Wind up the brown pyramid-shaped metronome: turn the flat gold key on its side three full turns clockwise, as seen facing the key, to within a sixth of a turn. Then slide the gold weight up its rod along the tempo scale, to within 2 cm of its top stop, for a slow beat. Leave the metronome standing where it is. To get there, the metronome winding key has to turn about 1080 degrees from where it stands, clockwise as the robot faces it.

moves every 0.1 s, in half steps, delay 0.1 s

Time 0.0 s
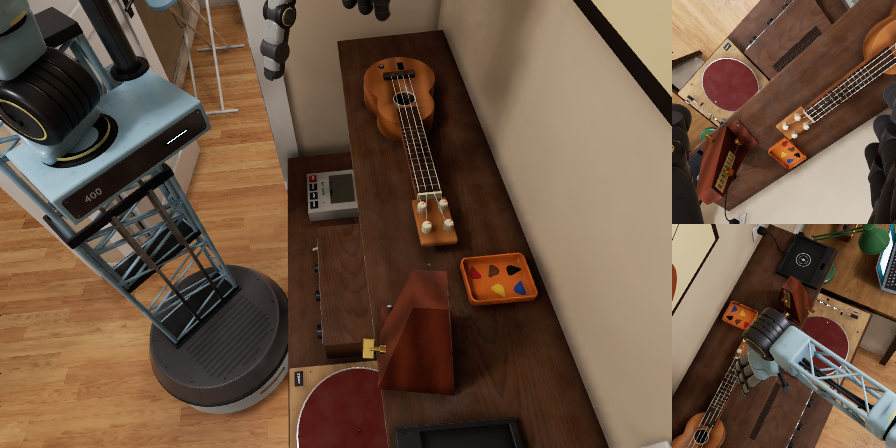C555 R493577385501600500566499576152t500408676i530590678m500590678r470590678e380494407

hold
R500502494497498500500t500503500i500497500m500497500r500497500
R499508489493494499500t500507500i500493500m500493500r500493500
R497518476487488500500t500510500i500490500m500490500r500490500
R494528464480482499500t500510499i500490499m500490499r500490499
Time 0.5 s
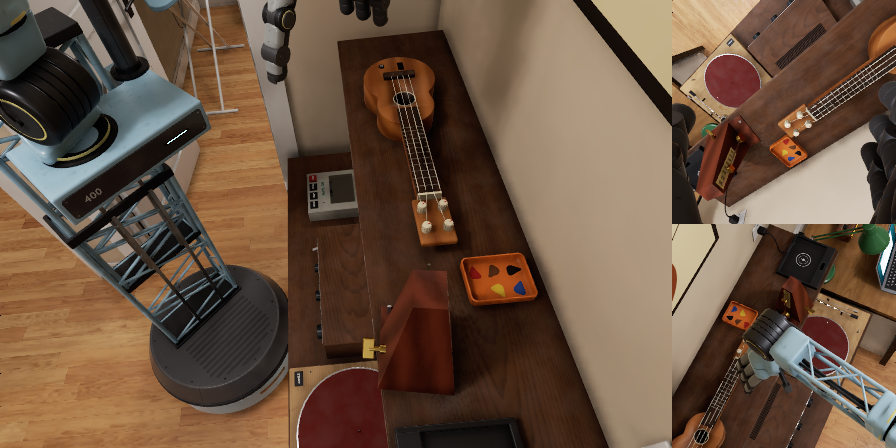C555 R493578382501600495562503578145t500415677i530583679m500583679r470583679e380494407

R493538452475476495500t500509499i500490499m500490499r500490499
R493544447474472491500t500507500i500490500m500490500r500490500
R491550443475472489500t500507500i500490500m500490500r500490500
R491552440475472489500t500507500i500489500m500489500r500489500
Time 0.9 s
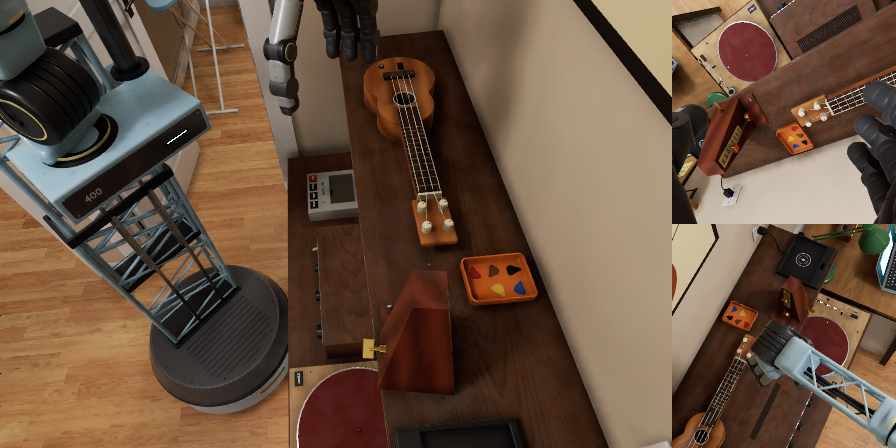C555 R492586373507598481550513586125t500423676i530571678m500571678r470571678e377493407

R492556438476470488500t500507500i500489500m500489500r500489500
R492560438478468486500t500508499i500489500m500489500r500489500
R488562437479468485500t500508499i500489500m500489500r500489500
R489562436480468483500t500509499i500489500m500489500r500489500
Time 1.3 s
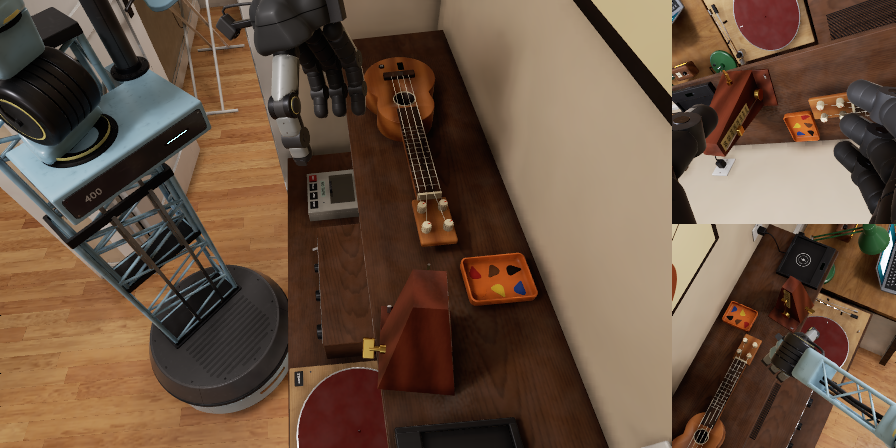C555 R491598360520593469532524592103t500432676i530558678m500558678r470558678e373493408

R491566434480468483500t500509500i500488500m500488500r500488500
R489568433482468482500t500510500i500488500m500488500r500488500
R489570433483470480500t500511500i500488500m500488500r500488500
R489570433486470480500t500510500i500489500m500489500r500489500
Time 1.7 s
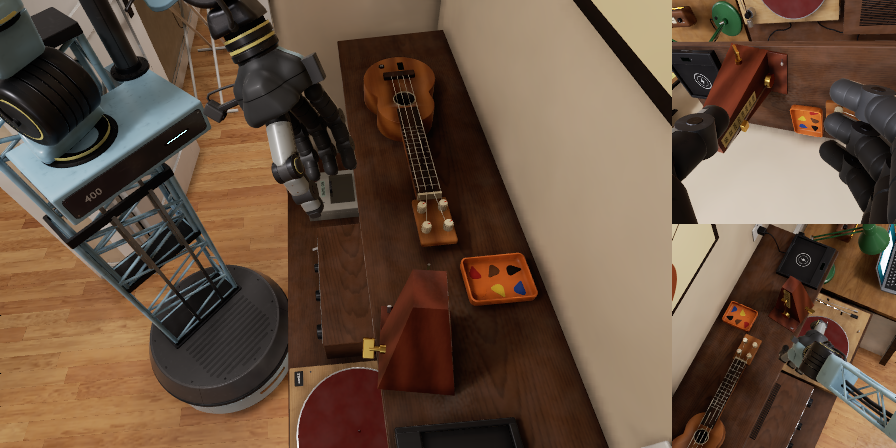C555 R489613345541584463513535593075t500444676i530542678m500542678r470542678e372493407

R492572433487470478500t500510500i500489500m500489500r500489500
R492570430488470474500t500511500i500488500m500488500r500488500
R492570433489472472500t500512500i500488500m500488500r500488500
R489566436489472472500t500512500i500495500m500495500r500495500
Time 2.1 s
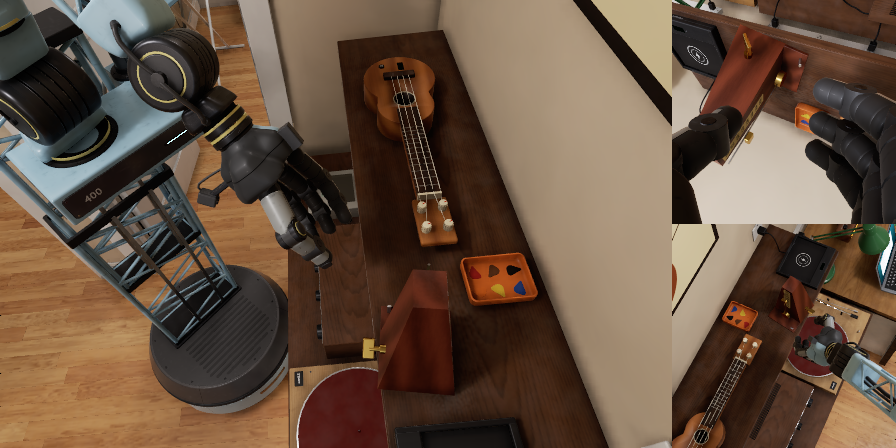C555 R489625333558574466502541591053t500454676i530530678m500530678r470530678e377494401

R493562441489474470500t500512500i500495500m500495500r500495500
R496560444489476467500t500512500
R496556449490480465500t500512500
R495550454490482468500t500505499i500496499m500496499r500496499e573552394
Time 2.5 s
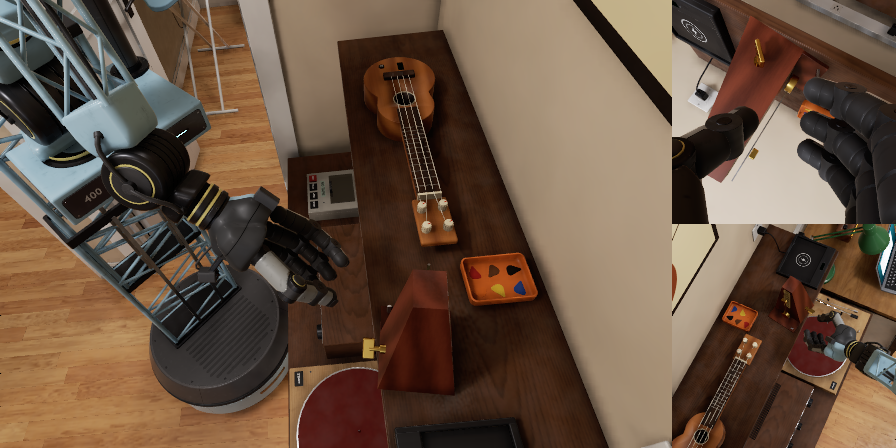C555 R488638321577558473495548588033t500468676i530524678m500524678r470524678e392499387

R496544462490484468500t500501500i500499500m500499500r500499500
R497540466492484467500t500502500i500501500m500501500r500501500
R499538470490486465500t500504499i500499500m500499500r500499500
R501534472490486465500t500499500i500501500m500501500r500501500
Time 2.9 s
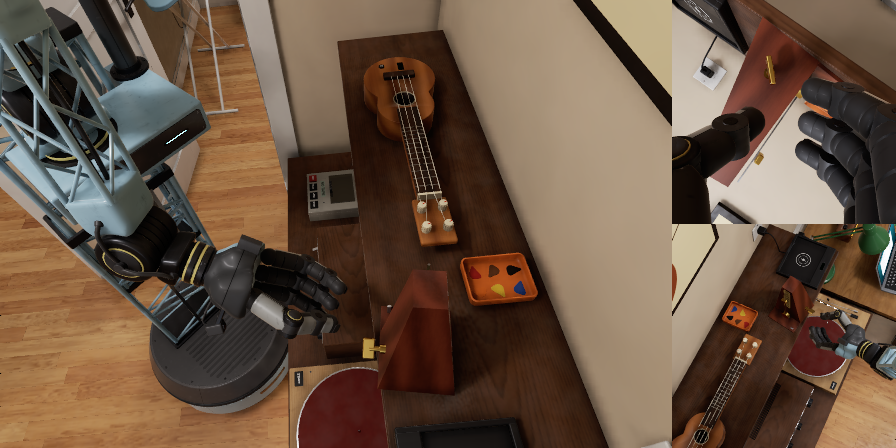C555 R488646314590538480496554584028t500472676i530523678m500523678r470523678e406510366

R501530474490488465500t500502500
R500528479490488465500t500504499i500498499m500498499r500498499
R501526483489490467500t500509498i500495499m500495499r500495499
R503524484491492471500t500510497i500495499m500495499r500495499
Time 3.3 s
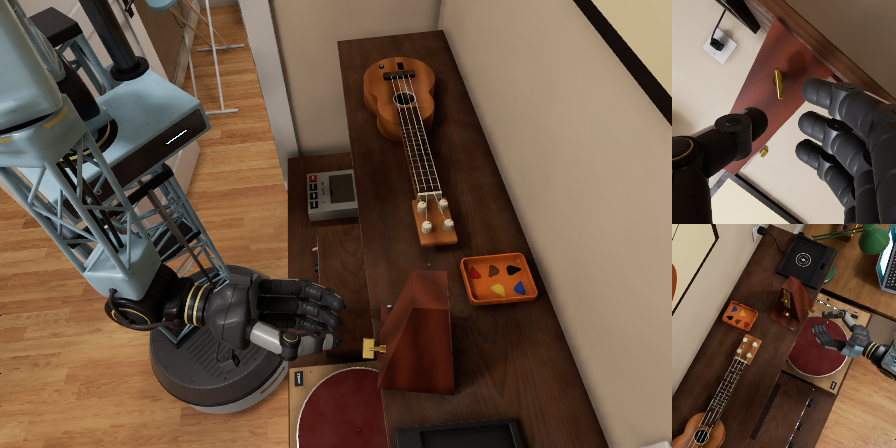C555 R488652309598512487503561579021t500476675i530521677m500521677r470521677e417531341

R504524483494494476500t500498501i500503501m500503501r500503501
R507520485497496485500
R508516488i500504501m500504501r500504501
hold
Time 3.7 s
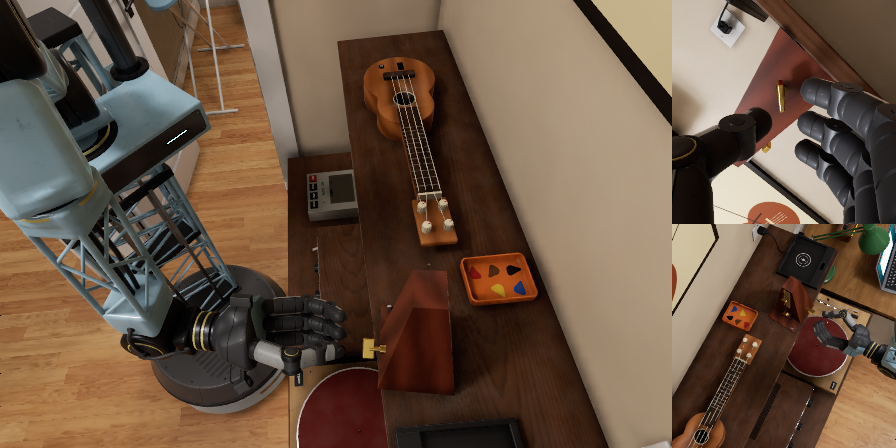C555 R490656306599500489508563577023t500476675i530523678m500523678r470523678e420541333

R502502501
hold
hold
R511496493507500498500
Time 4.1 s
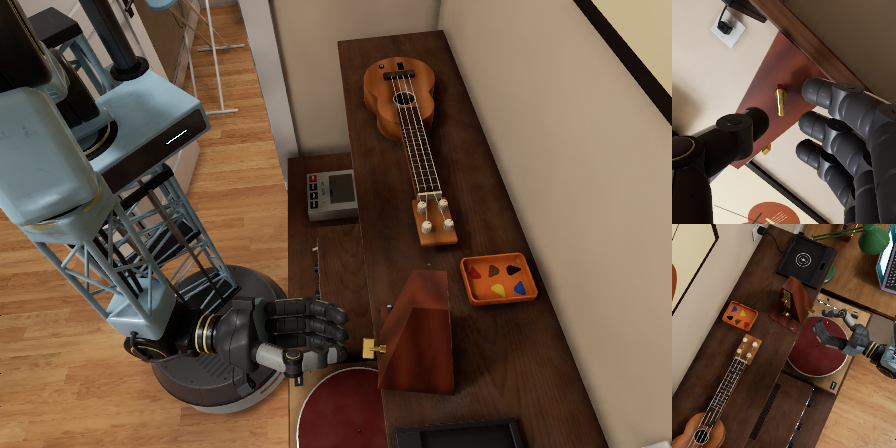C555 R490656306599500489508563577025t500475675i530523678m500523678r470523678e420543332

R520494488513500498500
R529494488514500499500
R533496492511500499500t500501500i500499500m500499500r500499500
R534500495508500499500t500501500
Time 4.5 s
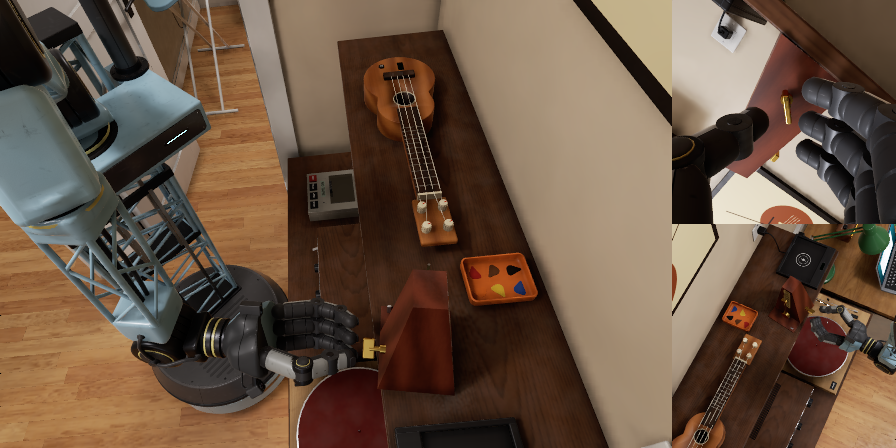C555 R494655304599500490509556582025t500475675i530523678m500523678r470523678e420542332

R532502496t500504499i500498499m500498499r500498499
R524502497t500502500i500498500m500498500r500498500
R514502499t500502500
Rt500499501i500500501m500500501r500500501
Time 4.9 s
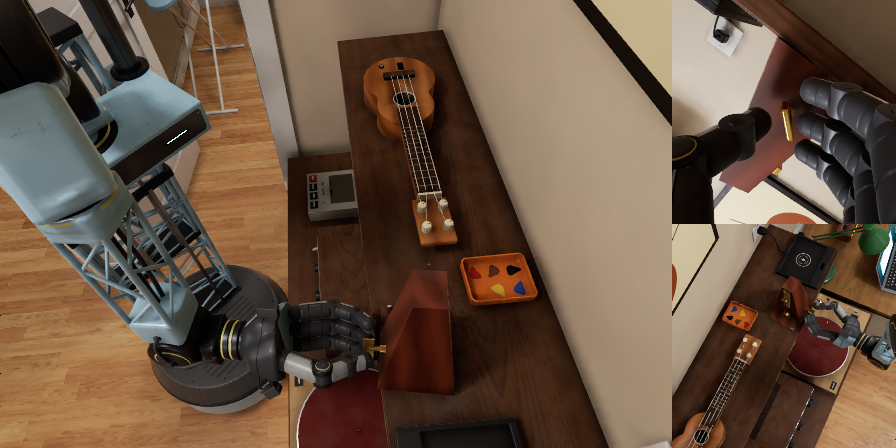C555 R501656303599500490509554584021t500477675i530521678m500521678r470521678e423543333

R501500498t500501500i500499500m500499500r500499500
Rt500505498i500497499m500497499r500497499
Rt500502500i500497500m500497500r500497500
R499500502t500503500i500496500m500496500r500496500
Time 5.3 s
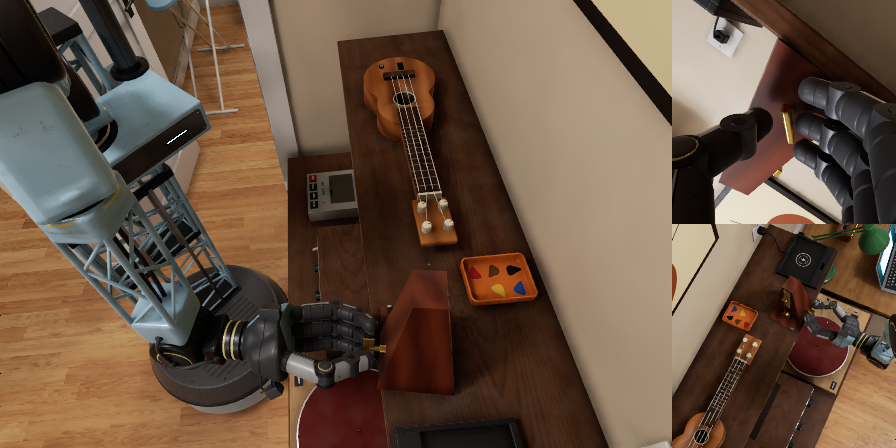C555 R501656303599500490509554584017t500479675i530520678m500520678r470520678e423543333

Rt500502501i500496500m500496500r500496500
Rt500503501i500495500m500495500r500495500
Rt500503500i500496500m500496500r500496500
Rt500504500i500496500m500501500r500496500
Rt500504500i500495500m500501500r500495500
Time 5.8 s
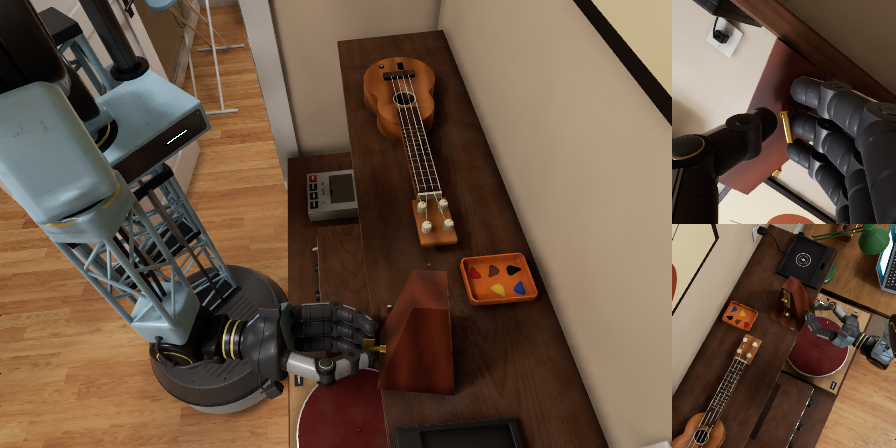C555 R501656303599500490509554584010t500482676i530514678m500515678r470514678e423543333

Rt500504500
Rt500504500i500495500r500495500
Rt500504500
Rt500504500
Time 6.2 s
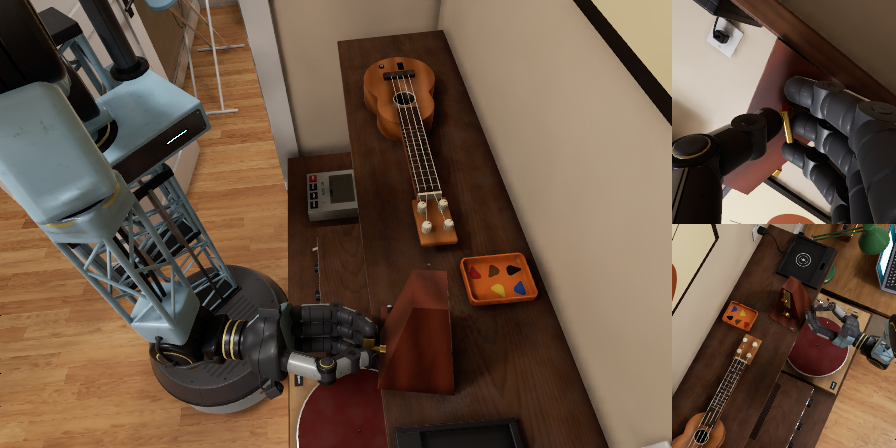C555 R501656303599500490509554584006t500487676i530509678m500516678r470509678e423543333

Rt500501500m500499500
Rt500504498i500498499m500496499r500498499
Rt500508496i500496498m500494498r500496498
R500500500t500510495i500495498m500493498r500495498
hold
R499500502506500500500
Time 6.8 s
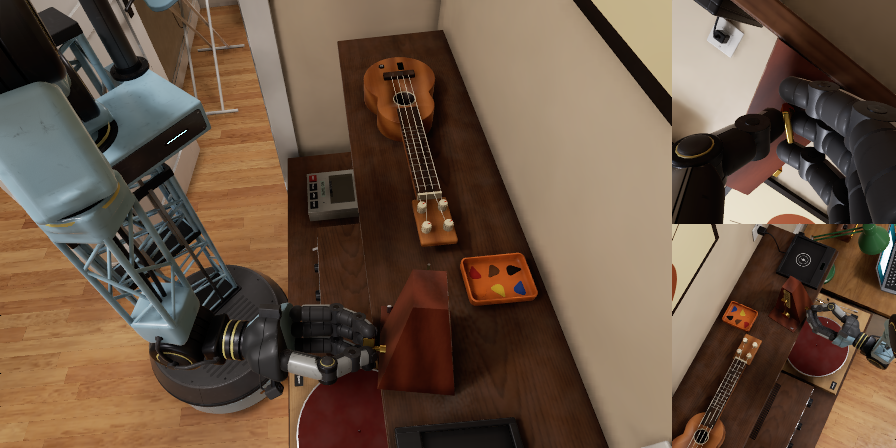C555 R501656303599500490509554584003t500490675i530504676m500516678r470504676e423543333

R499502502532500496500m500493498
R500502500563500494500i500499500r500499500
R498504499584500491500
R498504499592500491500
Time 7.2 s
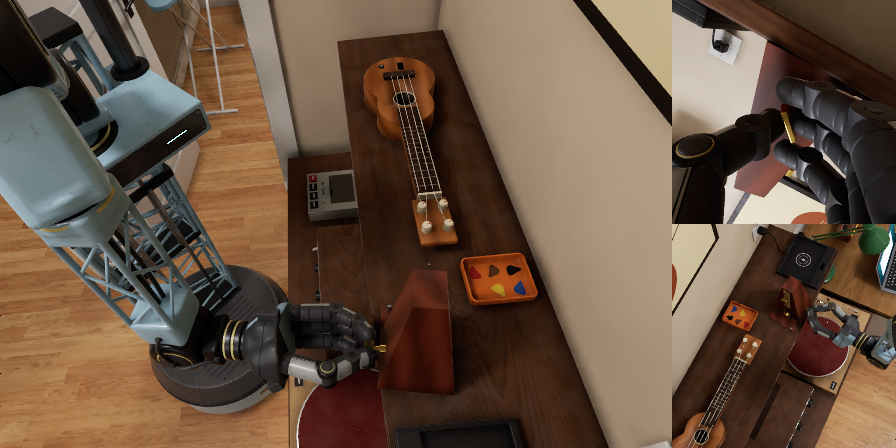C555 R501656303599500490510534593003t500490675i530502676m500516678r470502676e420543330

R500504500594500491500m500491497
R499502502594500491500t500508497
R500502500593500490500
R500502500593500490500
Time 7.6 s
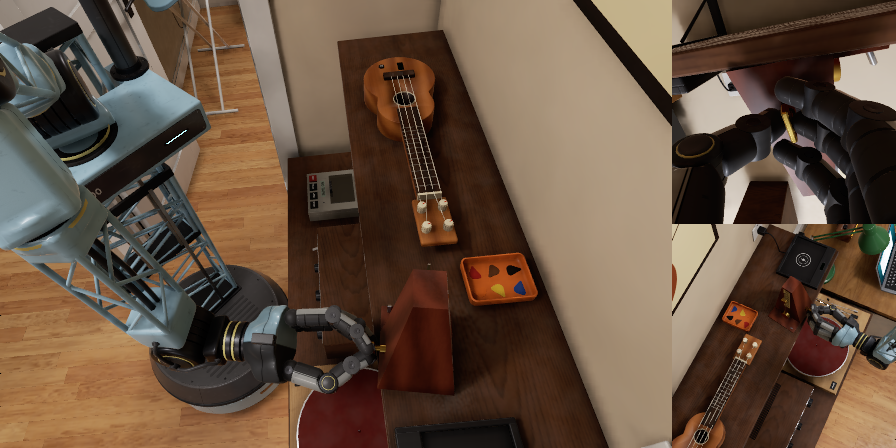C555 R501657303599500490510469595003t500490675i530501676m500516679r470501676e412544324

R500502500593500490500
R500500503594500491500
R500500503594500491500
R500500503593500490500e449512470
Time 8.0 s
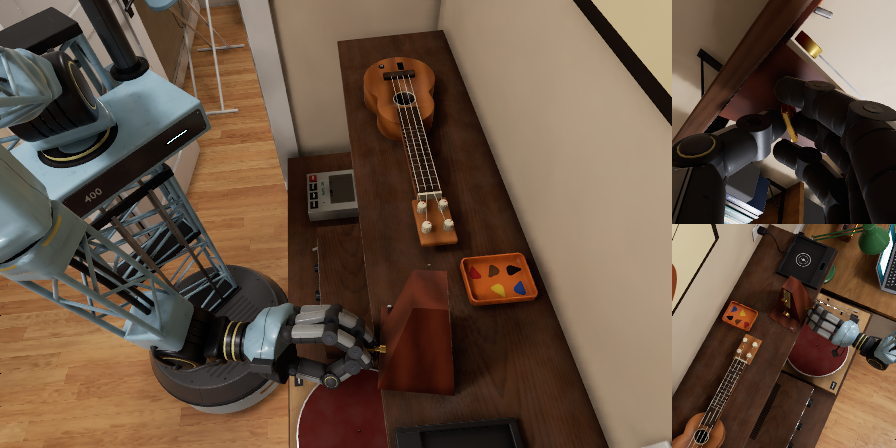C555 R501657303599500490505412548003t500490675i530501676m500516679r470501676e401547317

R500500503593500490500
R499500502593500490500
R500498503594500491500
R500498503594500491500
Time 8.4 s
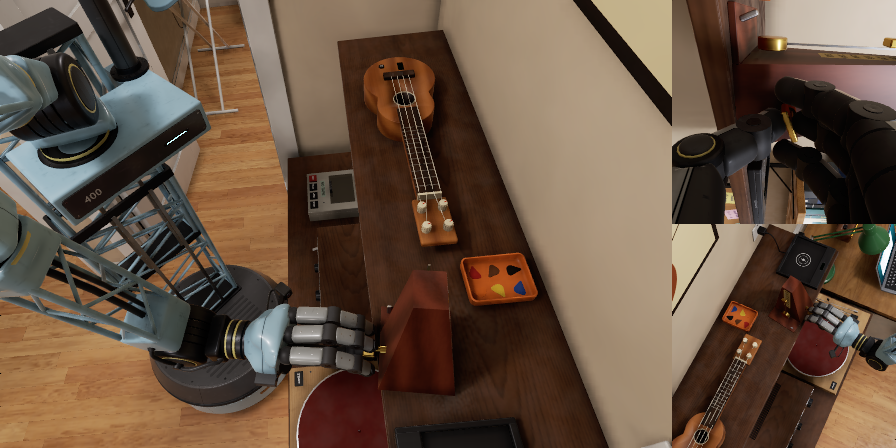C555 R501657303599500489499400492003t500490675i530501676m500517679r470501676e394549312

R500498503593500490500i500499500m500489497r500499500
R500498503593500490500
R500498503593500490500
R502498501593498490500
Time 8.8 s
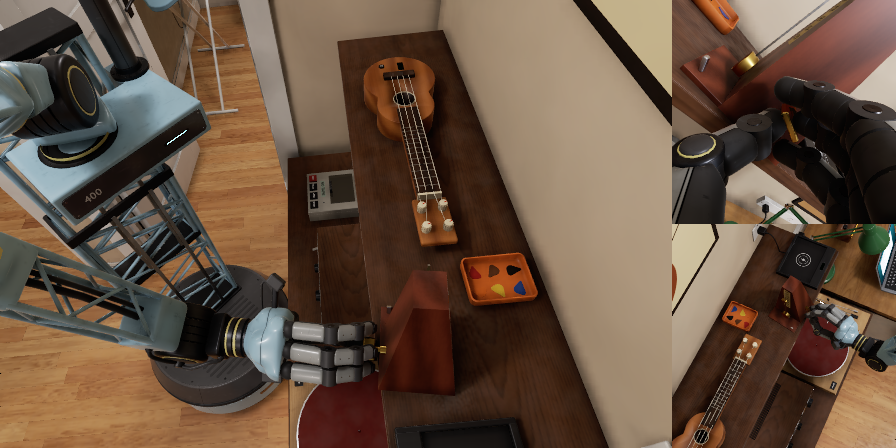C555 R501657304599500489493427432003t500491675i530501676m500517679r470501676e384553307

R500500500582498491500t500505498m500493497
R500500500552500494500t500501499m500498499
R500502500514500499500t500499500i500501500m500501500r500501500
R501502498468500504500
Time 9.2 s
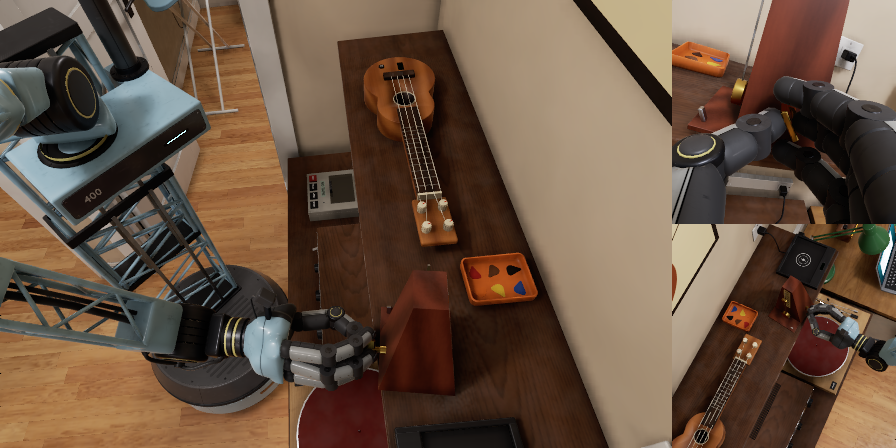C555 R501657304599499490490473404004t500490675i530501676m500517679r470500676e376557303

R500500497431500507500t500499500i500502500r500502500
R500500497413500510500t500499500i500502500m500501500r500502500
R500498497407500510500t500496500i500505500m500503500r500505500
R498498496404500510500t500492500i500512501m500506499r500512501
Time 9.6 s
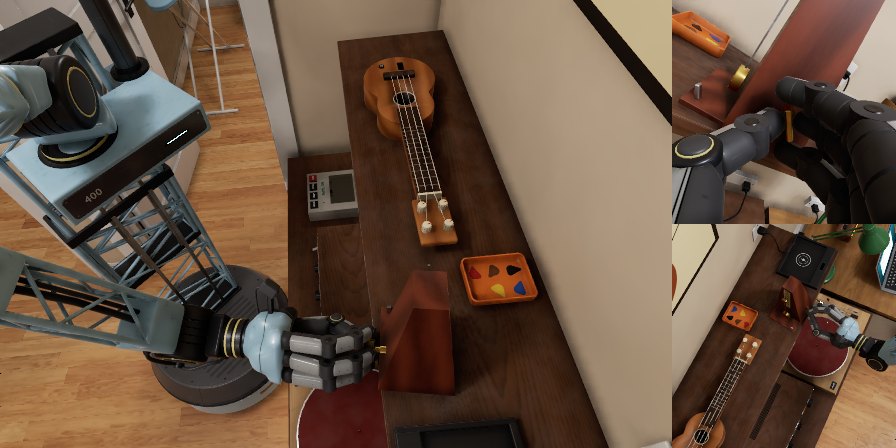C555 R501657304599500490492439422007t500489675i530502676m500518679r470502676e382554306

R498498499404500510500t500488500i500516502m500508499r500516502
R500496500407500510500t500487500i500517502m500509499r500517502
R502498501407500510500t500487500i500516501m500510499r500516501
R500500500406500509500t500488501i500514501m500511500r500514501
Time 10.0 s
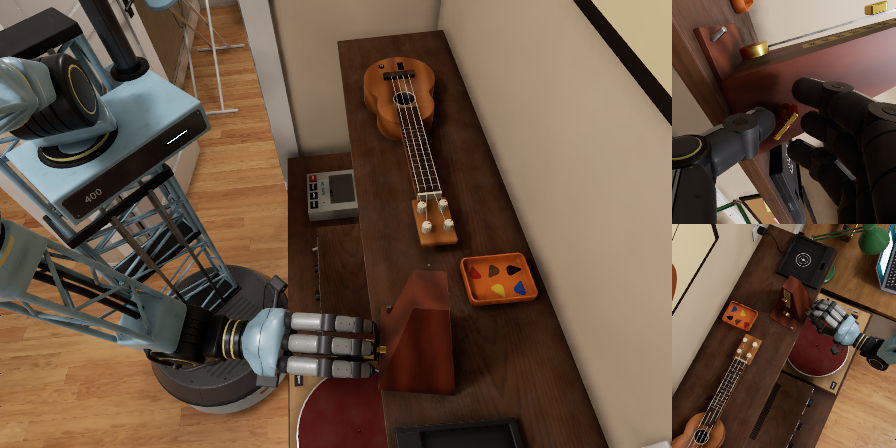C555 R501656303600500490497403477025t500478675i530517677m500526678r470517677e392549312

R500500500406500509500t500492500m500507500
R500500500407500510500t500495500i500505500m500503500r500505500
R502500501407500510500m500499500
R500500503406500509500m500498500
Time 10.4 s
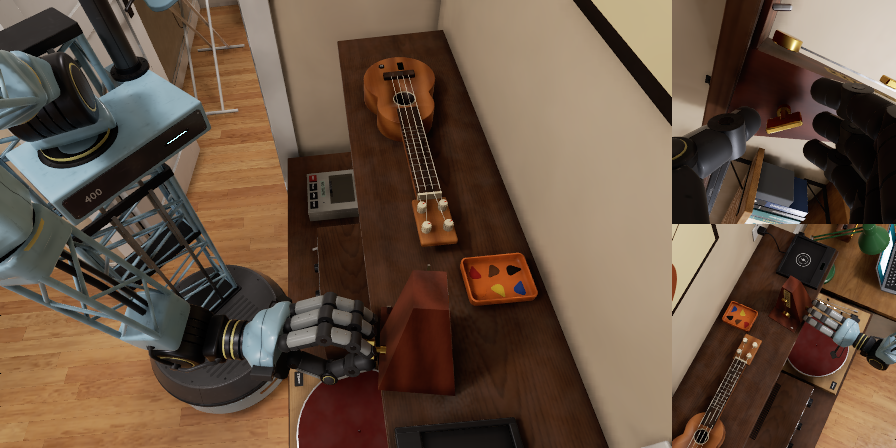C555 R501656303600500490504410543045t500467676i530531678m500535678r470530678e401546318

R500502500406500509500m500497500
R500502500406502509500m500497500
R500500500406502509500t500501500i500499500m500499500r500499500
R500500503407500510500t500504500i500496500m500497500r500496500e538496527
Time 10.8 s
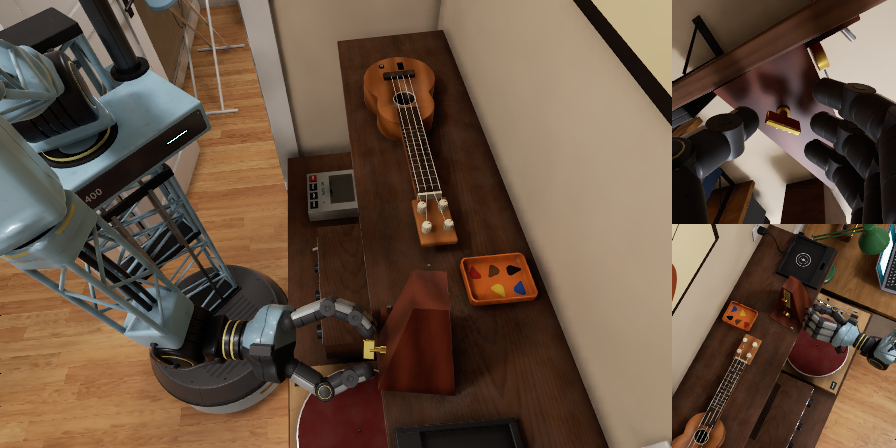C555 R501656304600499490509465593043t500466676i530531678m500532678r470531678e412544325

R500500500407500510500t500508500i500492500m500494500r500492500
R500498497407500510500t500510500i500490500m500491500r500490500
R501496496408500509500t500505500i500495500m500489500r500495500
R501494496425500507500t500505500i500495500m500495500r500495500
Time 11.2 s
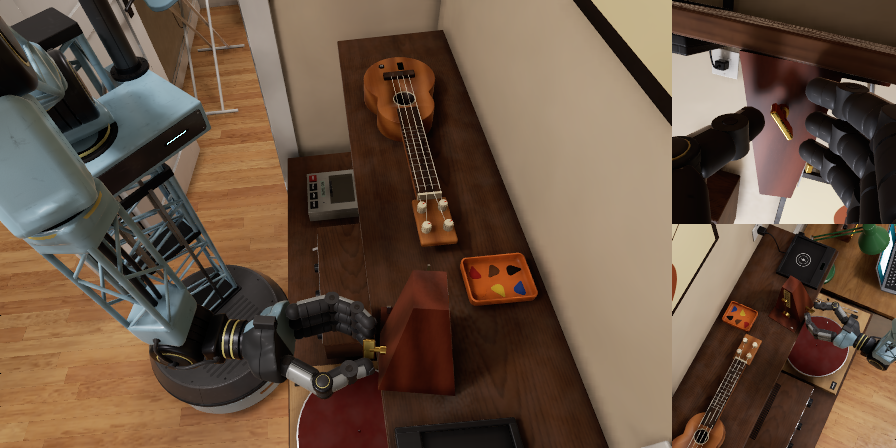C555 R500656303600500490509523597032t500473676i530524678m500527678r470524678e418543329

R500498497459502505500t500505500i500495500m500495500r500495500
Rm500495500
Rt500505500i500495500r500495500
R500498500501500498500t500505500i500495500m500495500r500495500
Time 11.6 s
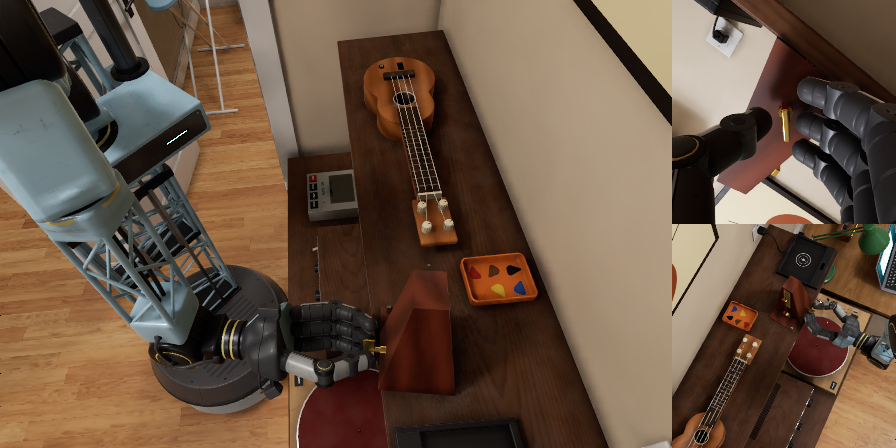C555 R501656303599500490509555583017t500479676i530518678m500519678r470518678e423543333

Ri500495500m500495500r500495500
Rt500505500i500495500m500495500r500495500
Rt500504500i500495500m500495500r500495500
Rt500504500i500495500m500500499r500495500
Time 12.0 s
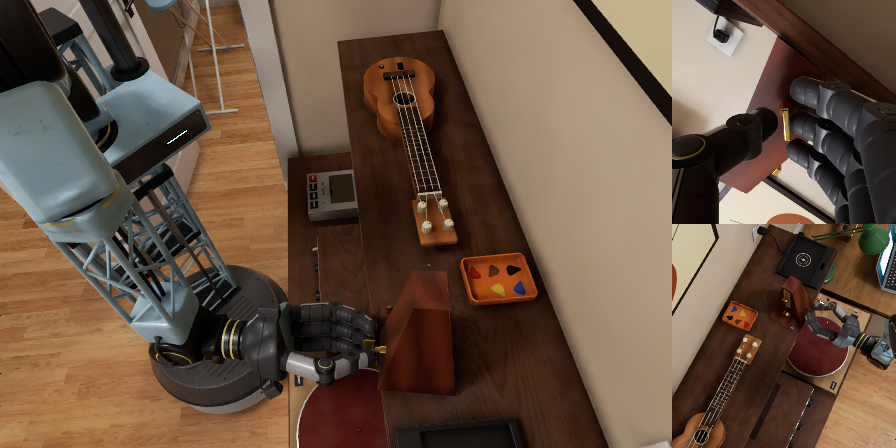C555 R501656303599500490509554583007t500484676i530512678m500514678r470512678e423543333

R500500500t500504500i500495500m500501499r500495500
Rt500504500
Rt500505500
Rt500503499i500499499m500498500r500499499
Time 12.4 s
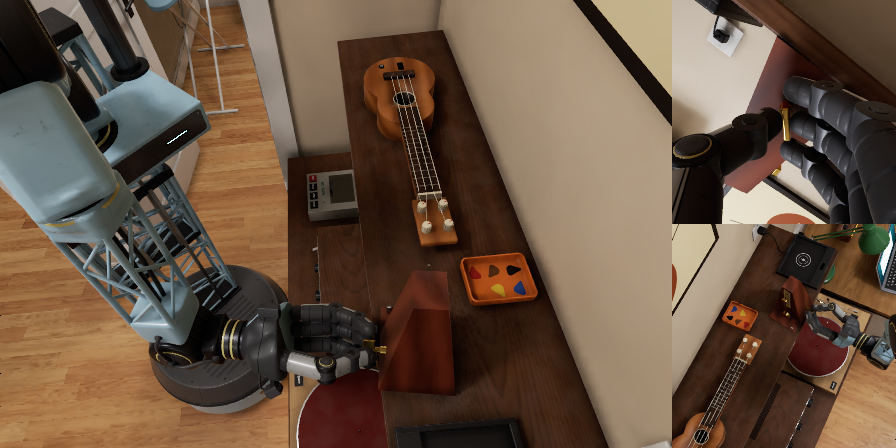C555 R501656303599500490509554584005t500487676i530507678m500515678r470507678e423543333

Rt500506497i500497498m500495499r500497498
Rt500510495i500495498m500493498r500495498
R500500500514500499500m500494498
R499502502546500495500t500510495i500496499m500493498r500496499
R499502502575500493500
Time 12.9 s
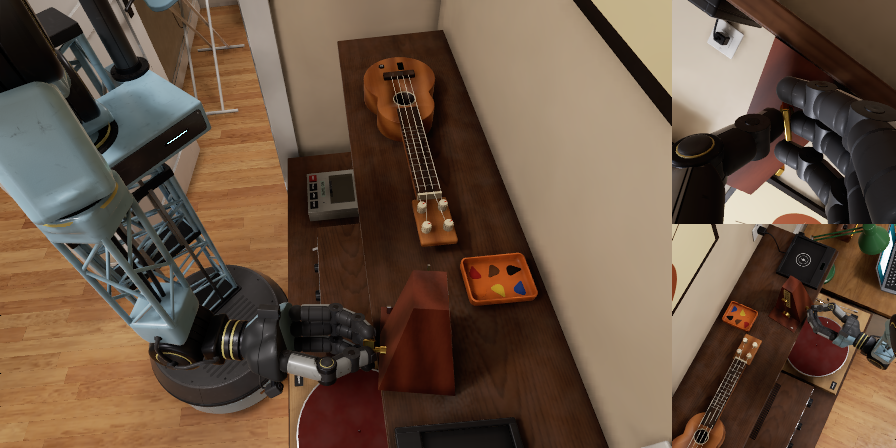C555 R501655303599500490509548587002t500489675i530502676m500515678r470502676e422543332

R500502500589500492500
R500502500594500491500m500492497
R500502500596500490500t500509496
R499502502596500490500
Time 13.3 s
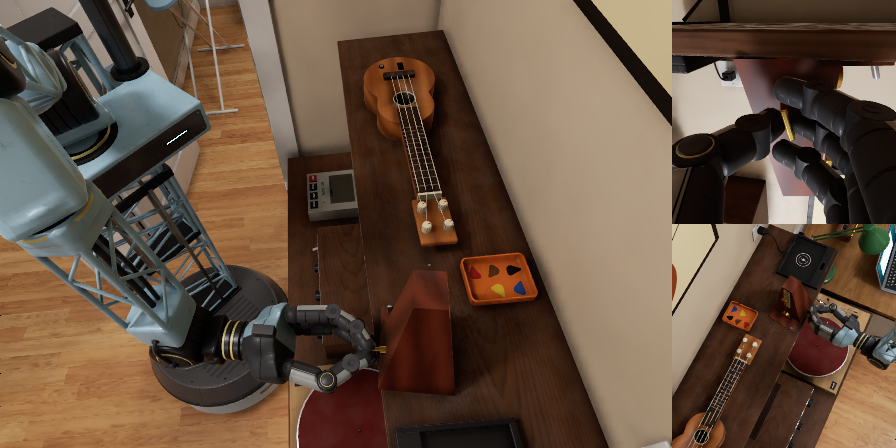C555 R501656303599500490510487599002t500490675i530501676m500515678r470501676e415543327

R500502500596500490500
R499502502597500491500
R499502502597500491500e450510466
R499500502596500490500
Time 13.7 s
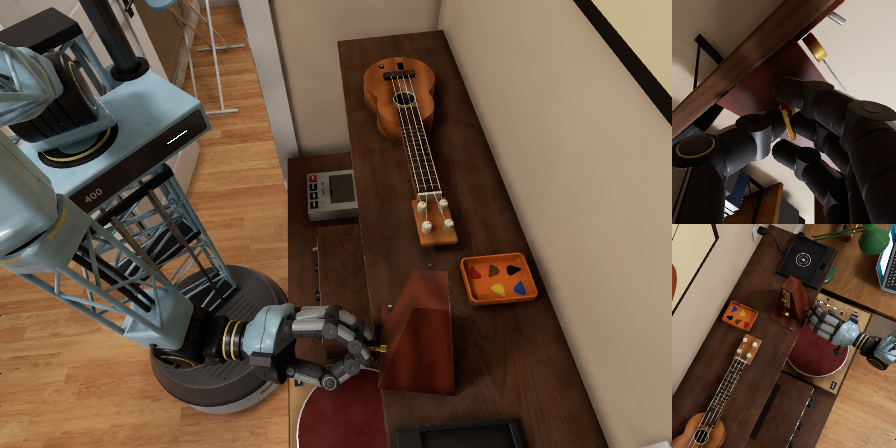C555 R501657303599500490507427568003t500490675i530501676m500516678r470501676e406545321

R499500502596500490500
R499500502596500490500
R500500503596500490500
R500500503596500490500m500490497
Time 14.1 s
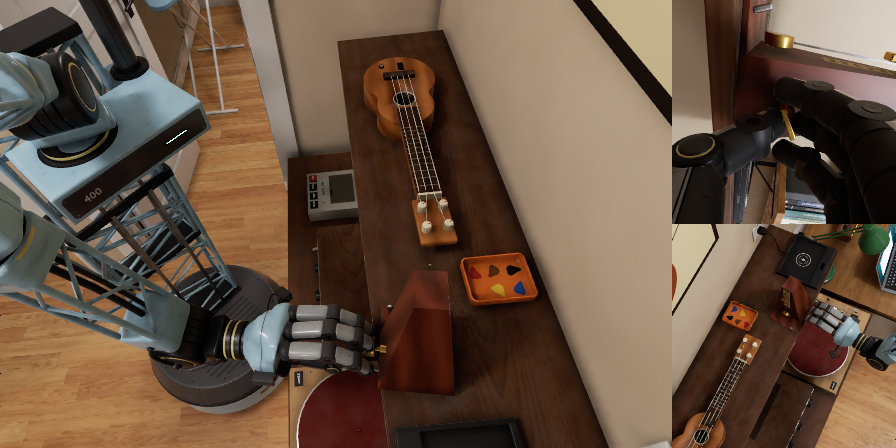C555 R501657303599500489500400506003t500490675i530501676m500516678r470500676e397547314

R500500503597500491500
R500500503597500491500
R500500503596500490500
R500498503594500488500
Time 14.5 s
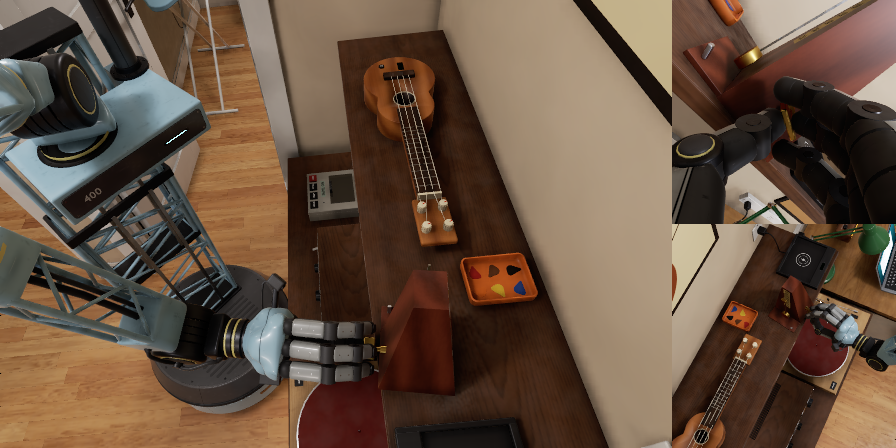C555 R501657304599500489494419441003t500490675i530501676m500516679r470500676e387551309

R500498503593500490500
R500498503577498493500t500505498m500493498
R500500500548498496500t500501500m500499500
R500500500508500499500t500499500i500501500m500501500r500501500
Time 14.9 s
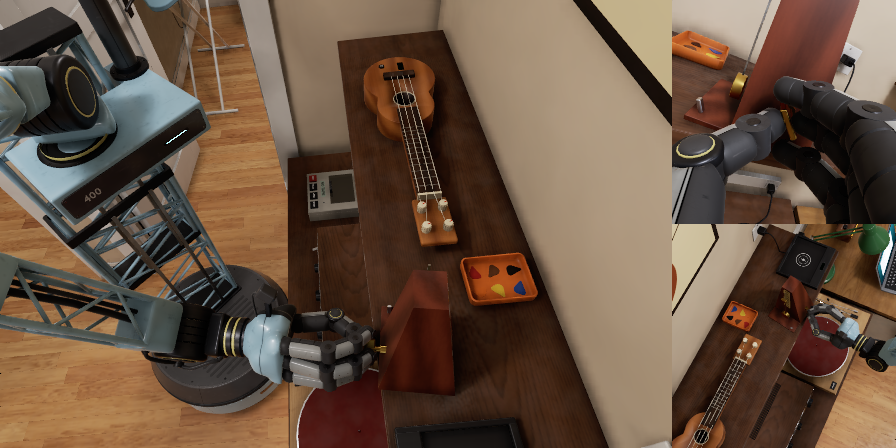C555 R501657304599500490490466406003t500490675i530501676m500516679r470500676e378556304

R501500498463500503500
R501500496430500506500t500499499i500502500m500500499r500502500
R501498496411500508500i500502500m500501499r500502500
R500496497406500512500t500496500i500505500m500504500r500505500
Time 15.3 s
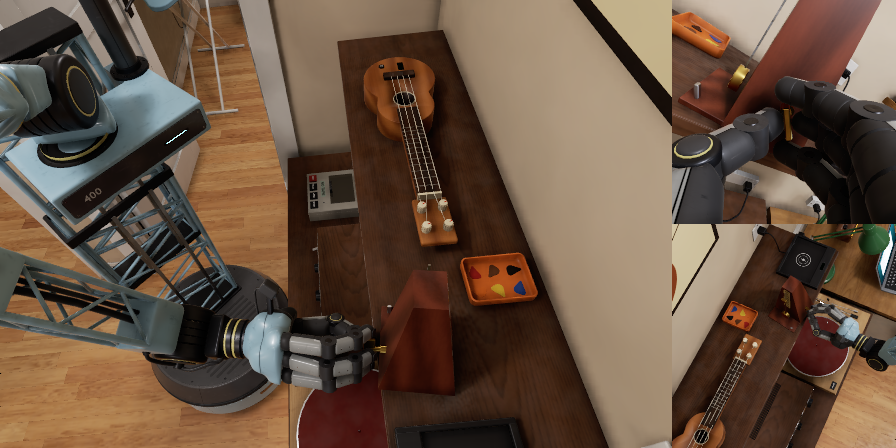C555 R501657304599499490491440421006t500488675i530502676m500517678r470502676e380554305

R501496498404500510500t500491500i500513501m500507500r500513501
R502496501406500509500t500486500i500517502m500509500r500517502
R502500501407500510500t500482500i500518502m500510500r500518502
R500500500407500510500t500487501i500516502m500511500r500516502
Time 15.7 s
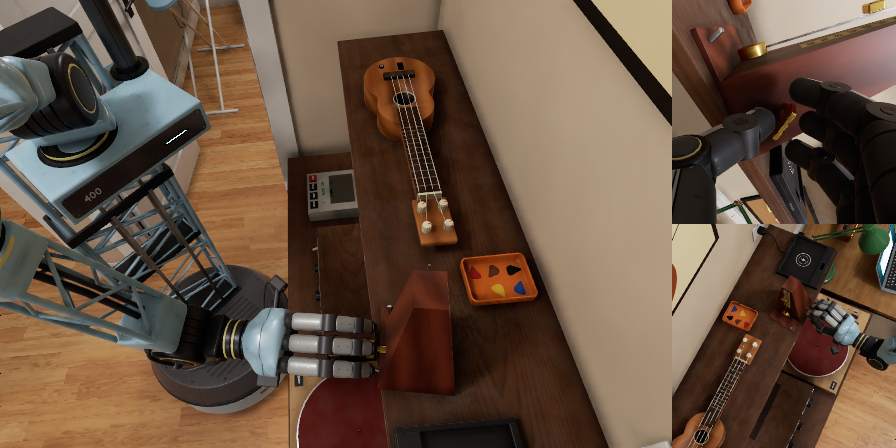C555 R501656303600499490497403476024t500478675i530516677m500525678r470516677e390549311

R500498500407500510500t500490501i500513501m500510500r500513501
R500500500408500509500t500496500
R502502501408500509500m500502500
R502500501407500510500m500499500r500502500
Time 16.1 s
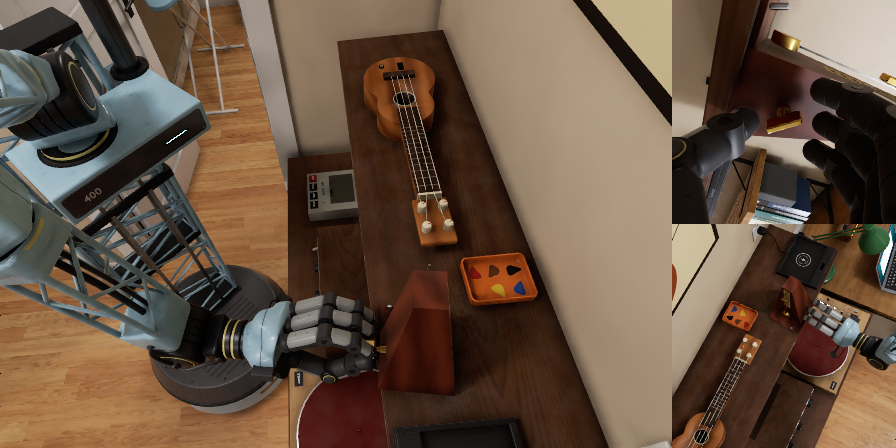C555 R501656303600499490503409541046t500466676i530530678m500536678r470530678e400546317

R502500501407502510500m500498500
R499500502408502509500m500497500
R500502500408500509500m500497500
R500500500407500510500t500501500i500498500r500498500e536496526
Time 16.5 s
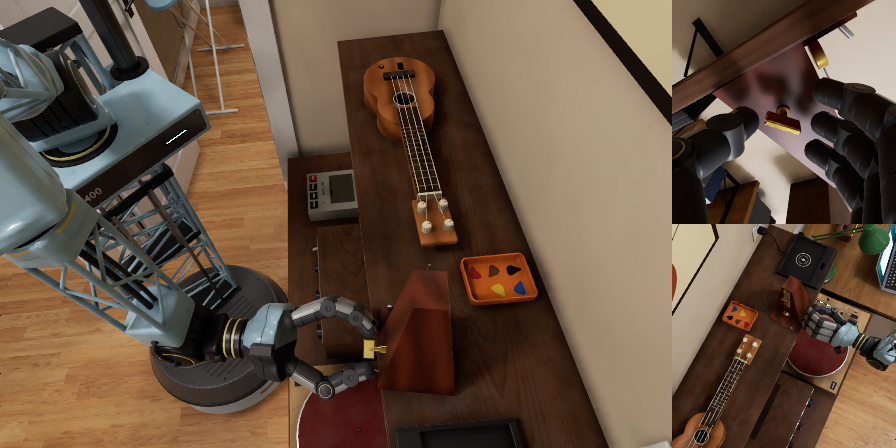C555 R501656304599500490509454588044t500466676i530531678m500533678r470531678e409544322

R500500500407500510500t500505500i500494500m500496500r500494500
R499500502407500510500t500508500i500491500m500493500r500491500
R501498498408500509500t500511500i500495500m500490500r500495500
R501496496411500508500t500505500i500494500m500494500r500494500
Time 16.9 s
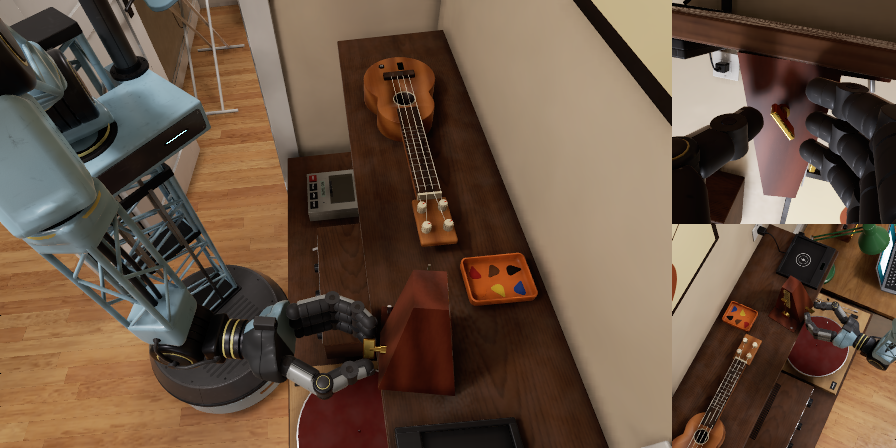C555 R501656304600500490509519598033t500471676i530525678m500528678r470525678e417543328

R500496494434500507500t500505500i500494500m500494500r500494500
R500496497468502504500t500505500m500494500
Ri500494500m500494500r500494500
Rt500505500i500494500m500494500r500494500
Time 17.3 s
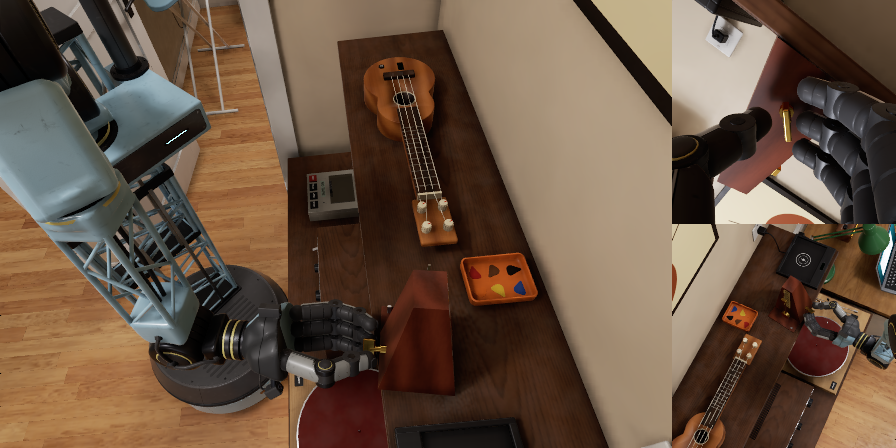C555 R501655303599500490508555583018t500478676i530519678m500520678r470519678e423543333

Rt500505500i500494500m500494500r500494500
Ri500494500m500494500r500494500
Rt500505500i500494499m500499499r500494499
R498500499t500505500i500494499m500500499r500494499
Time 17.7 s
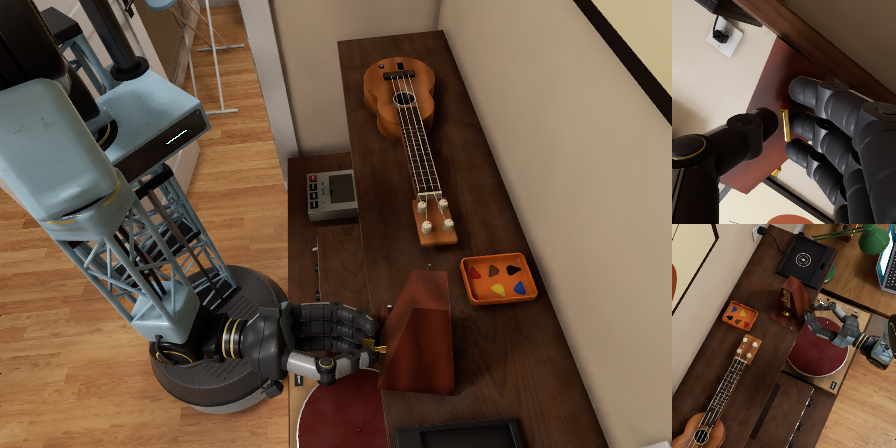C555 R501656303599500490509554584008t500483676i530512678m500515679r470512678e423543333

Ri500496500r500495500
Rt500505500r500497500
Rt500502500i500501500r500501500
Rt500503498i500499499m500497499r500499499
Rt500507496i500496498m500494498r500497498
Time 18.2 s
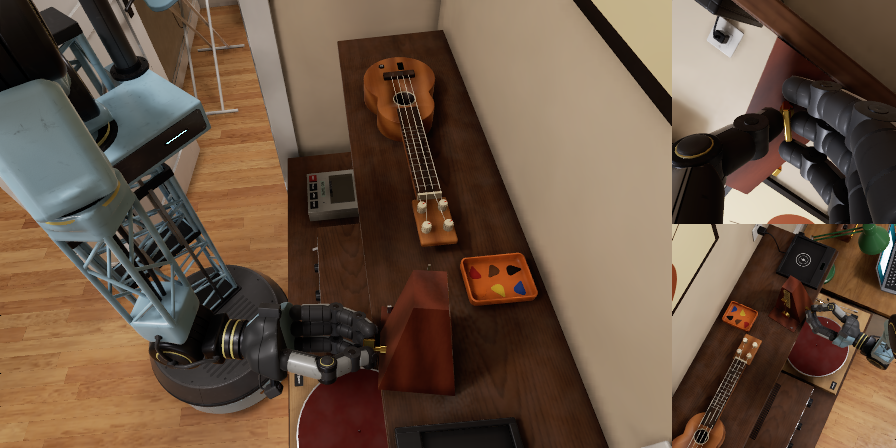C555 R501656303599500489509554584004t500488676i530507678m500516678r470507678e423543333

Rt500509495i500495498m500493497r500495498
hold
R499500502523500498500m500493498
R499502502558500494500t500508497
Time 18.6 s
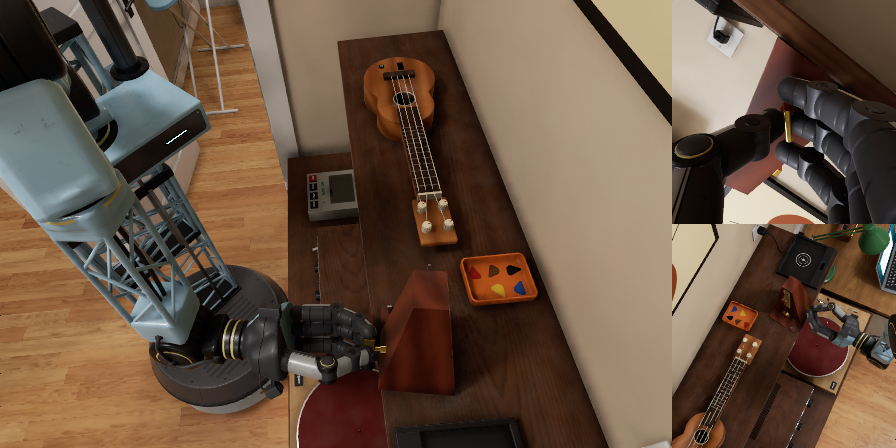C555 R501655303599500489509553584002t500490674i530503676m500515678r470503676e423543333

R497502500584500491500
R498502499593500490500m500492497
R500504500596500490500i500499500r500499500
R499504502596500490500m500491497
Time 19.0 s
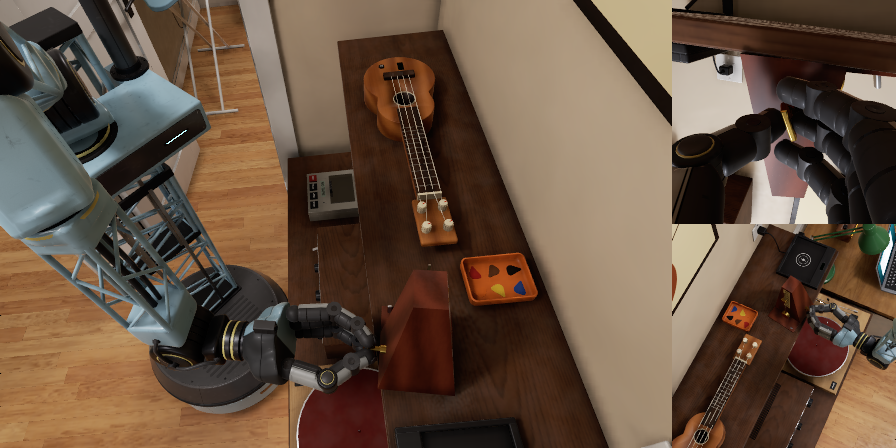C555 R501656303599500490510489599003t500490675i530503676m500516678r470502676e414544326

R499502502596500490500
R500502500594500491500
R499502502594500491500
R499502502594500491500e451512468
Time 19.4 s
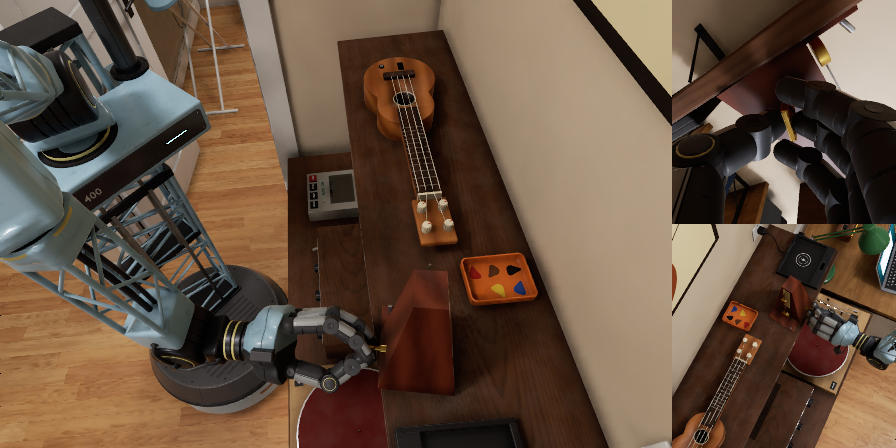C555 R501657303599500490508435576003t500490675i530502676m500516679r470502676e408545322

R499502502596500490500
R499502502596500490500i500499500m500490497
R500502503596500490500
R500500503594500491500
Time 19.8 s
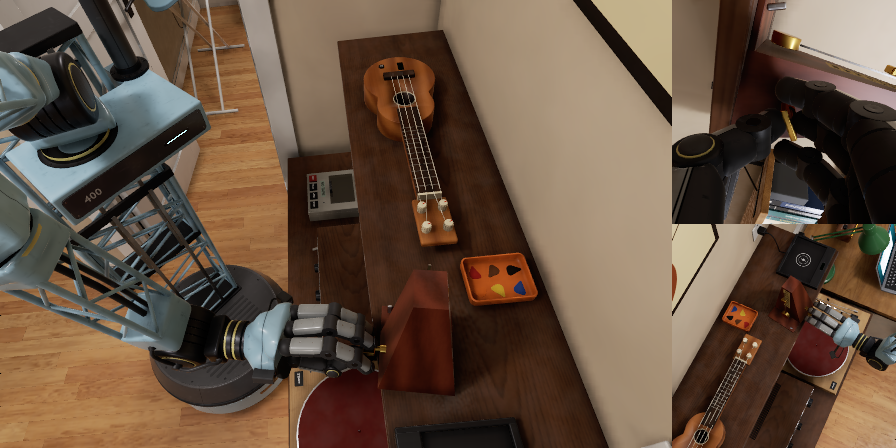C555 R501657303599500490502402518003t500490675i530502676m500516679r470502676e399547315

R500500503594500491500
R500500503594500491500
R500500503596500490500
R500500503596500490500m500489496r500499500
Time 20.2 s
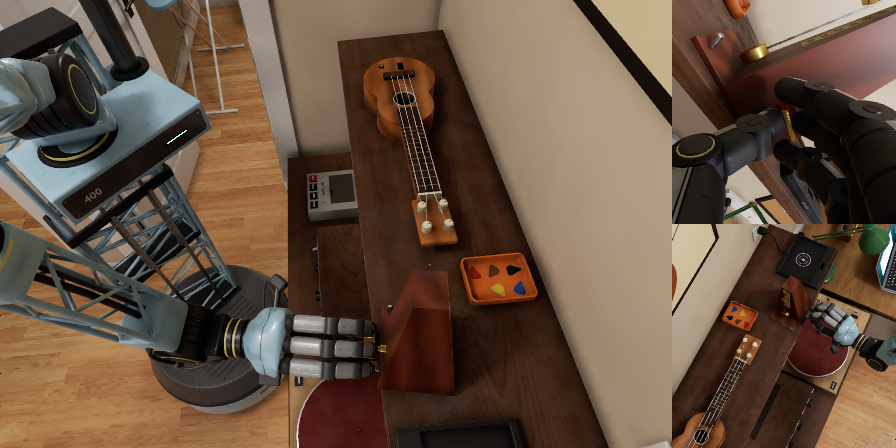C555 R501657304599500490495412453003t500490675i530501676m500516679r470502676e389550310

R500500503594500491500
R500500503590500490500t500506498m500491497
R500500503563500494500t500502499m500496499
R500500500528498498500t500499500m500500501r500501500
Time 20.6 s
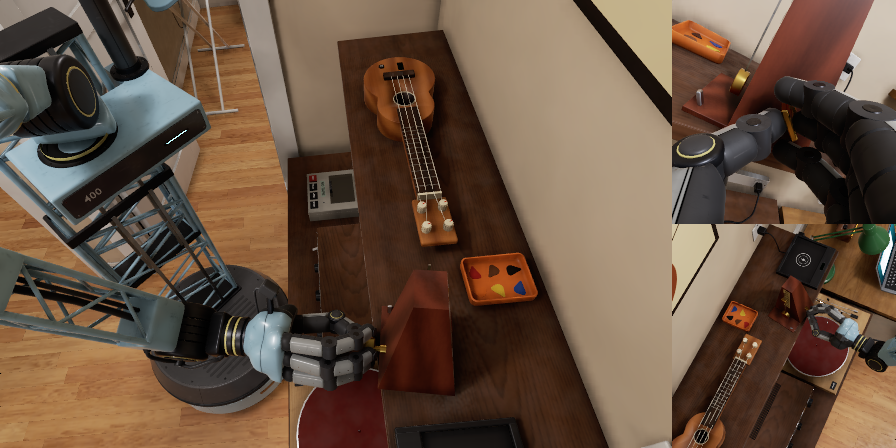C555 R501657304599500489490462408004t500490675i530501676m500517679r470501676e378556304

R501500498482498503500i500501500m500501500r500502500
R501500496442500506500i500502500
R501498496417500508500t500499499m500501499r500502500
R501498496407500510500t500497499i500504500m500503499r500504500
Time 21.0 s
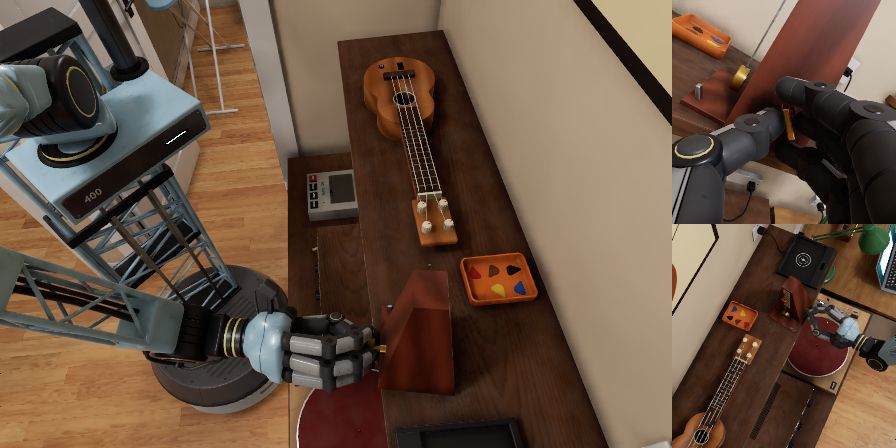C555 R501657304599500490492435424006t500489675i530502676m500518679r470503676e383553307

R500496497404500510500t500493500i500509501m500506500r500510501
R498496499404500510500t500487501i500516502m500508500r500515502
R500496500406500509500t500483501i500517502m500509500r500517502
R502498501406500509500t500485500i500517501m500510499r500516501
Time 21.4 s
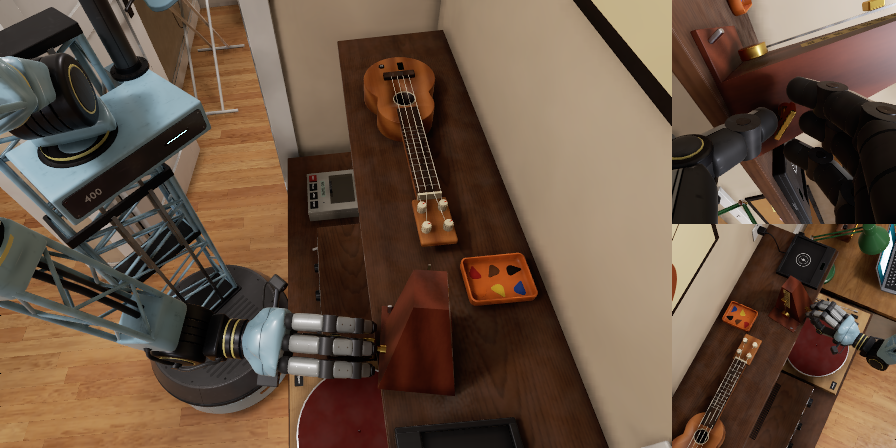C555 R501656304599500490497403474022t500480675i530514677m500525679r470514677e390549311

R502500501404500510500t500488500i500514500m500510499r500514500
R500502500404500510500t500494500i500510500r500510500
R499500502404500510500m500503500
R500500500406500509500
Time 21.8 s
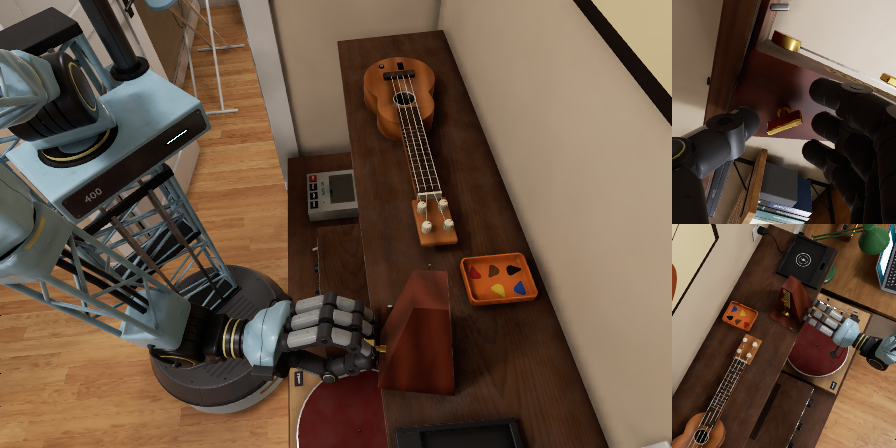C555 R501656304600500490504409541045t500467676i530530678m500535678r470530678e400546317

R502500501406500509500m500498500
R500500500404500510500m500497500
R500500500404500510500m500497500e538492527
R500502500406500509500t500502500i500499500m500499500r500499500
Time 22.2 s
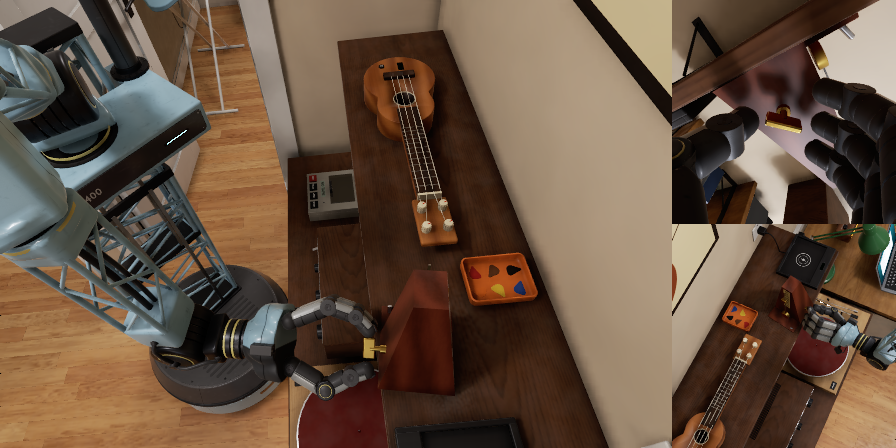C555 R501656304600500490509456589044t500466676i530531678m500533678r470531678e409544323

R500500500406500509500t500505500i500495500m500496500r500495500
R500500500406500509500t500508500i500492500m500493500r500492500
R500496500407500510500t500510500i500490500m500490500r500490500
R500496497411502508500t500504500i500496500m500496500r500496500
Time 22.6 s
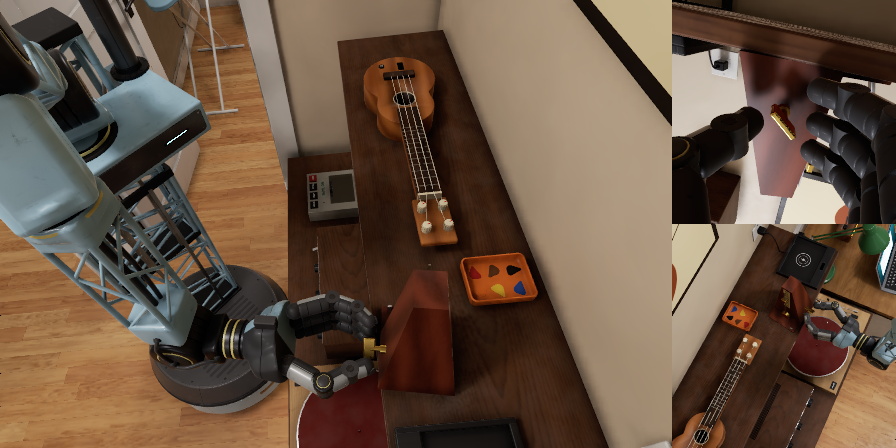C555 R501656304600500491509522597033t500472676i530526678m500528678r470526678e417543329

R501496496441502505500t500504500i500495500m500495500r500496500
R500500497475500502500t500504500i500496500m500495500r500496500
Ri500496500
Rt500504500i500495500m500495500r500496500
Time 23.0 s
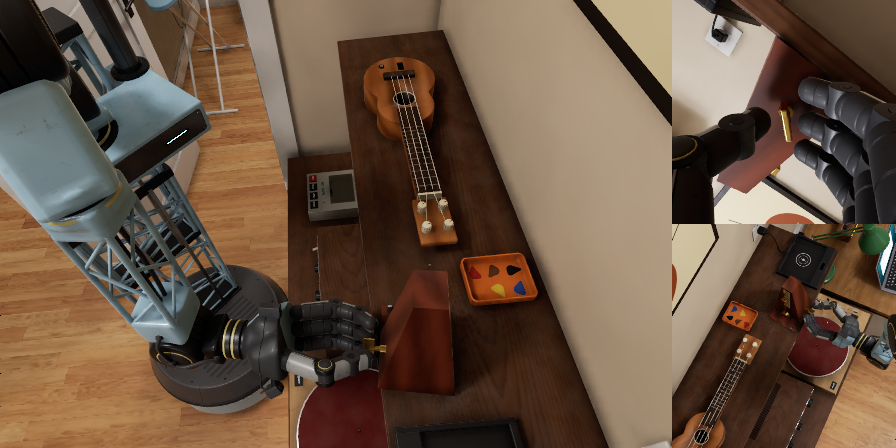C555 R501656303600500490508555583021t500477676i530519678m500521678r470520678e423543333

Rt500504500i500496500m500495500r500496500
Rt500504500i500495500m500495500r500496500
Rt500504500i500495500m500495500r500496500
Rt500504500i500495500m500495500r500496500
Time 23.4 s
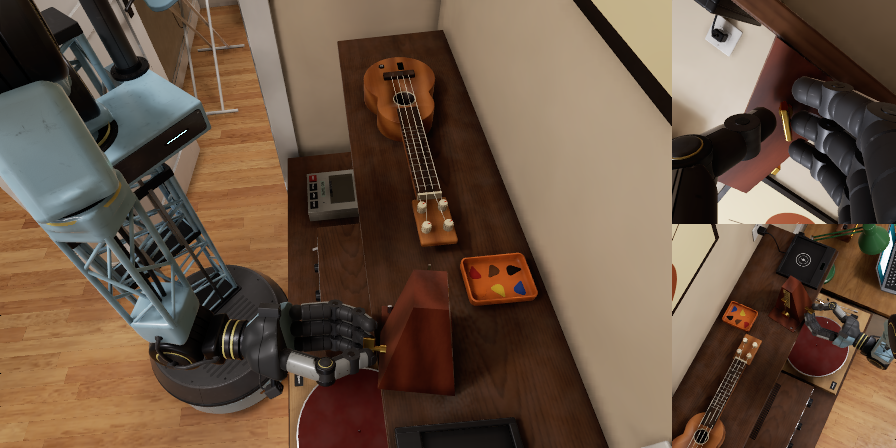C555 R501656303600500490508554584010t500482676i530514678m500515678r470515678e423543333

Rt500504500i500495500m500499500r500496500
Rt500504500i500495500m500500499r500496500
Rt500504500i500496500r500496500
Rt500504500r500496500
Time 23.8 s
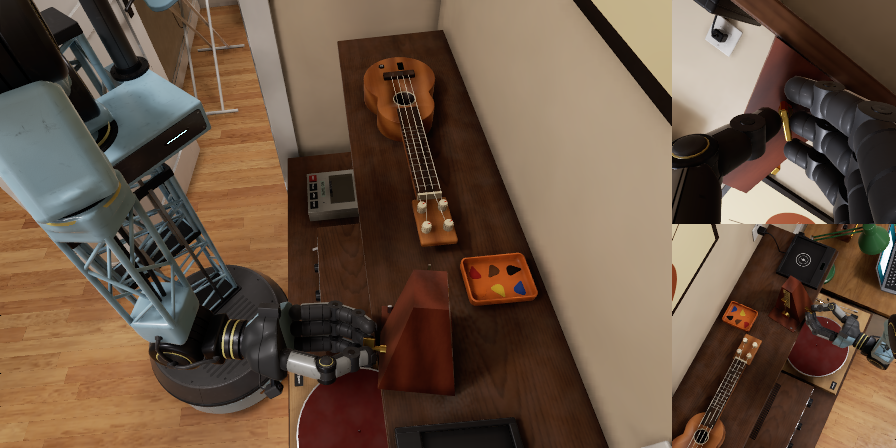C555 R501656303600500490508554584006t500486676i530509678m500515678r470511678e423543333

Rt500504500r500496500
Rt500502499r500500499
Rt500505497i500497499m500496499r500499499
Rt500509495i500495498m500493498r500497498
hold
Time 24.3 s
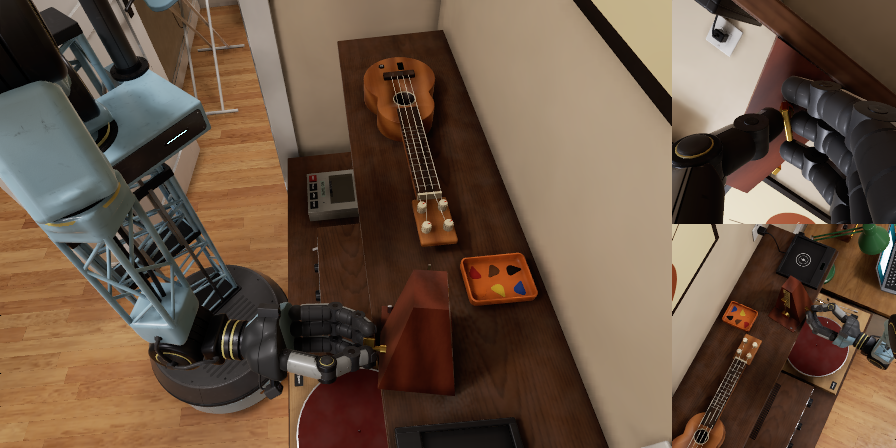C555 R501656303600500490508554584003t500489675i530506678m500515678r470508677e423543333

Rt500509496i500496498r500497499
hold
Rm500493498
R499500502503500500500
R499500502529502496500
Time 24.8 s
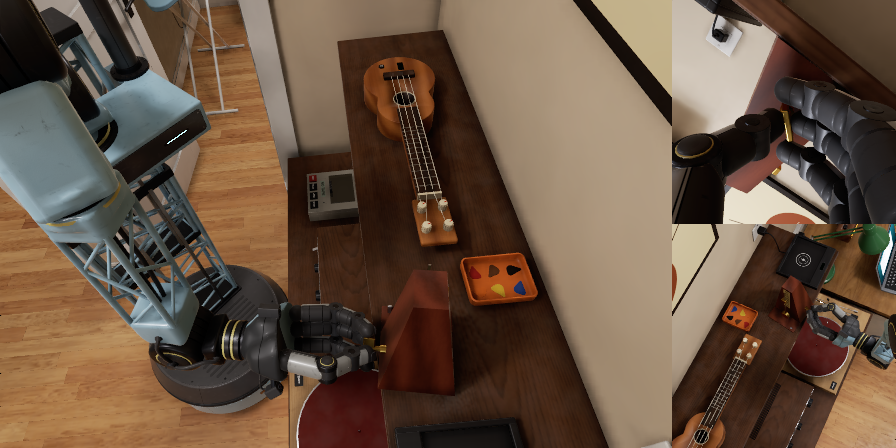C555 R501656303600500490508554584002t500490675i530501675m500515678r470504676e423543333

R500502500563502494500
R498502499587500490500
R498502499594500491500
R498502499596500490500m500492497
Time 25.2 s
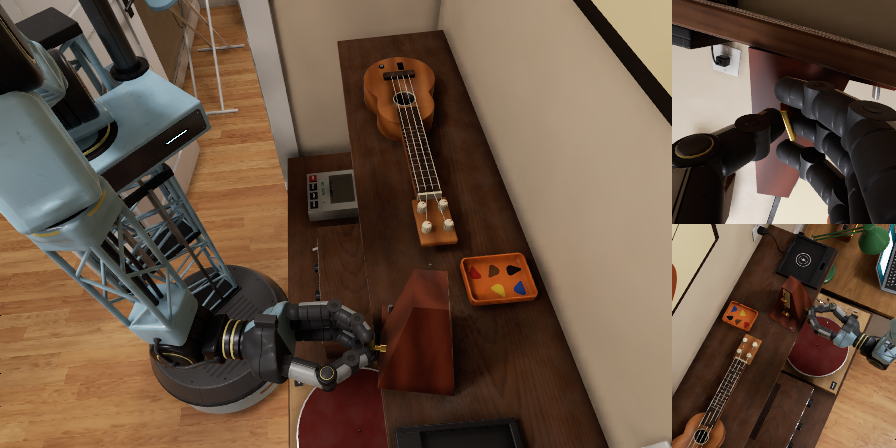C555 R501656303599500490510502599003t500490675i530501675m500516678r470504676e416544328

R500502500594500491500r500499500
R500504500596500490500
R500502500596500490500
R500502500594500491500e452510467
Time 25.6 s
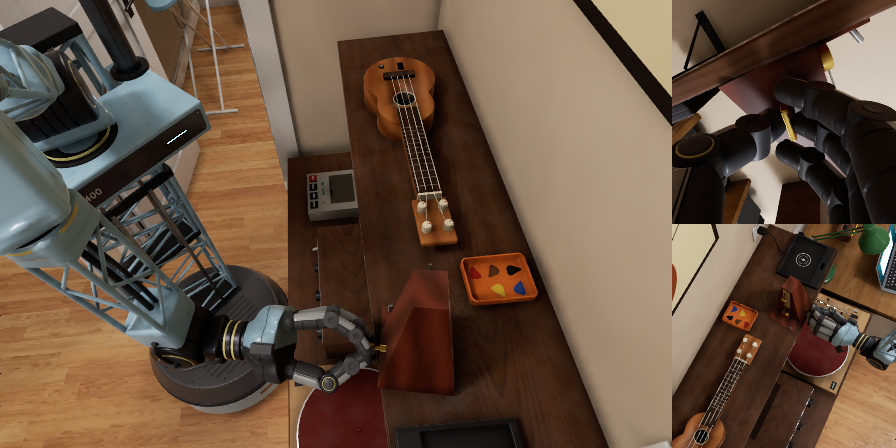C555 R501657303599499489509446584003t500490675i530501675m500516678r470504676e410544323

R499502502594500491500
R499502502596500490500
R500502503596500490500
R500502503594500491500
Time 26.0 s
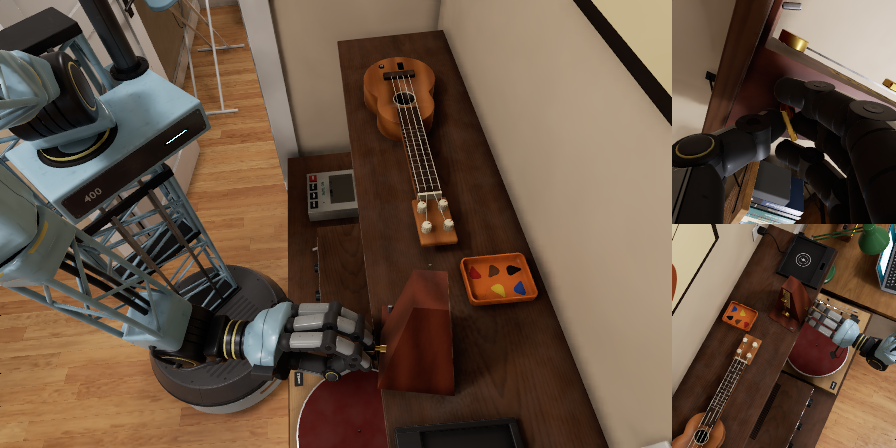C555 R501657303599500489502403523003t500490675i530501675m500516678r470503676e398547315

R500502503594500491500
R500500503596500490500t500507497m500490496
R500500503596500490500
R500500503596500490500
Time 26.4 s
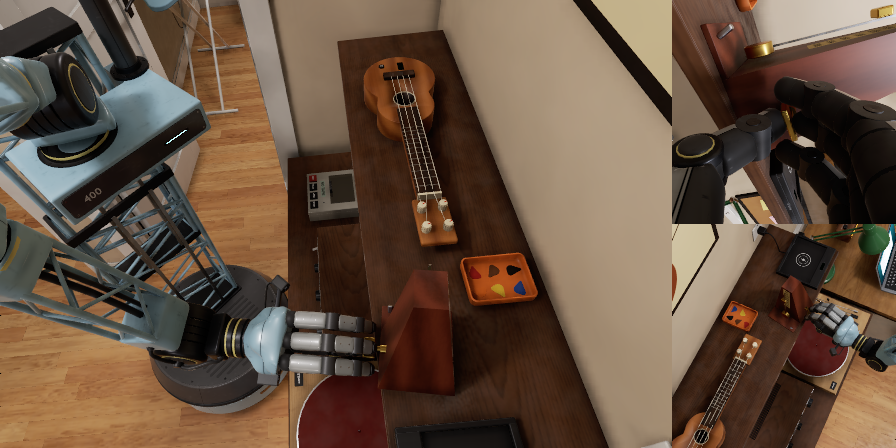C555 R501657304599500489496407465003t500490675i530501675m500516678r470503676e392550311

R500500503594498491500
R500500503594498491500
R500500503586500492500t500504498m500492498
R500500503558500494500t500501499m500498499
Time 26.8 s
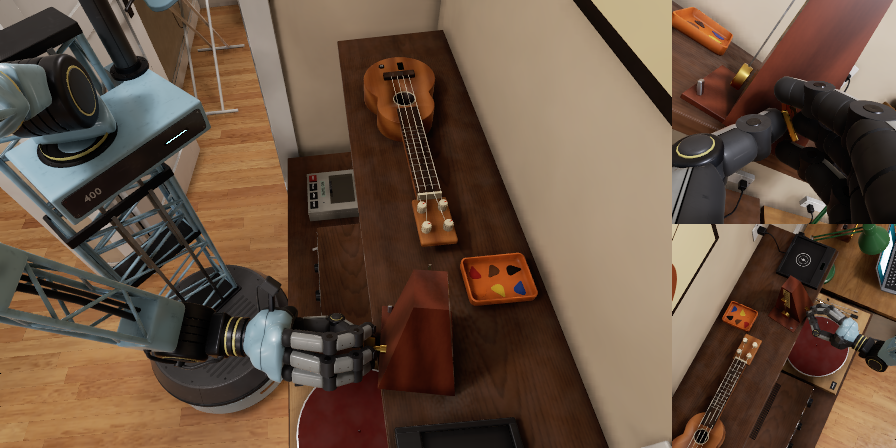C555 R501657305599500490491449414003t500491674i530501675m500517678r470503676e382554306

R500502500520500498500t500499500m500501500
R500502497473500504500i500501500r500501500
R500500494437500506500t500499500i500502500r500502500
R501498496414498508500t500499500m500500499
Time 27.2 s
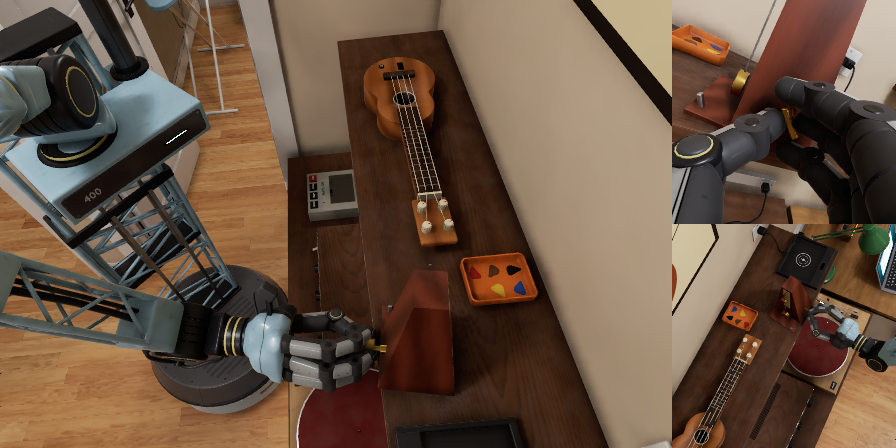C555 R501657304599500490491446416006t500489675i530502675m500519678r470504676e381554306

R500496497406498509500t500496500i500504500m500503500r500504500
R500496497404500510500t500491500i500511501m500507500r500511501
R500496500404500510500t500486500i500517502m500510500r500515502
R502498501404500510500t500486501i500518502m500511500r500516502
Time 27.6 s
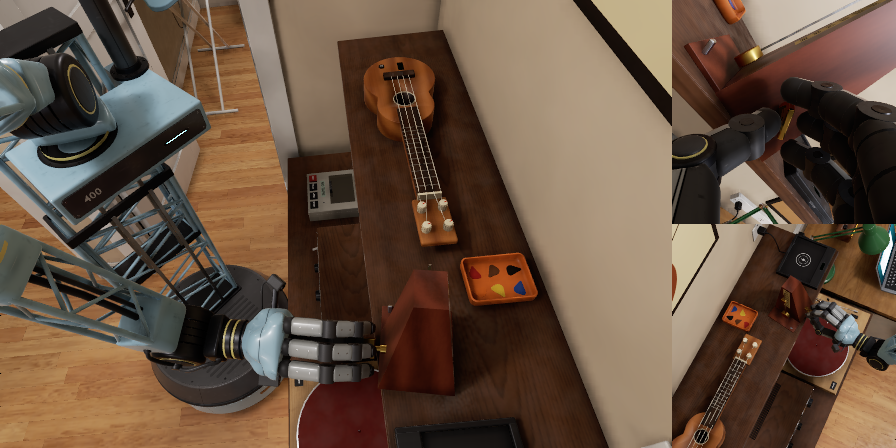C555 R501656304600500490496408461016t500483675i530509676m500523678r470511676e388550310

R502498501406500509500t500487501i500517502m500511500r500515501
R500498500406500509500t500490501i500514501m500510500r500512501
R499500502404500510500m500506500r500508500
R499502502404500510500t500496500m500502500
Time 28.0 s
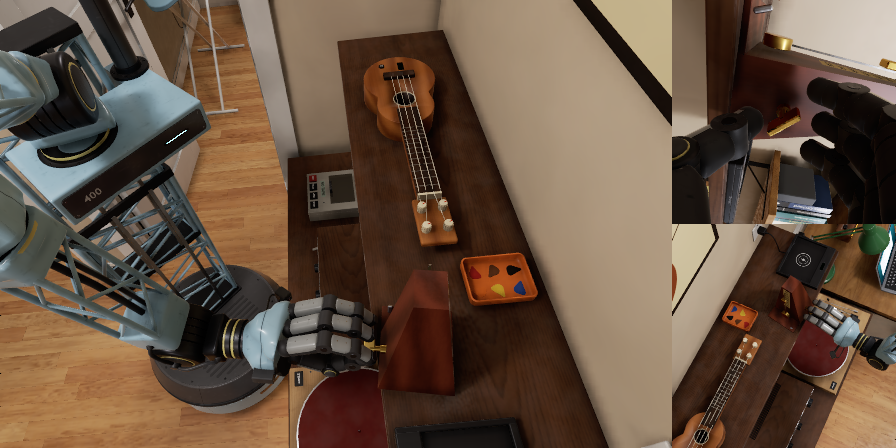C555 R501656304600500490502404528043t500469676i530529678m500536678r470528678e398546316

R502500501404500510500m500499500r500502500
R501500498406500509500m500497500
R500500500406500509500m500497500
R500502500406502509500m500497500
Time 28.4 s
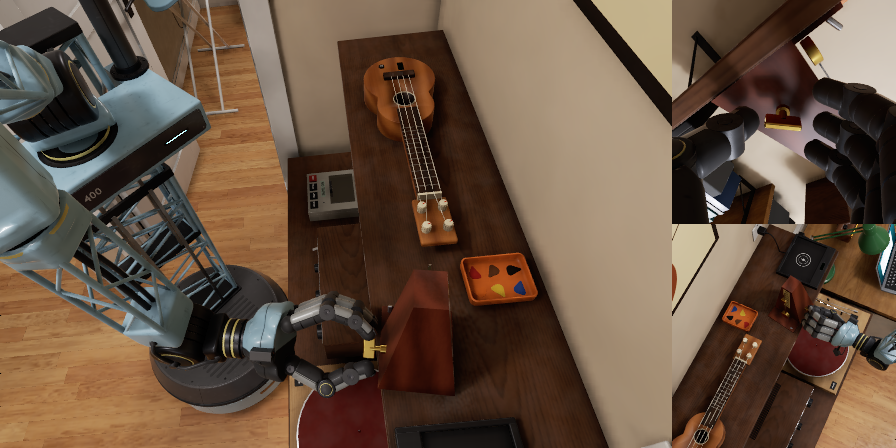C555 R501656304600500491508443582045t500466676i530531678m500535678r470531678e407544322

R500502500404502510500t500503500i500497500r500498500e538496527
R500500500404500510500t500507500i500494500m500495500r500494500
R498498499406500509500t500510500i500491500m500492500r500491500
R500496497408500509500t500505500i500495500m500490500r500494500
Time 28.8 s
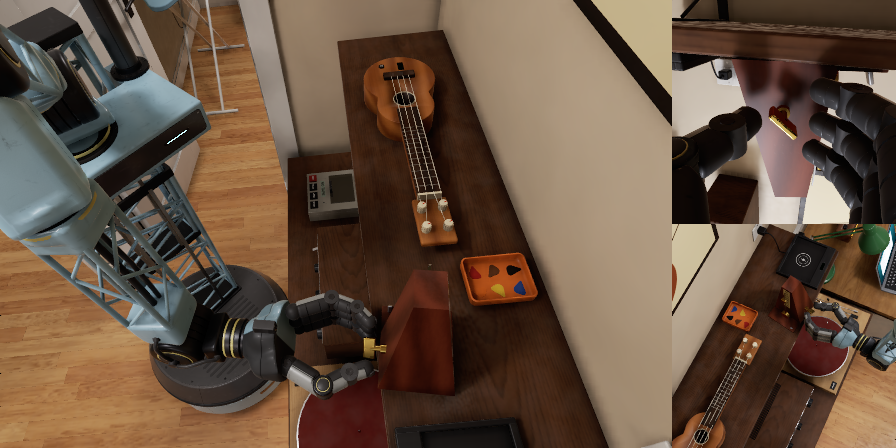C555 R500656304600500490510509599038t500470676i530528678m500531678r470528678e416543327

R501496496417500508500t500505500i500495500m500495500r500495500
R500496497446500504500t500505500i500495500m500495500r500495500
Rt500505500i500495500m500495500r500495500
R498500499497502500500t500505500i500495500m500495500r500495500
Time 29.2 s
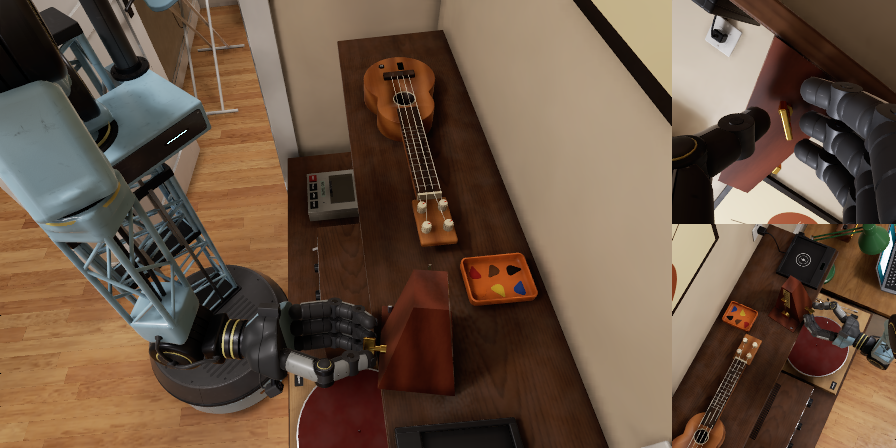C555 R501656303600500490508554584023t500477676i530521678m500523678r470521678e423543333

Rt500505500i500495500m500495500r500495500
R502500501500500500500t500505500i500495500m500495500r500495500
Rt500505500i500495500m500495500r500495500
Rt500505500i500495500m500495500r500495500
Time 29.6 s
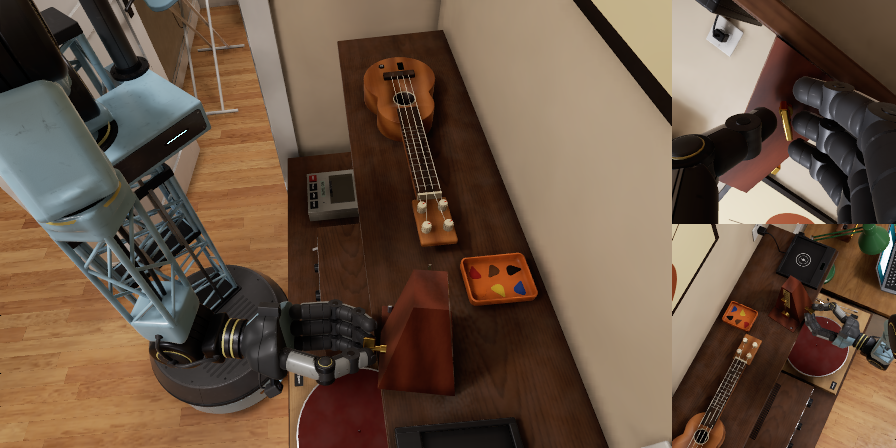C555 R501656303599500490509555583010t500483676i530515678m500516678r470514678e423543333

Rt500505500i500495500m500495500r500495500
Rt500505500i500495500m500500499r500495500
Rt500505500i500495500r500495500
Rt500502499i500499499m500497499r500499499
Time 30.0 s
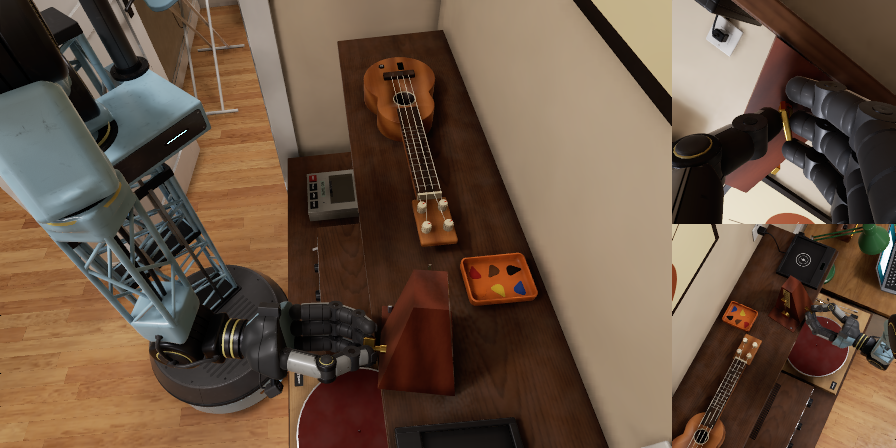C555 R501656303599500490509554583005t500487676i530509678m500515678r470509678e423543333

Rt500505497i500499498m500493498r500499498
hold
Rt500503498m500495499
R499500502506500500500t500504499i500500501m500495499r500500501
R498500499537500497500
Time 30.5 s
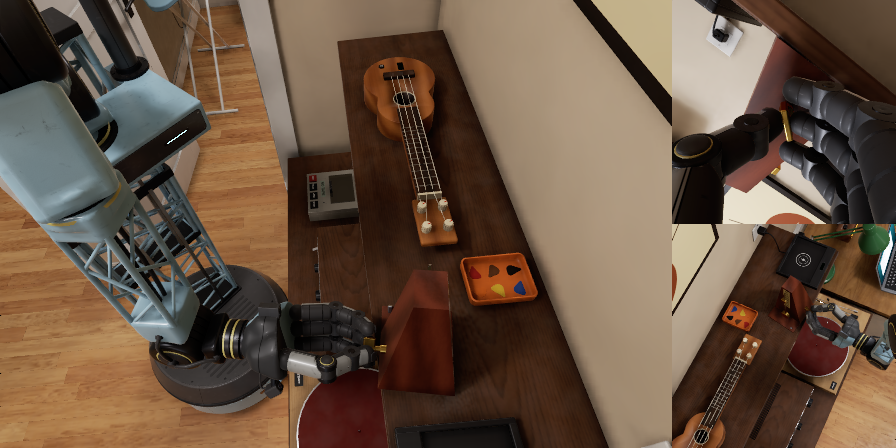C555 R501656303599500490509554584003t500488675i530508676m500514678r470507676e423543333

R498500499572500493500
R500500497590500490500t500505498i500499500r500499500
R500502497594500491500t500506497m500493498r500499499
R500502500596500490500t500508496i500498499m500492497r500498499
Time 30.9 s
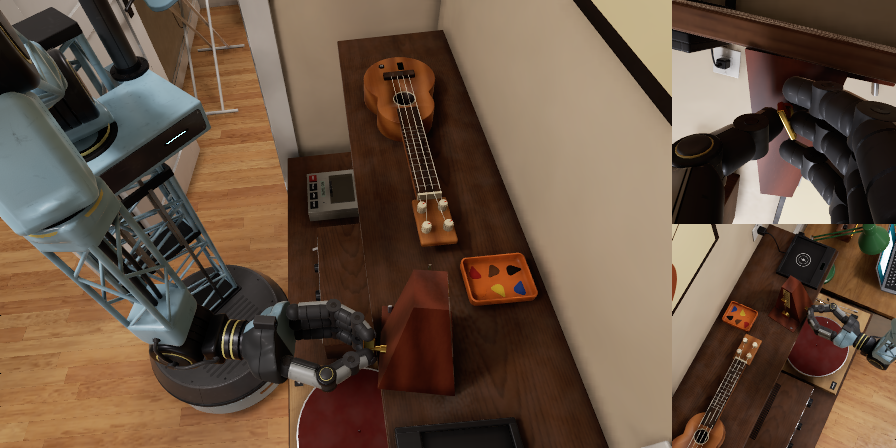C555 R501656303599500490510508599004t500488676i530508677m500515679r470507677e418543329

R500502500596500490500t500509496i500498499m500491497r500498499
R500502500596500490500t500510495i500497498m500490496r500497499
R498502499594500491500r500498499
R500502500594500491500
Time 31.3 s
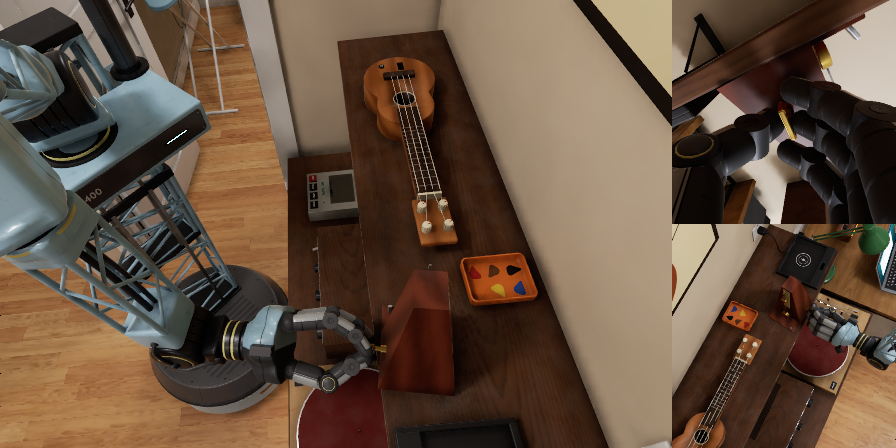C555 R501656303599499490508443582003t500489675i530505676m500515679r470505676e409545323

R499500502596500490500i500499500m500489497
R499500502597500491500e449512470
R499500502597500491500
R499500502596500490500
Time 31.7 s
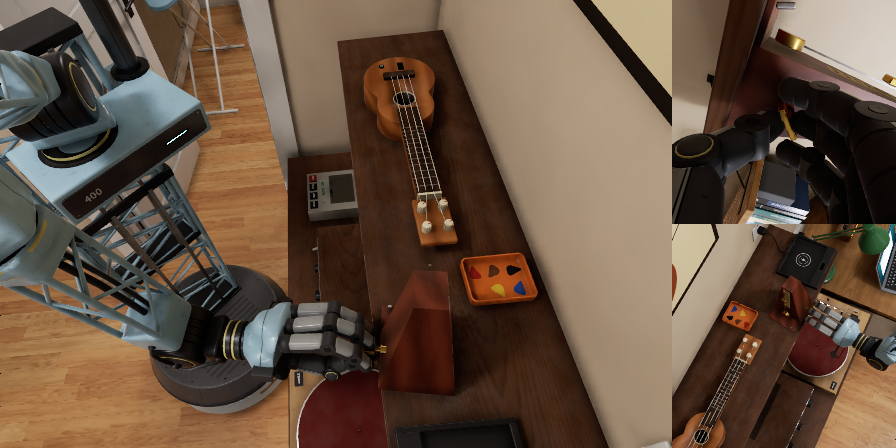C555 R501657303599500490503404527003t500489675i530504676m500515679r470504676e400547317

R500502503594500491500
R500502503594500491500
R500500503596500490500
R500502503596500490500
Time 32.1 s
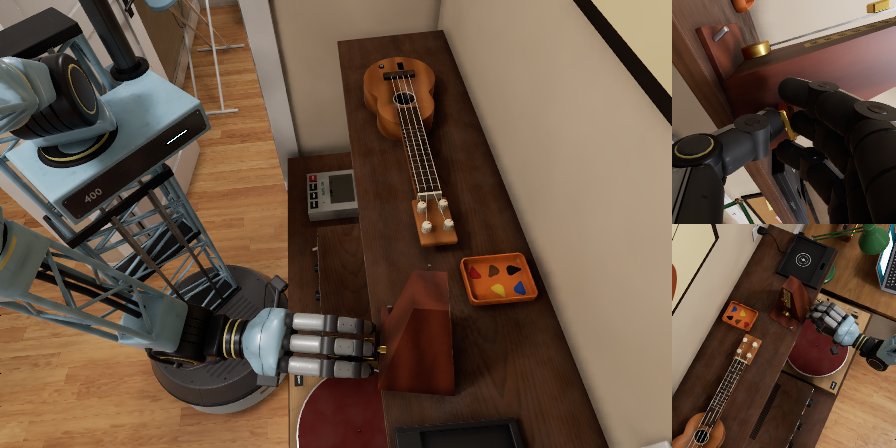C555 R501657303599500489496408461003t500489675i530504676m500515679r470504676e391549311

R500500503596498490500
R500500503594498491500
R500500503583500492500t500505498m500493497
R500502503551500496500t500501500m500499500
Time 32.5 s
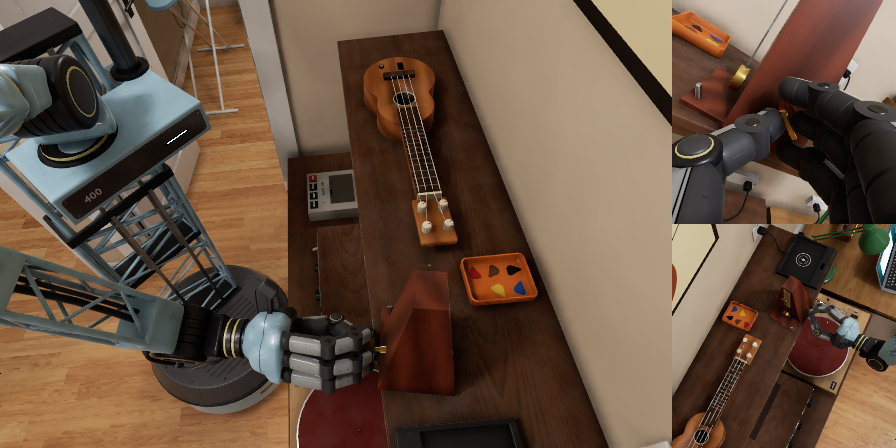C555 R501657304599500490491453412003t500489675i530504676m500516679r470504676e381554306

R502502501508500499500t500499500i500501500m500501500r500501500
R501502498463498503500
R501500496431498507500t500499499i500502500r500502500
R501498496413500510500t500498500i500502500m500500499r500502500
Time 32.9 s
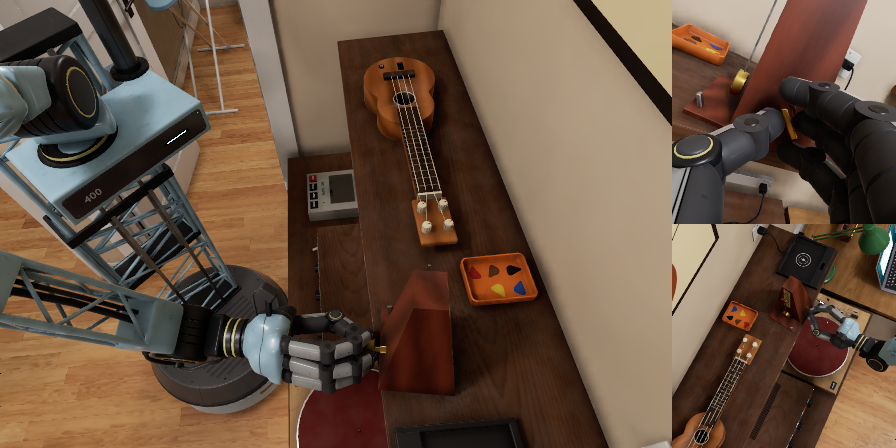C555 R500657304599499490491450414006t500488675i530505676m500518680r470505676e379555305

R500496497404500510500t500495500i500505500m500503499r500505500
R500496500404500510500t500490500i500511501m500506499r500511501
R500496500404500510500t500488501i500515502m500508500r500515502
R500498503406500509500t500487501i500516502m500509500r500516502
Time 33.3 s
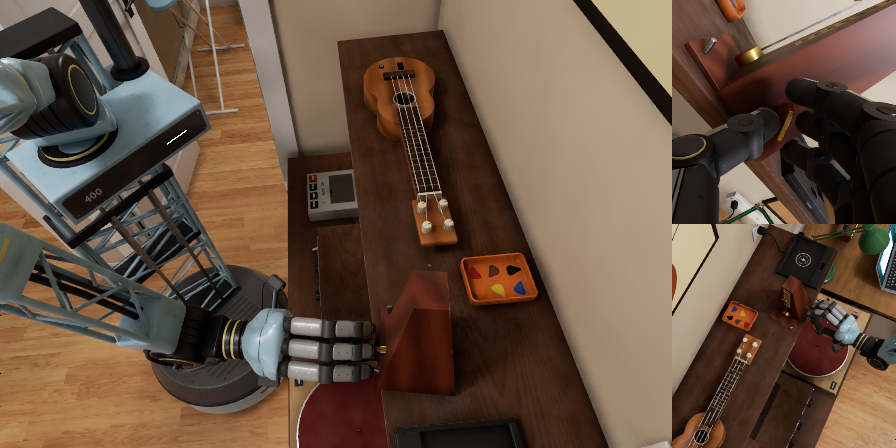C555 R501656303600500490496407463016t500482675i530512676m500521679r470512676e389550310

R502498501406500509500t500488501i500515502m500510500r500515502
R500500500408500509500t500490501i500511501r500511501
R500502500408500509500t500493500i500507500r500507500
R500502500408500509500m500501500
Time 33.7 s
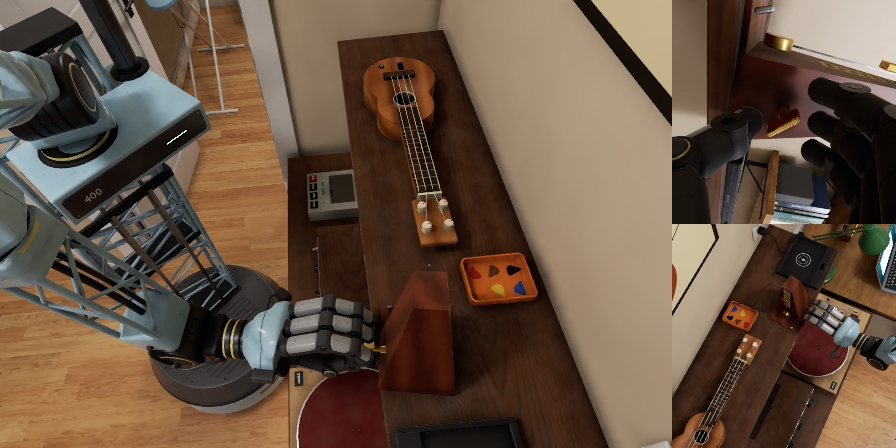C555 R500656304600500490502404529040t500469676i530529678m500532679r470529678e398546316

R500500500407502510500
R500500500409502511500
R502500501410500510500m500499499
R500500500408500509500
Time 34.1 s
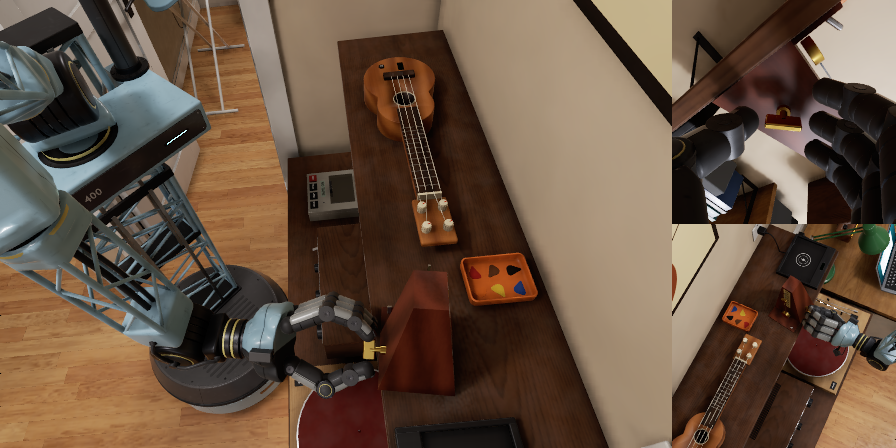C555 R500656304599500490508442581043t500466676i530531678m500532679r470531678e407544322

R500502500408500509500t500502500i500498500m500497500r500498500e536498523
R500500500407500510500t500506500i500495500m500494500r500495500
R500498500406500509500t500509500i500491500m500491500r500492500
R501496498406500509500t500510500i500490500m500495500r500490500
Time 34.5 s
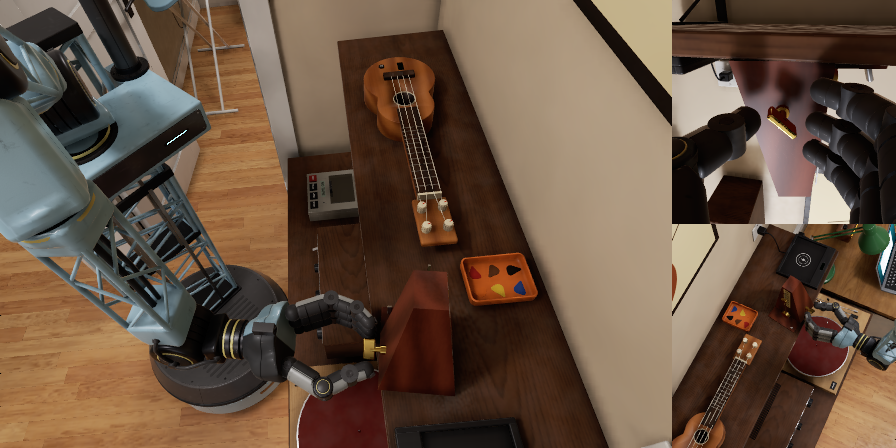C555 R501656304600500490510505599035t500469676i530528678m500528678r470528678e415544327

R501496496411500508500t500505500i500495500m500495500r500495500
R498496496439500506500t500505500i500495500m500495500r500495500
Rt500505500i500495500m500495500r500495500
R498500499t500505500m500495500
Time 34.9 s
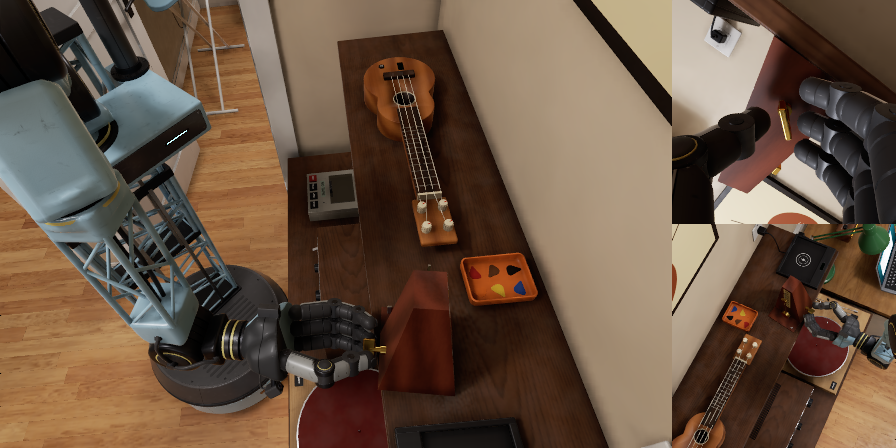C555 R500656303600500490508555583019t500478676i530519678m500520678r470520678e423543333

Rt500505500i500495500m500495500r500495500
Rt500505500i500495500m500495500r500495500
Rt500505500i500495500m500495500r500495500
Rt500505500i500495500m500495500r500495500
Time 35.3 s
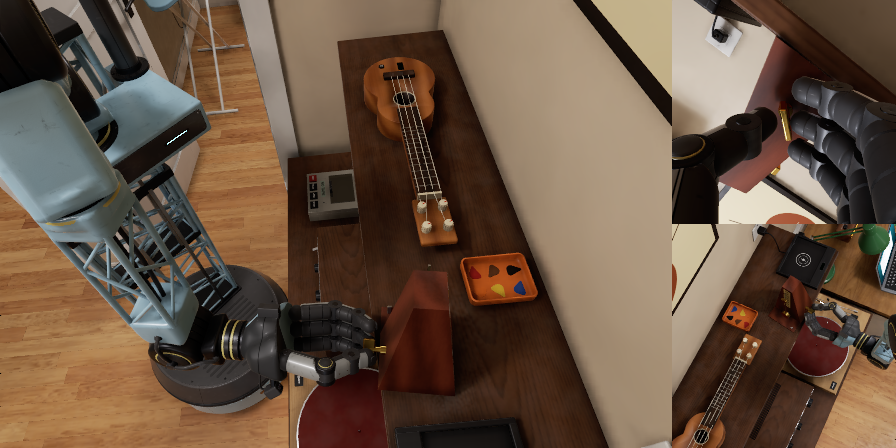C555 R501656303600500490508554584008t500483676i530513678m500515678r470514678e423543333

Rt500505500i500495500m500499500r500495500
Rt500505500i500495500r500495500
Rt500501500i500499500m500498499r500499500
Rt500503498i500499499m500495498r500499499
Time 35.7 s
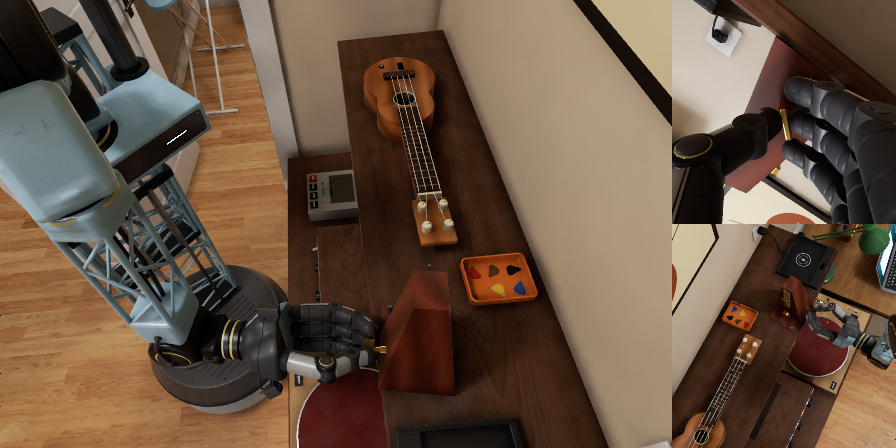C555 R501656303600500490508554584004t500487676i530508678m500514678r470509678e423543333

Rt500507496i500498498m500493497r500498498
Rt500511495i500496498m500491497r500496498
hold
Rt500509496
R499500502525502498500m500491497
R500500500558502494500t500509496i500499500r500499500
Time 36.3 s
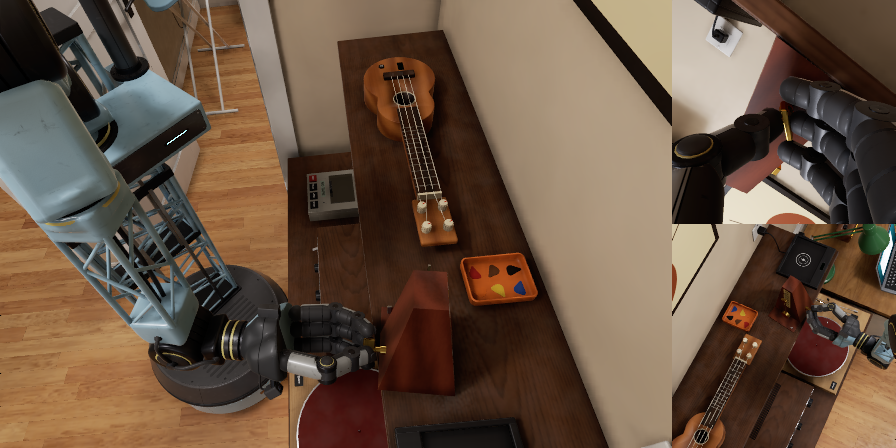C555 R501656303600500490508554584002t500489675i530505676m500514678r470506676e423543333

R498502499582500491500
R498502499593500490500m500490497
R498502499596500490500
R498502499596500490500
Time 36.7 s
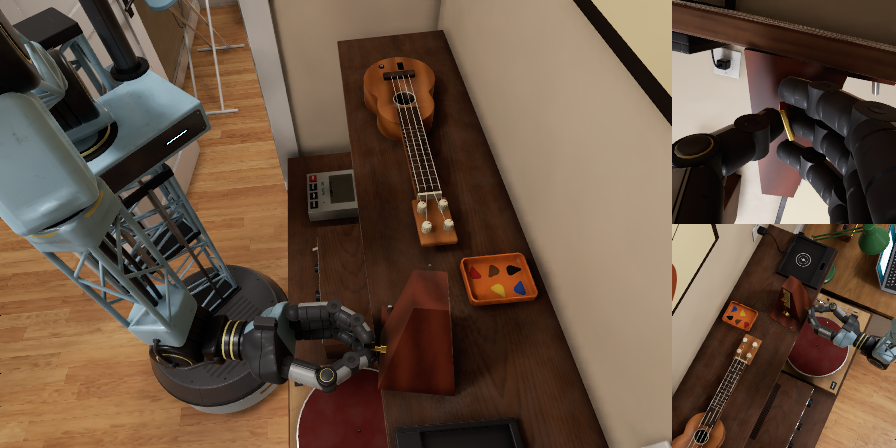C555 R501656303599500490510506599002t500489675i530504676m500515679r470505676e417543328

R498502499596500490500
R500502500597500491500
R500502500597500491500
R500502500594500491500
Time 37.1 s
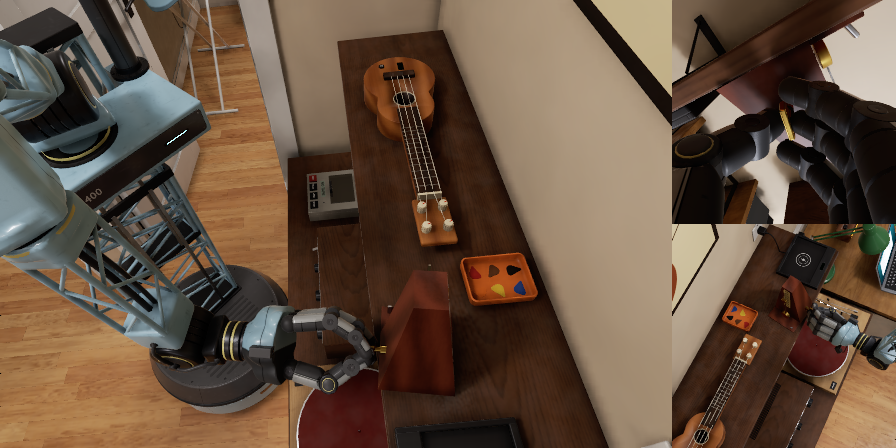C555 R501656303599500490508434575003t500489675i530504676m500515679r470505676e406545320

R500502500594500491500e451512468
R499502502596500490500
R499502502596500490500
R500502503596500490500
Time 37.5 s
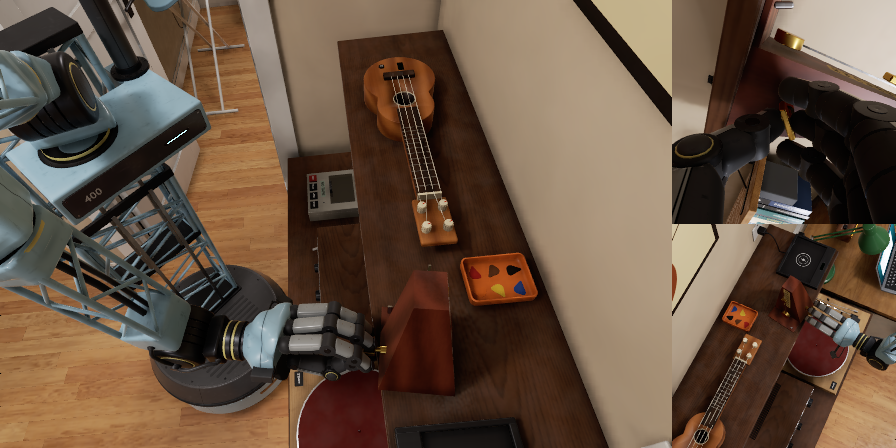C555 R501657303599500490502403525003t500489675i530504676m500515679r470505676e399547316

R500502503597500491500i500499500m500488496r500499500
R500502503597500491500
R500500503596500490500
R500500503594498491500
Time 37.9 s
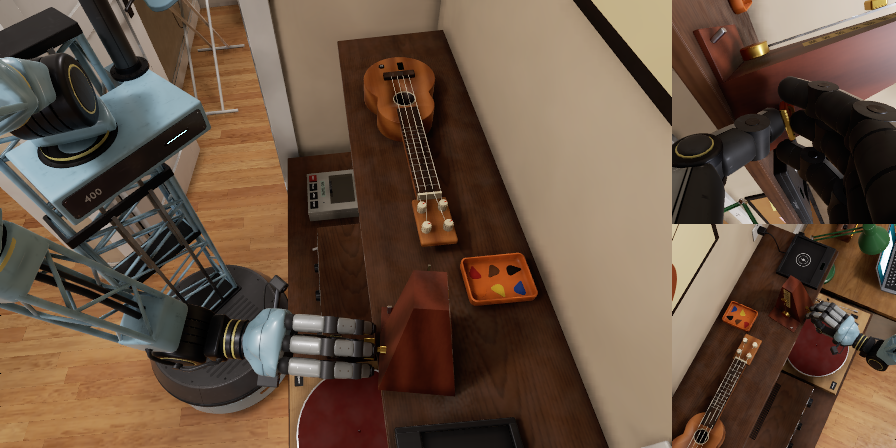C555 R501657303599500489495409458003t500489675i530504676m500515679r470504676e389550310

R500502503593498490500
R500502503590500490500t500507497m500489496
R500502503566500493500t500503499m500495498
R502502501537498497500t500499500m500499500
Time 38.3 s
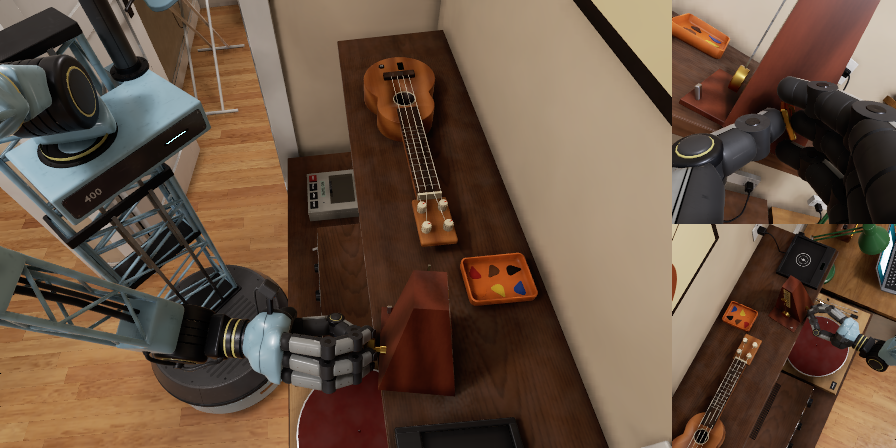C555 R501657304599499489490454412003t500490675i530503676m500515679r470504676e380555305

R499502502i500501500m500500499r500501500
Rt500499500m500500499r500502500
R483500504500500500500t500499499i500502500m500500499
R466496505t500498500i500503500m500500499r500503500
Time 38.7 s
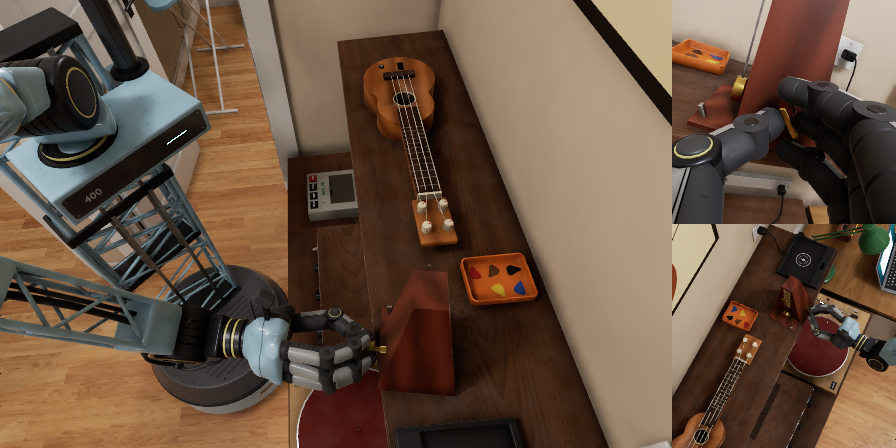C555 R500657304599499490490469405007t500488675i530504676m500518679r470504676e377556304

R448486506t500494500i500508500m500503499r500507500
R437476506t500490500i500513501m500506499r500513501
R444464504t500488501i500516502m500508500r500515502
R459458505t500487501i500516502m500509500r500515502
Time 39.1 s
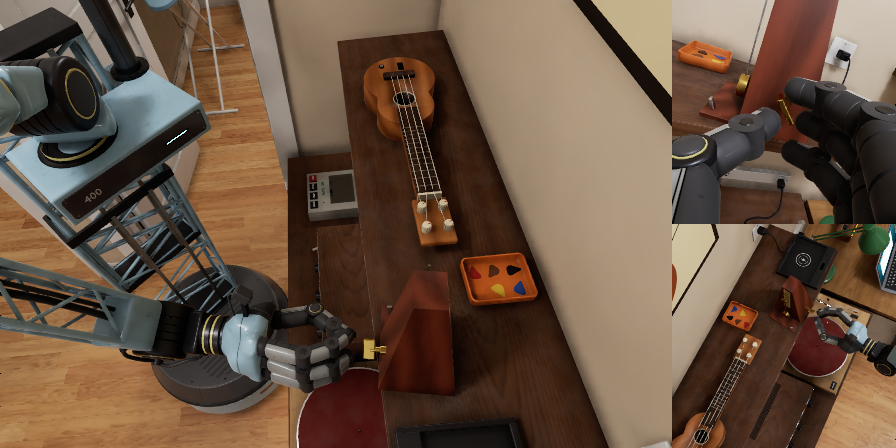C555 R491655305599500490490469405015t500483675i530511676m500521678r470511676e370552305

R479466503t500487501i500514501m500510500r500514501
Ri500510500r500510500
Rt500494500i500506500m500503500r500506500
Rm500499500
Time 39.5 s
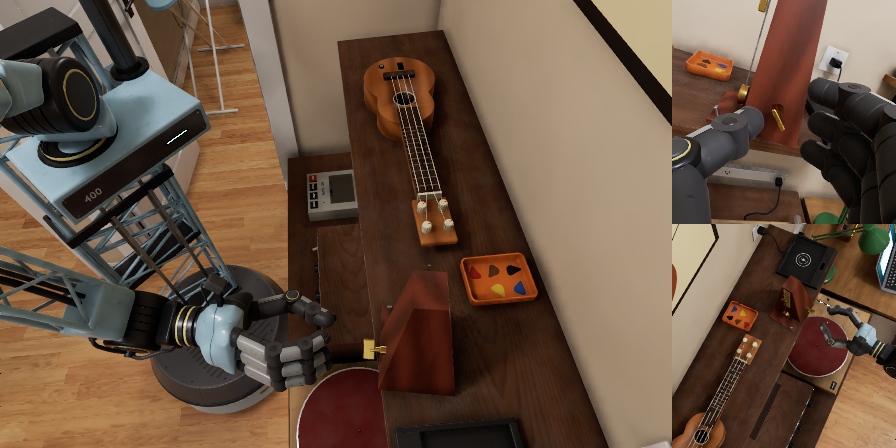C555 R485648306599500490490469405041t500468676i530530678m500533678r470529678e366545309

Rm500499500
Rt500494501i500508502m500504501r500509502
Rt500482505i500530505m500521504r500530505
Rt500461505i500559499m500536504r500559499
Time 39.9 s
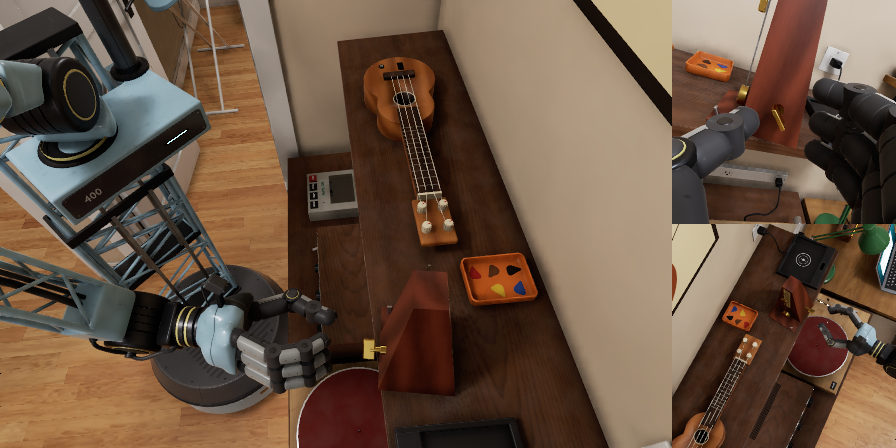C555 R485648306599500490490469405044t500466676i530533678m500533679r470533678e366545309

R500498500t500450500i500580479m500548499r500579479
Rt500458495i500561476r500561476
Rt500475494m500523495
Ri500512490r500513490
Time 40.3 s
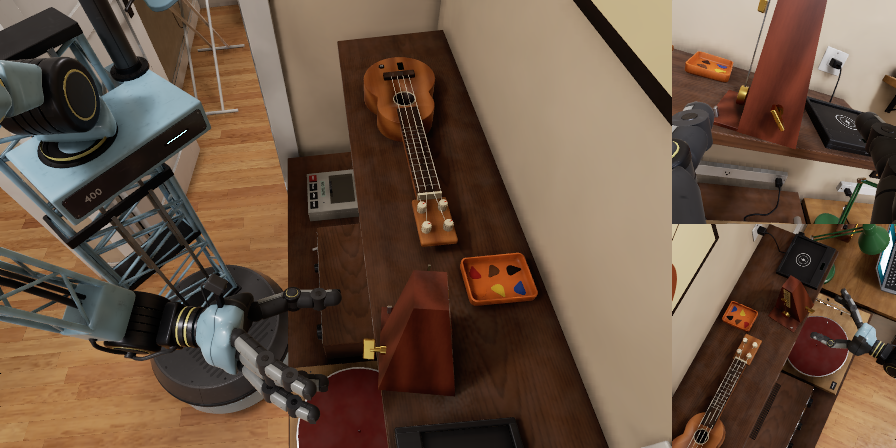C555 R485648306599499490490469405145t500415679i530618663m500583680r470617663e366545309

Rt500494498i500505496
Rt500497499i500504496m500501500
R502488504t500502499m500496500
R505472507t500507500m500492500
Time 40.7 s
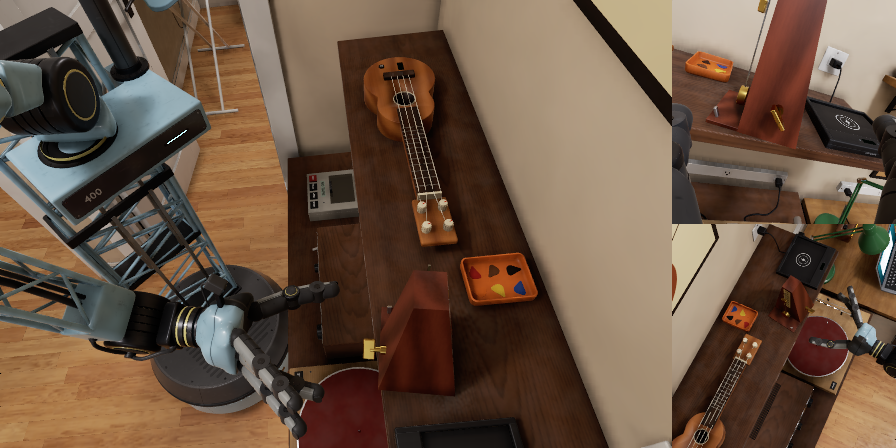C555 R485648306599499490490469405152t500408676i530623658m500590678r470623659e366545309

R514448515503502503500t500509500m500490500
R526428522503504505500t500510499m500490499
R538420530508510509500t500509499m500490499e506414576
R545426536512516513500t500508500m500490500e509414584
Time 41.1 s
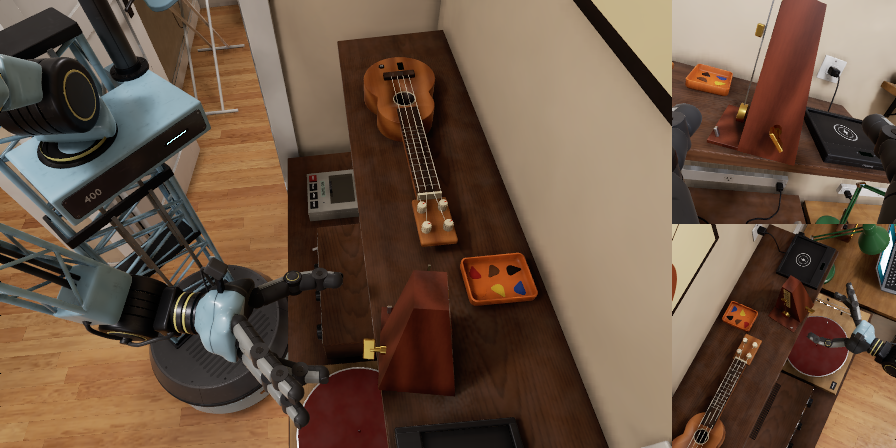C555 R488639308599501489490471405137t500418676i530625657m500578679r470623659e366536317

R547442535515524516500t500507500m500490500e527418592
R544456532515528516500t500507500m500489500e550422598
R542470531514532515500t500507500m500489500
R539478525511534512500t500507500m500489500
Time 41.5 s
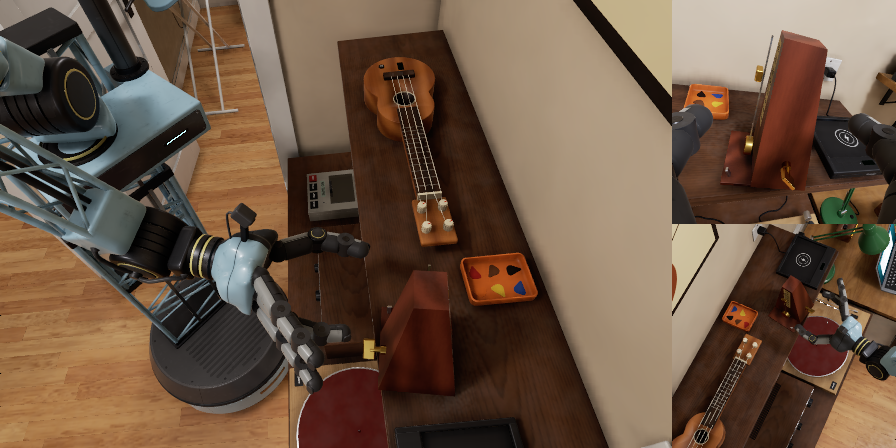C555 R498626315595514473476480405112t500428676i530625657m500563678r470623659e375516340

R534484521512534510500t500508500m500489500
R531488519513536509500t500509500m500489500
R531490519512536508500t500509500m500488500
R531492519509536508500t500509500m500488500
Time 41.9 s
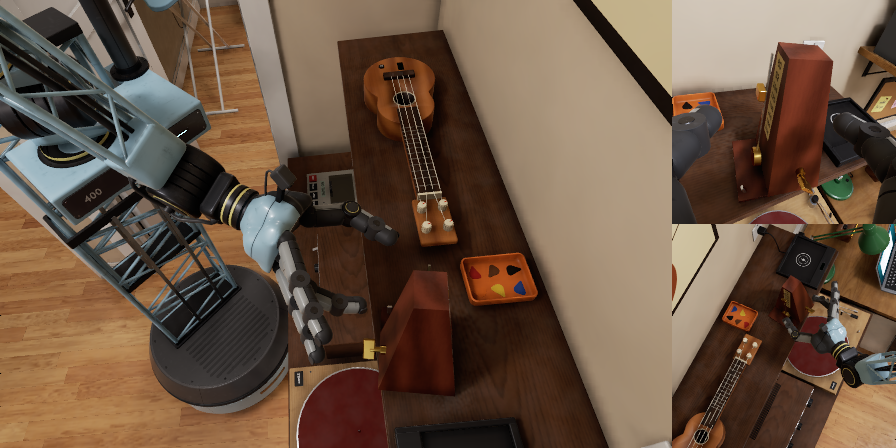C555 R504623319587523455457486411093t500435676i530625657m500552678r470623659e383510351

R530492515509536508500t500509500m500488500
R528494513510538506500t500509500m500489500
R528496513512538505500t500509500m500489500
R528498513512540505500t500509500m500489500
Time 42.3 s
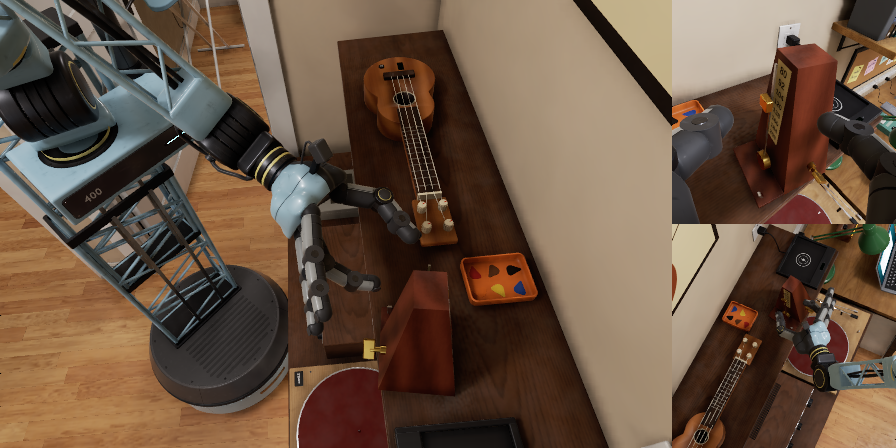C555 R510621323572530437437491423069t500445676i530625657m500538678r470623659e393507362

R528498511510540503500t500510500m500495500
R526498512509540502500t500511500m500495500
R526500509509538502500t500512500
R525502508509538502500t500513499m500498500
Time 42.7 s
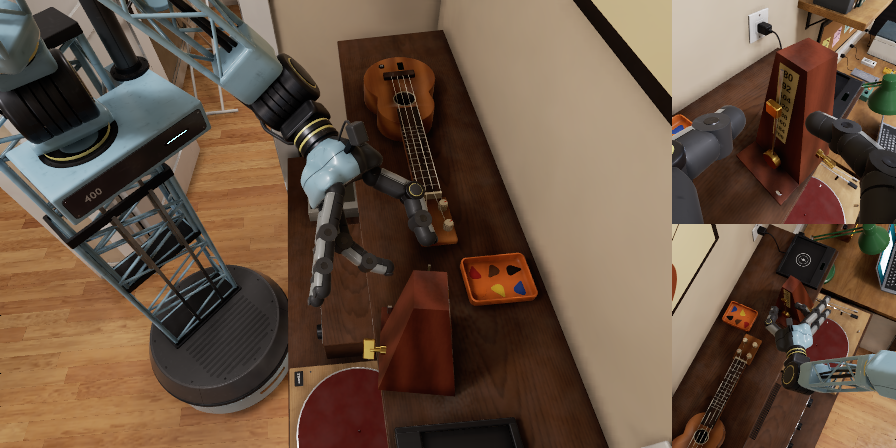C555 R515621325552537423419495442049t500456676i530625657m500529678r470623659e404509367

R523500507509538502500t500505500m500499500
R523500507507540501500t500503499i500498502m500494499r500501499
R523500507508540499500t500502500i500500501m500499500r500502498
R522502505508538499500t500505500m500501500e560540488
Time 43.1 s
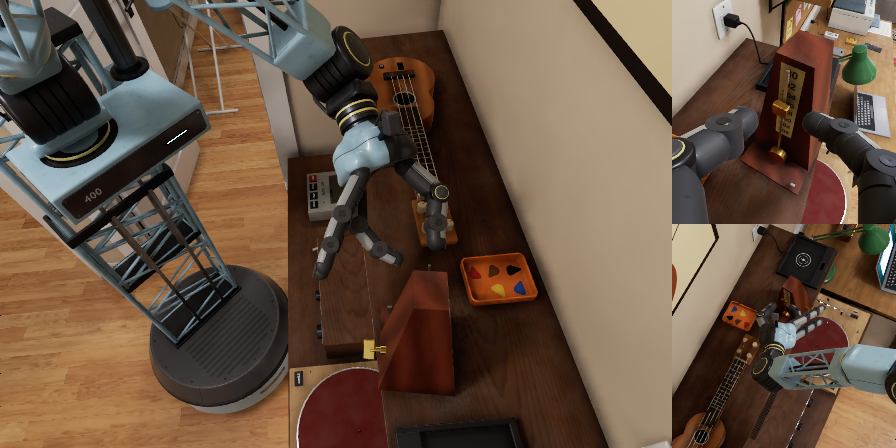C555 R519621327530543415406498466037t500465676i530624657m500525678r470623659e415514367

R520500504507538498500t500505500e557542488
R516500503506536500500t500502499m500497499r500502498
R516502503506532500500t500502500i500501499m500501500r500503497
R513502503503528500500
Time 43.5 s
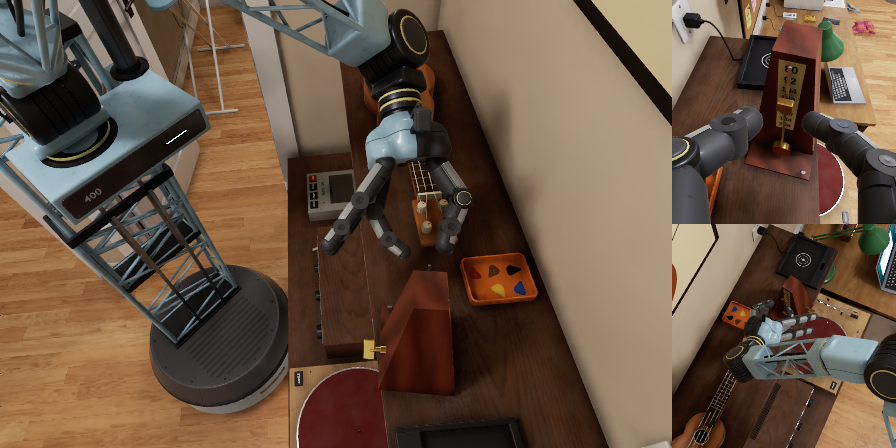C555 R523621328504548413400499495031t500470676i530623658m500524678r470622660e429524365

R510500501501522498500i500502498r500504496
R504500498501516498500
R501498498
R501498498500504500500
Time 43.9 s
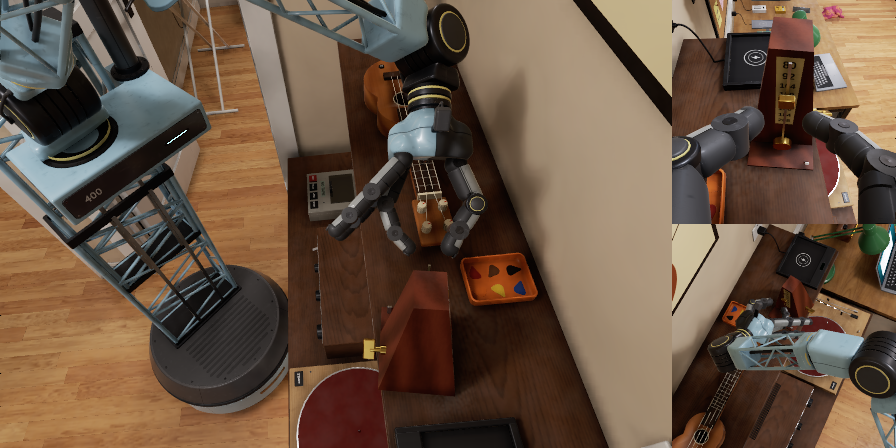C555 R525622329492550414400500509032t500471676i530623659m500526678r470622660e434528365

hold
hold
hold
hold
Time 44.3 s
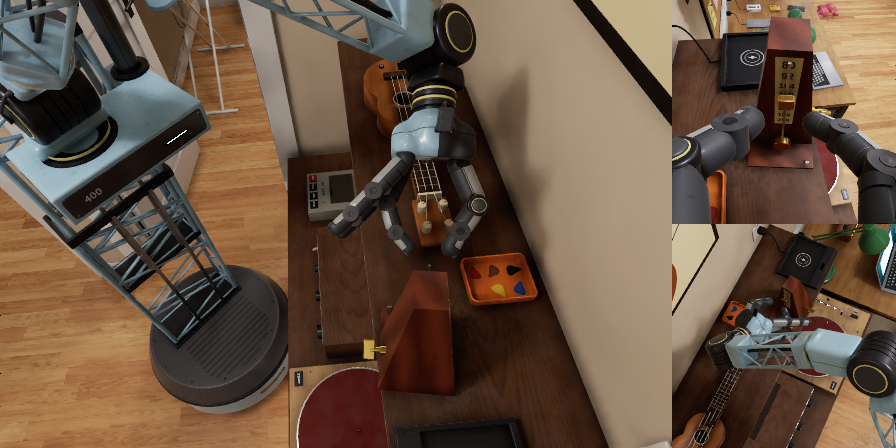C555 R525622329491550414401500511032t500471676i530623659m500526678r470622660e435529365

hold
R498500499
hold
R498498499
hold
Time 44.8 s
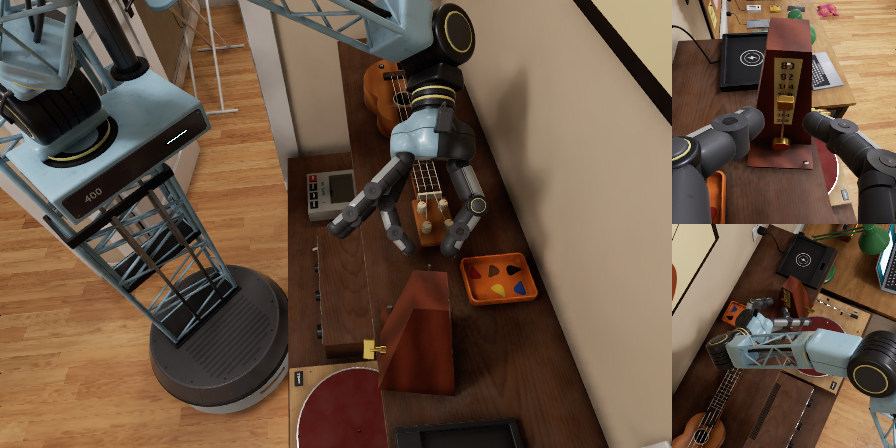C555 R525622328491550414401500511032t500471676i530623659m500526678r470622660e435529365

hold
R498502499
R497506492500502500500
R495514485500504500500
R494518476500504500500
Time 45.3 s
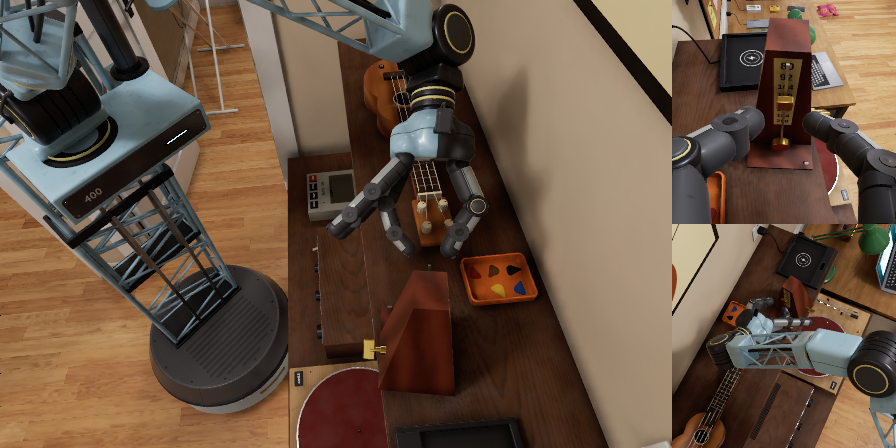C555 R525622328491550414401500511032t500471676i530623659m500526678r470622660e435529364

R495520472500504500500t500502500i500502498m500499500r500503497
R495518472m500498500
R497516476t500505499i500499500m500493498r500501499
R496510483t500501500i500502498m500501500r500504497
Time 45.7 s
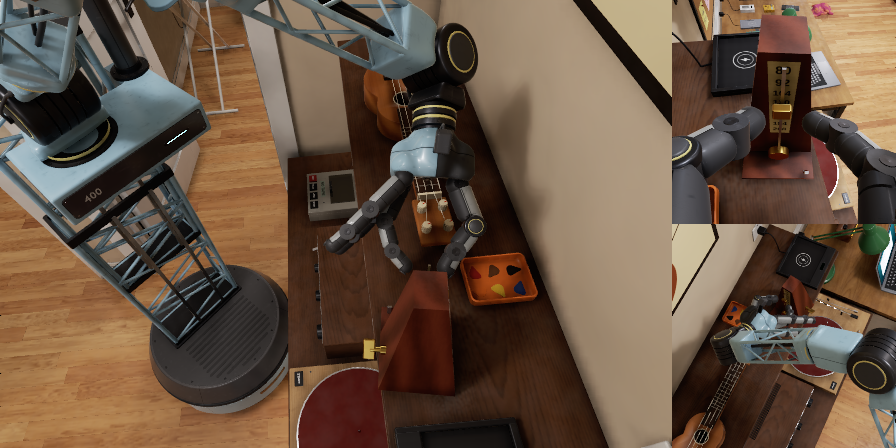C555 R523626322488550414401500514029t500472676i530622660m500525678r470621660e436531362

R498506490t500503499m500497499r500503497
R498502496t500500501i500503497m500502501r500504496
Ri500505496r500502498
Rt500501500m500501501
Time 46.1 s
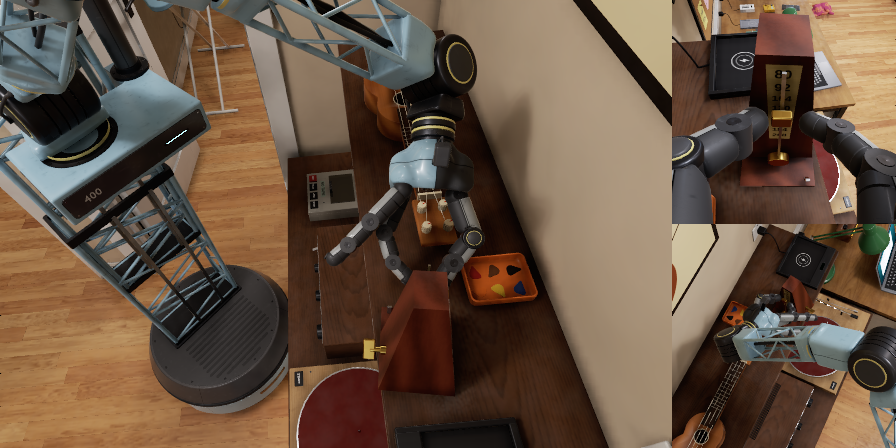C555 R523627320488550414401500514025t500474675i530620661m500523677r470623658e436532361

Rt500504500m500496501
Rt500506500
Rm500495500
Rt500505500m500494500
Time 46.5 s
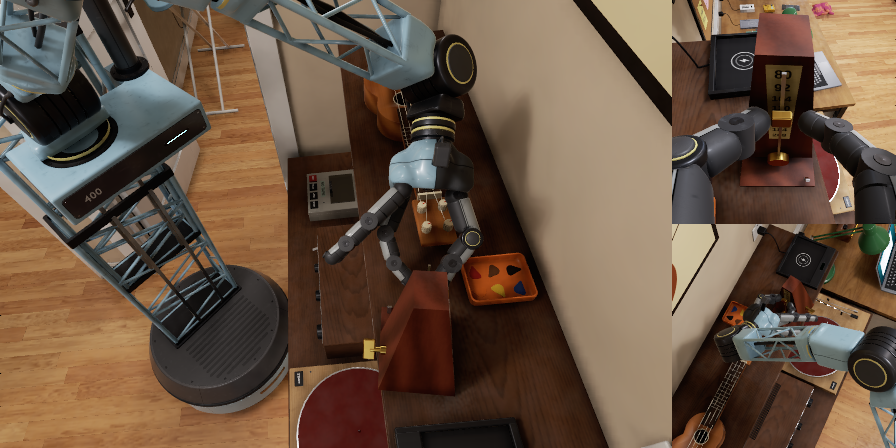C555 R523627320488550414401500514021t500477676i530623659m500521679r470625657e436532361

Rt500506500m500494500
Rt500501500m500499500
Rt500503498i500501499m500495497r500498501
Rt500506497i500498502m500490495r500493506
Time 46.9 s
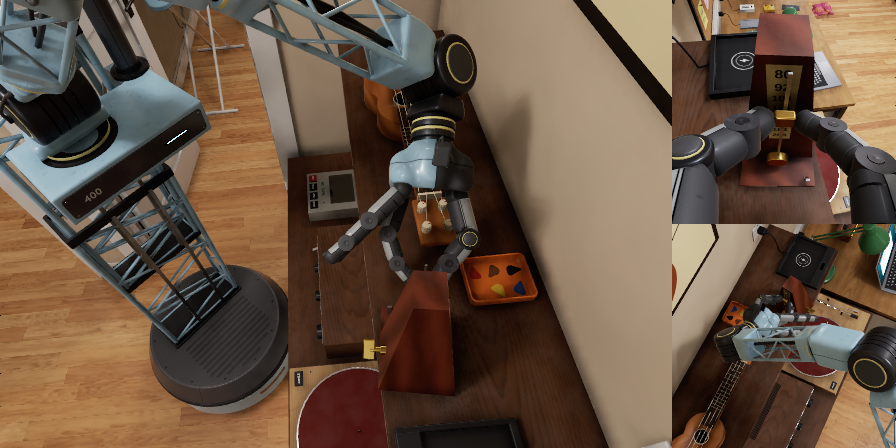C555 R523627320488550414401500514015t500480677i530623659m500519679r470625657e436532361

Rt500508497i500493506m500487495r500493506
Ri500491507r500492506
Ri500491507r500492506
Ri500493505r500492506
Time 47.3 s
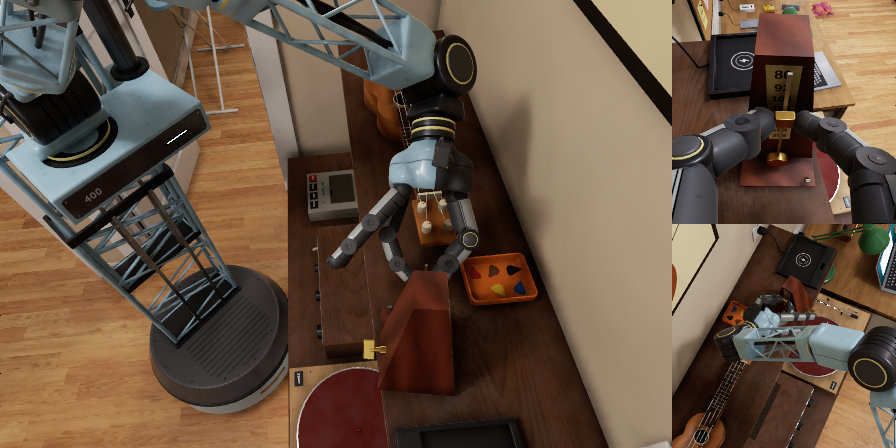C555 R523627320488550414401500514013t500481676i530615665m500517678r470616664e436532361

Ri500494504r500492505
Rr500492505
Ri500496503r500492505
Ri500496503r500492505
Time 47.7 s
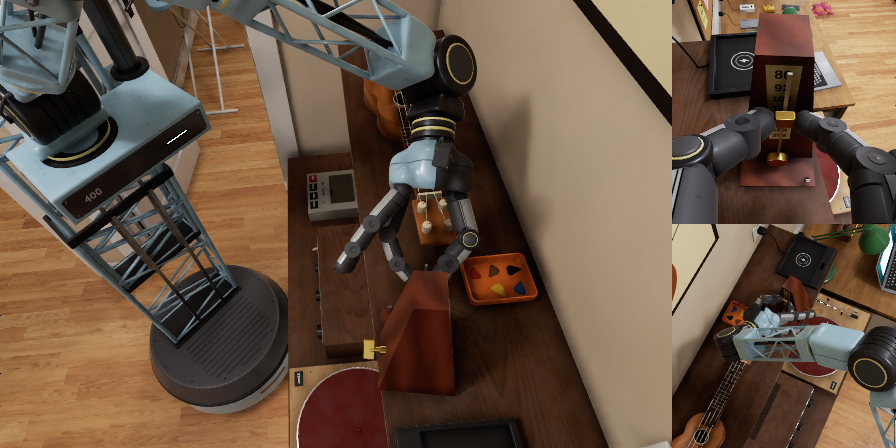C555 R523627320488550414401500514013t500481676i530608670m500517678r470605671e436532361

Ri500497502r500491504
Ri500501499r500494503
Rr500495502
hold
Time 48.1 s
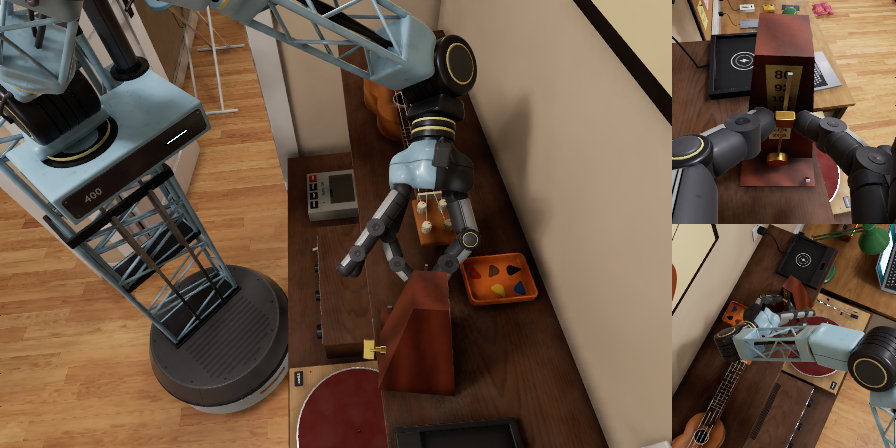C555 R523627320488550414401500514013t500481676i530603673m500517678r470597675e436532361

hold
R499494502
R499488502
R500480500
R500476500
R500474500
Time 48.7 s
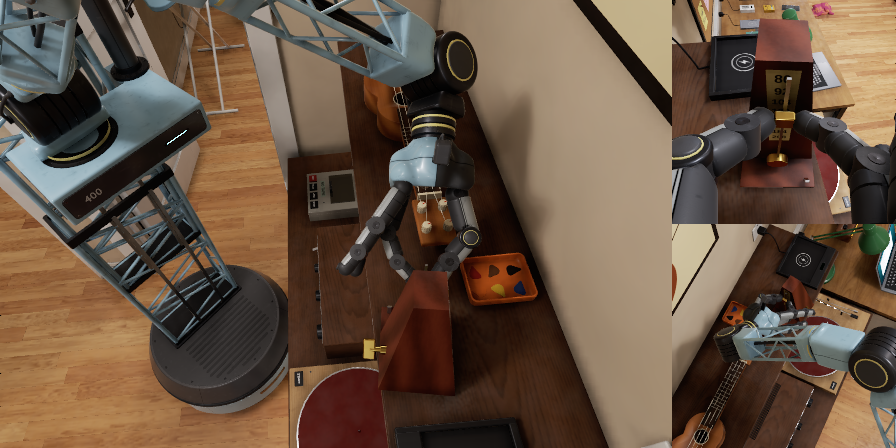C555 R523626320488550414401500514013t500481676i530603673m500517678r470595676e435531361

R500472503
R499476502
R499482502
hold
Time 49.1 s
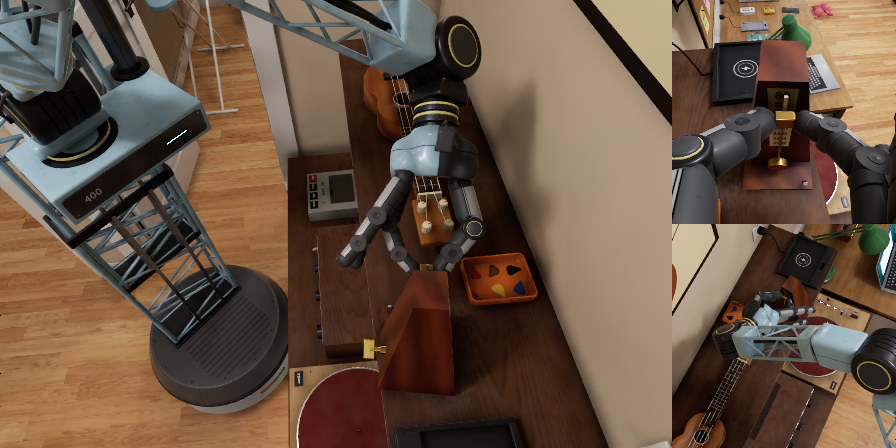C555 R523621320488550414401500514013t500481676i530603673m500517678r470595676e433529362

hold
R500498500
hold
hold
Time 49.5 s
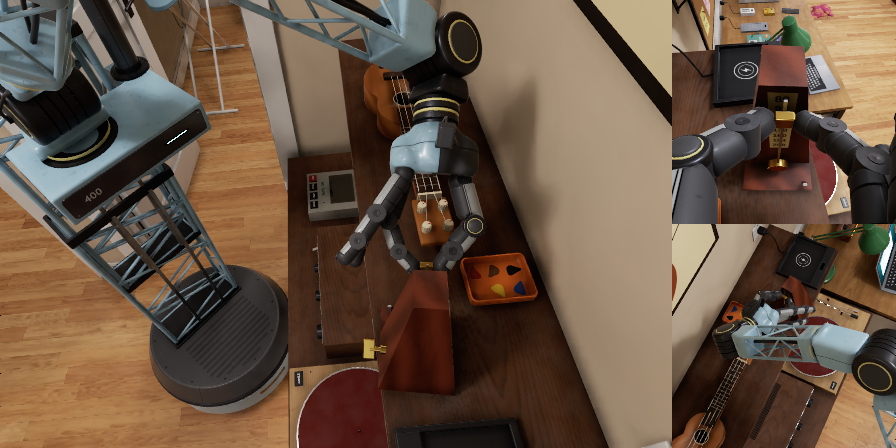C555 R523620320488550414401500514013t500481676i530603673m500517678r470595676e433528363

hold
R499500502t500504499i500503498m500494498
Rt500501500i500501500m500499500
Rt500499500m500501500
hold
Rt500499500i500500501m500501500
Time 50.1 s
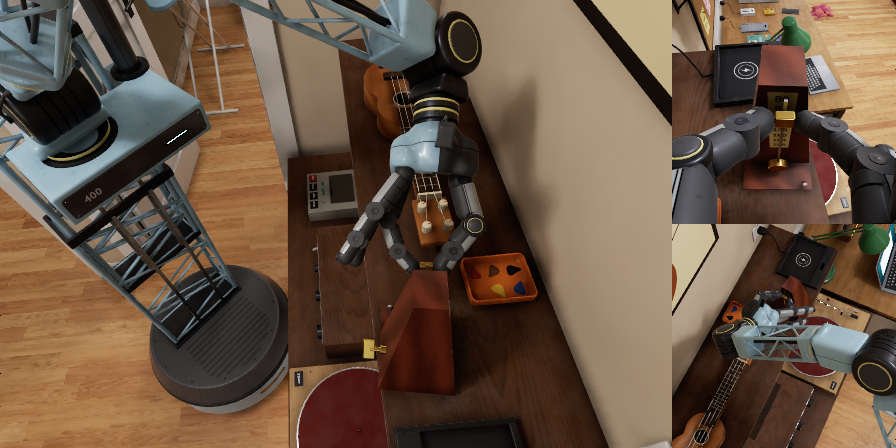C555 R523620320488550414401500514016t500480676i530603673m500519679r470595676e433528363

Rt500498500r500502499
Rt500496499i500502499m500503499r500504498
hold
Rt500498500i500508495m500502500r500510495
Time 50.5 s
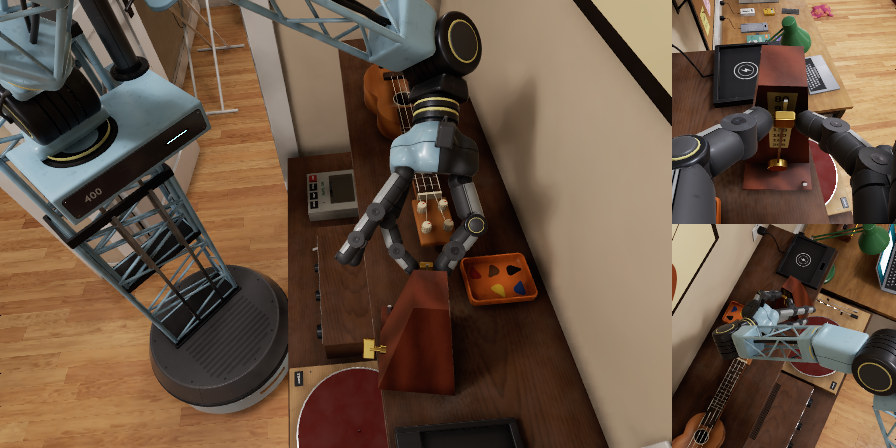C555 R523620320488550414401500514020t500477676i530604673m500521678r470597675e433528363

Ri500508494r500515491
R500498503t500496500i500514490m500504500r500516490
R501494508t500493500i500510492m500507500r500515490
R503486521t500490500i500509493m500510500r500511492
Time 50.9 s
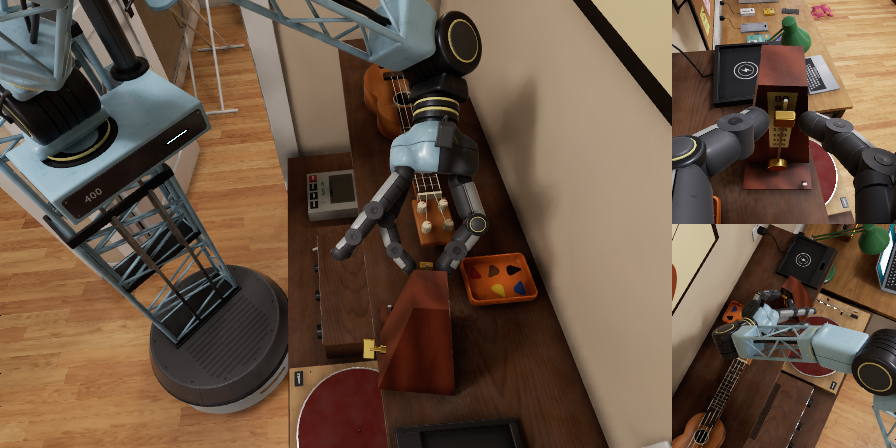C555 R523620321488550414401500514026t500474676i530612668m500524678r470613666e433528363

R504474535t500489500m500511500r500508493
R507462548t500490500m500510500r500505496
R507450556t500493500i500512490
R507442556r500502499
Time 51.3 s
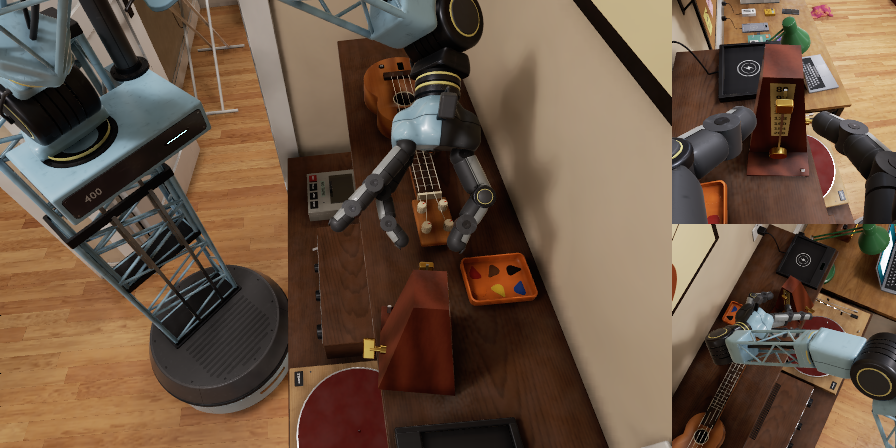C555 R524614328489550414401500513050t500463676i530615665m500536678r470624657e433526366

R507442551i500509492
R507452541i500503497
R504468527e498494509
R501482514r500502498
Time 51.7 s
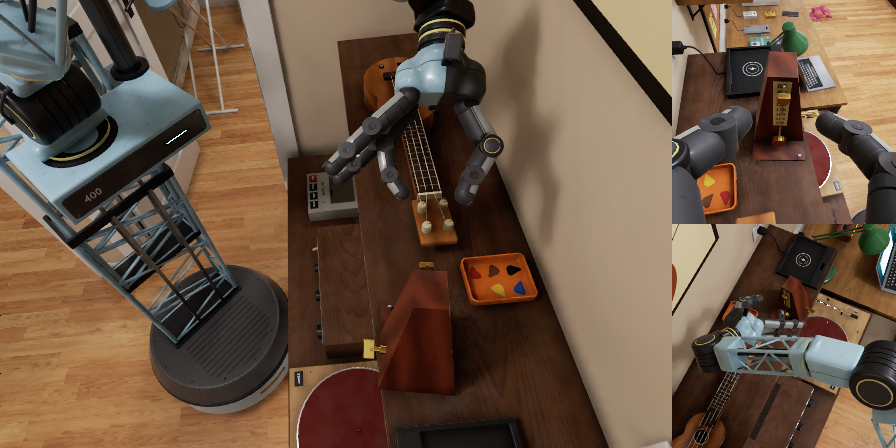C555 R526603338488550414401500513054t500460676i530625657m500538678r470623658e431523372

hold
hold
R502500501
hold
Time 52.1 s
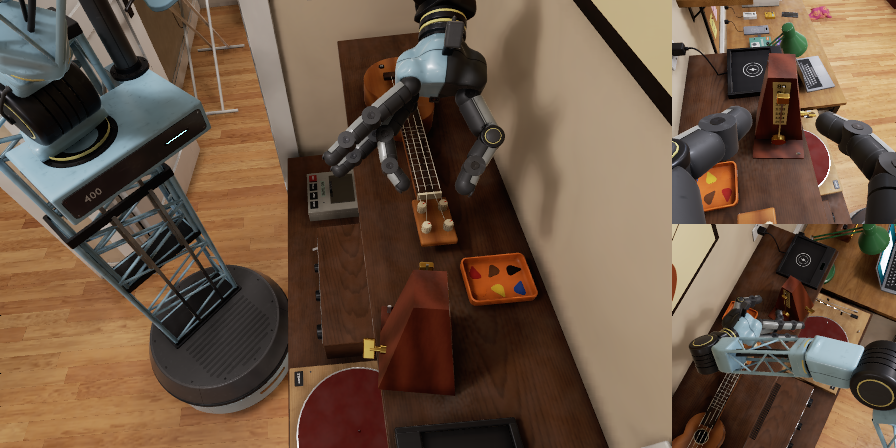C555 R526602339488550414401500514055t500460676i530625657m500538678r470623659e431522372

R500500500
hold
hold
hold
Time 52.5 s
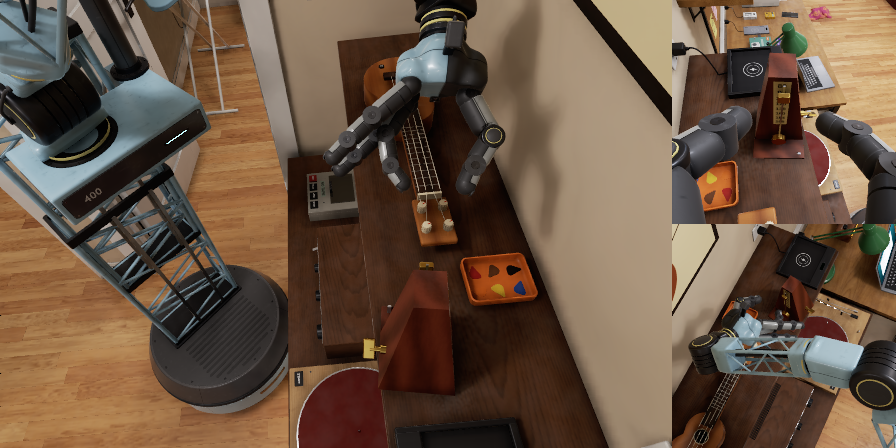C555 R526602339488550414401500514055t500460676i530625657m500538678r470623659e431522372

hold
hold
hold
hold
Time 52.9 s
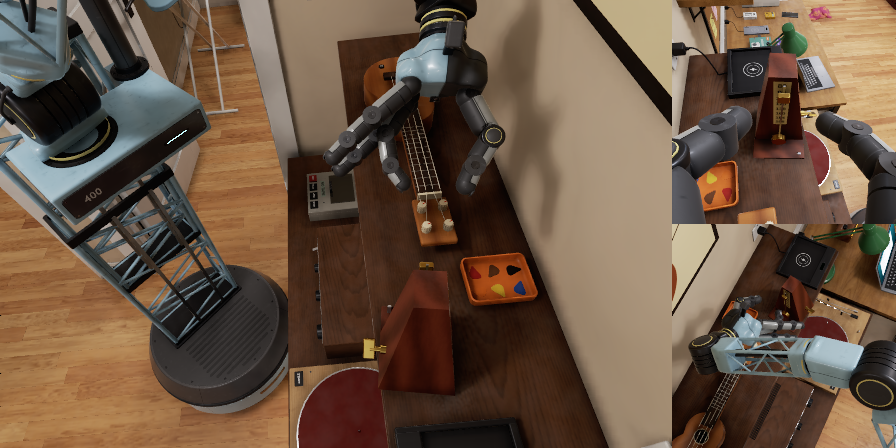C555 R526602339488550414401500514055t500460676i530625657m500538678r470623659e431522372

done
